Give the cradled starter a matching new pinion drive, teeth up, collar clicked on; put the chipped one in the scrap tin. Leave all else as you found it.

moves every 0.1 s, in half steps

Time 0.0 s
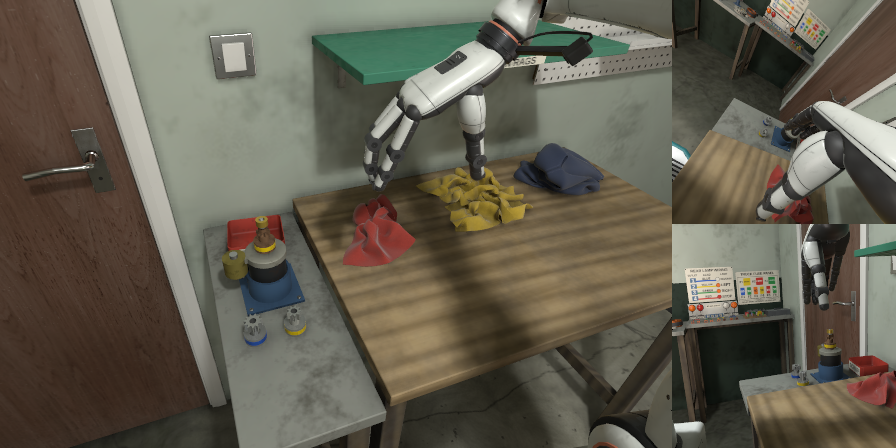C537 R538584393500600501401500486136t521485675i530648677m506649678r482650673l460647646e583524300

R499500498
hold
Ri501500500m501500500r500485502l500497502
Ri503500500m502500500r501441491l502469509
Rm503500500r502416458l509424494
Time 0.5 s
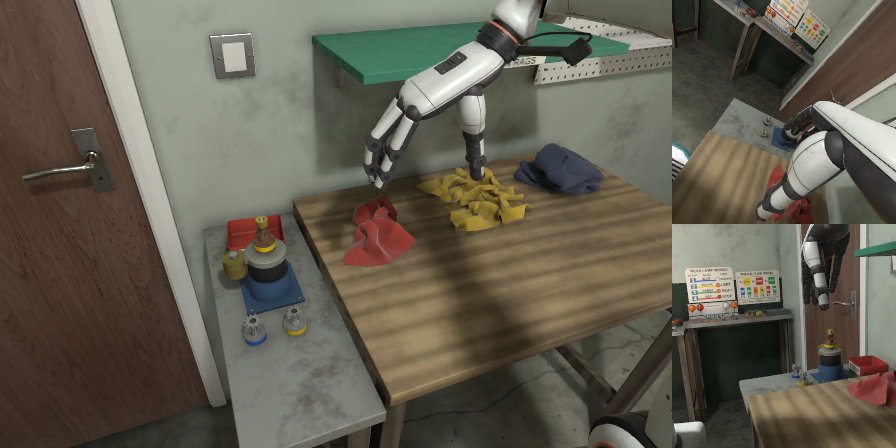C537 R538584393500600501401500486136t521485675i532648677m507649678r483608670l461627654e583524300

Ri503501500r503429424l511414454
Rr501467434l506445432
Rr501494465l502484452
Rl499502479
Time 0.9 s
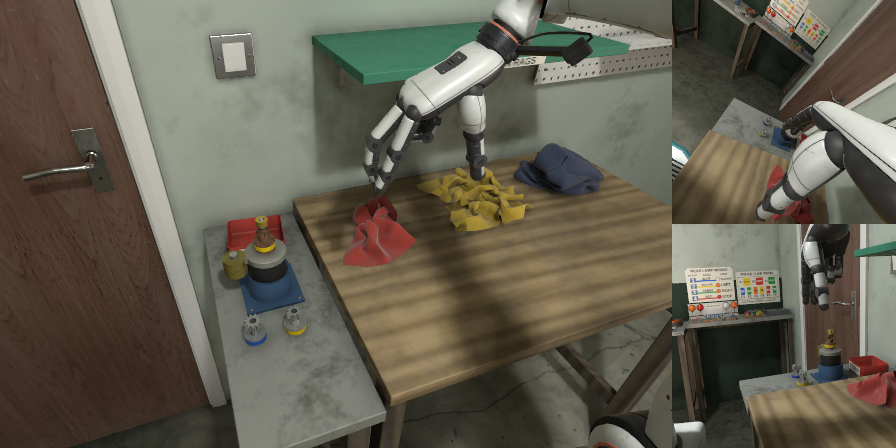C537 R538584393500600501401500486136t521484675i534648677m509649678r485556596l469554590e583524300

Ri500499500r501501497l501501494
R492498497500504500500t500506502i500494501m500494500l501501495
R480498492500508500500t500511502i500489501m500488500
R464500486500514500500t500511501i500493499m500488500
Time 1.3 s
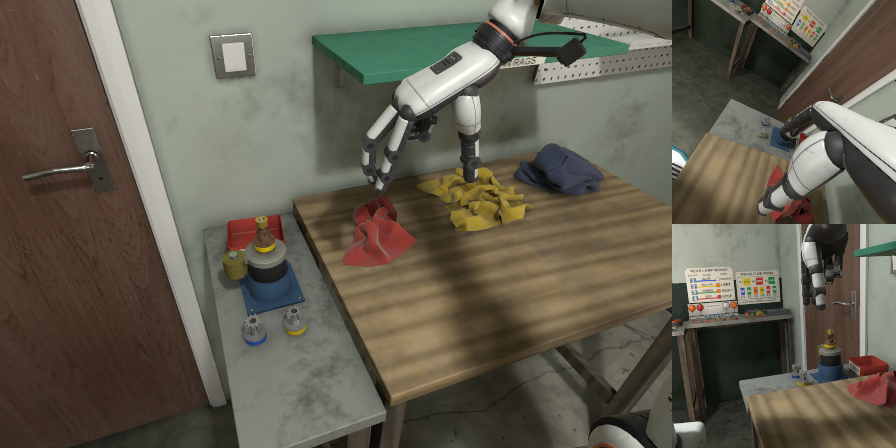C537 R536584392500600500400500490125t522492677i534637680m509640678r486557594l470555585e583524299

R451502482500522500500t500511500m500488500
R444500481502526499500t500509499i500494498m500488500
R441500480503526501500t500511500i500489500m500488500
R440500478502526504500t500512500i500488500m500488500
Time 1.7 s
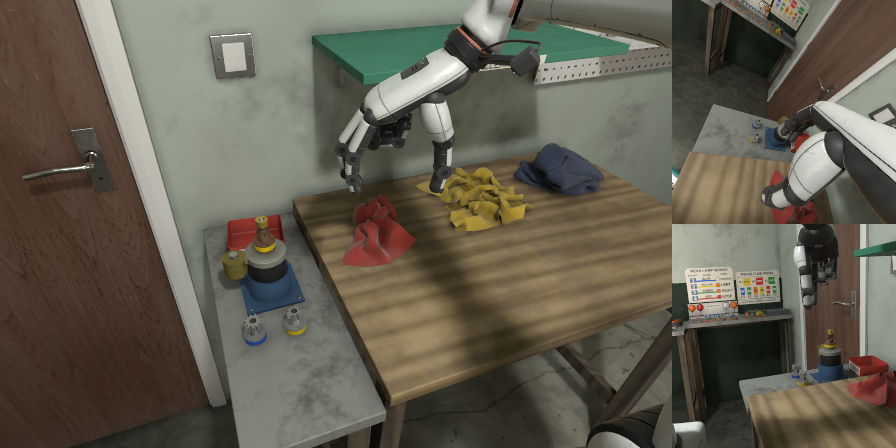C537 R523585388501600500400501509100t522505677i534627678m509625678r486557594l470555585e584524292

R443500479502526504500t500512500i500487500m500488500
R443500479503526501500t500510500i500488500m500488500
R441500480503526501500t500510500i500488500m500488500
R441502485502526504500t500510500i500488500m500488500
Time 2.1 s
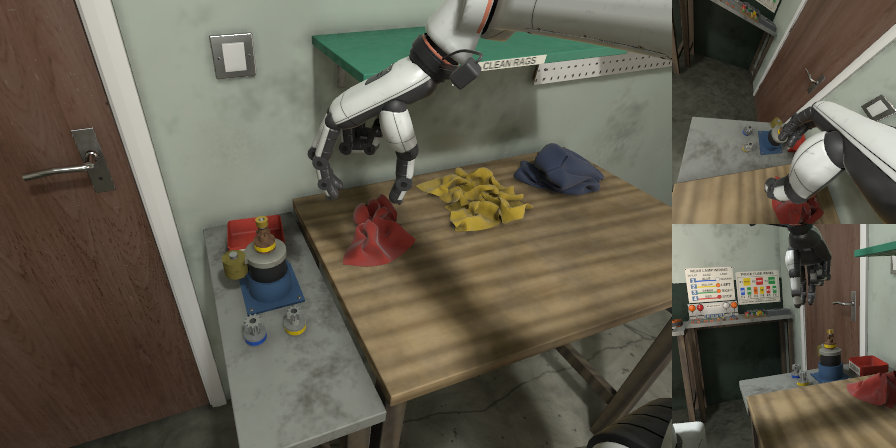C537 R510585384501600499404501529071t522519677i533611678m509610678r486557594l470555585e587524287

R441502489502526504500t500510500i500488500m500488500
R442504491503526501500t500509500i500488500m500489500
R441506494503526501500t500510500i500495500m500495500
R442508500502526504500t500505500i500499500m500499500
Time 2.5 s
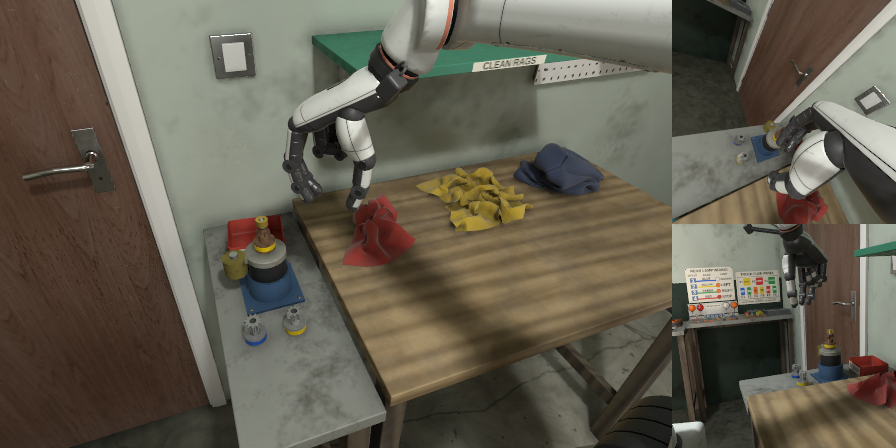C537 R498586383501600499412502548047t522531677i534600678m509599678r486557594l470555585e588524287

R441510507502526504500t500509498i500494499m500494498r500500498l500500498
R443512515503526501500t500501500i500497500m500498500r500499500l501500500
R444516521503526501500t500503500i500499500m500499500r500500501
R443518528504526503500t501514498i499495499m500495499r500500498l501501498
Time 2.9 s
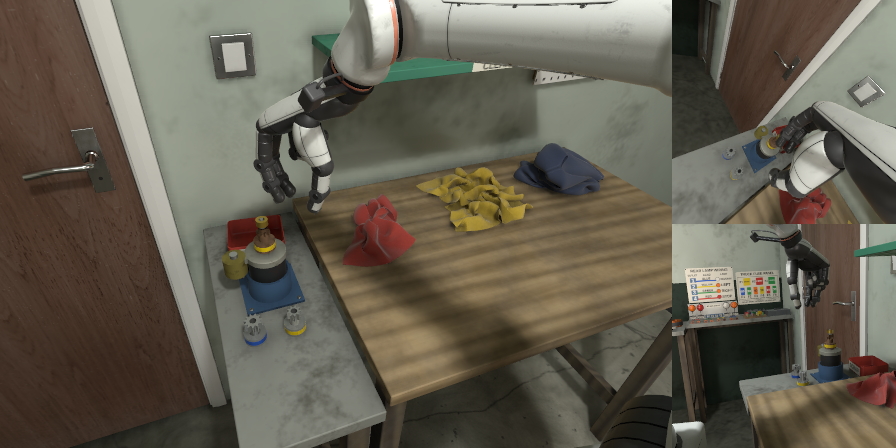C537 R485589387501600499423501564041t522535676i534597678m509596678r486557594l470555585e584524293

R443522537501526502500t500501500i500501500m500501500r500500501l500500501
R445526543501524502500t500504499i500497499m500498499r500500499l500500499
R449532545503524501500t499493501i501503501m500504501r500500502l500500502
R456532542503522501500
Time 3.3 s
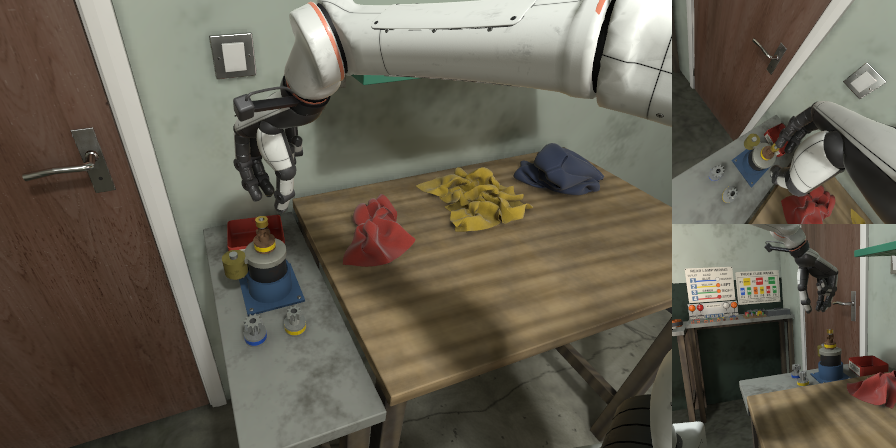C537 R474596396501600499437502577036t522538676i534596678m509596677r486557593l470556584e574525302

R466532535503518501500
R481526525504512503500i500501500
R489516514504506503500
R495508507
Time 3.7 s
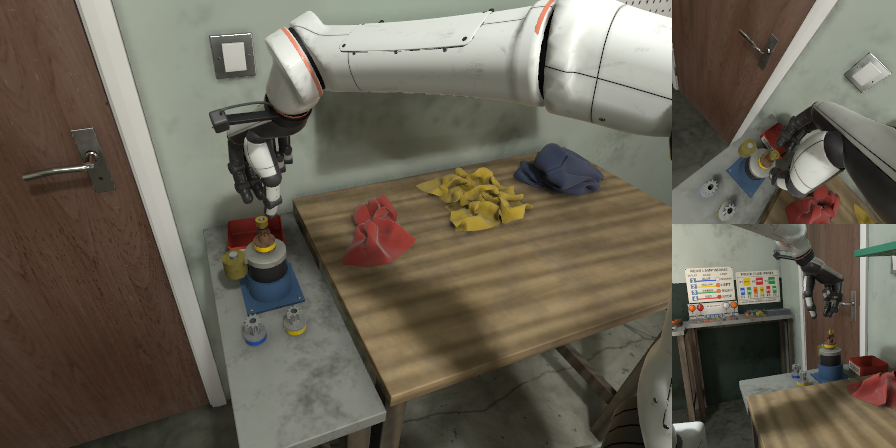C537 R469601401500600499443501582040t521536676i534597678m509597678r486557594l470556585e568526307

R498504505502502499500
R501502502
hold
hold
hold
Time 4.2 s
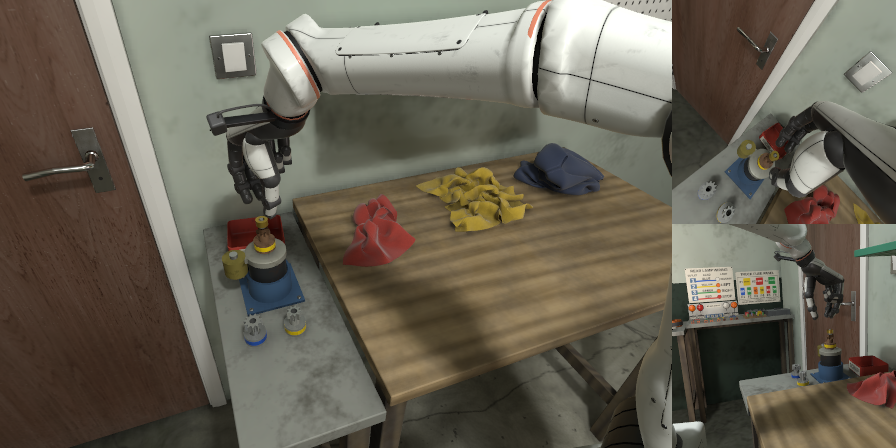C537 R469601402501600500443500582040t521536676i534597678m509597678r486557594l470556585e568527308

hold
hold
R504498498
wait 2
R499498498501500502500
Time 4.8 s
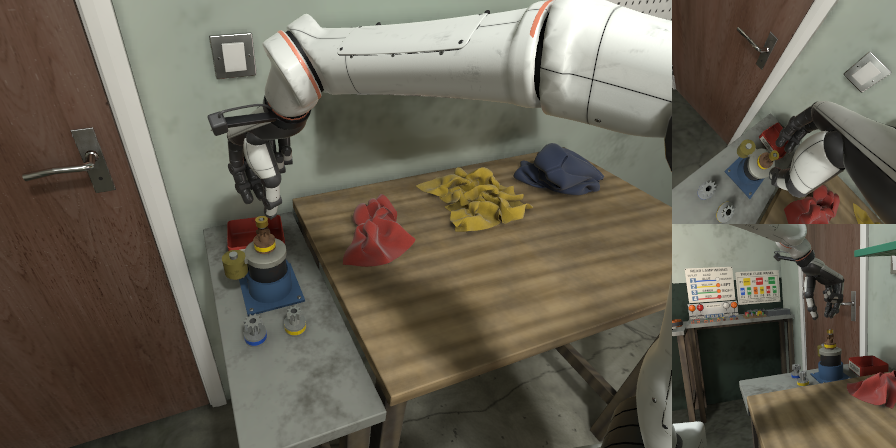C537 R469601402500600500443500582040t521536676i534597678m509597678r486557594l470556585e568527308

R499504503498500505500
R500512509495500509500t501507499i499496499m500497499r500500498l501500498
R500522518494500514500t500501500i500498500m500498500r500500499l501500500
R499528525492500520500t500505500i500497500m500498500l500500499
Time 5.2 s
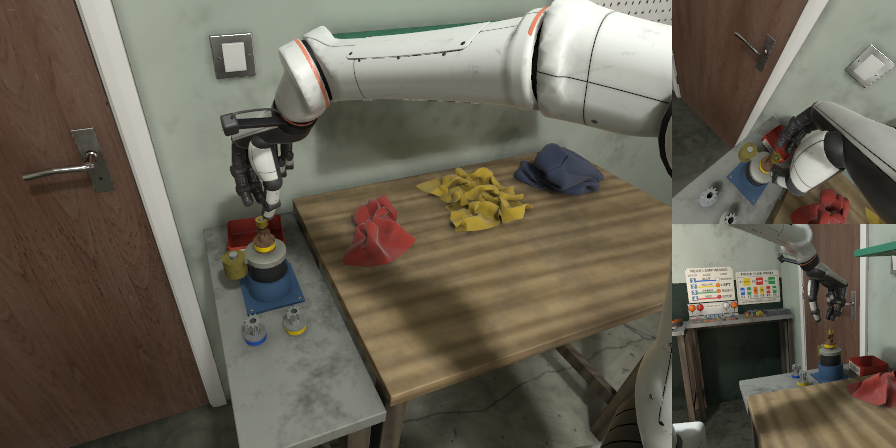C537 R468605404492600496443499582034t522539676i533595678m509595677r486557593l470556584e568527309

R499530525491500522500t501513497i499494499m500494498r500501497l500500497
R501532524492502520500t500499500i500499500m501500500r500500501l500500501
R502530517495502513500t500502500i500498500m500498500r500500499l501500499
R500532509498500510500t499492502i501503501m500502502r500500502l500500502
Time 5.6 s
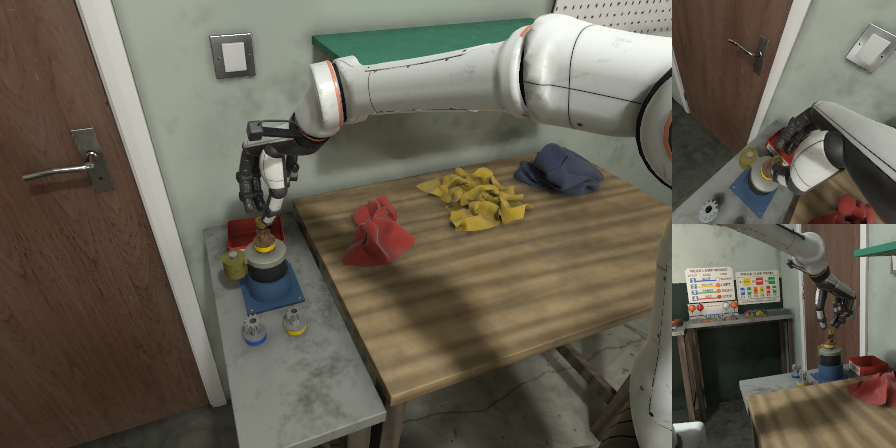C537 R467612409481598491444496583028t522543676i533592678m509593677r486557592l470556583e567528312

R501528502r500500501
R502522499499502503500
R501512497
Rl501500500
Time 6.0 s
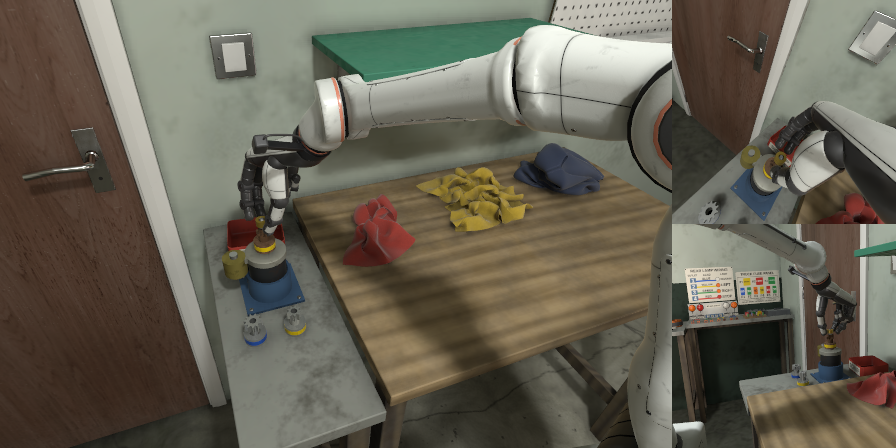C537 R467616409479597491444496583033t521539676i534594678m509594678r486557594l469556584e567528314

R502498499
Rt500502500i500497500m500497500
Rt500504500i500495500m500494500
Rt500504500i500495500
Rt500504500i500495500m500494500
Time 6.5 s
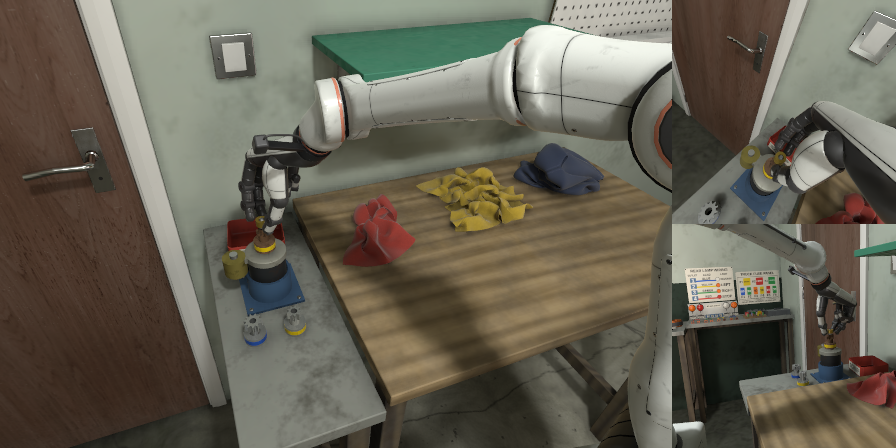C537 R467616409479597491444496583025t521542676i534589678m509589678r486557594l470556584e567528314

Rt500503500i500495500m500494500
Rt500503500i500495500m500494500
Rt500504501i500495500m500494500
Rt500501500i500495500m500494500
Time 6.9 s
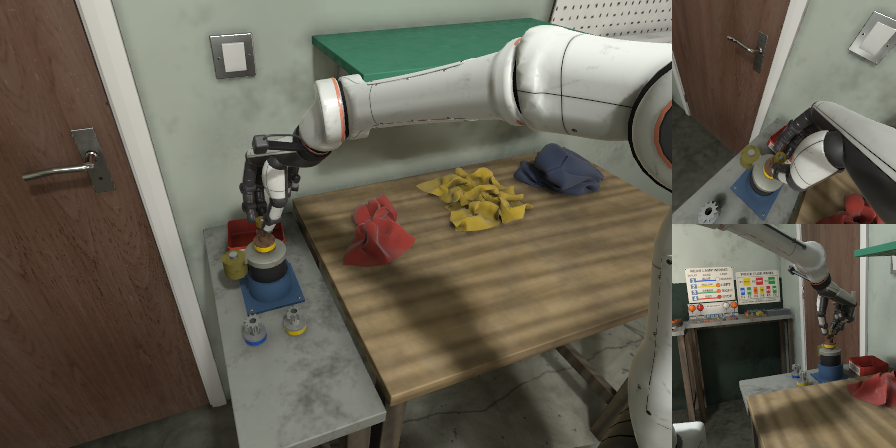C537 R467616409479597491444496583016t521545677i534584678m509582679r486557594l470556584e567528314

Rt500499500i500494500m500499499
Rt501509498i499496499m500496498
Rt502523493i498491496m499490494r500501497l500500497
Rt503529490i497489495m499487494r500500496l501500496
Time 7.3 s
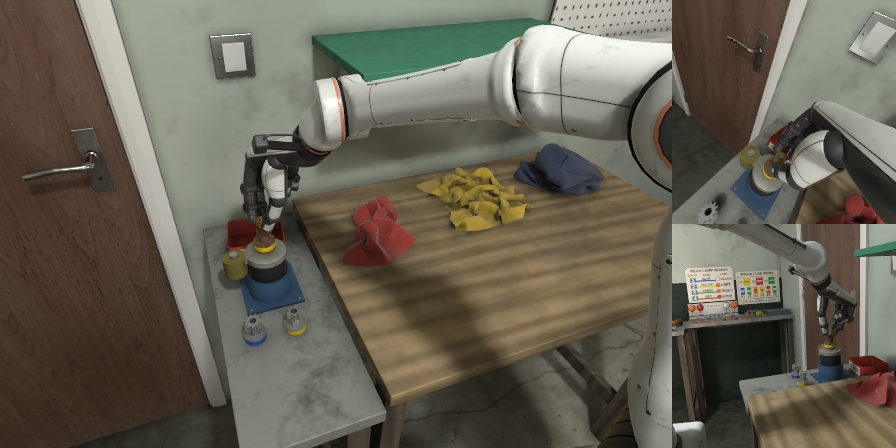C537 R467616409479597491444496583013t521547677i534581678m509581678r486557593l470556584e567528314

Rm499486493r500500496
Rt503530489i497488495m499484492r500500496l501501496
Rt504533487i497486494m499482491r500500496
Rt505536485i497484493m499481490r500500496l501501497
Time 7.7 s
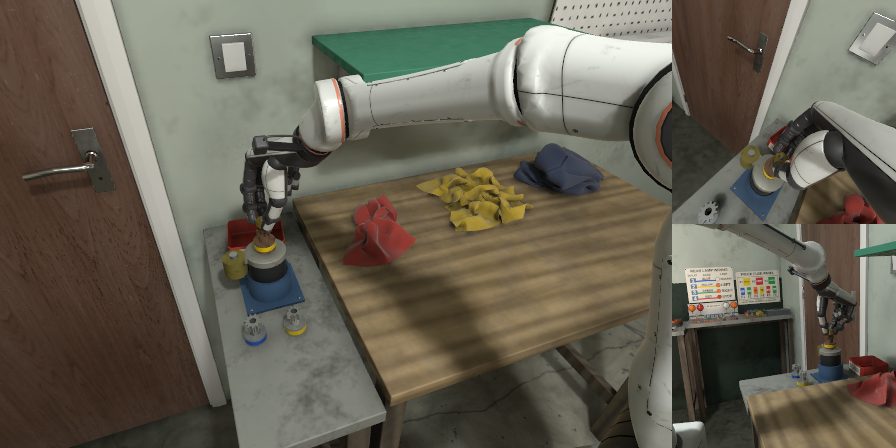C537 R467616409479597491444495583012t521548676i534580678m508581678r486557587l470557579e567528313

Rr499501496l500501497
Rr499501496l500501497
R502496499i496485494m499480490r500501496l500501497
R503494501r500501497l500501497
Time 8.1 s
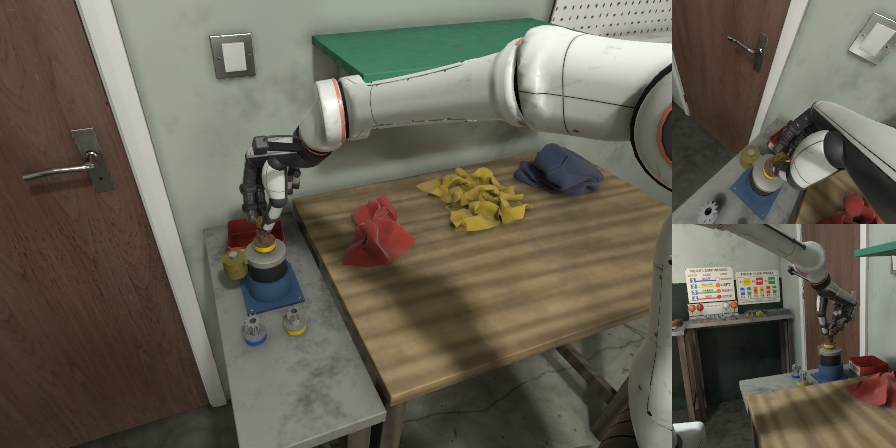C537 R467616409479597491444495583011t521548676i535580677m508581678r486558583l470558575e567528313

hold
R503492501r499502498l500501498
R503490501
R503488501
R503486501t505535486r500502499
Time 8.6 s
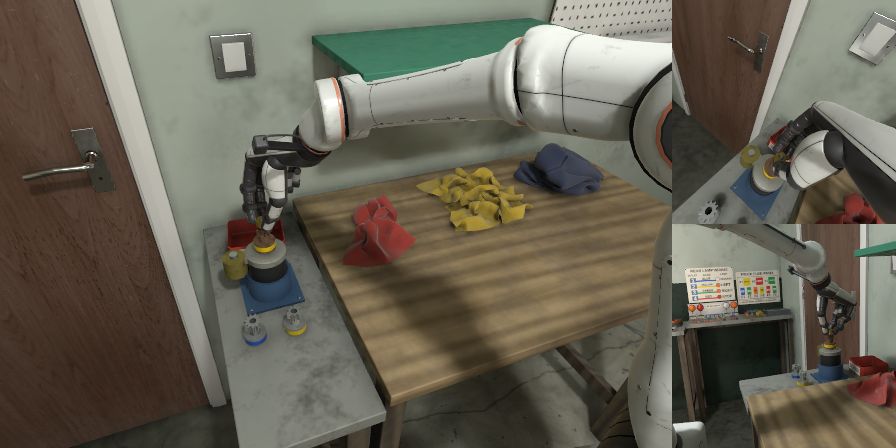C537 R467616409479597491444496583011t521549676i534580678m508582679r486560580l469559572e567528313

R503484501
R503482501
Rt503535486i496484493m500484492
R501494502t501532488i496485494m500486493
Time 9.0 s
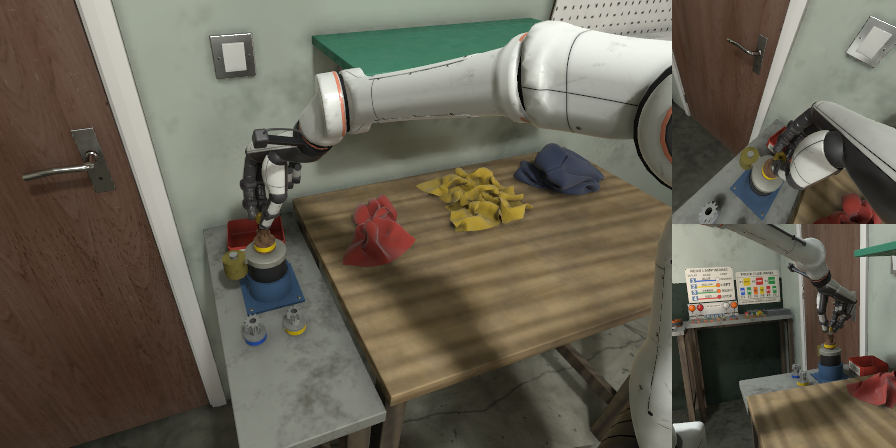C537 R467614409479597491444496583010t523549676i534581678m509578677r486561579l469559572e567528313

Rt502535486i496483493m499485492
R502494499t501535486
R502496499t501532488i497484494m499486493
R500496500t500528490i497486495m500488494
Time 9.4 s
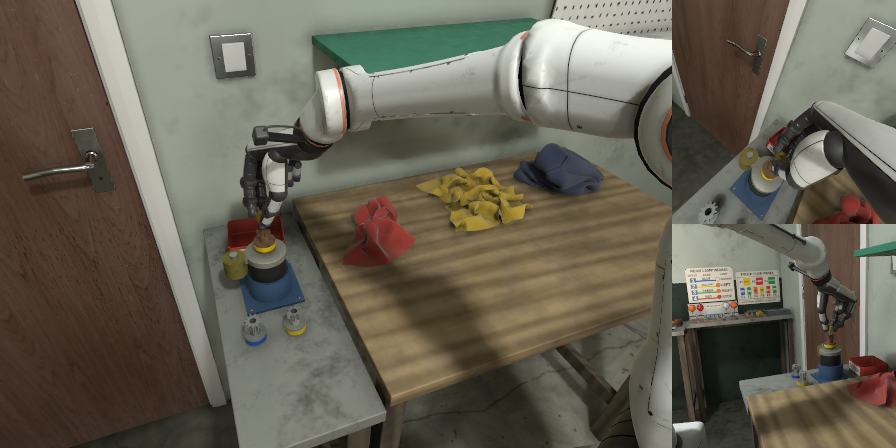C537 R468613409479597491444496583009t523549676i533581678m508578677r486561579l469559572e567528313

R500496500t500524492i498488496m500490495
R501496497t499524492
hold
hold
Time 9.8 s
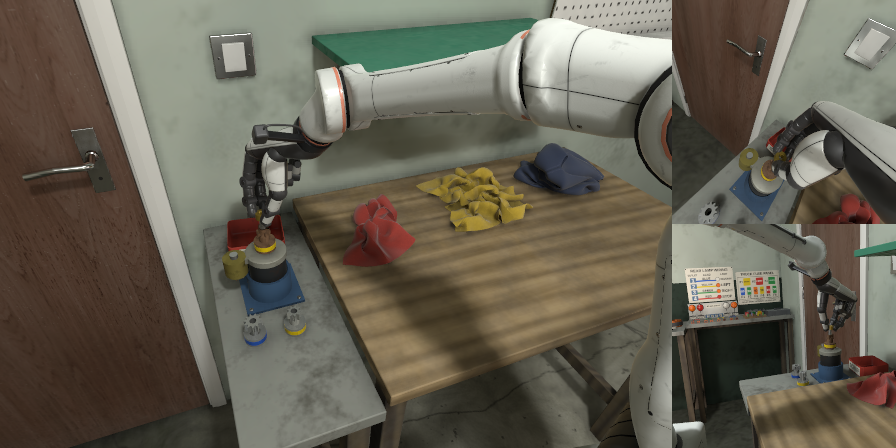C537 R467613409479597491444496583010t522549676i534581678m508579678r486561579l469559572e567528313

hold
R502484499
R503470496
R506466481501500497500t500526491i497487495m500488494
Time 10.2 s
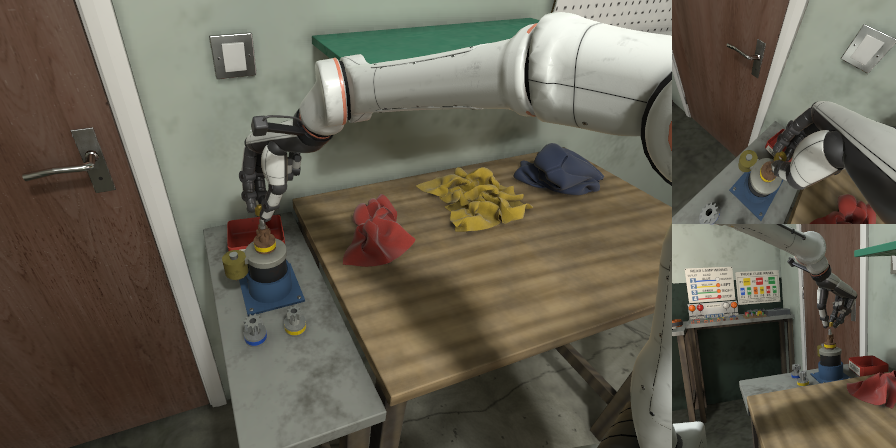C537 R468609409479597491444496583010t522549676i534581678m508579678r486561579l469559572e568527312

R509476460502498495500t500524491i497488495
R516498434504498494500t500526491i497487495
R522522413505500491500t500529489i497486494m500486493
R525540403504500489500t501533487i496484494m500484492
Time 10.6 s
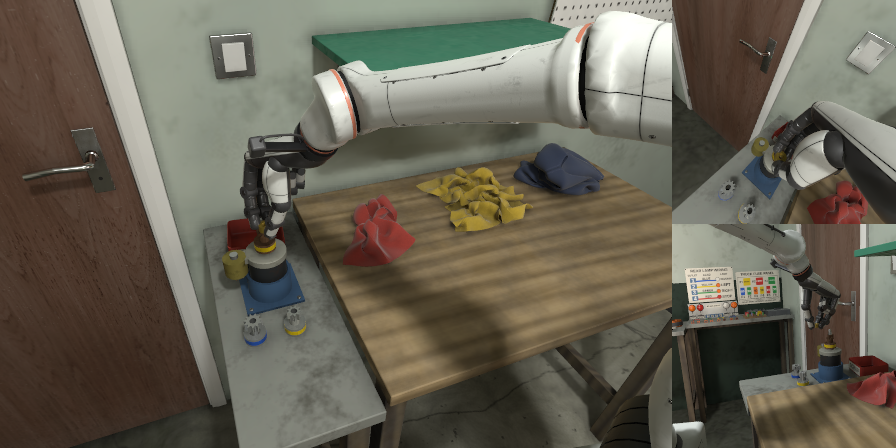C537 R472611394484599494444496583010t522549676i534581677m509579678r486561579l469559572e574525303

R524548405504500489500t501534486i496483493
R525556407504500489500
R525560407503498487500
R523564411503498487500
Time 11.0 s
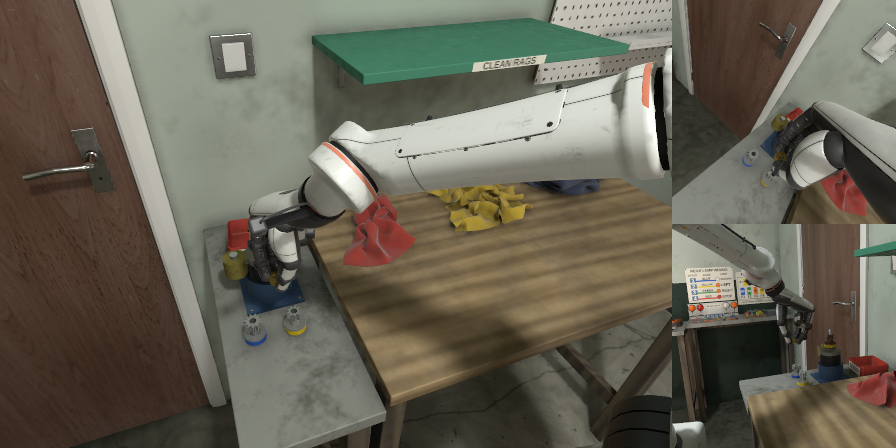C537 R477623374492600498444497582010t522549676i534581678m509580678r486561579l469559572e583524294

R521568416504500489500
R521576420502500490500
R519582430500500491500
R515592445501500493500
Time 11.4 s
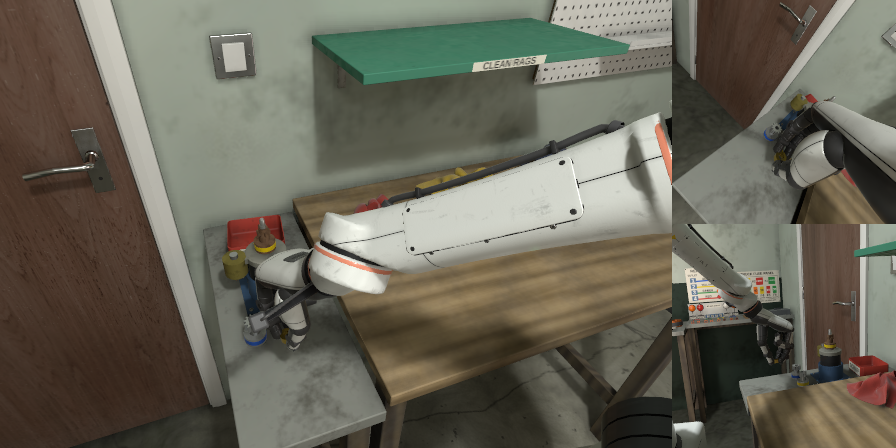C537 R482640358498600500444499583010t522549676i534581678m509580678r486561579l469559572e586524292

R511594459500498496500
R506578477
R502558490
R501536497
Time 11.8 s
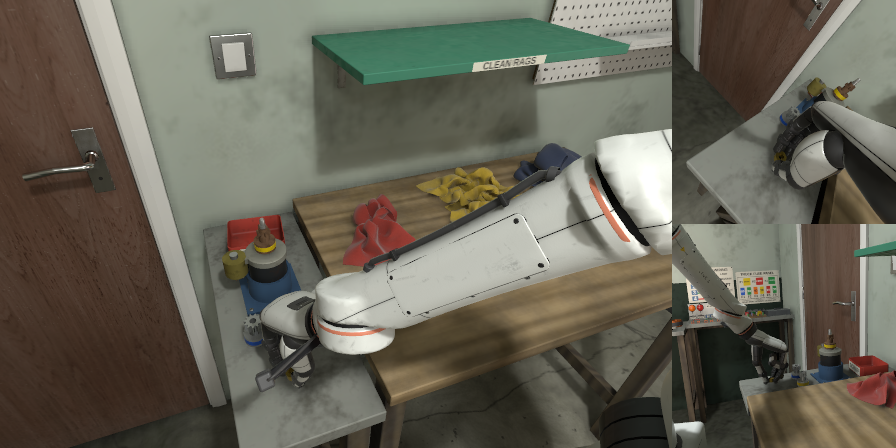C537 R483656353500600500443500582010t522549676i534581678m509580678r486561579l469559572e578524296

R501522497
R502510499
R500506500t500528490i497486495m499486493
Rt499523492i498488496m499488495
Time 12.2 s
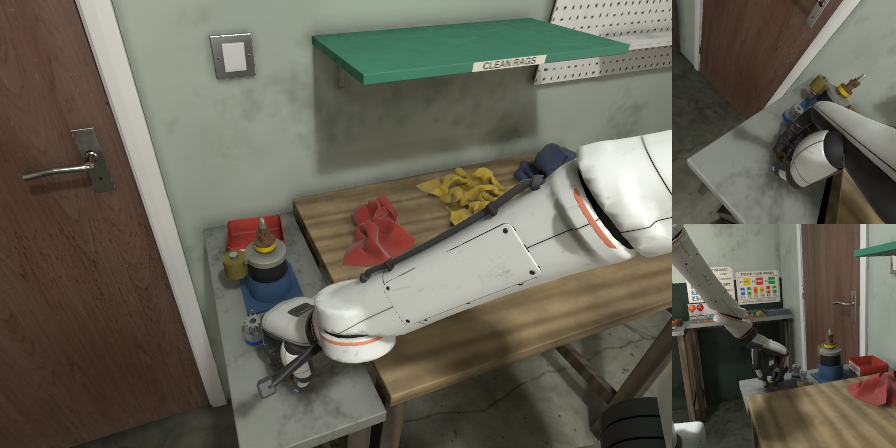C537 R483658353500600500443500582010t522549676i534581678m509580678r486561579l469559572e575524297

Rt499525491i497487495m499488494
Rt500529489i497486495m498486493
Rt501533487i496484494m498484492
Rt501526490i497487495m499487493
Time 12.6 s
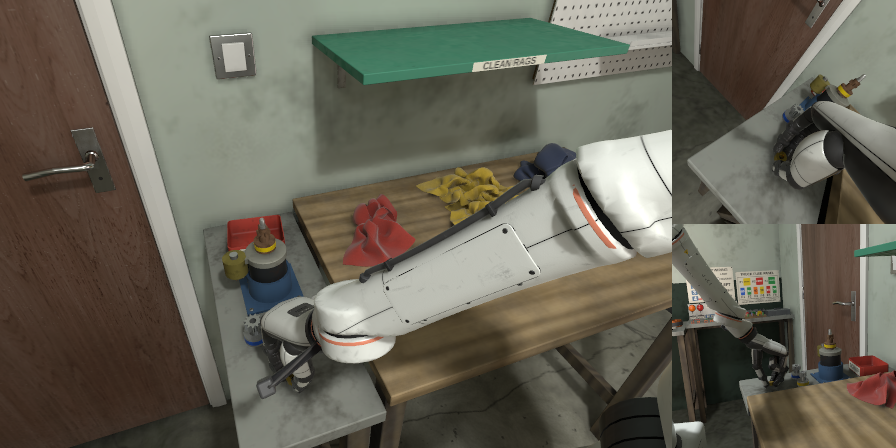C537 R483658353500600500443500582009t521549676i534581678m507579678r486561579l469559572e575524297

R503500501t500509497i499496498m501496498
R503498501t500499500i500501500m501501500
Rt500498500i500501500m501501500
Rt500498500i500502500m501502500
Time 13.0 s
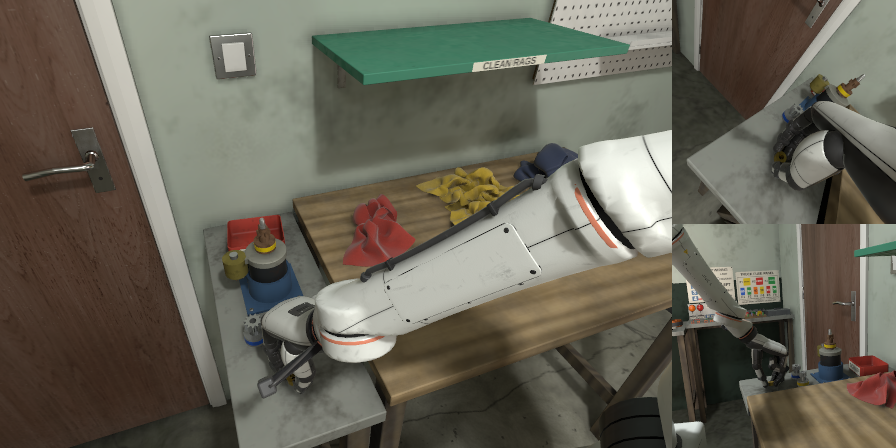C537 R483658353500600500443500582014t521546676i534583678m509581678r486561579l469559572e575524297

Rt500498500i500502500m501502500
Rt500495500i500506500m500507500r500499502l500499502
Rt500492500i500511500m500514499r500500505
Rt500494500i500508500m500511499r500499506l501497507
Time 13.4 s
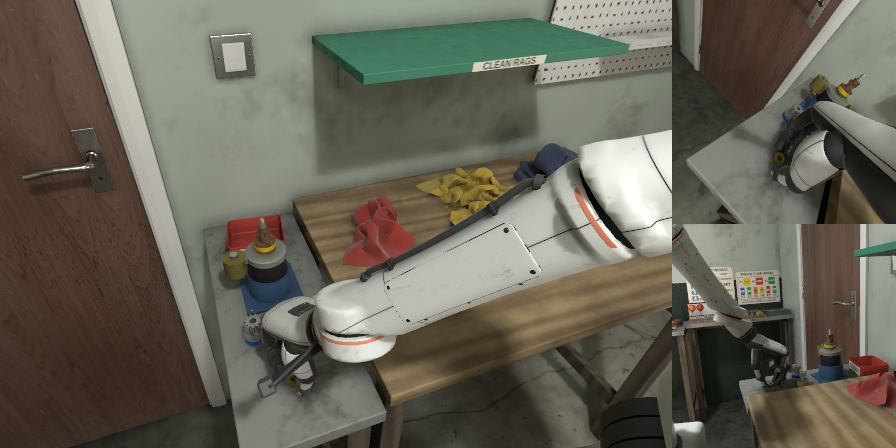C537 R483658353500600500443500582030t521540676i534591678m509592678r486561583l469558574e575524297

Rt500498500m500505500r500495506l501498505
R500496500t500499500i500502500m500501500r500496506l502497505
R500482500t500497500i500504500m500503500r500500505l501499506
R501464502m500503500r500501505
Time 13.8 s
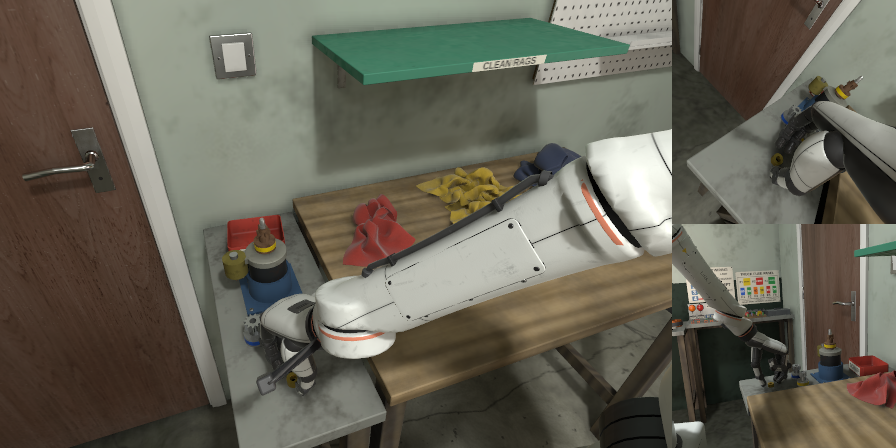C537 R483656353500600500443500582037t521537676i534596678m509596677r486558590l470555582e577524296

R497440513r500500503l500501504
R491422527r500499502
R486414545r500499502l500500501
R482414558r500500501
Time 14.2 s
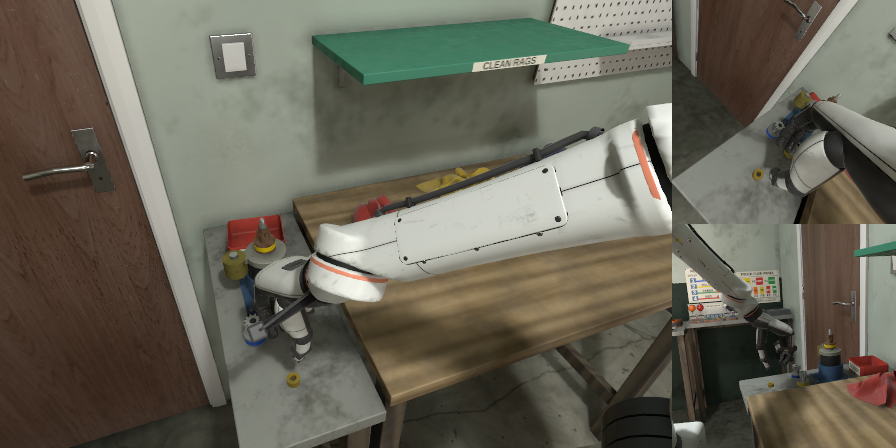C537 R481639360499600500443500582040t521536676i534597678m509597678r486557593l470555585e583524294

R480418568
R478422573
R476426574
R477428576502500499500
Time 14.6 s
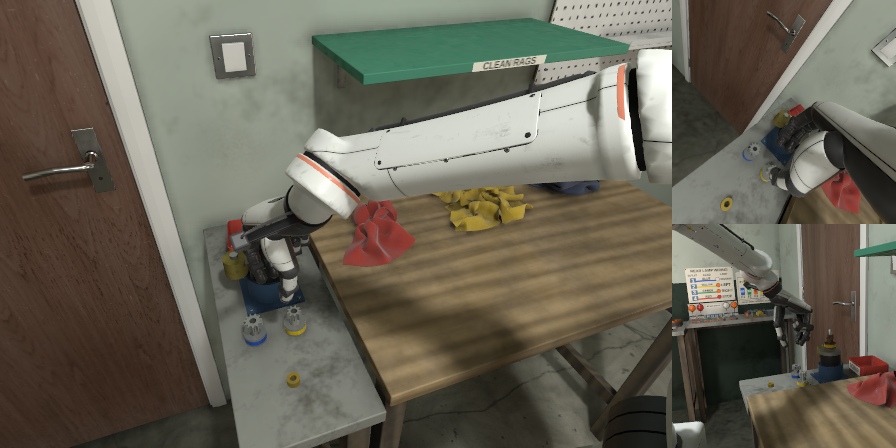C537 R476624374500600499443500582040t521536676i534597678m509597678r486557594l470555585e580524296

R478432578
R476434581
R475438584
R474444587
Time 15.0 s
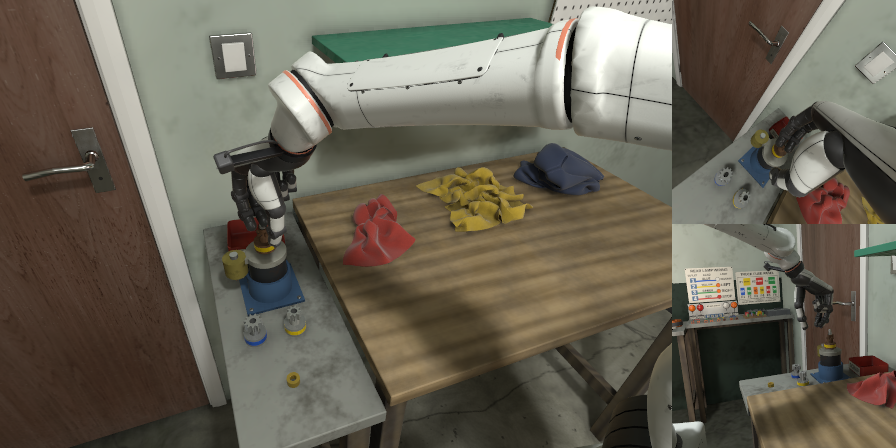C537 R470608395500600499443501582040t521536676i534597678m509597678r486557594l470555585e572525303

R477466580
R479492571
R488524548
R495548522
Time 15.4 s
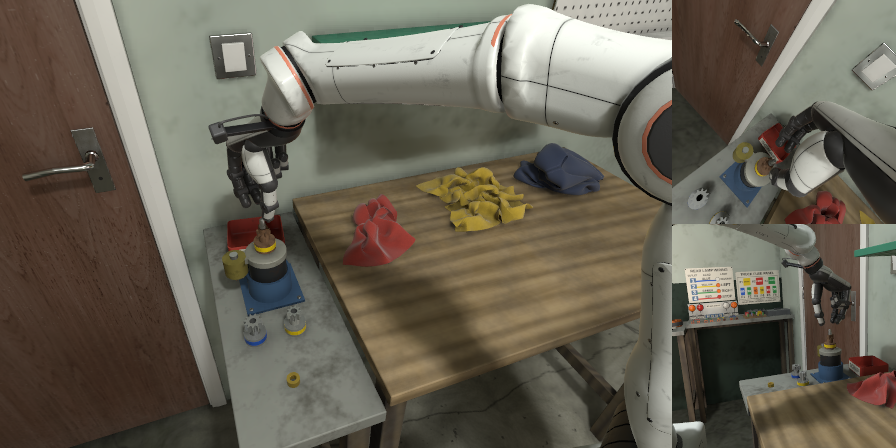C537 R467609408501600499443501582040t521536676i534597678m509597678r486557594l470555585e563528313

R500554504
R501550497
R500542496
R501534497
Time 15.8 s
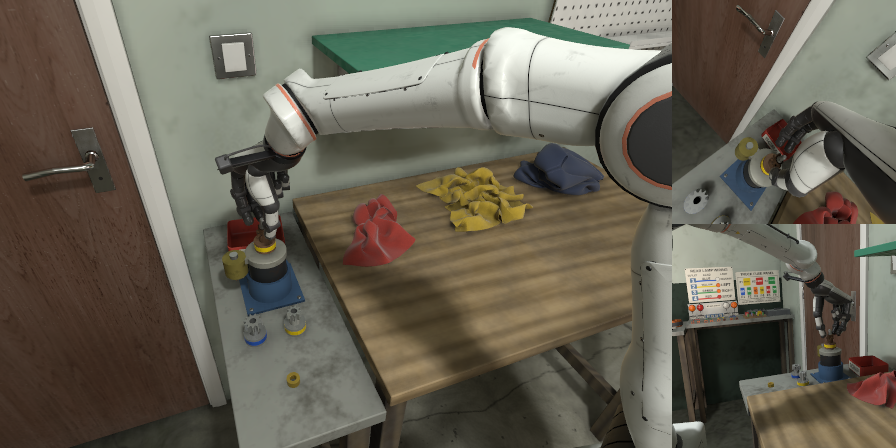C537 R466619409500600500443500582040t521536676i534597678m509597678r486557594l470555585e562529314

R503518496
hold
R502496499
Rt500502500i499498500m500498500
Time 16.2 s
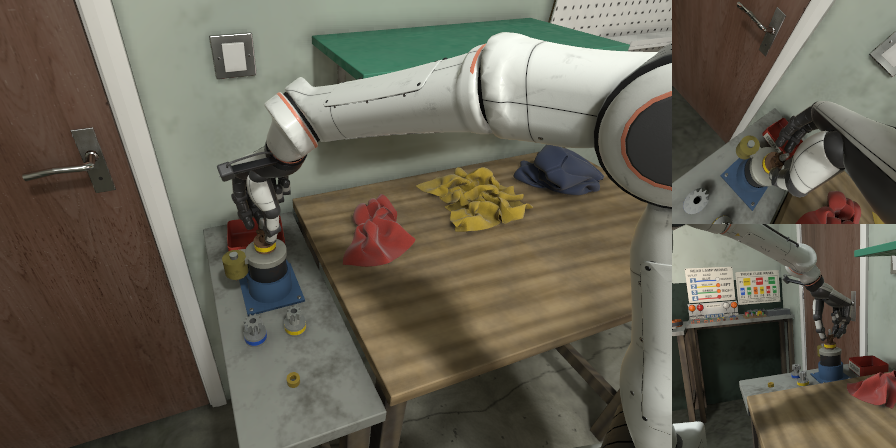C537 R467621409500600500443500582040t521536676i534597678m509597678r486557594l470555585e561529315

Rt500504500i499496500m500496500
Rt500504500i500496500m500496500
Rt500504500i500496500m500496500
Rt500503500i500496500m500496500
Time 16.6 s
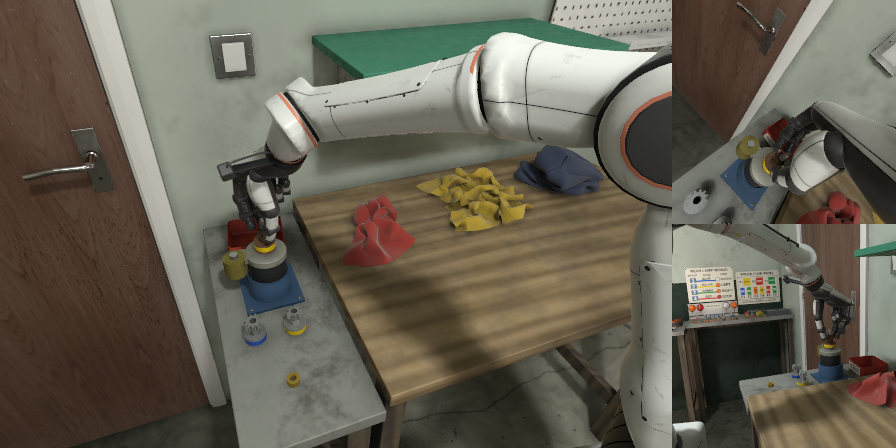C537 R467621409500600500443500582030t521541676i534592678m509592678r486557594l470555585e561529315

Rt500503500i500496500m500496500
Rt500503500i500496500m500496500
Rt500504500i500496500m500496500
Rt500499500i500495500m500496500
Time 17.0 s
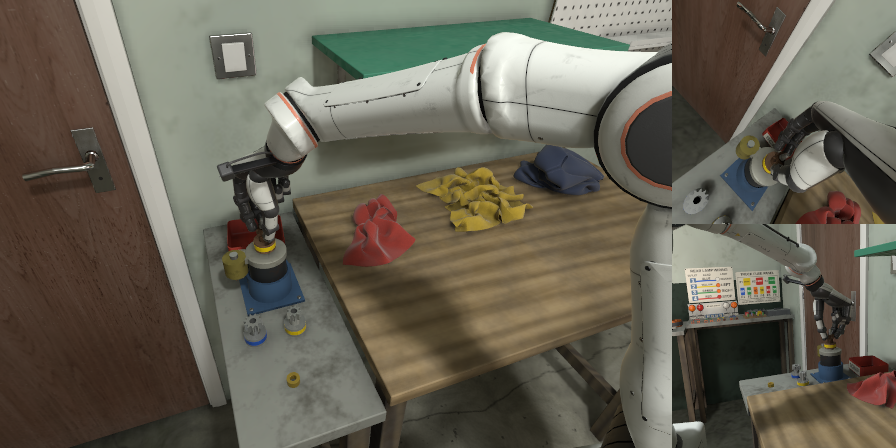C537 R467621409500600500443500582022t521543677i534587678m509587678r486557594l470555585e561529315

Rt500498500i500495500m500495500
Ri500495500m500495500
Ri500495500m499500500
Rt500502500i500499500m500499500
Rt501509498i499497498m500496498r500500498l501500498
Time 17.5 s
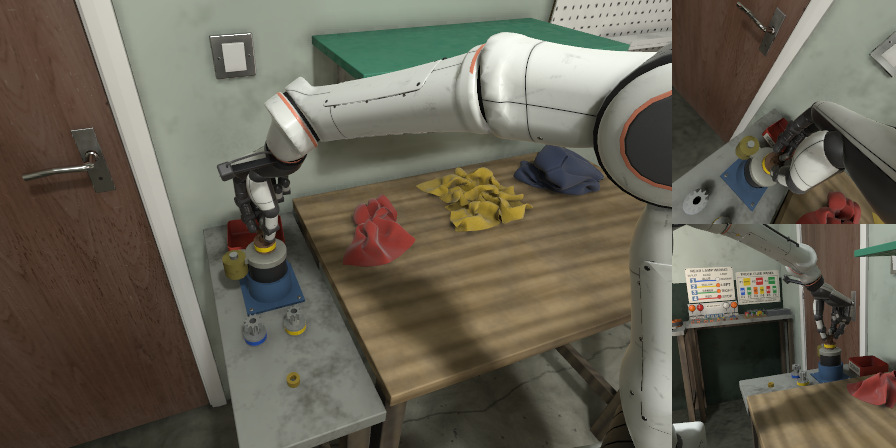C537 R466621409500600500443500582021t521541677i534582679m509584678r486557594l470555585e561529315

Rt501515496i498494497m500493497r500500496l501501496
Rt501512497i499494498m499495498r500500496
Rt501513497m499494498r500500496l501501496
Rt501512497i499494498r500500496l501501496
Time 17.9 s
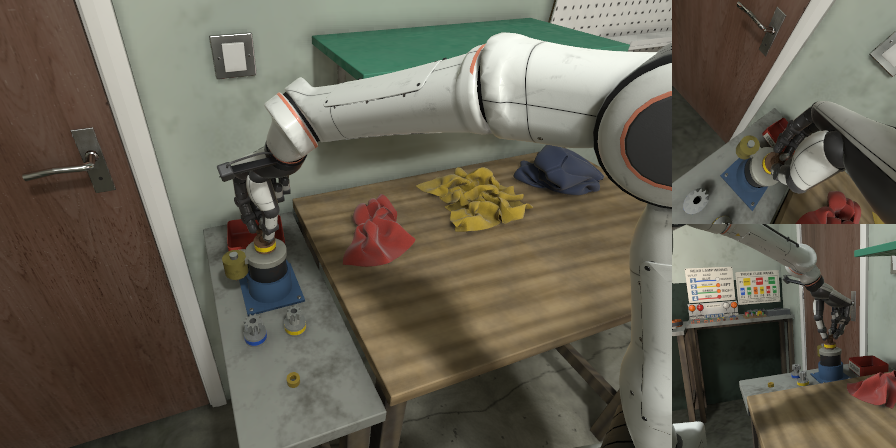C537 R467621409500600500443500582018t521544676i534582678m509583678r486557589l470556581e561529315

Rt501513497i499493498r500500496
Rm500493497r500501496l500501497
Rr499501496l500501497
R501496497
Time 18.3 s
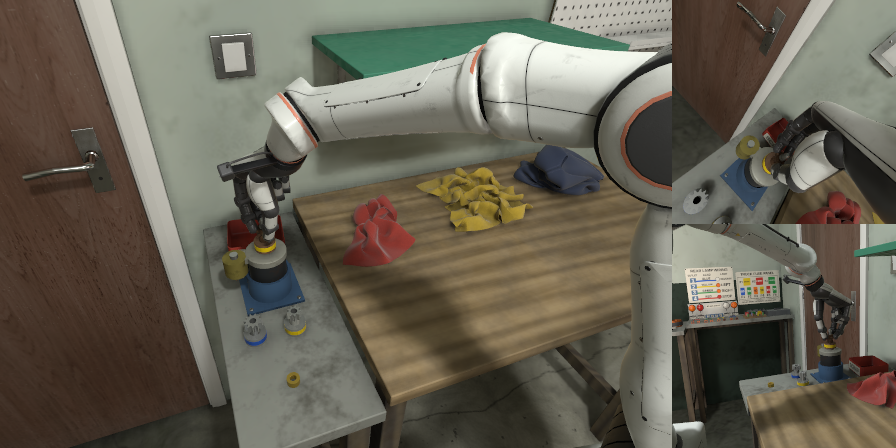C537 R467621409500600500443500582017t521544676i534582678m509583678r486558584l470558576e561529315

R501482497r499501497l500501497
R502464499
R502446499t501515496i498492497r500502498l500501498
R501438497t501517495i498491497m500492496r500502498
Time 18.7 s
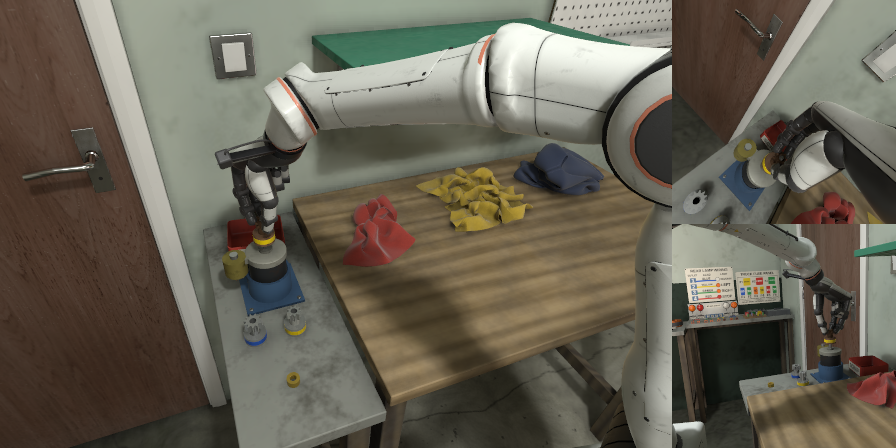C537 R467615409500600500443500582017t521544676i534582678m509583678r486559581l469559573e562529314

R499432498t501519495m499491496
R500432500i498491497r499502499l500500499
R499442507
R496458520m500491496
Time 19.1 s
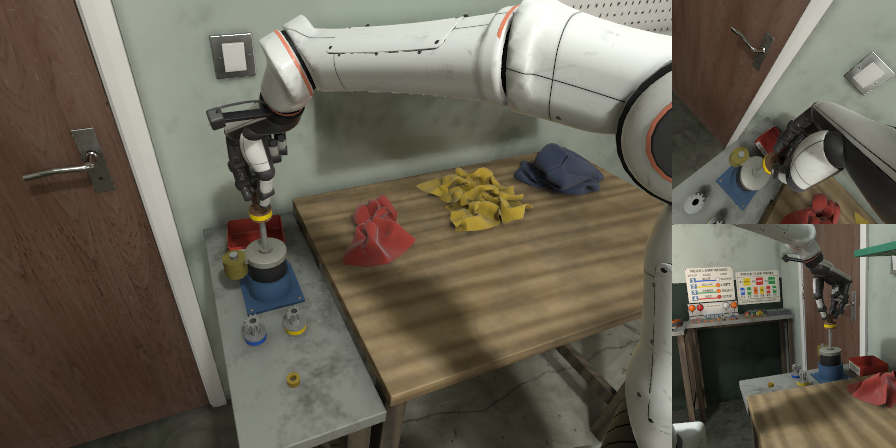C537 R466601409500600501443499582017t521544676i534582678m508583678r485561580l468559572e563528313

R487492542
R479526562
R476554574
R477564576
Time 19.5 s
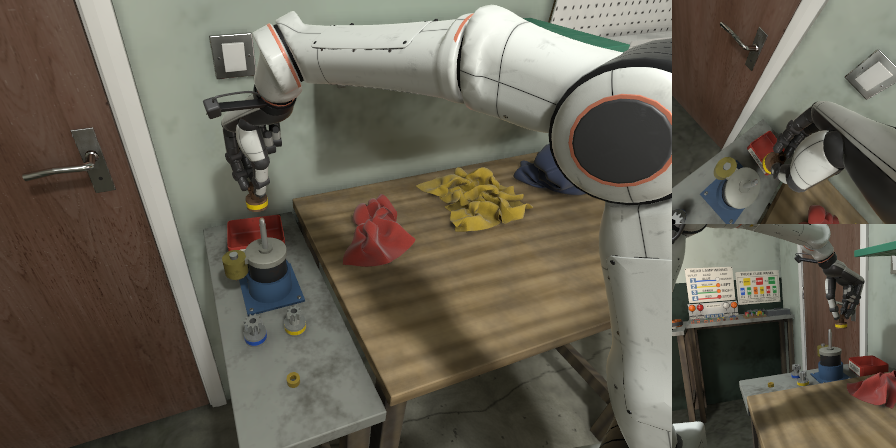C537 R462605422501600500443501582017t521544676i534582678m509583678r485561580l468559572e556534322

R478570573501502502500
R479572571
R480576563
R485574555
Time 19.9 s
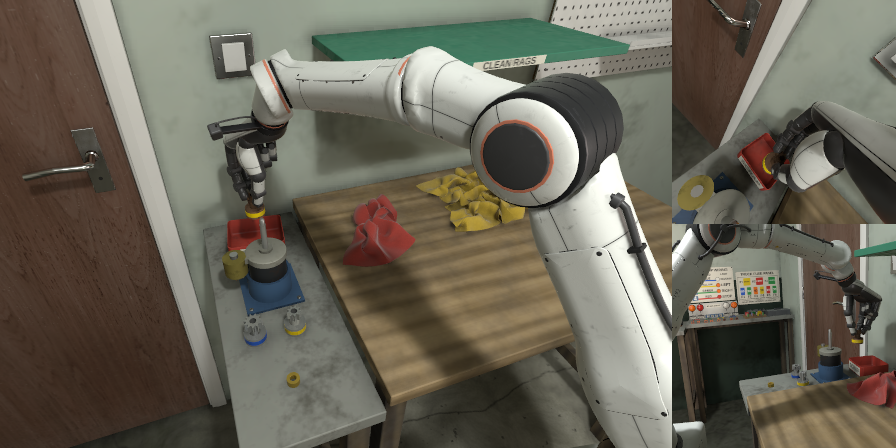C537 R457622437501600499443502582017t521544676i534582678m509583678r485561580l468559572e547544336

R490564538
R494548523
R498528510
R500516504
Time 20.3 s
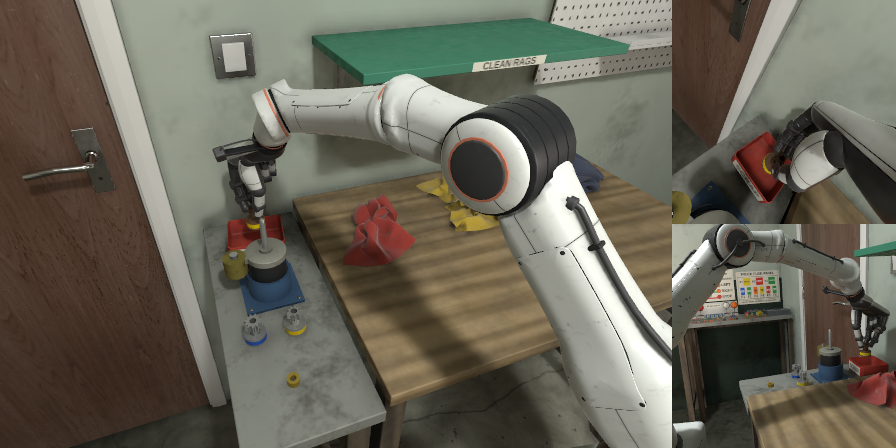C537 R456634444501600499443501582017t521544676i534582678m509583678r485561580l468559572e543550341

R502508499
R501504497
hold
hold
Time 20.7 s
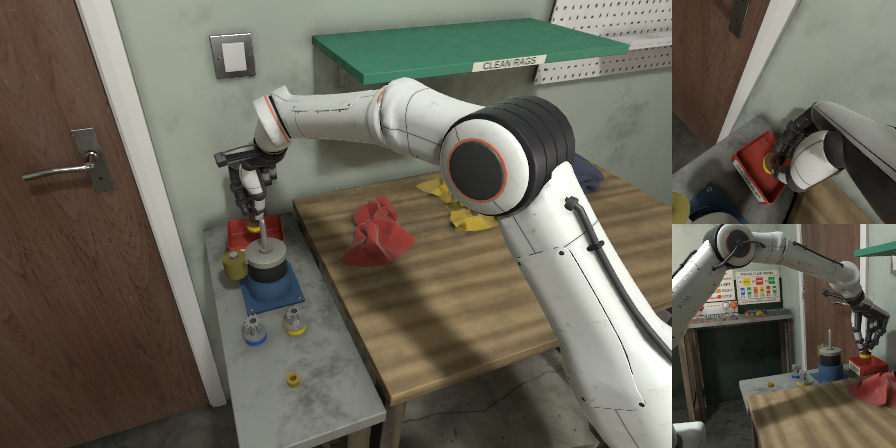C537 R455635444500600500444500583017t521544676i534582678m509583678r485561580l468559572e543550341

hold
R502508499
R502522499
R504538498
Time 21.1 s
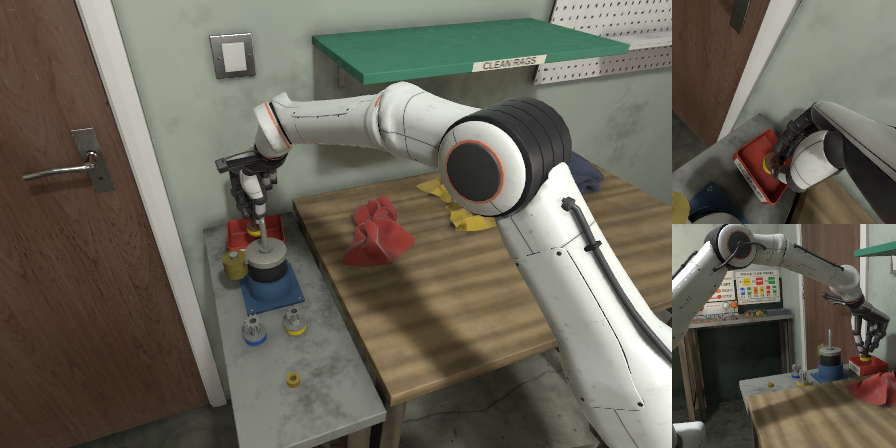C537 R456640444500600500444500583017t521544676i534582678m509583678r485561580l468559572e543551342

R504544498
R501540497
R501530497
R502518499
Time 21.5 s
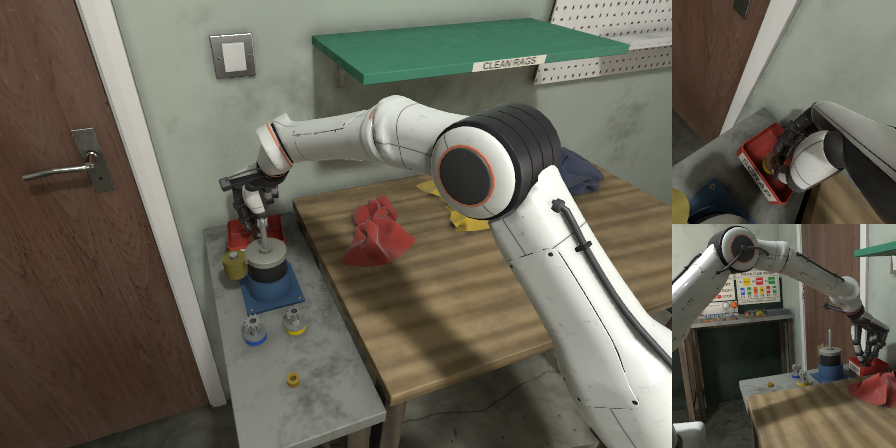C537 R456648444500600500444500583017t521544676i534582678m509583678r485561580l468559572e542553343

R502512499
hold
hold
hold
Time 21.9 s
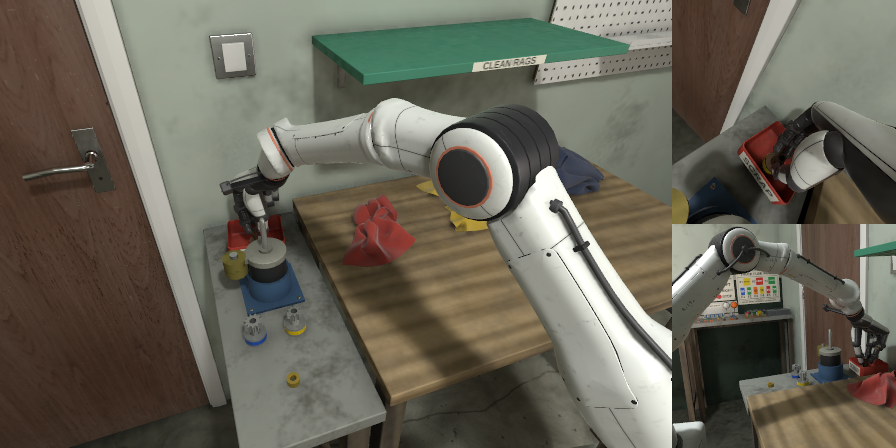C537 R456650444500600500444500583017t521544676i534582678m509583678r485561580l468559572e541553344

R502498499t501514496i499493498m500493497
Rt500505499i499498499m500498499
R504496498t500499500i500501500m500501500
Rt500499500i500501500m500501500
Rt500498500i500502500m500502500
Rt500498500i500502500m500502500
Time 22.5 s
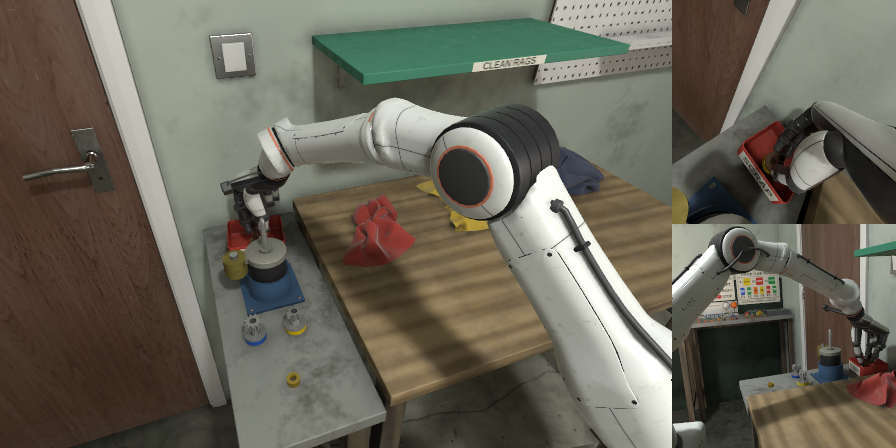C537 R456649444500600500444500583022t521542677i534585678m509585678r485561580l468559572e541553343

Rt500495500i500507500m500507500r500499502l500499502
R501496497t500498500i500505500m500504500r500500504
R501482497t500494500i500509500m500508500r500499506l501497507
R501462497i500508500m500507500r500499504l501499504
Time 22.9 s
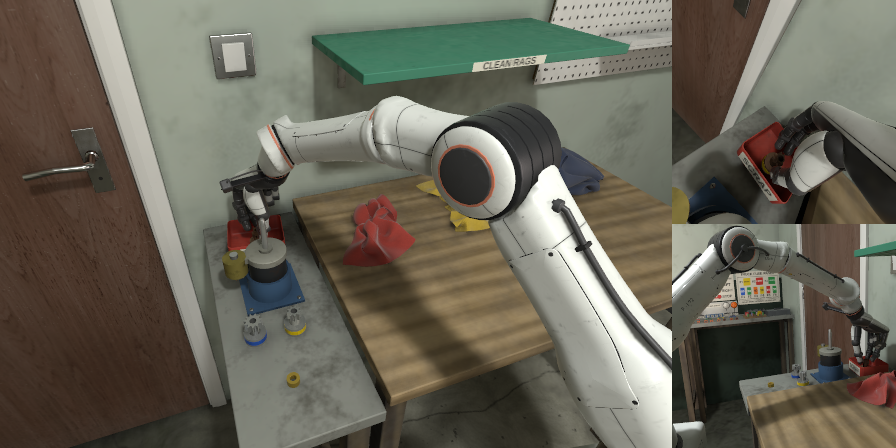C537 R456647444500600500444500583034t521537677i534593678m509593678r485560585l469557577e542553343

R501436497t501498500r501495506l502497505
R505420491500498500500r501497506l502498504
R511404481500494500500r500498505l501498504
R515398468500492500500r500500503
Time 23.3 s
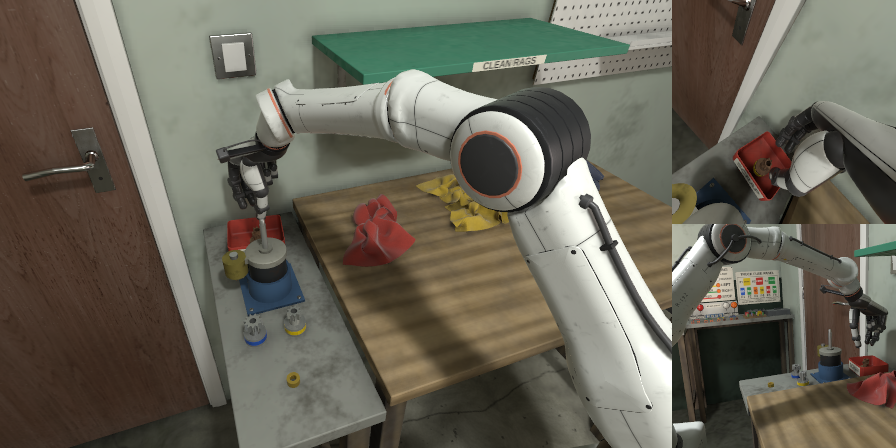C537 R457629441500600501441499581040t521536677i534597678m509597678r486556591l470554582e545547339

R523404451500488500500r500500503l500500502
R530416434499484498500l501501502
R537430421497482499500r500501502
R541444411497478499500
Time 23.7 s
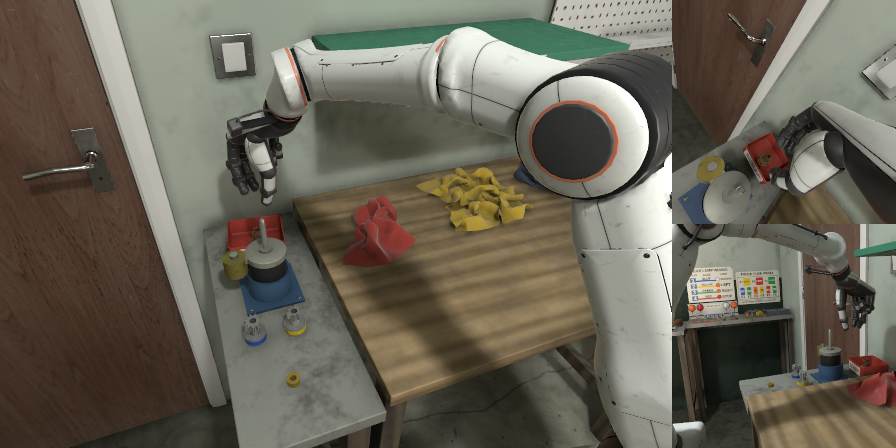C537 R463612427499600501432498573040t521536677i534597678m509597678r486557594l470555584e554536328

R544460404497476499500l500500501
R544470400497476499500
R546484399496476497500
R547498396496476497500
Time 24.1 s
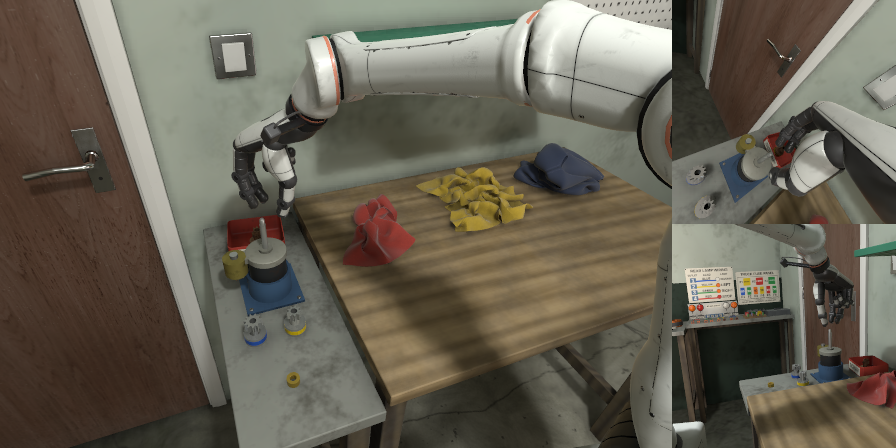C537 R473607405499600502420498560040t521536677i534597678m509597678r486557594l470555585e567528312

R545520402495476498500
R541542408495478498500
R534566425497482499500
R528586439497484499500
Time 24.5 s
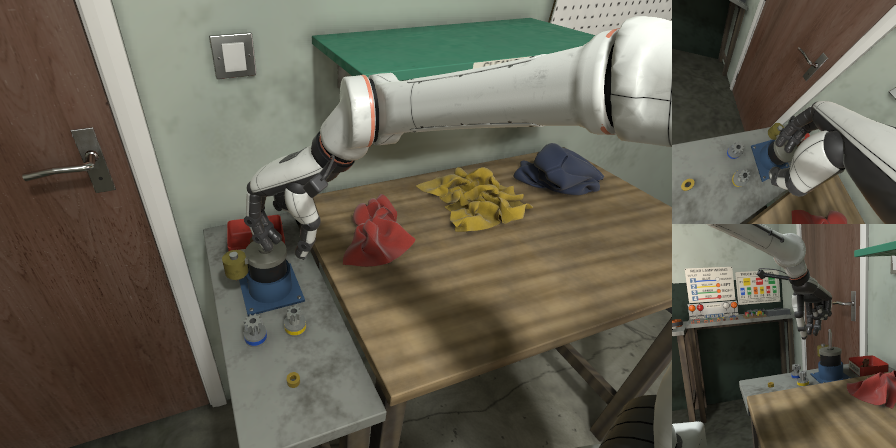C537 R481618387499600502412498547040t522536677i534597678m509597678r486557594l470555585e577524301

R520596459496490497500
R512596474497494499500
R506582486
R504558494
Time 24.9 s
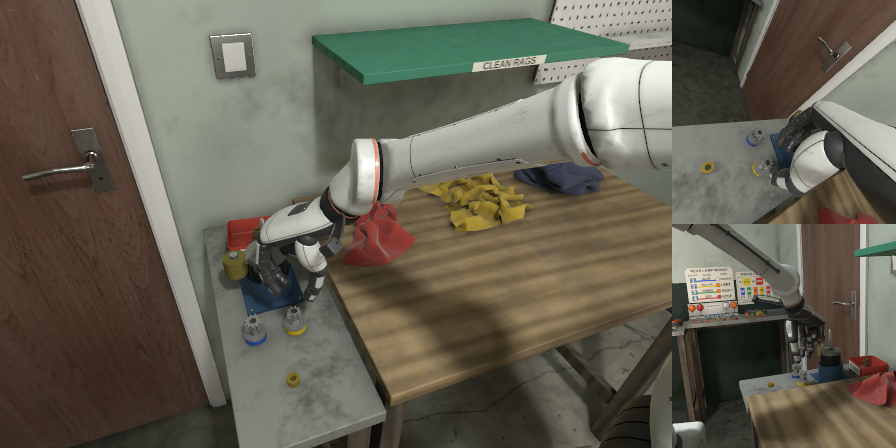C537 R483637382500600501410500543040t522536677i534597678m509597678r486557594l470555585e576525302

R504538498
R502522499
R502512499
R501506497
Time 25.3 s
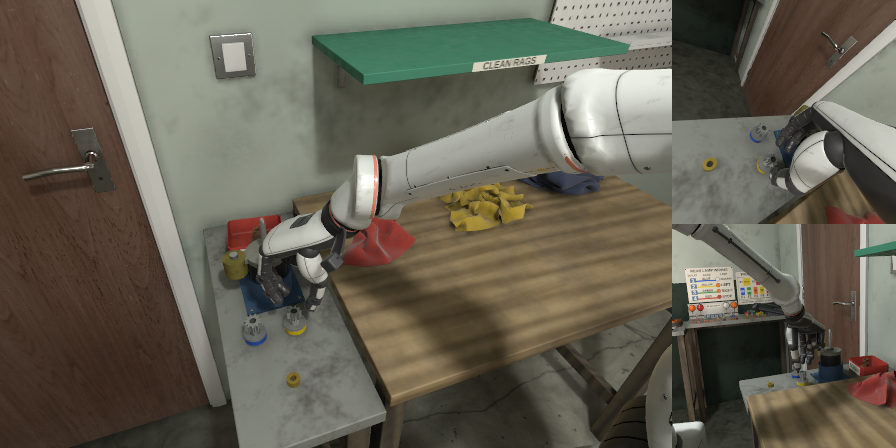C537 R483642382500600501410500543040t522536677i534597678m509597678r486557594l470555585e574525305

hold
hold
hold
R497510499
R494522501497498499500
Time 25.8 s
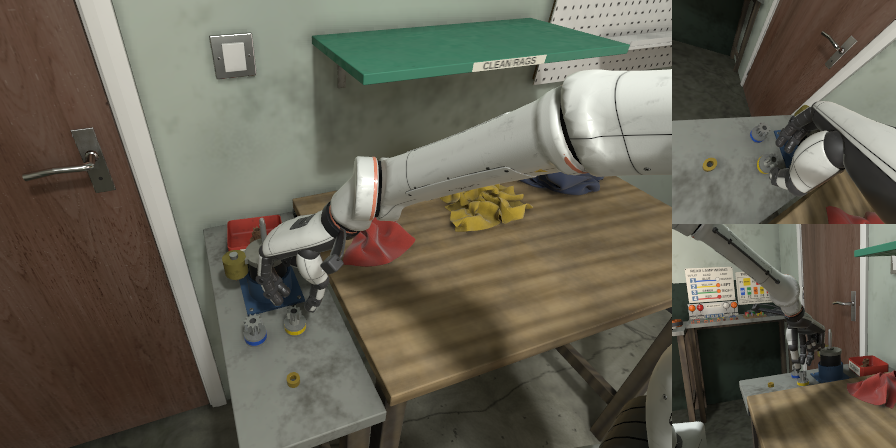C537 R483642382500600501410499543040t522536677i534597678m509597678r486557594l470555585e573525305

R494530501
R496530500500500500500
R497526499
R499522498
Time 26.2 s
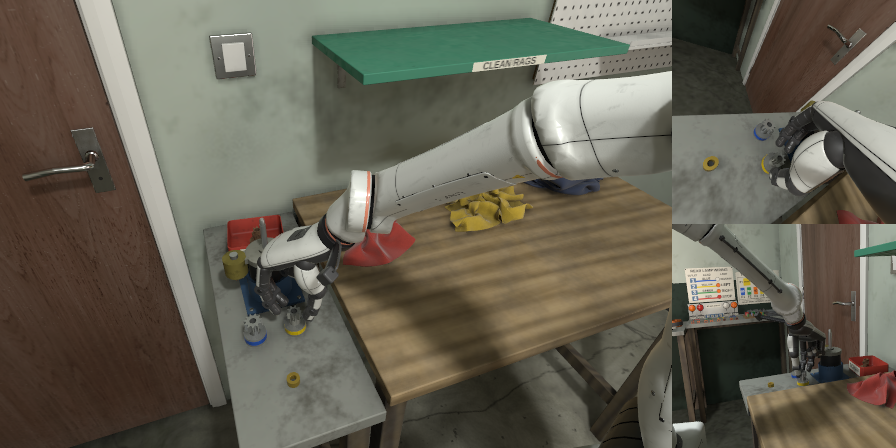C537 R482649382500600500410501543040t522536677i534597678m509597678r486557594l470555585e570526309

R502512499
hold
hold
hold
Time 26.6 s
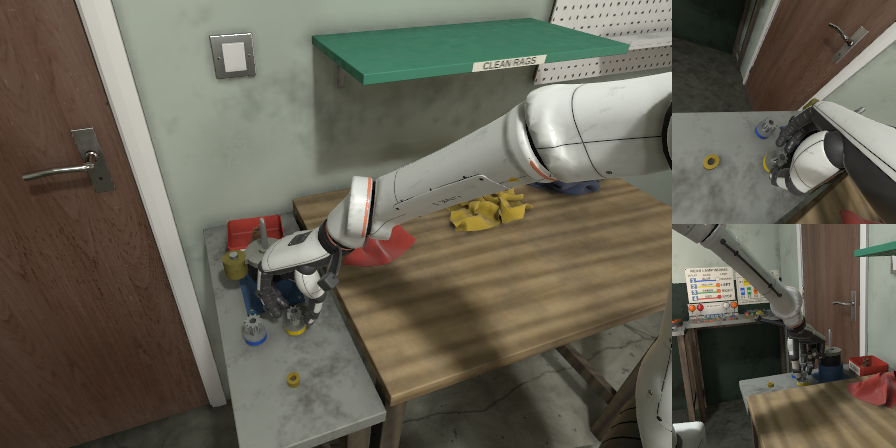C537 R482651382500600500410500543040t522536677i534597678m509597678r486557594l470555585e569527310

Rt500503500i500497500m500497500
Rt500505500i500494500m500495500
Rt500505500m500495500
Rt500505500i500494500m500495500
Rt500504500i500494500m500495500
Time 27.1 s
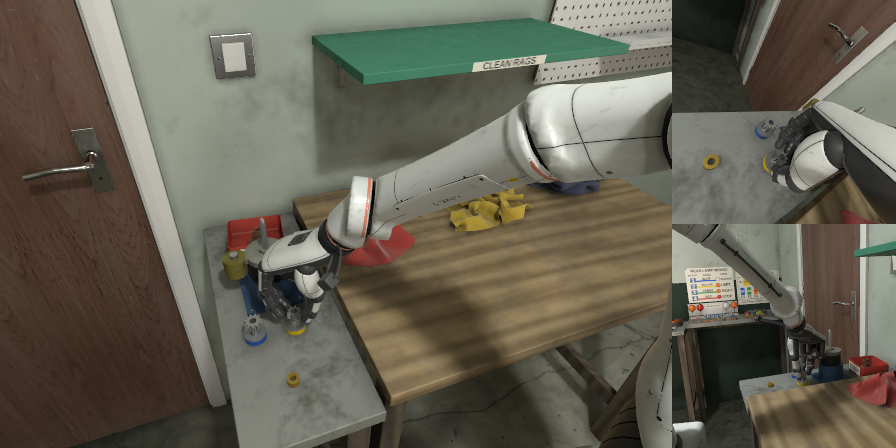C537 R482651382500600500410500543028t522542677i534591678m509591678r486557594l470555585e569527309

Rt500504500i500494500m500495500
Rt500504500i499494500m500495500
Rt500499500i499494500m500495500
Rt500501500i500498500m500499500
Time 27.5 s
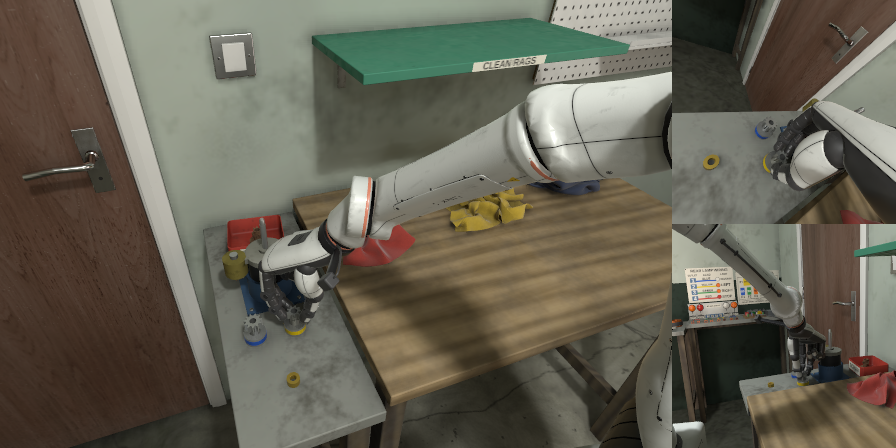C537 R482651382500600500410500543021t522544677i534585679m509586678r486557594l470555585e569527309

Rt500509497i499496498m500497498r500500498l500501498
Rt501518495i499494497m500495497r500500496l501500496
Rt502523493i498491497m499492496r500500496l501501496
Rt502520494r500500496l501501496
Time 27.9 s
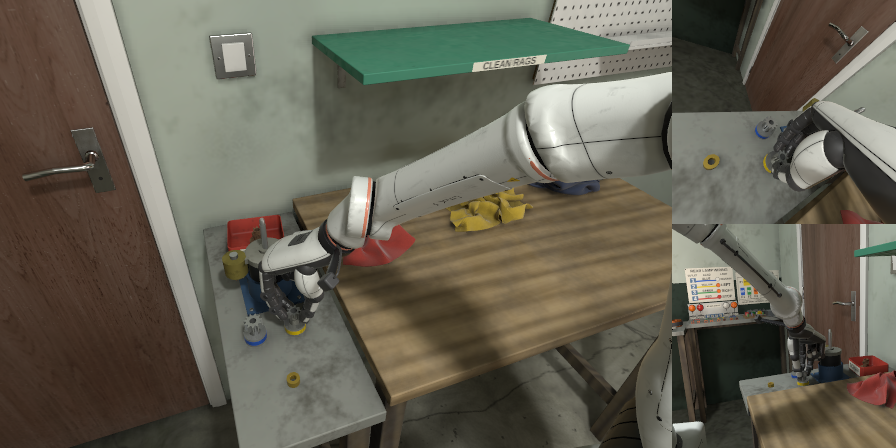C537 R482651382500600500410500543017t522546676i534584678m509586678r486557590l470556581e569527310

Rm499491496r500500496l501501496
Ri498490496r499500496
Rr499501496l500501497
Rr500501496l500501497
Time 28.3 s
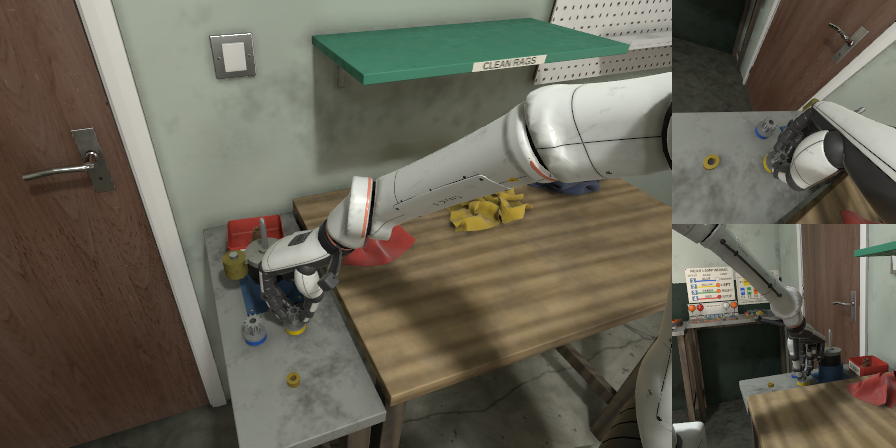C537 R482651382500600500410500543017t522546676i534584678m508585677r486557585l470557577e569527310

R499496498
R499484498t501519494r500501496l500501497
R500466500
R501442502
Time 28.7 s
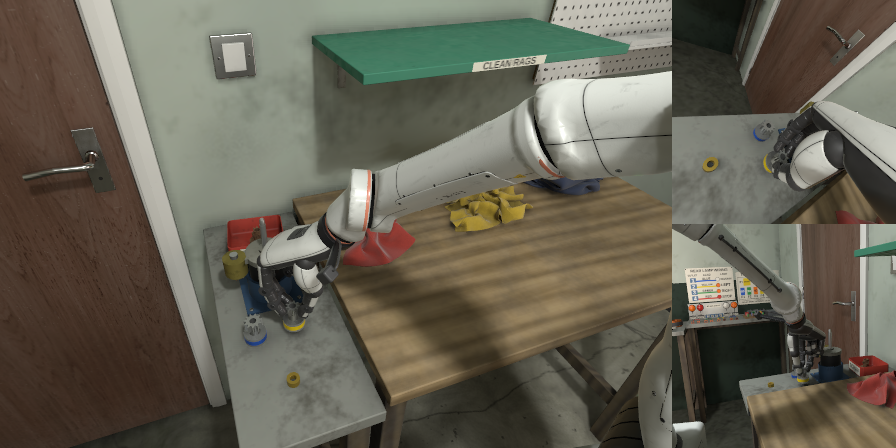C537 R481646382500600500410500543017t521546676i534584678m508585677r486558581l469559573e570526308

R499420503500502500500r499502498l500501499
R496406506500504500500
R494400510500506500500
R489400519499512498500
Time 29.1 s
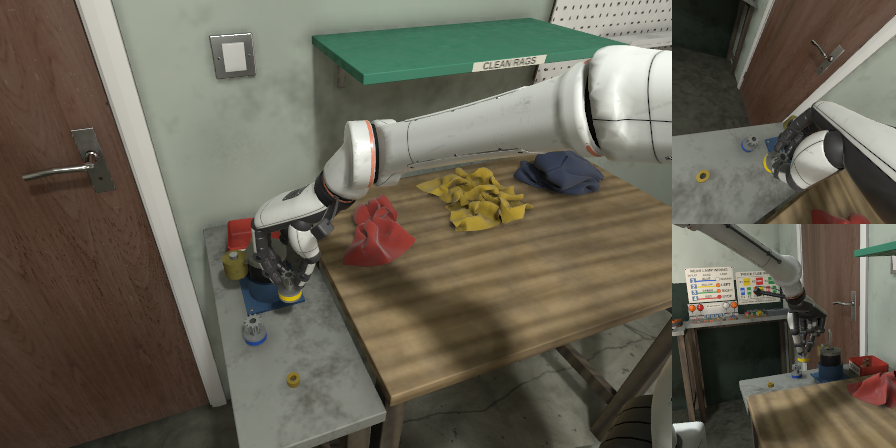C537 R480626384499600500411499546017t521546676i534584678m508585677r486560580l469560572e576525302

R483400529499516498500
R475410539500522500500
R470422548500528500500
R467436554502532499500
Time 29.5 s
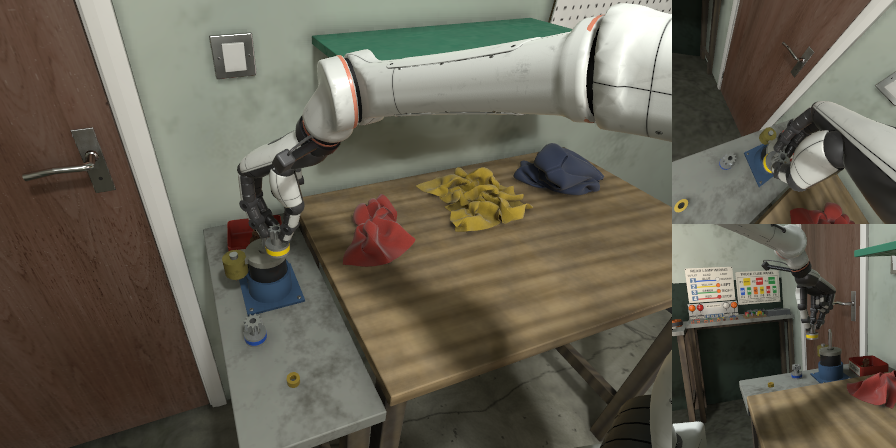C537 R475608394500600499422500562017t521546676i534584678m508585677r486560580l469560572e575525303

R466446557502534499500
R467456554502532499500
R471464550502530499500
R477480538503522501500
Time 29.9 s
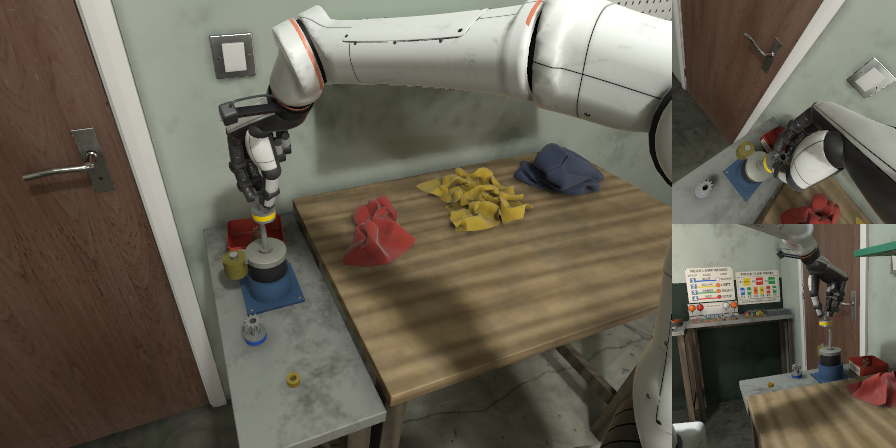C537 R468599405500600499439501579017t521546676i534584678m508585677r486560580l469560572e567527310

R484496526503514501500
R491506513503508501500
R497508504502504499500
R501508497
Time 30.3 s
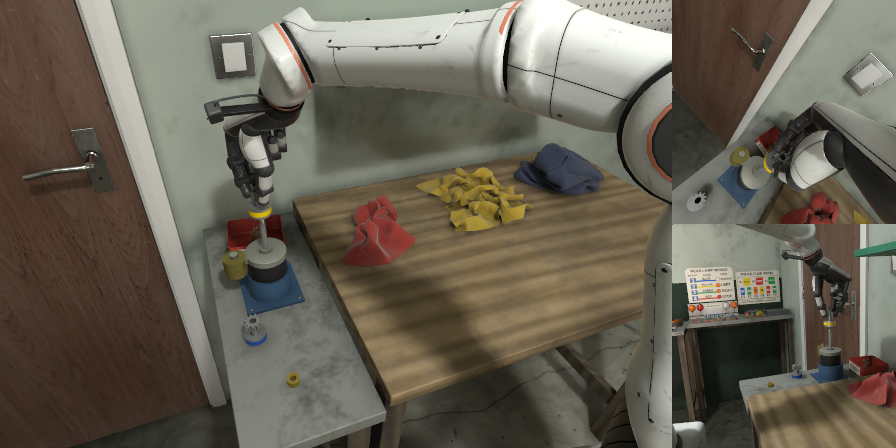C537 R466601408500600500443501582017t521546676i534584678m508585677r486560580l469560572e564528312

R501504497
hold
R502498499501500502500
hold
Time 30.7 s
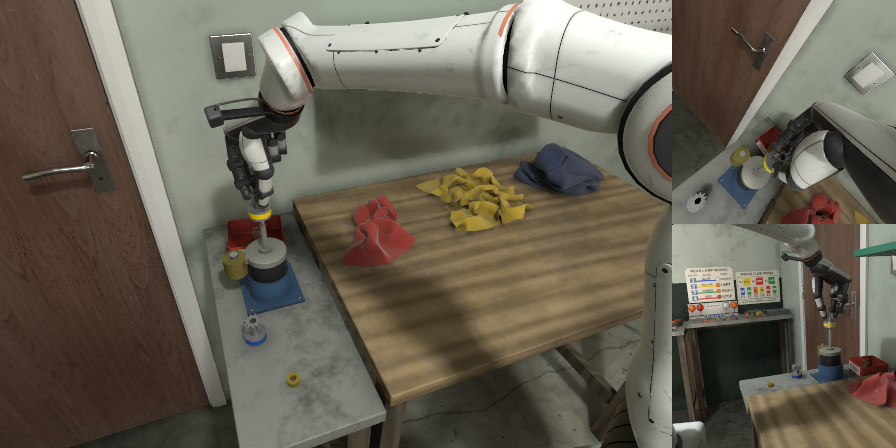C537 R466602408500600500443500582017t521546676i534584678m508585677r486560580l469560572e564528312

hold
hold
R503500496
R503504496
R503508496
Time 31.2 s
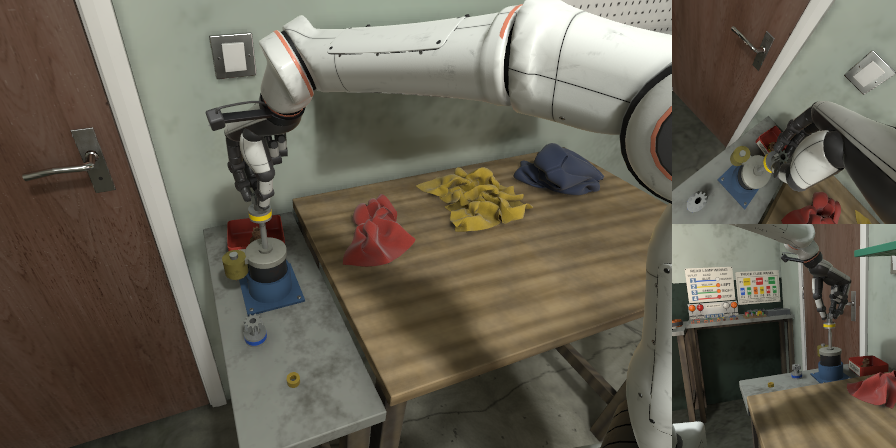C537 R467603408500600500443500582017t521546676i534584678m508585677r486560580l469560572e564528312

R502508499
R502508499
R502508499
R501508497
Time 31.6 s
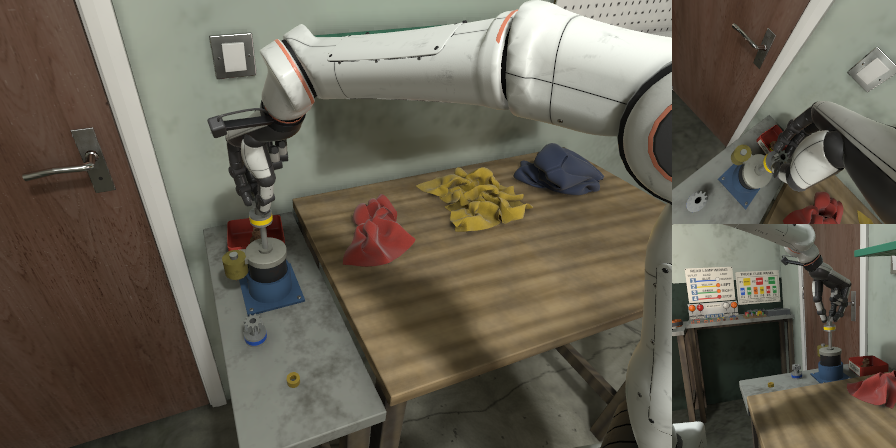C537 R467605408500600500443500582017t521546676i534584678m508585677r486560580l469560572e564528312

R501508497
R502508499
R502508499
R502508499
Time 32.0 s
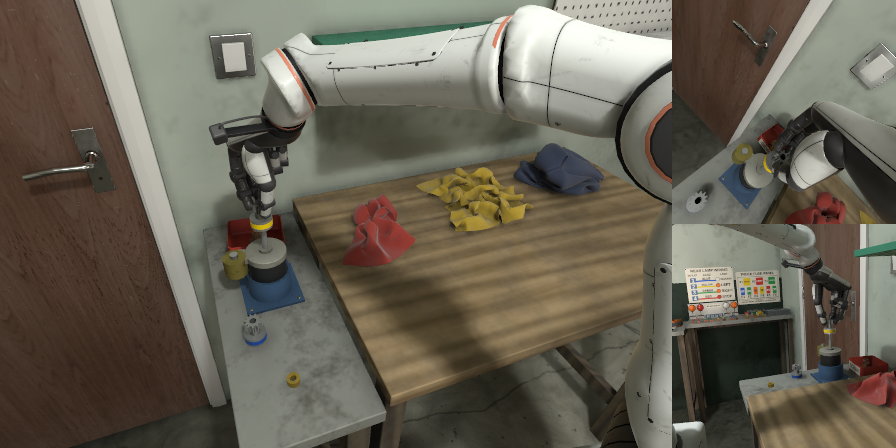C537 R467608408500600500443500582017t521546676i534584678m508585677r486560580l469560572e564528312

R501508497
R501508497
R501508497
R502508499
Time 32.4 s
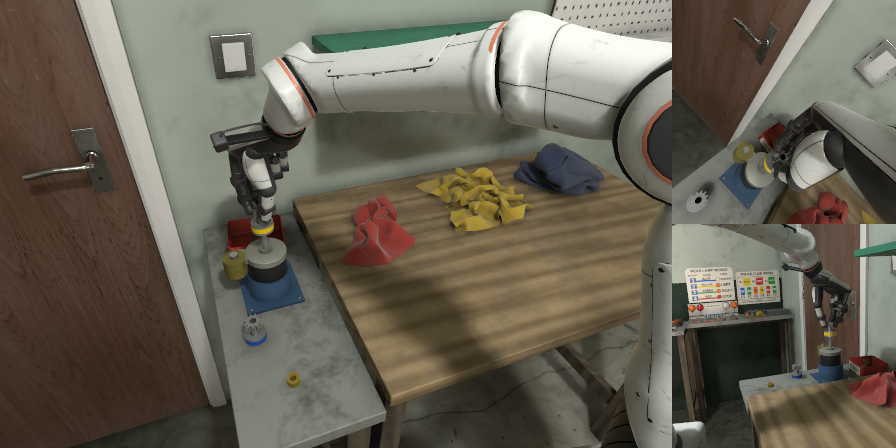C537 R467610408500600500443500582017t521546676i534584678m508585677r486560580l469560572e563529313

R502506499
R501506497
R501508497
R501510497
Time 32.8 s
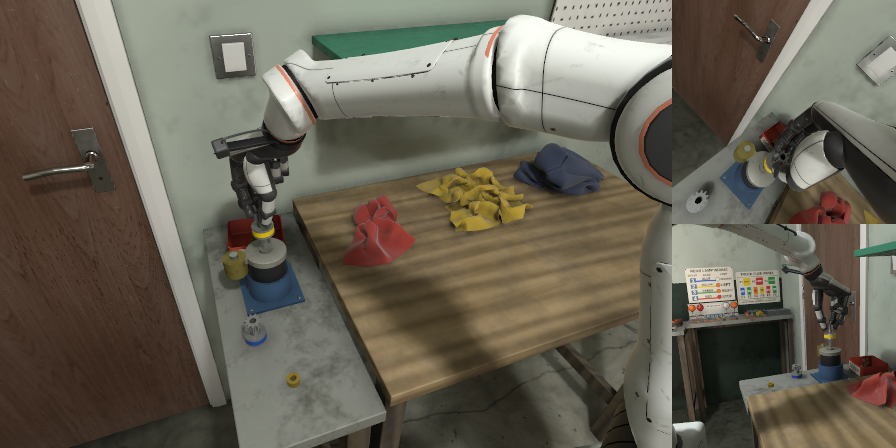C537 R467613408500600500443500582017t521546676i534584678m508585677r486560580l469560572e563529313

R502508499
R502508499
R501508497
R501508497
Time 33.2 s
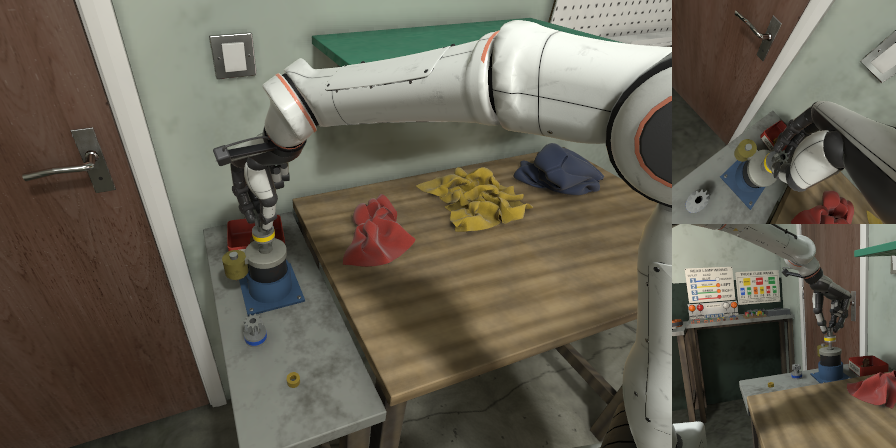C537 R467615408500600500443500582017t521546676i534584678m508585677r486560580l469560572e563529313

R501506497
R501508497
R501508497
R502512499
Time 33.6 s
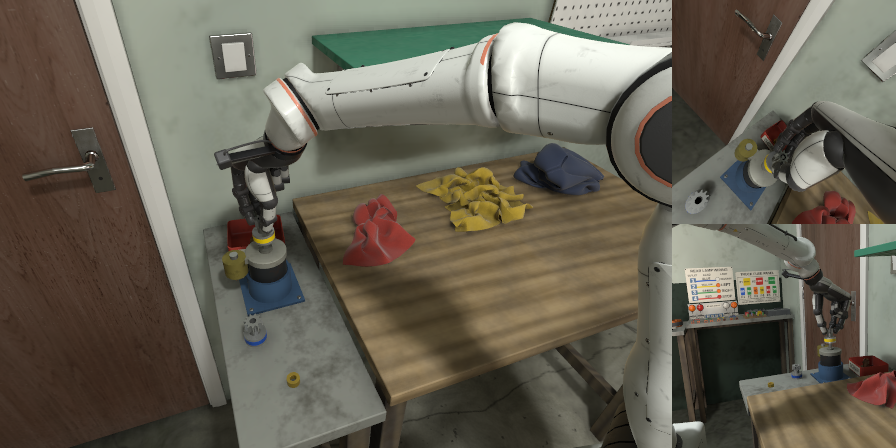C537 R467616408499600500443499582017t521546676i534583677m508585677r486560580l469560572e562529313

R502498499500500500500
hold
hold
R501498497
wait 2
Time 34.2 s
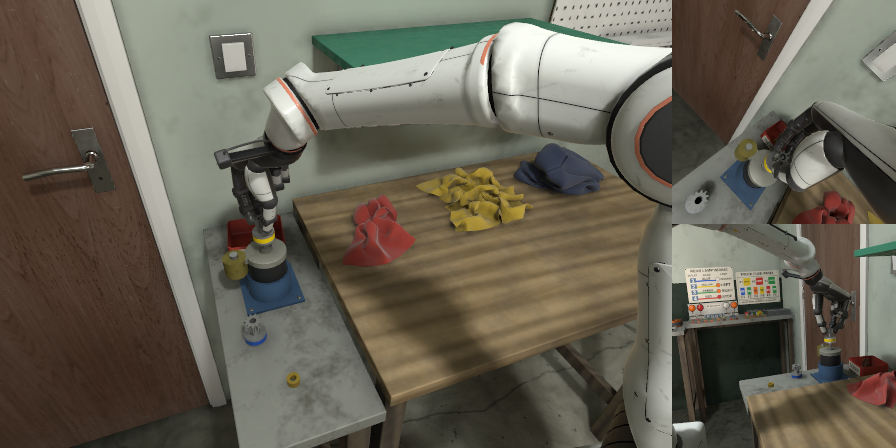C537 R467616408500600500443499582017t521546676i534584677m508585677r486560580l469560572e563529313

hold
R502498499499500498500
hold
R502500499
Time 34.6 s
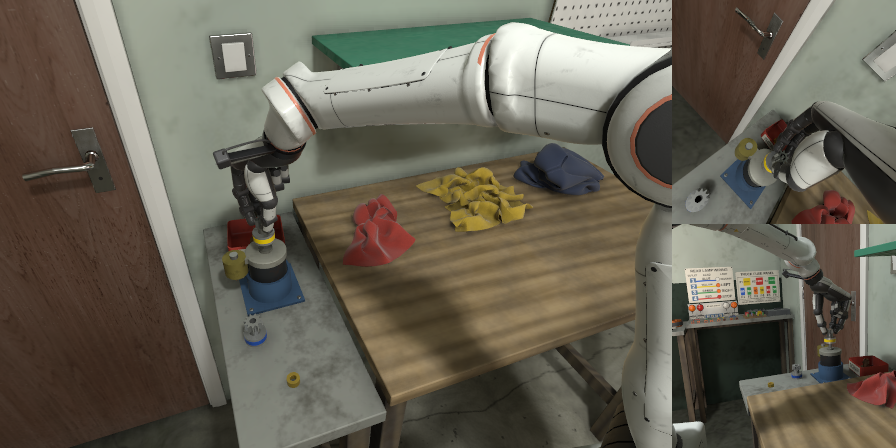C537 R467616408500600500443500582017t521546676i534584677m508585677r486560580l469560572e562529314

R502502499
R502506499
R502508499
R502508499
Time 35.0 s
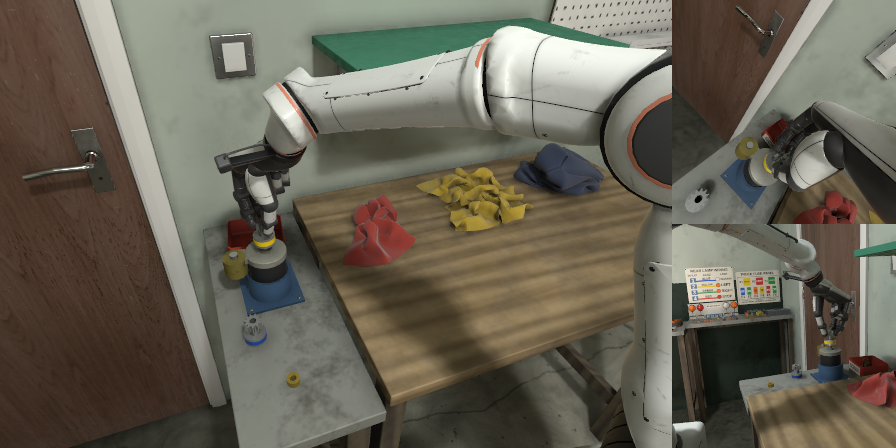C537 R467618408500600500443500582017t521546676i534584677m508585677r486560580l469560572e562529314

R502506499
R502506499
R501508497
R501508497
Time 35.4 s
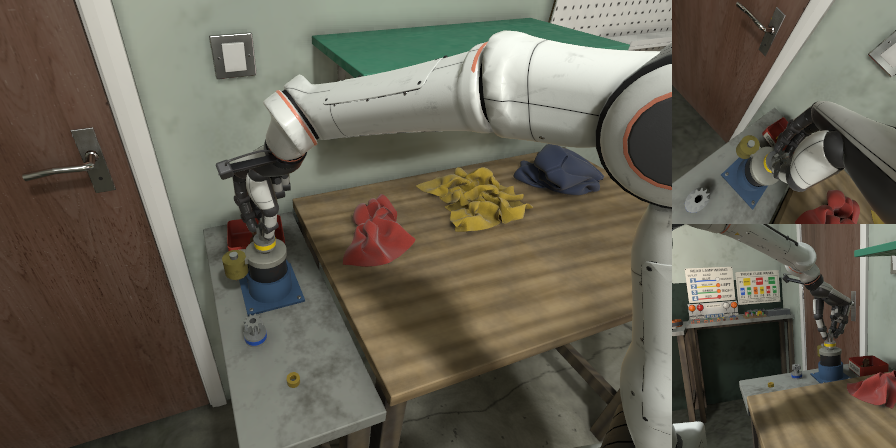C537 R467621408500600500443500582017t521546676i534584677m508585677r486560580l469560572e562529314

R502508499
R502508499
R502508499
hold
R502508499
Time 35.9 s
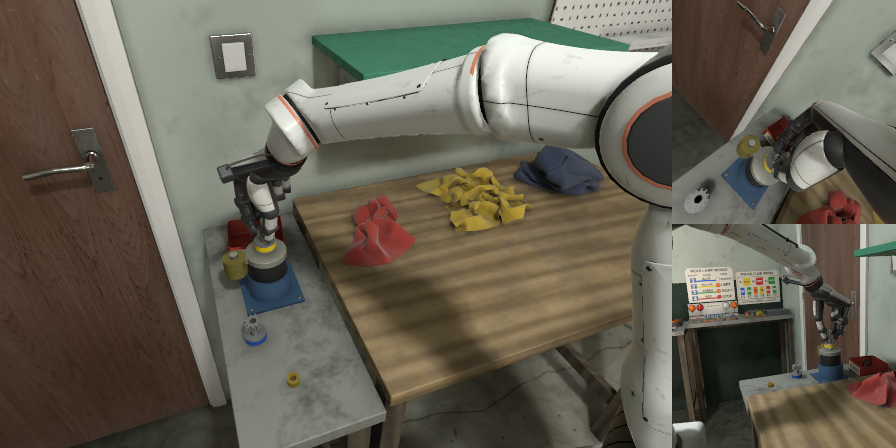C537 R467622408500600500443500582017t521546676i534583677m508585677r486560580l469560572e561529315

R502498499
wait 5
Rt501510498i499495499m500496499
Rt500499500i500499500m500499500
Ri500501500m500501500
Rt500499500i500502500m500502500
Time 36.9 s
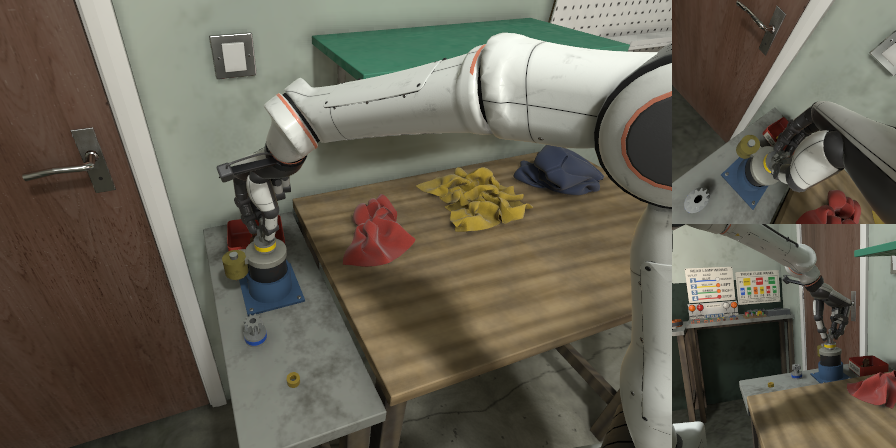C537 R467621408500600500443500582019t521544677i534584678m508586678r486560580l469560572e561529315

Rt500499500i500502500m500502500
R501498497t500498500i500503500m500503500
Rt500492500i500510500m500508500r500500504l501497503
R502494499t500494500i500509500r500498505l500498504
R502482499m501505500r501496506l501497508
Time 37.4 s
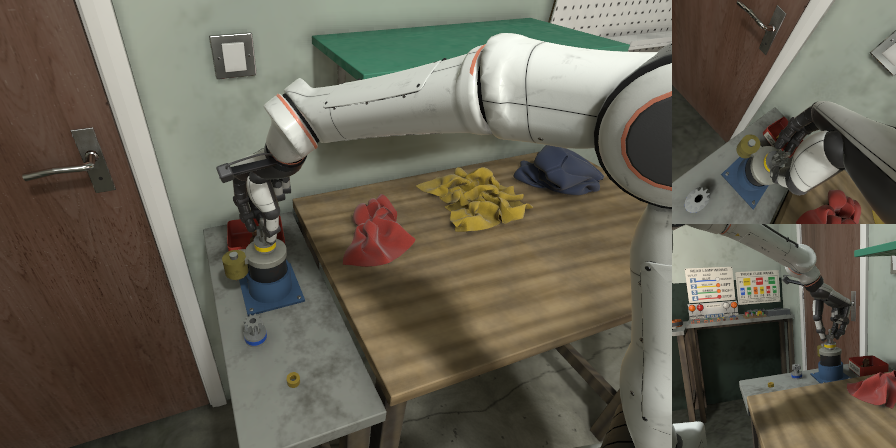C537 R467621408500600500443500582035t521538677i534594678m508594678r486559583l469557575e561529315

R502466499r500498508l500500505
R501448497l501499503
R501438497r500501505l501500502
R505440484r500500503l501500502
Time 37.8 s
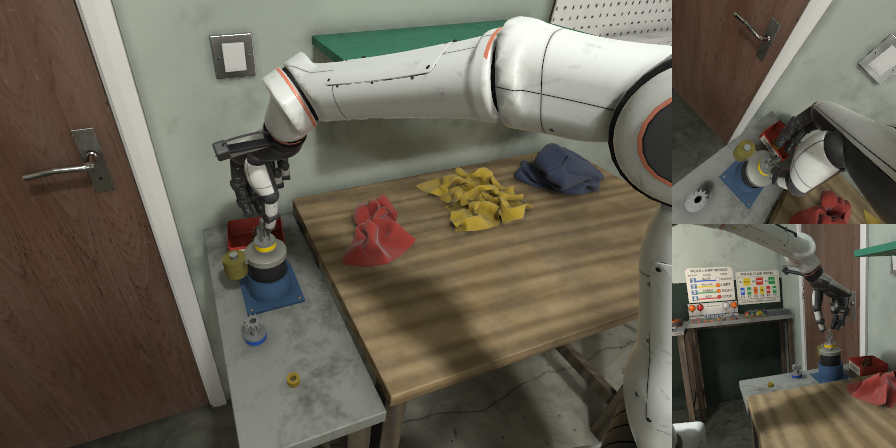C537 R467611408500600500444500583037t521537676i534596678m509595678r486557591l469556581e563529313

R510452466r500500503l500500502
R518482442l500500502
R524516423l500500502
R526542413l501500502
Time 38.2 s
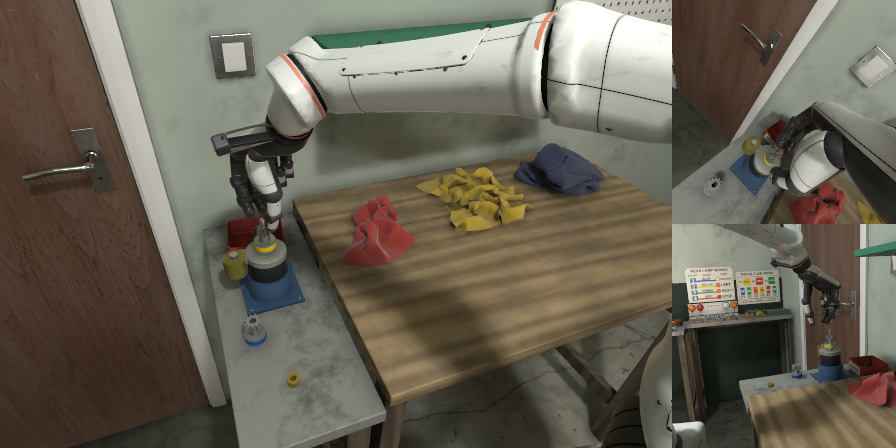C537 R470607397500600500444500583037t521537676i534596678m509595678r486557594l469556583e570526305

R527554415l501499501
R526562418
R525566420
R524568421
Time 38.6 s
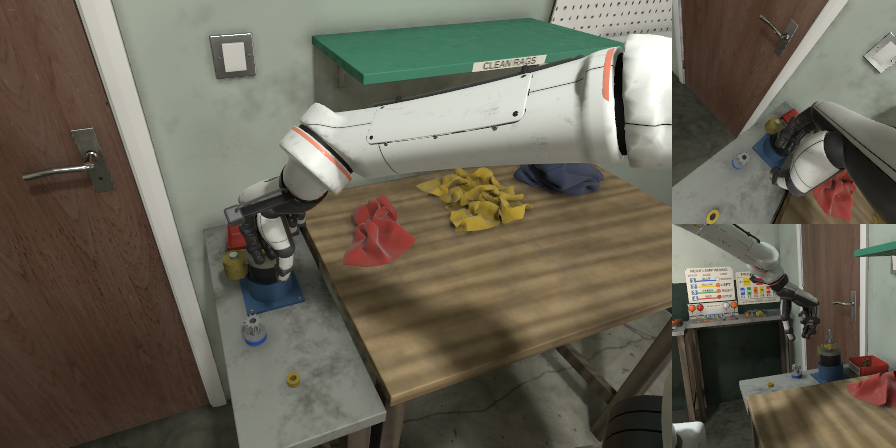C537 R475619381500600501444499583037t521537676i534596678m509595678r486557594l470555584e579524297

R523568424
R524570426
R523572429
R522572436
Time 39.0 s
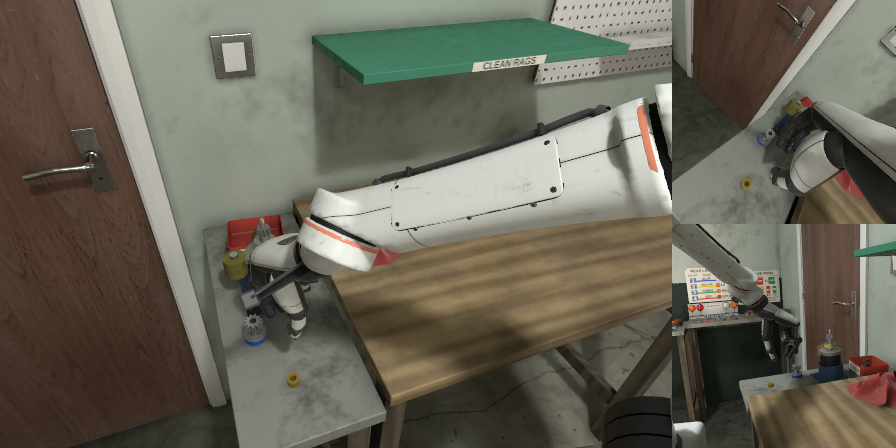C537 R480636362500600501443499582037t521537677i534596678m509595678r486557594l470555584e584524293

R519570444
R513560458
R507546474
R505528487
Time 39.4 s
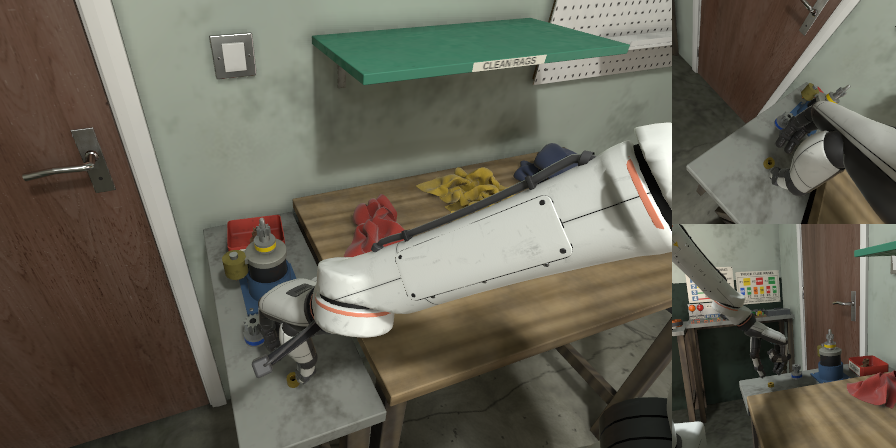C537 R483649353500600500443500583037t521537677i534596678m509595678r486557594l470555584e582524294

R504518494
R501510497
R500506500
hold
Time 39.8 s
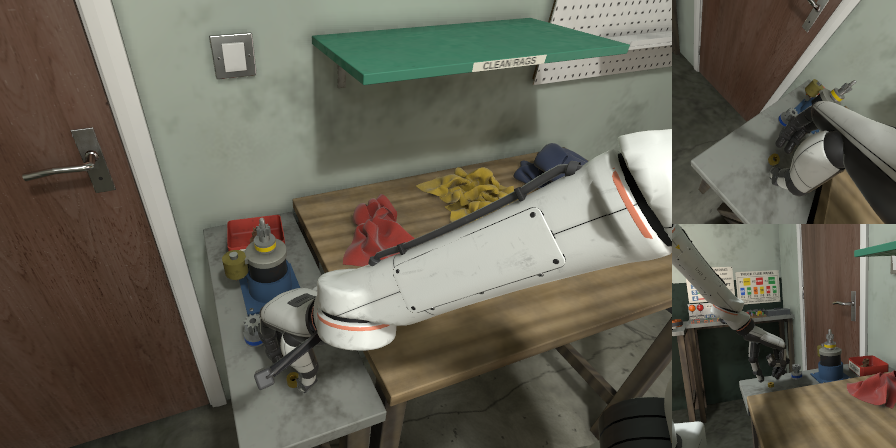C537 R483652352500600500443500582037t521537677i534596678m509595678r486557594l470555584e580524295

hold
hold
hold
R497510504t501501500
R496520506
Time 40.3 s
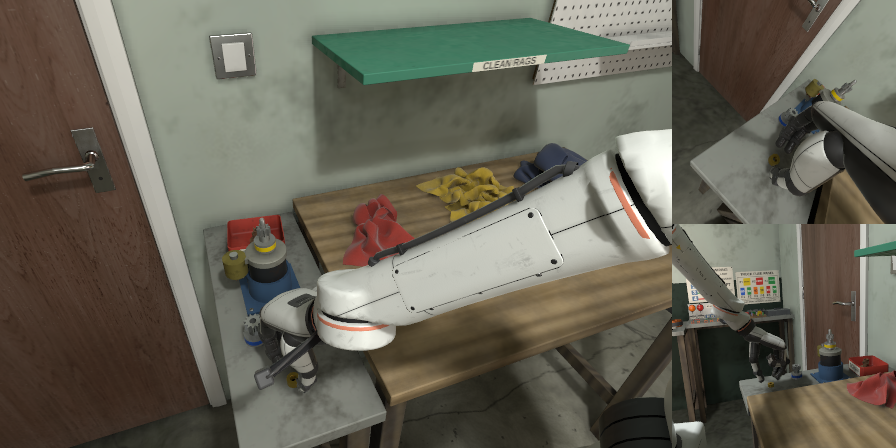C537 R483653352500600500443500582037t521537677i534596678m509595678r486557594l470555584e579524295

R496522506
R497516504
R498514501501500502500
R500514500
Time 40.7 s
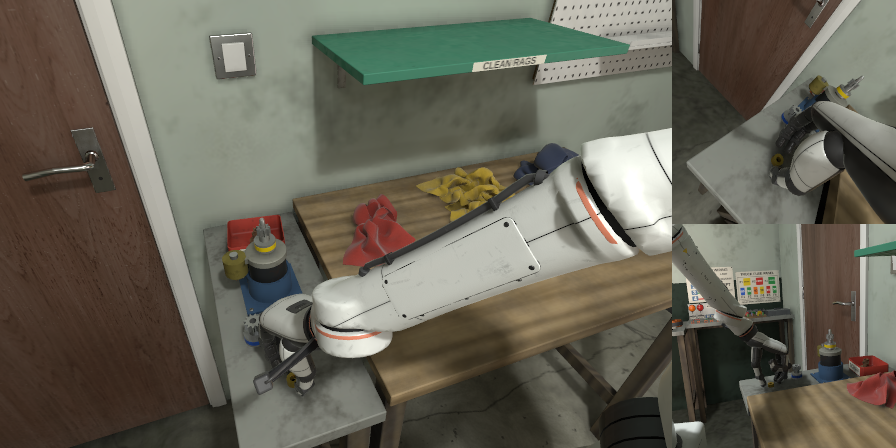C537 R482658353500600500443500582036t521538677i534596678m509595678r486557594l470555584e575524297

R502508499
R502502499
hold
Ri500499500
Rt500502500i500498500m500498500
Rt500504500i500496500m500496500
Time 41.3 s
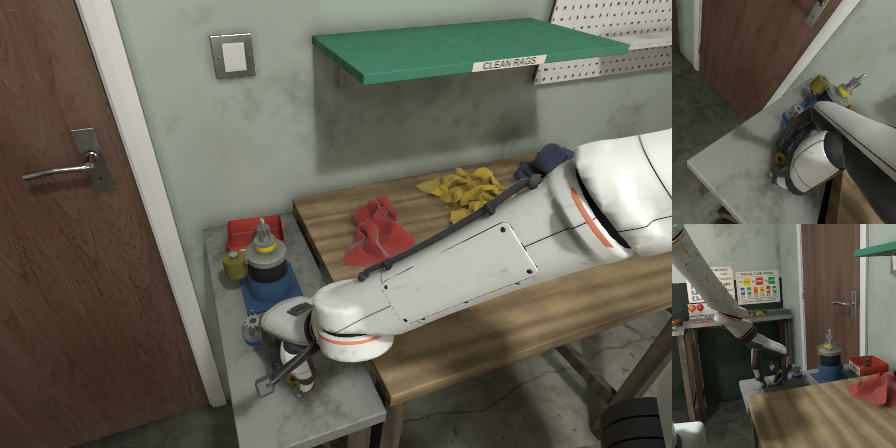C537 R482658353500600500443500582036t521538676i534595678m509595678r486557594l470555584e575524297

Ri500495500m500496500
Rt500505500i500495500m500496500
Rt500505500i500495500m500496500
Rt500506500i500495500m500496500
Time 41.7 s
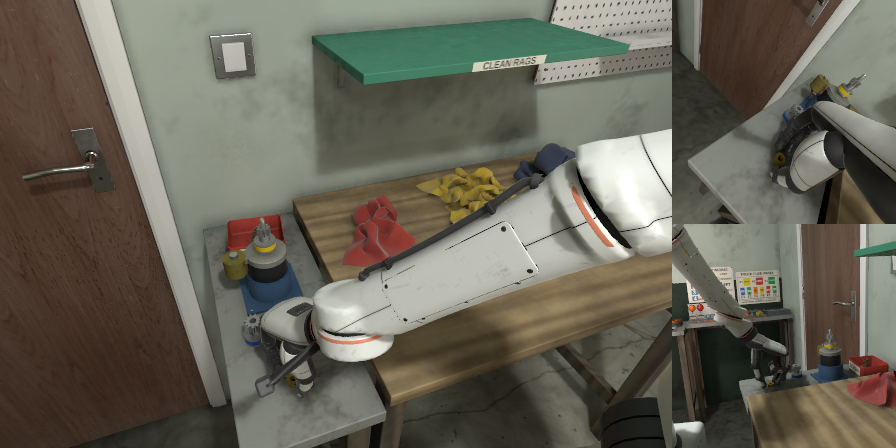C537 R482658353500600499443500582029t521539677i534589678m509590678r486557594l470555584e575524297

Rt500507499i500495500m500496500
Rt500508499i500495500m500496500
Rt500508499i500495500m500496500
Ri500495500m500496500
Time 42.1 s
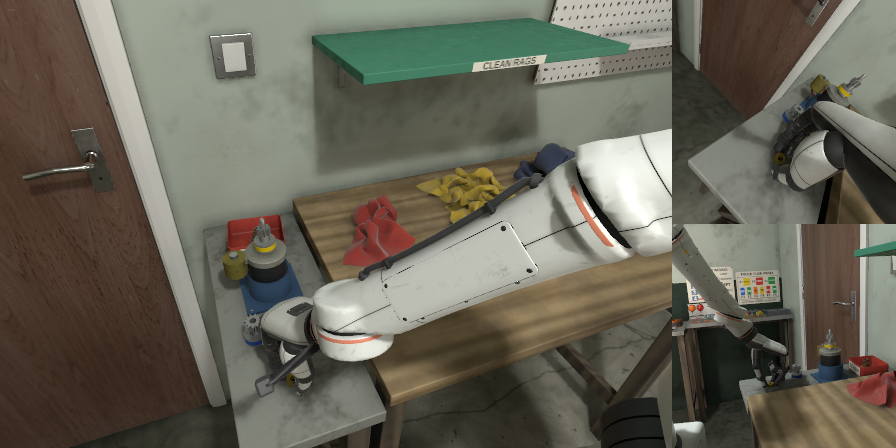C537 R482658353500600499443500582018t521545677i534583678m509584678r486557594l470555584e575524297

Rt500506500i500495500m500496500
Rt500501500i500494500m500495500
Rt500503499i499499499m500500499
Rt501507498i499498499m500499499r500500498l500500498
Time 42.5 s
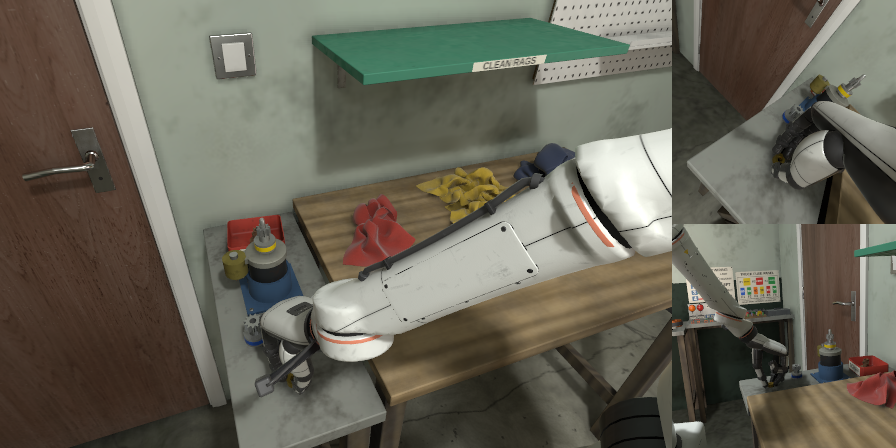C537 R482658353500600500443500582014t521545677i534579679m509581678r486557594l470555584e575524297

Rt501512497i498497498m500498498r500500496l501500496
Rm500496498r500500496l501501496
Rt501511497i499494498m499495498r500500496l501501496
Rr500500496l501501496
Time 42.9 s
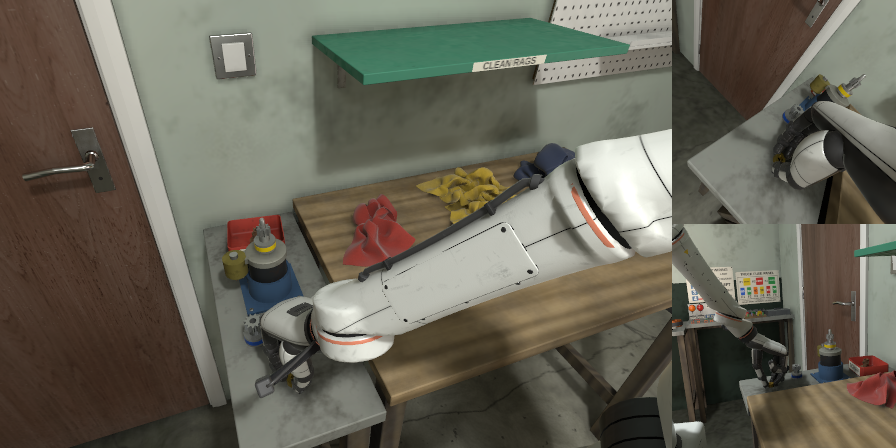C537 R482658353500600500443500582013t521547677i534580678m509582677r486557590l470556580e575524297

Rr500500496
Rm500496499r500501496l500501497
Rr500501496l500501497
R502500499
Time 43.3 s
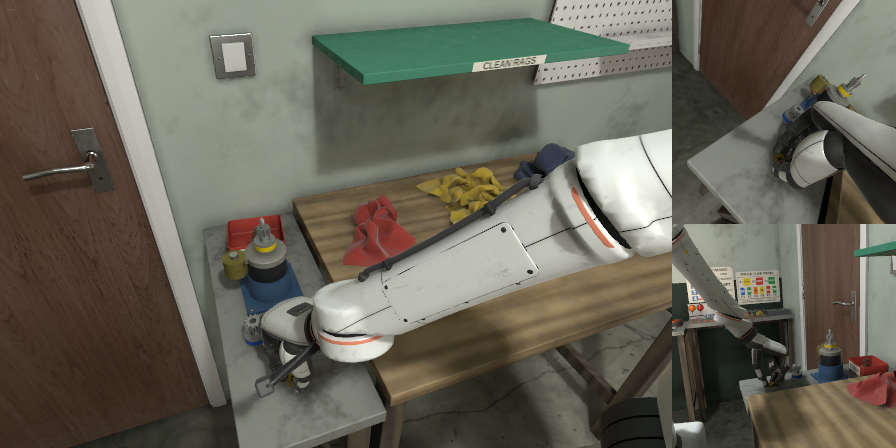C537 R482658353500600500443500582012t521547677i534580678m509581678r486557584l470558576e575524297

R501490502r499501496l500501497
R501478502
R499462503
R498448505r500502499l500501499
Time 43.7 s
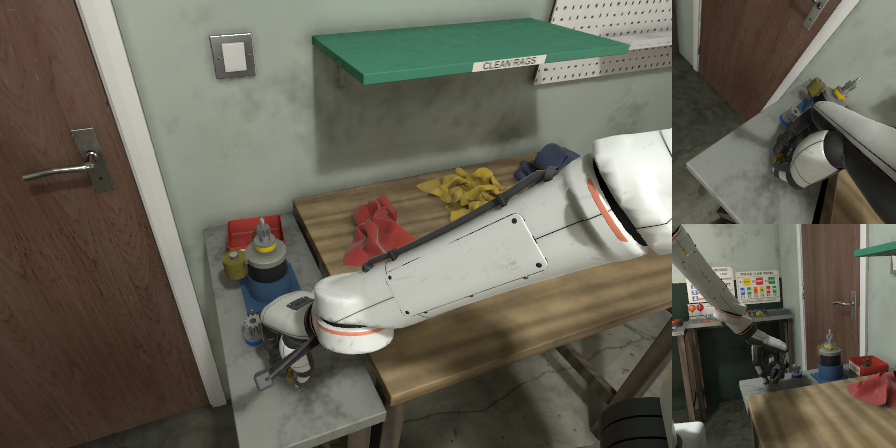C537 R482654353500600500443500582012t521548676i534580678m509582678r486558581l469559573e578524296

R495428518
R491414531
R486412547r499502499
R481414561
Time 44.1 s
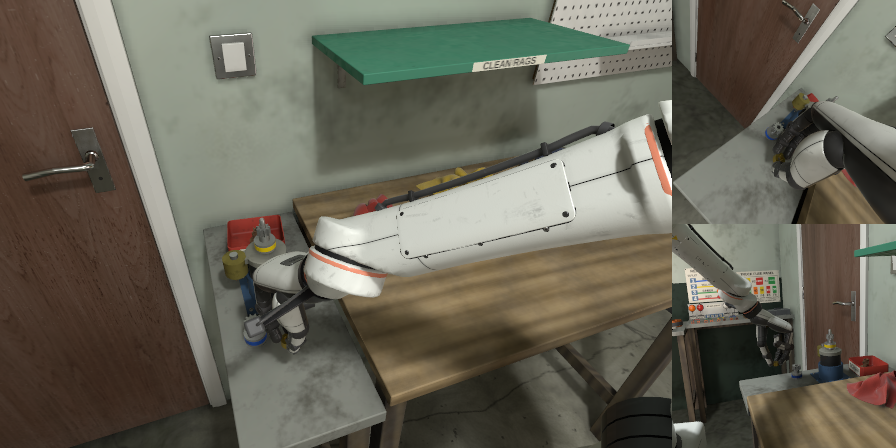C537 R481637360499600500443500582012t521548676i534580678m509582678r486560580l469559572e584524293

R480422572
R477428580
R476436583
R476440586
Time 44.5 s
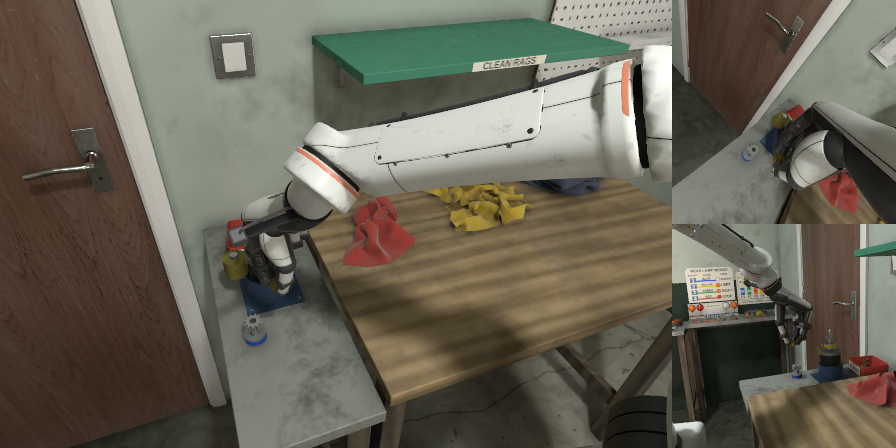C537 R476621377500600499443501582012t521548676i534580678m509582678r485561580l469560572e579524296

R475442588
R475446588
R475454588
R476462583
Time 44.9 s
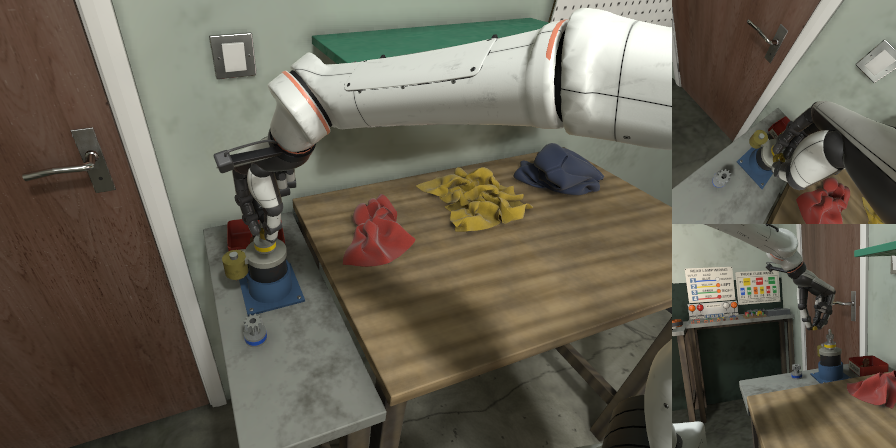C537 R470609397500600499443501582012t521548676i534580678m509582678r485561580l469560572e569526306

R480480568
R486498549
R493510526
R500512509
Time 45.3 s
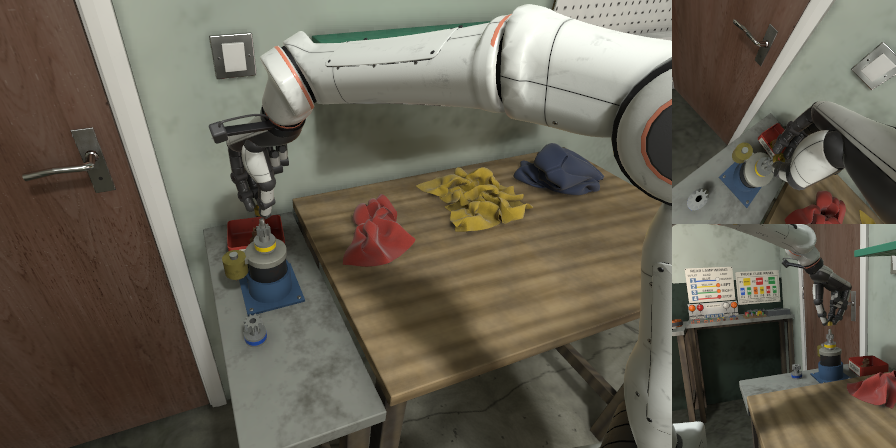C537 R467608408501600499443501582012t521548676i534580678m509582678r485561580l469560572e563529313

R502510499
R501506497
R501502497
hold
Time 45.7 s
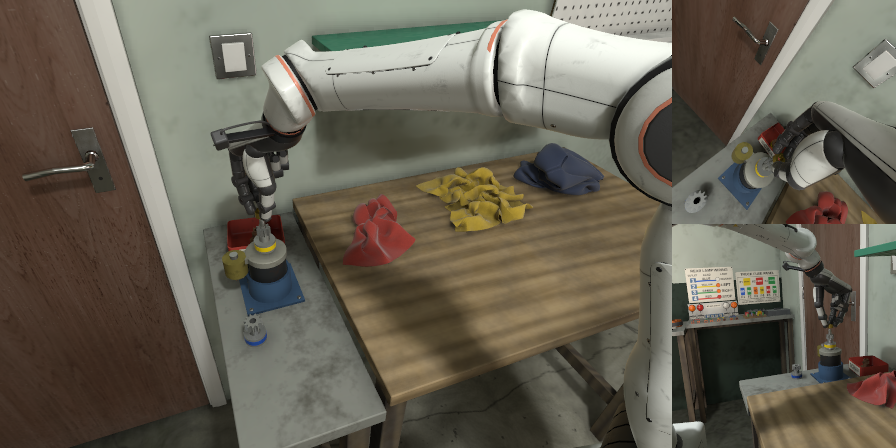C537 R467610409500600500443500582012t521548676i534580678m509582678r485561580l469560572e563529313

hold
hold
R501500497
R500504496
R500506496
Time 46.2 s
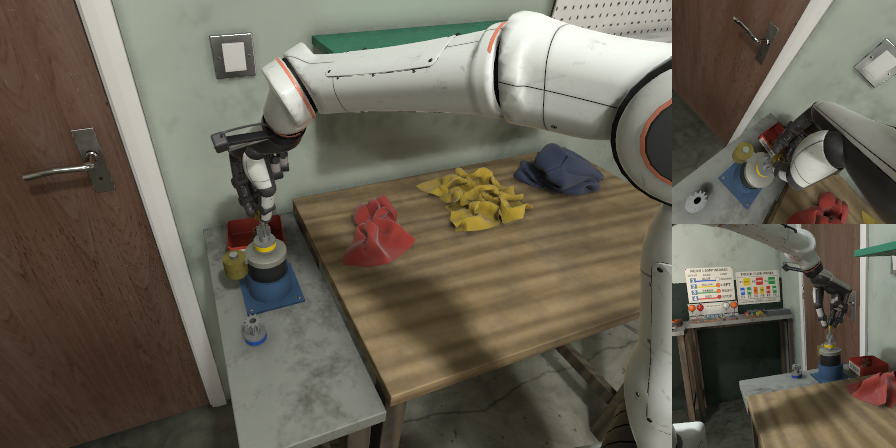C537 R467610408500600500443500582012t521548676i534580678m509582678r485561580l469560572e563529313

R501508497
R501508497
R501508497
R502510499
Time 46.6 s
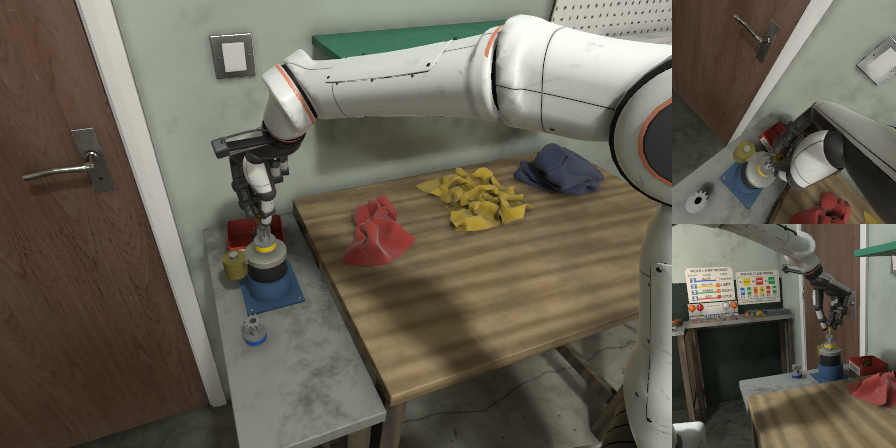C537 R466612408500600500443500582012t521548676i534580678m509582678r485561580l469560572e563529313

R502512499
R501510497
R501508497
R501508497
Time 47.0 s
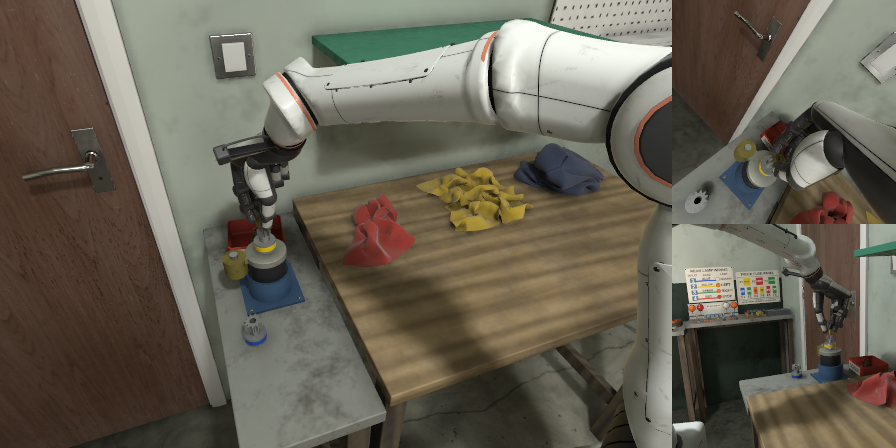C537 R467615408500600500443500582012t521548676i534580678m509582678r485561580l469560572e562529313

R501510497
R501498497
hold
hold
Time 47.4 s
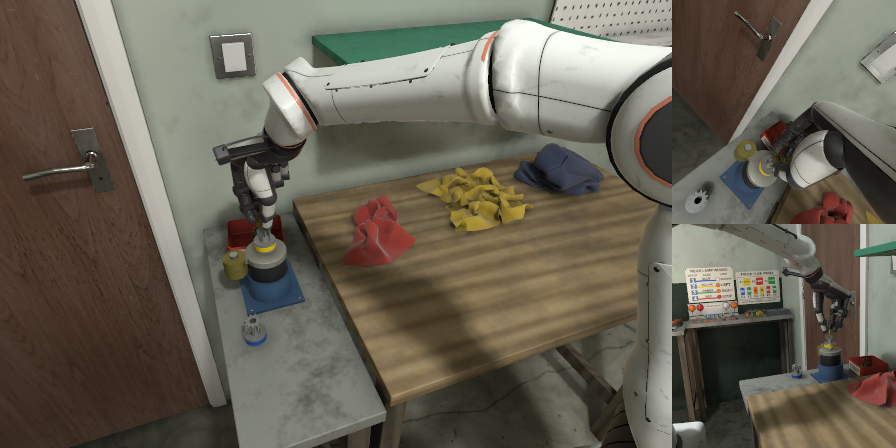C537 R467615408500600500443500582012t521548676i534580678m509582678r485561580l469560572e563529313

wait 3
R501504497t501513497i498493498m500493497l501500501
R501510497t503523492i497488495m500488494r500500501l501499502
R501516497t504533487i496483493m499484492l501499501
R501520497t504533487
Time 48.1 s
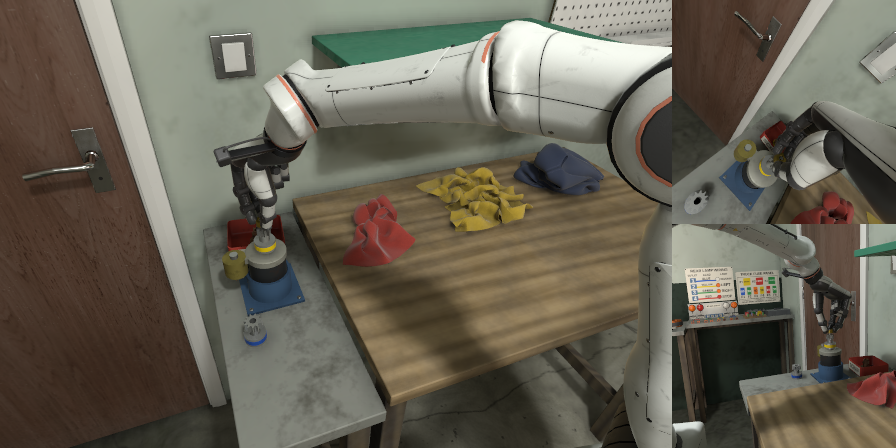C537 R466615408499600501443499582010t520549676i534578678m509581677r486561581l469559573e562529313

R501524497r500501499l500500499
R501528497
R501530497t505534487l500501499
R501532497
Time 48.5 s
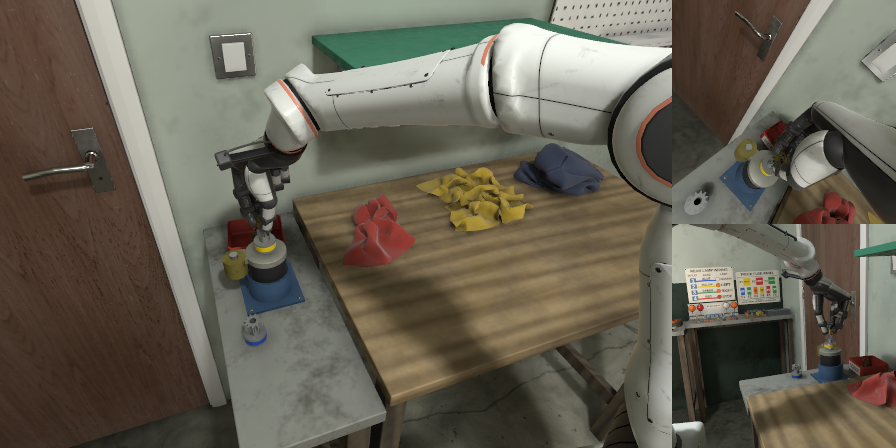C537 R466616408499600501443499582009t520549676i534578677m508580676r486561580l468559572e562529313

R501530497
R502530499
hold
hold
R501512497t502517494i498492497m500493497
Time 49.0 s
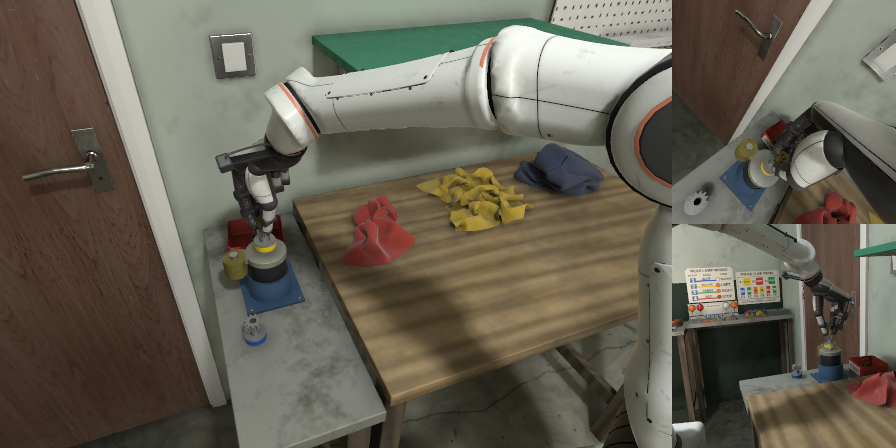C537 R466617408499600501443499582009t520549676i534578677m508580676r486561580l468560572e562529314

R500500500t499500500i500499500m500499500
R500500500t500499500i500501500m500501500
R501500497t500499500i500502500m500502500
R501500497t500499500i500503500m500502500
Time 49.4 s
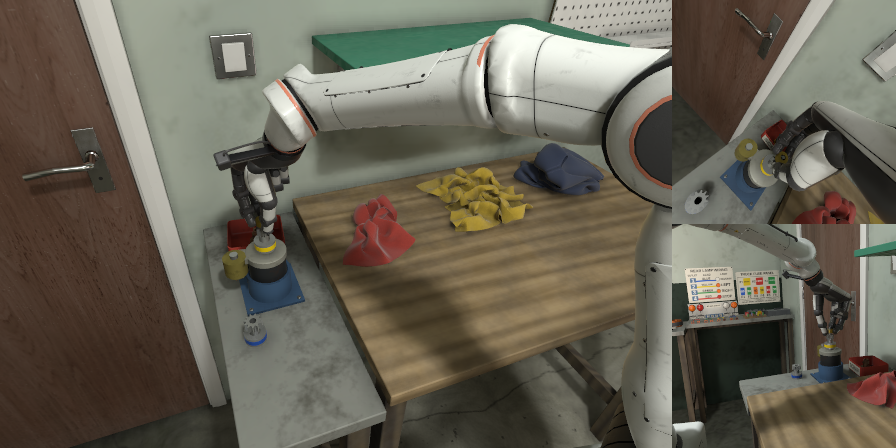C537 R466617408500600500443500582014t520546677i534580678m508582676r486561580l468560572e562529314

Rt500498500i500503500m500502500
Rt501494500i500511500m500508501r500497504l501497503
Rt502495500m501511501r500498504l500498504
Rt502498500i500507500m501508501r500497509l501497508
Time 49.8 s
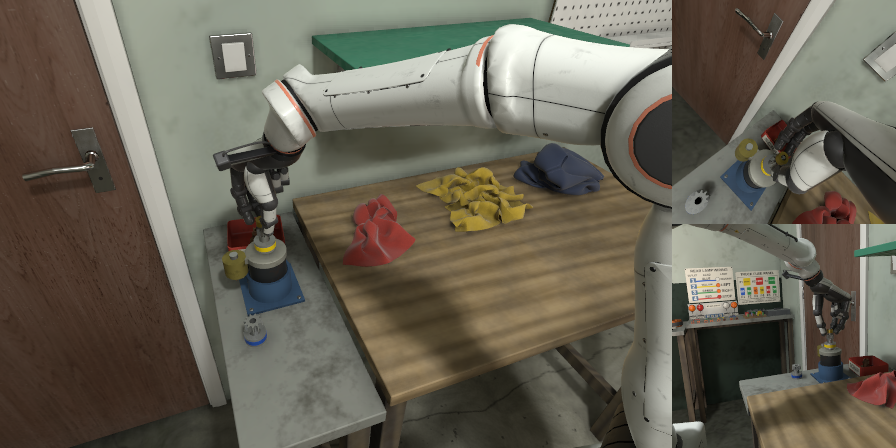C537 R466617408500600500443500582027t520541677i534589677m508590677r486559583l469557575e562529314

R502496499m501502501r500500506l501499504
R503490501t500501500r500499504l502497505
R504482500r500500503l501499504
R504486498m500499500r500500503l501500505
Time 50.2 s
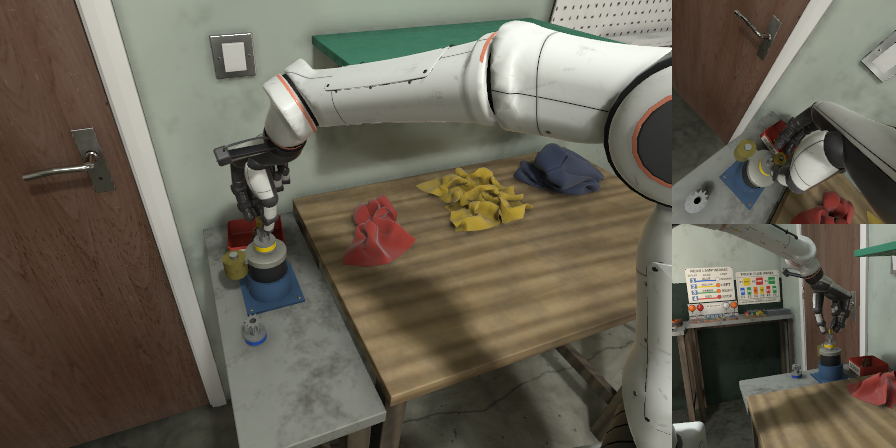C537 R467615408500600500443500582029t521541677i534591678m509592678r486558590l470555582e562529314

Rr500500503l500500502
Rr500499502l500501502
Rt500505500i499496500m500495500r500499502
hold
Rt500505500m500495500
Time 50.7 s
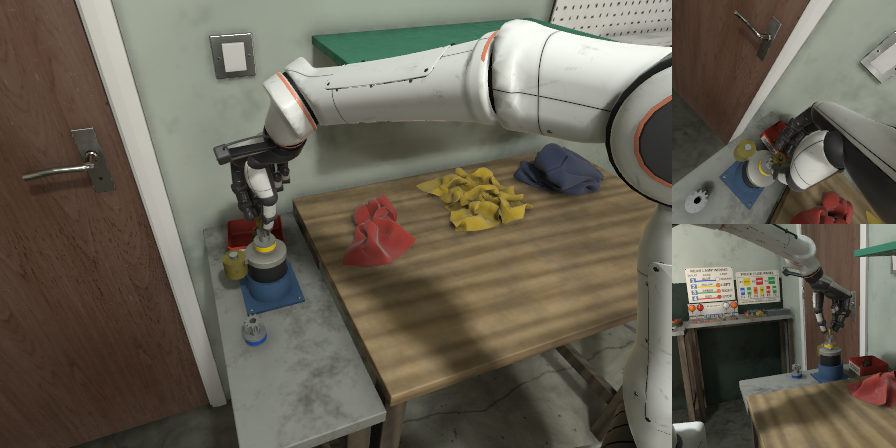C537 R467615408500600500443500582022t521545677i533588678m509587678r486557593l469556585e563529313

Rt500504500i500496500m500495500
Rt500504500m500495500
Rt500499500i500496501m500495500
Ri500496501m500500499
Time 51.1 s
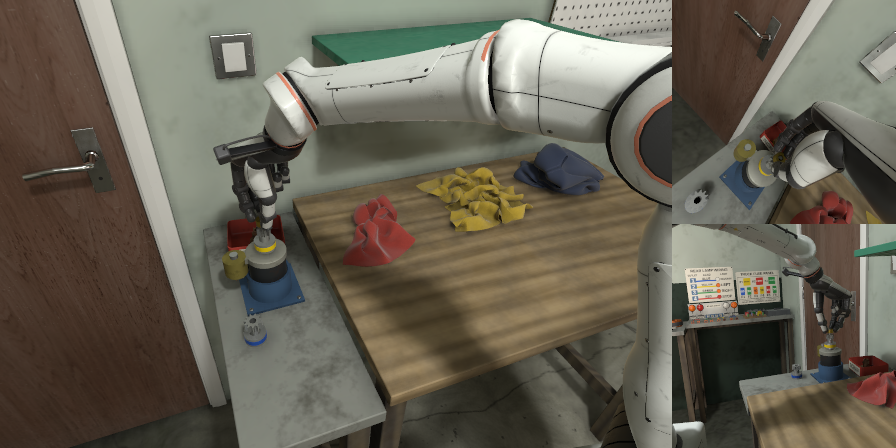C537 R467615408500600500443500582016t521547677i533584678m509583679r486557594l469556585e563529313

Ri500495500m500500499
Ri500493500
Rt500504499i500498499m500499500
Rt501508498i499497498m500497499r500500498l501500498
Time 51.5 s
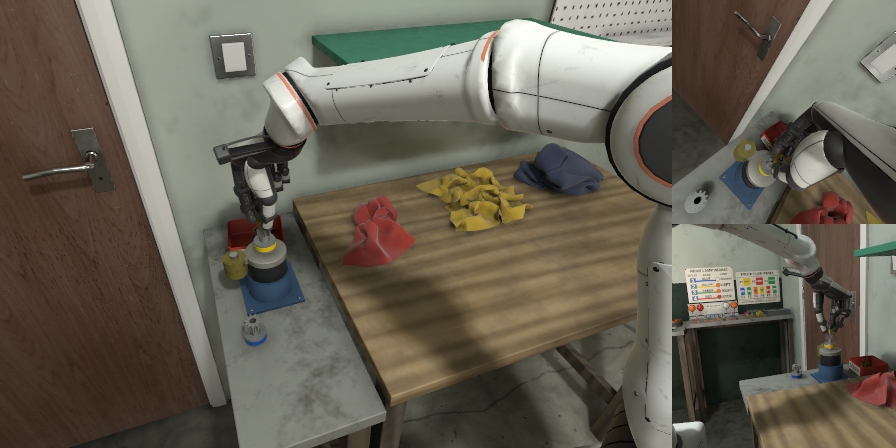C537 R467615409500600500443500582015t521545677i534580679m509583678r486557594l469556585e563529313

Ri499498498r500500496l501500496
Ri499496499m500497499r500500496
Rt501507499r500500496l501501496
Rr500500496l501501496
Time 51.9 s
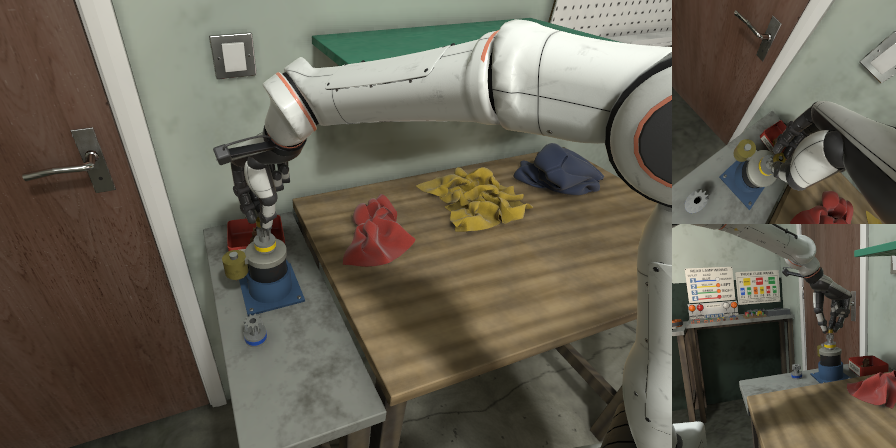C537 R467615408500600500443500582013t522547676i534581679m509583678r486557589l470556581e563529313

Rr500501496
Ri499496498r500501496l500501497
R500502500t501513496i499493497m499493497r500501497l500501497
R500508500t502523492i498488495m499489495r499501497
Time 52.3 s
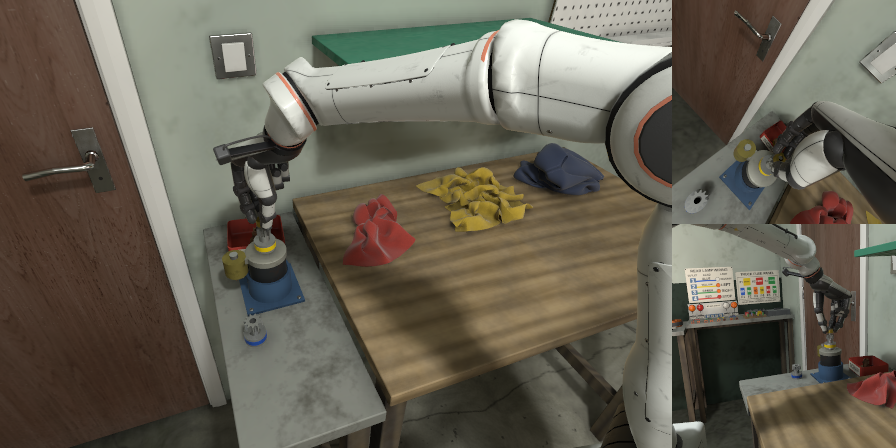C537 R467615409500600500443500582013t522548677i534580678m509582678r486558584l470558576e562529314

R501512497t503528490i497486495m499487494r499501497l500501497
R501516497t503532488i497485495m499487494
R502520499t504535486i496483494m499485493r500502498l500501498
R502524499t505538483i496482492m499483492r500502498
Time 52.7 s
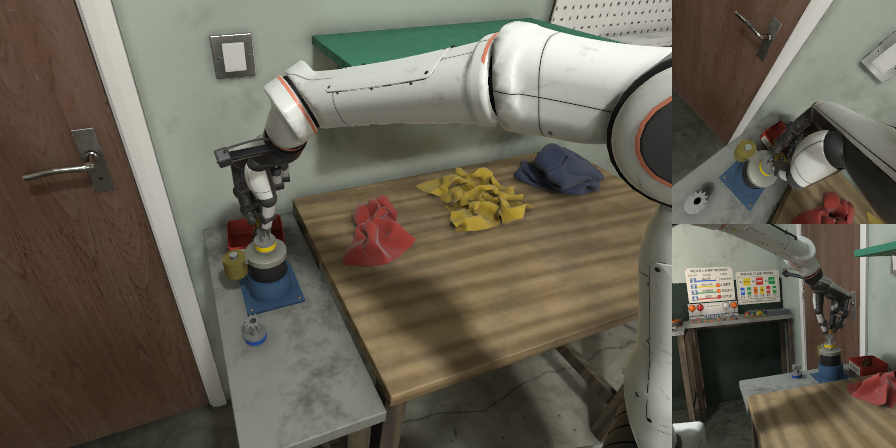C537 R467615408499600501443499582009t521549676i534578678m508581676r486559581l469559574e562529314

R502528499l500501499
R502530499r500502498
R502532499
R502532499
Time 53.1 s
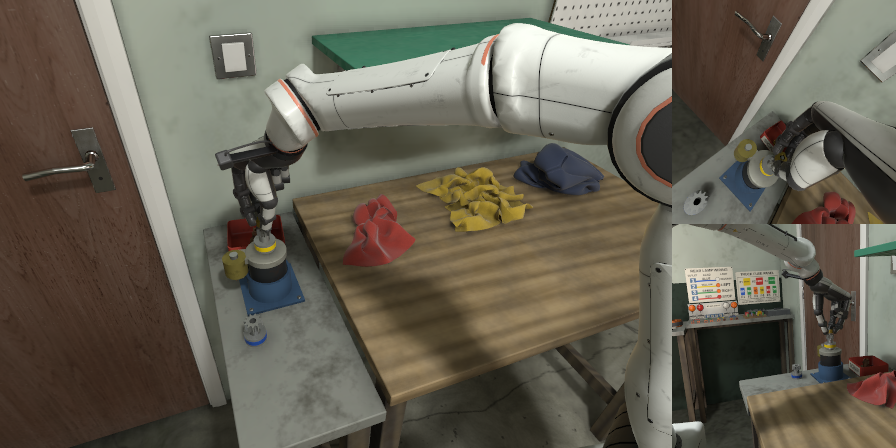C537 R467616408499600501443499582009t521549676i534578677m508580676r486561580l469560573e562529314

hold
R502528499
hold
hold
R502516499
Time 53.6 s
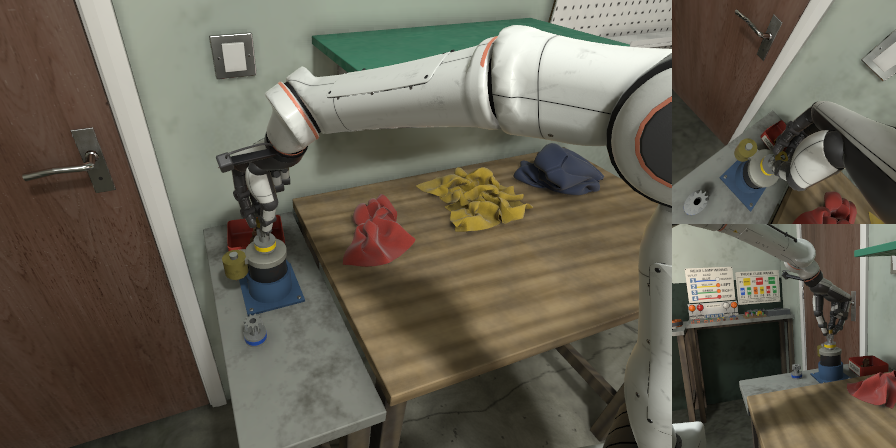C537 R467617408499600501443499582008t521549676i534578677m508580676r486561579l469560573e562529314

R502508499
R500500500
R500494500
R500492500
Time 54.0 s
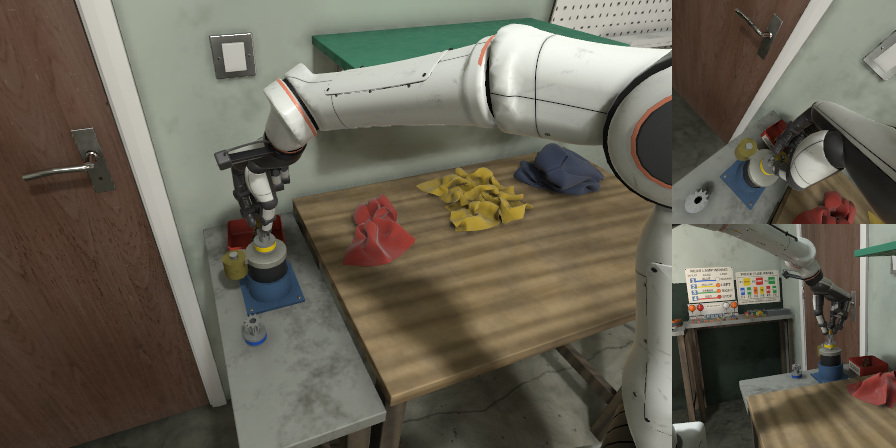C537 R467617408500600500443500582009t521549676i534578677m508580676r486561579l469560573e562529314

R500490500
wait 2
R502494499t502520494i498491497m500492497
R502498499t500501500i500499500m500499500
Rt500499500i500501500m500501500
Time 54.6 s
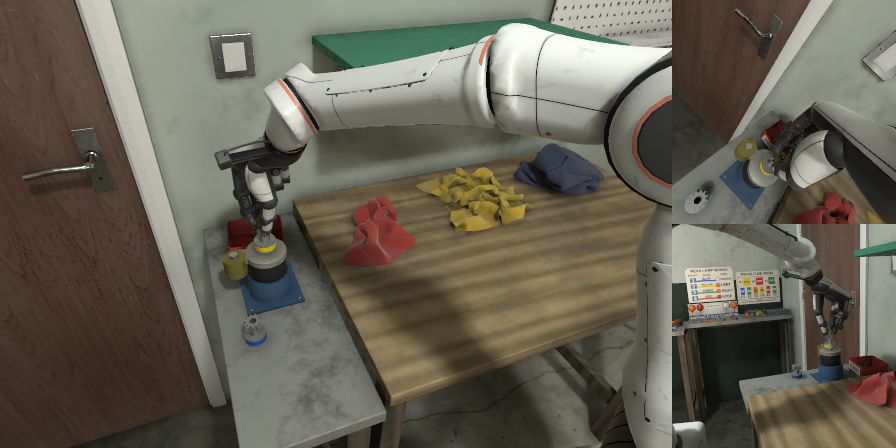C537 R467616408500600500443500582011t522547676i535579678m508581677r486561579l469560573e562529314

Rt500499500i500502500m500502500
R501500497t500499499i499502499m500502499
Rt500498499i500502499m500503499
Rt500492500i500512500m500510501r500498505l501497503
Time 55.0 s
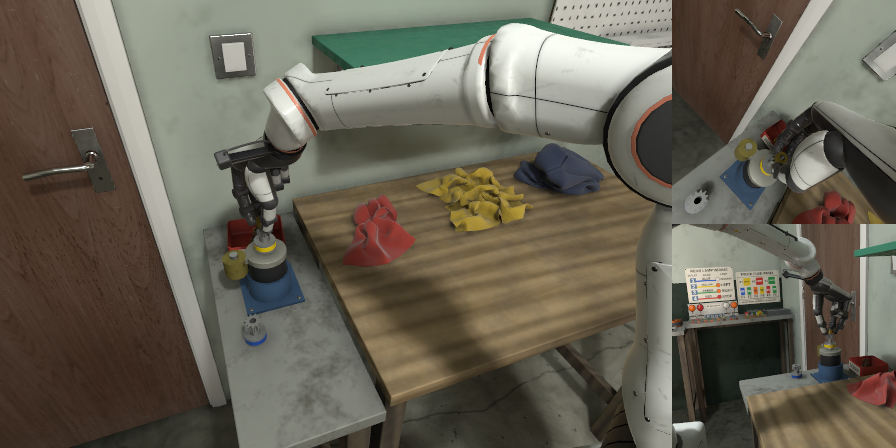C537 R467616408500600500443500582017t521545676i535582677m508584676r486561579l469560573e562529314

Rt500488500i500518500m501517501l500498504
R502500499t500492501i499514501m501512501r500497510l501497508
R502496499t500500501i499503501m501502501r500499506l501499504
R502482499t500498501i499502501m500502501r499500505
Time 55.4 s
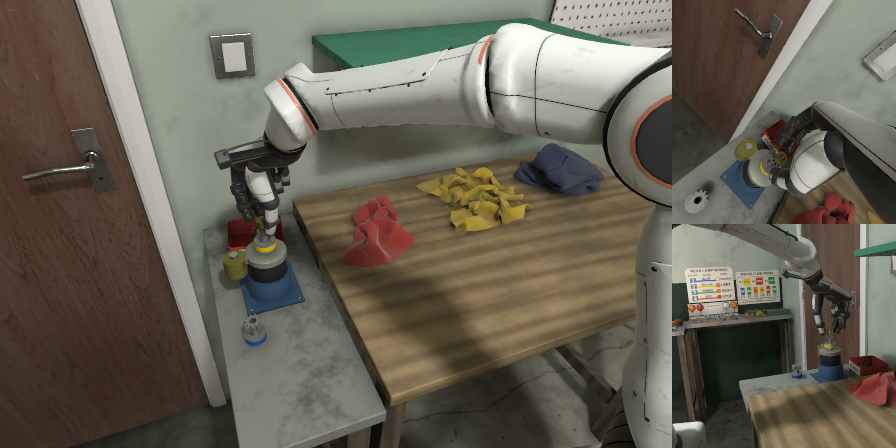C537 R467616408500600500443500582038t521537677i534596678m509596678r486558589l469556580e562529314

R501464497t500498500r500500503l500500502
R504436494i500503500m500503500r500500503
R509416487l500500502
R524416468r500499502l501500502
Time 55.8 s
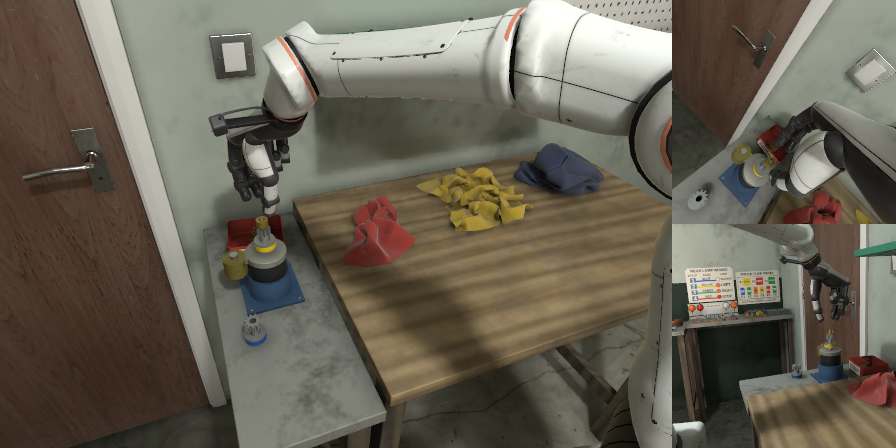C537 R467604407500600500443499582044t521534677i534599678m509599678r486558592l469556582e565528311

R537434448l501500502
R538454446r500499502
R531474455l500499502
R521490470496500497500
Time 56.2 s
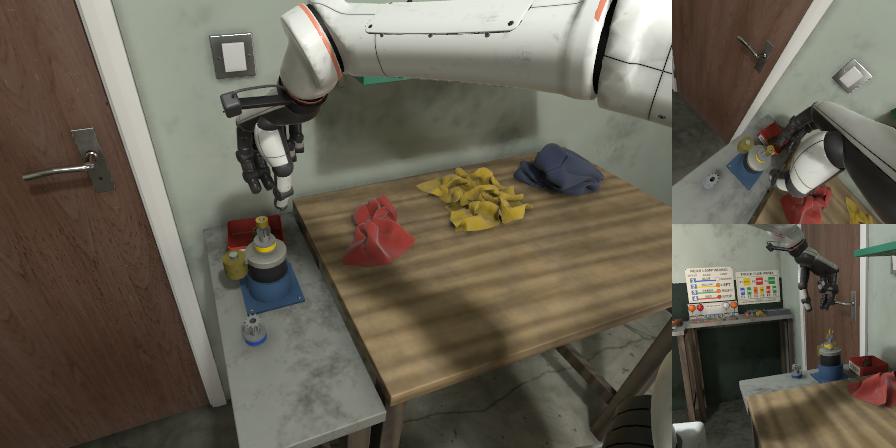C537 R475593396499600501444499583044t521534676i534599678m509599678r486557594l469556584e574525302

R513496480
R507498488l501500500
R505498493
R503498496
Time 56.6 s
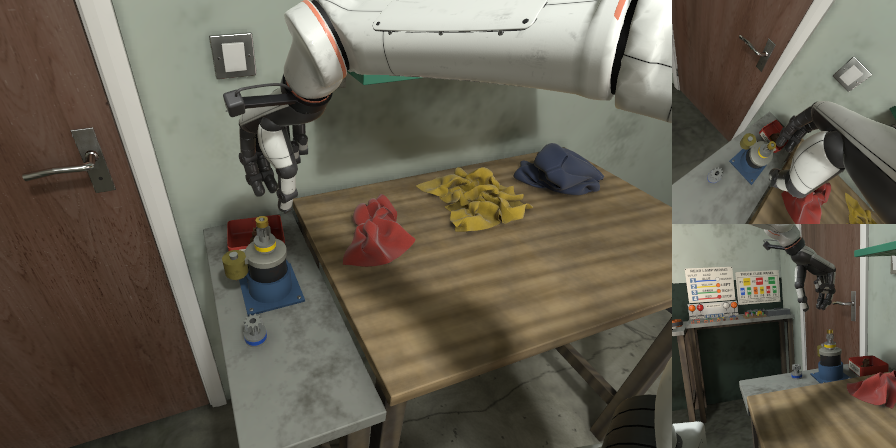C537 R477593394500600500444500583044t521534676i534599678m509599678r486557594l470555585e576525300

R502498499500500500500
hold
hold
hold
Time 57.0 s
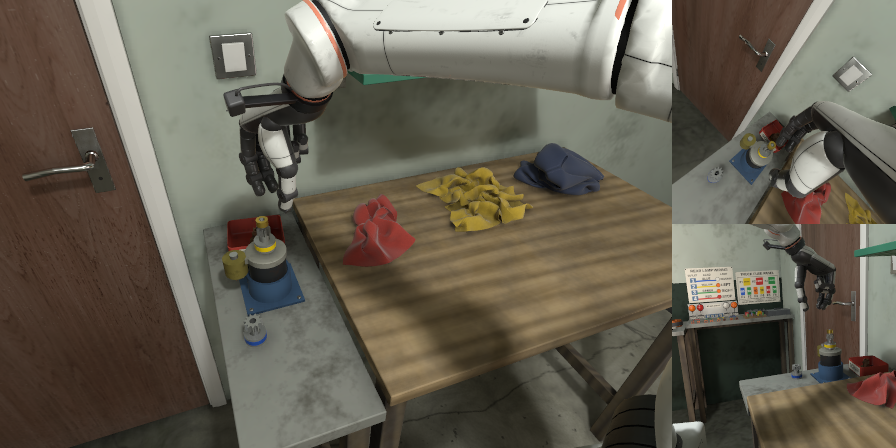C537 R477592394500600500444500583044t521534676i534599678m509599678r486557594l470555585e576524300

hold
hold
hold
hold
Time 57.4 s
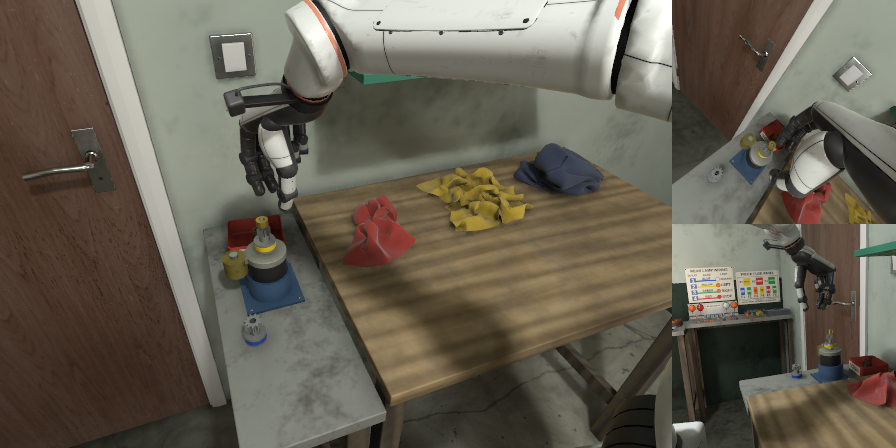C537 R477592394500600500444500583044t521534676i534599678m509599678r486557594l470555585e576524300

done
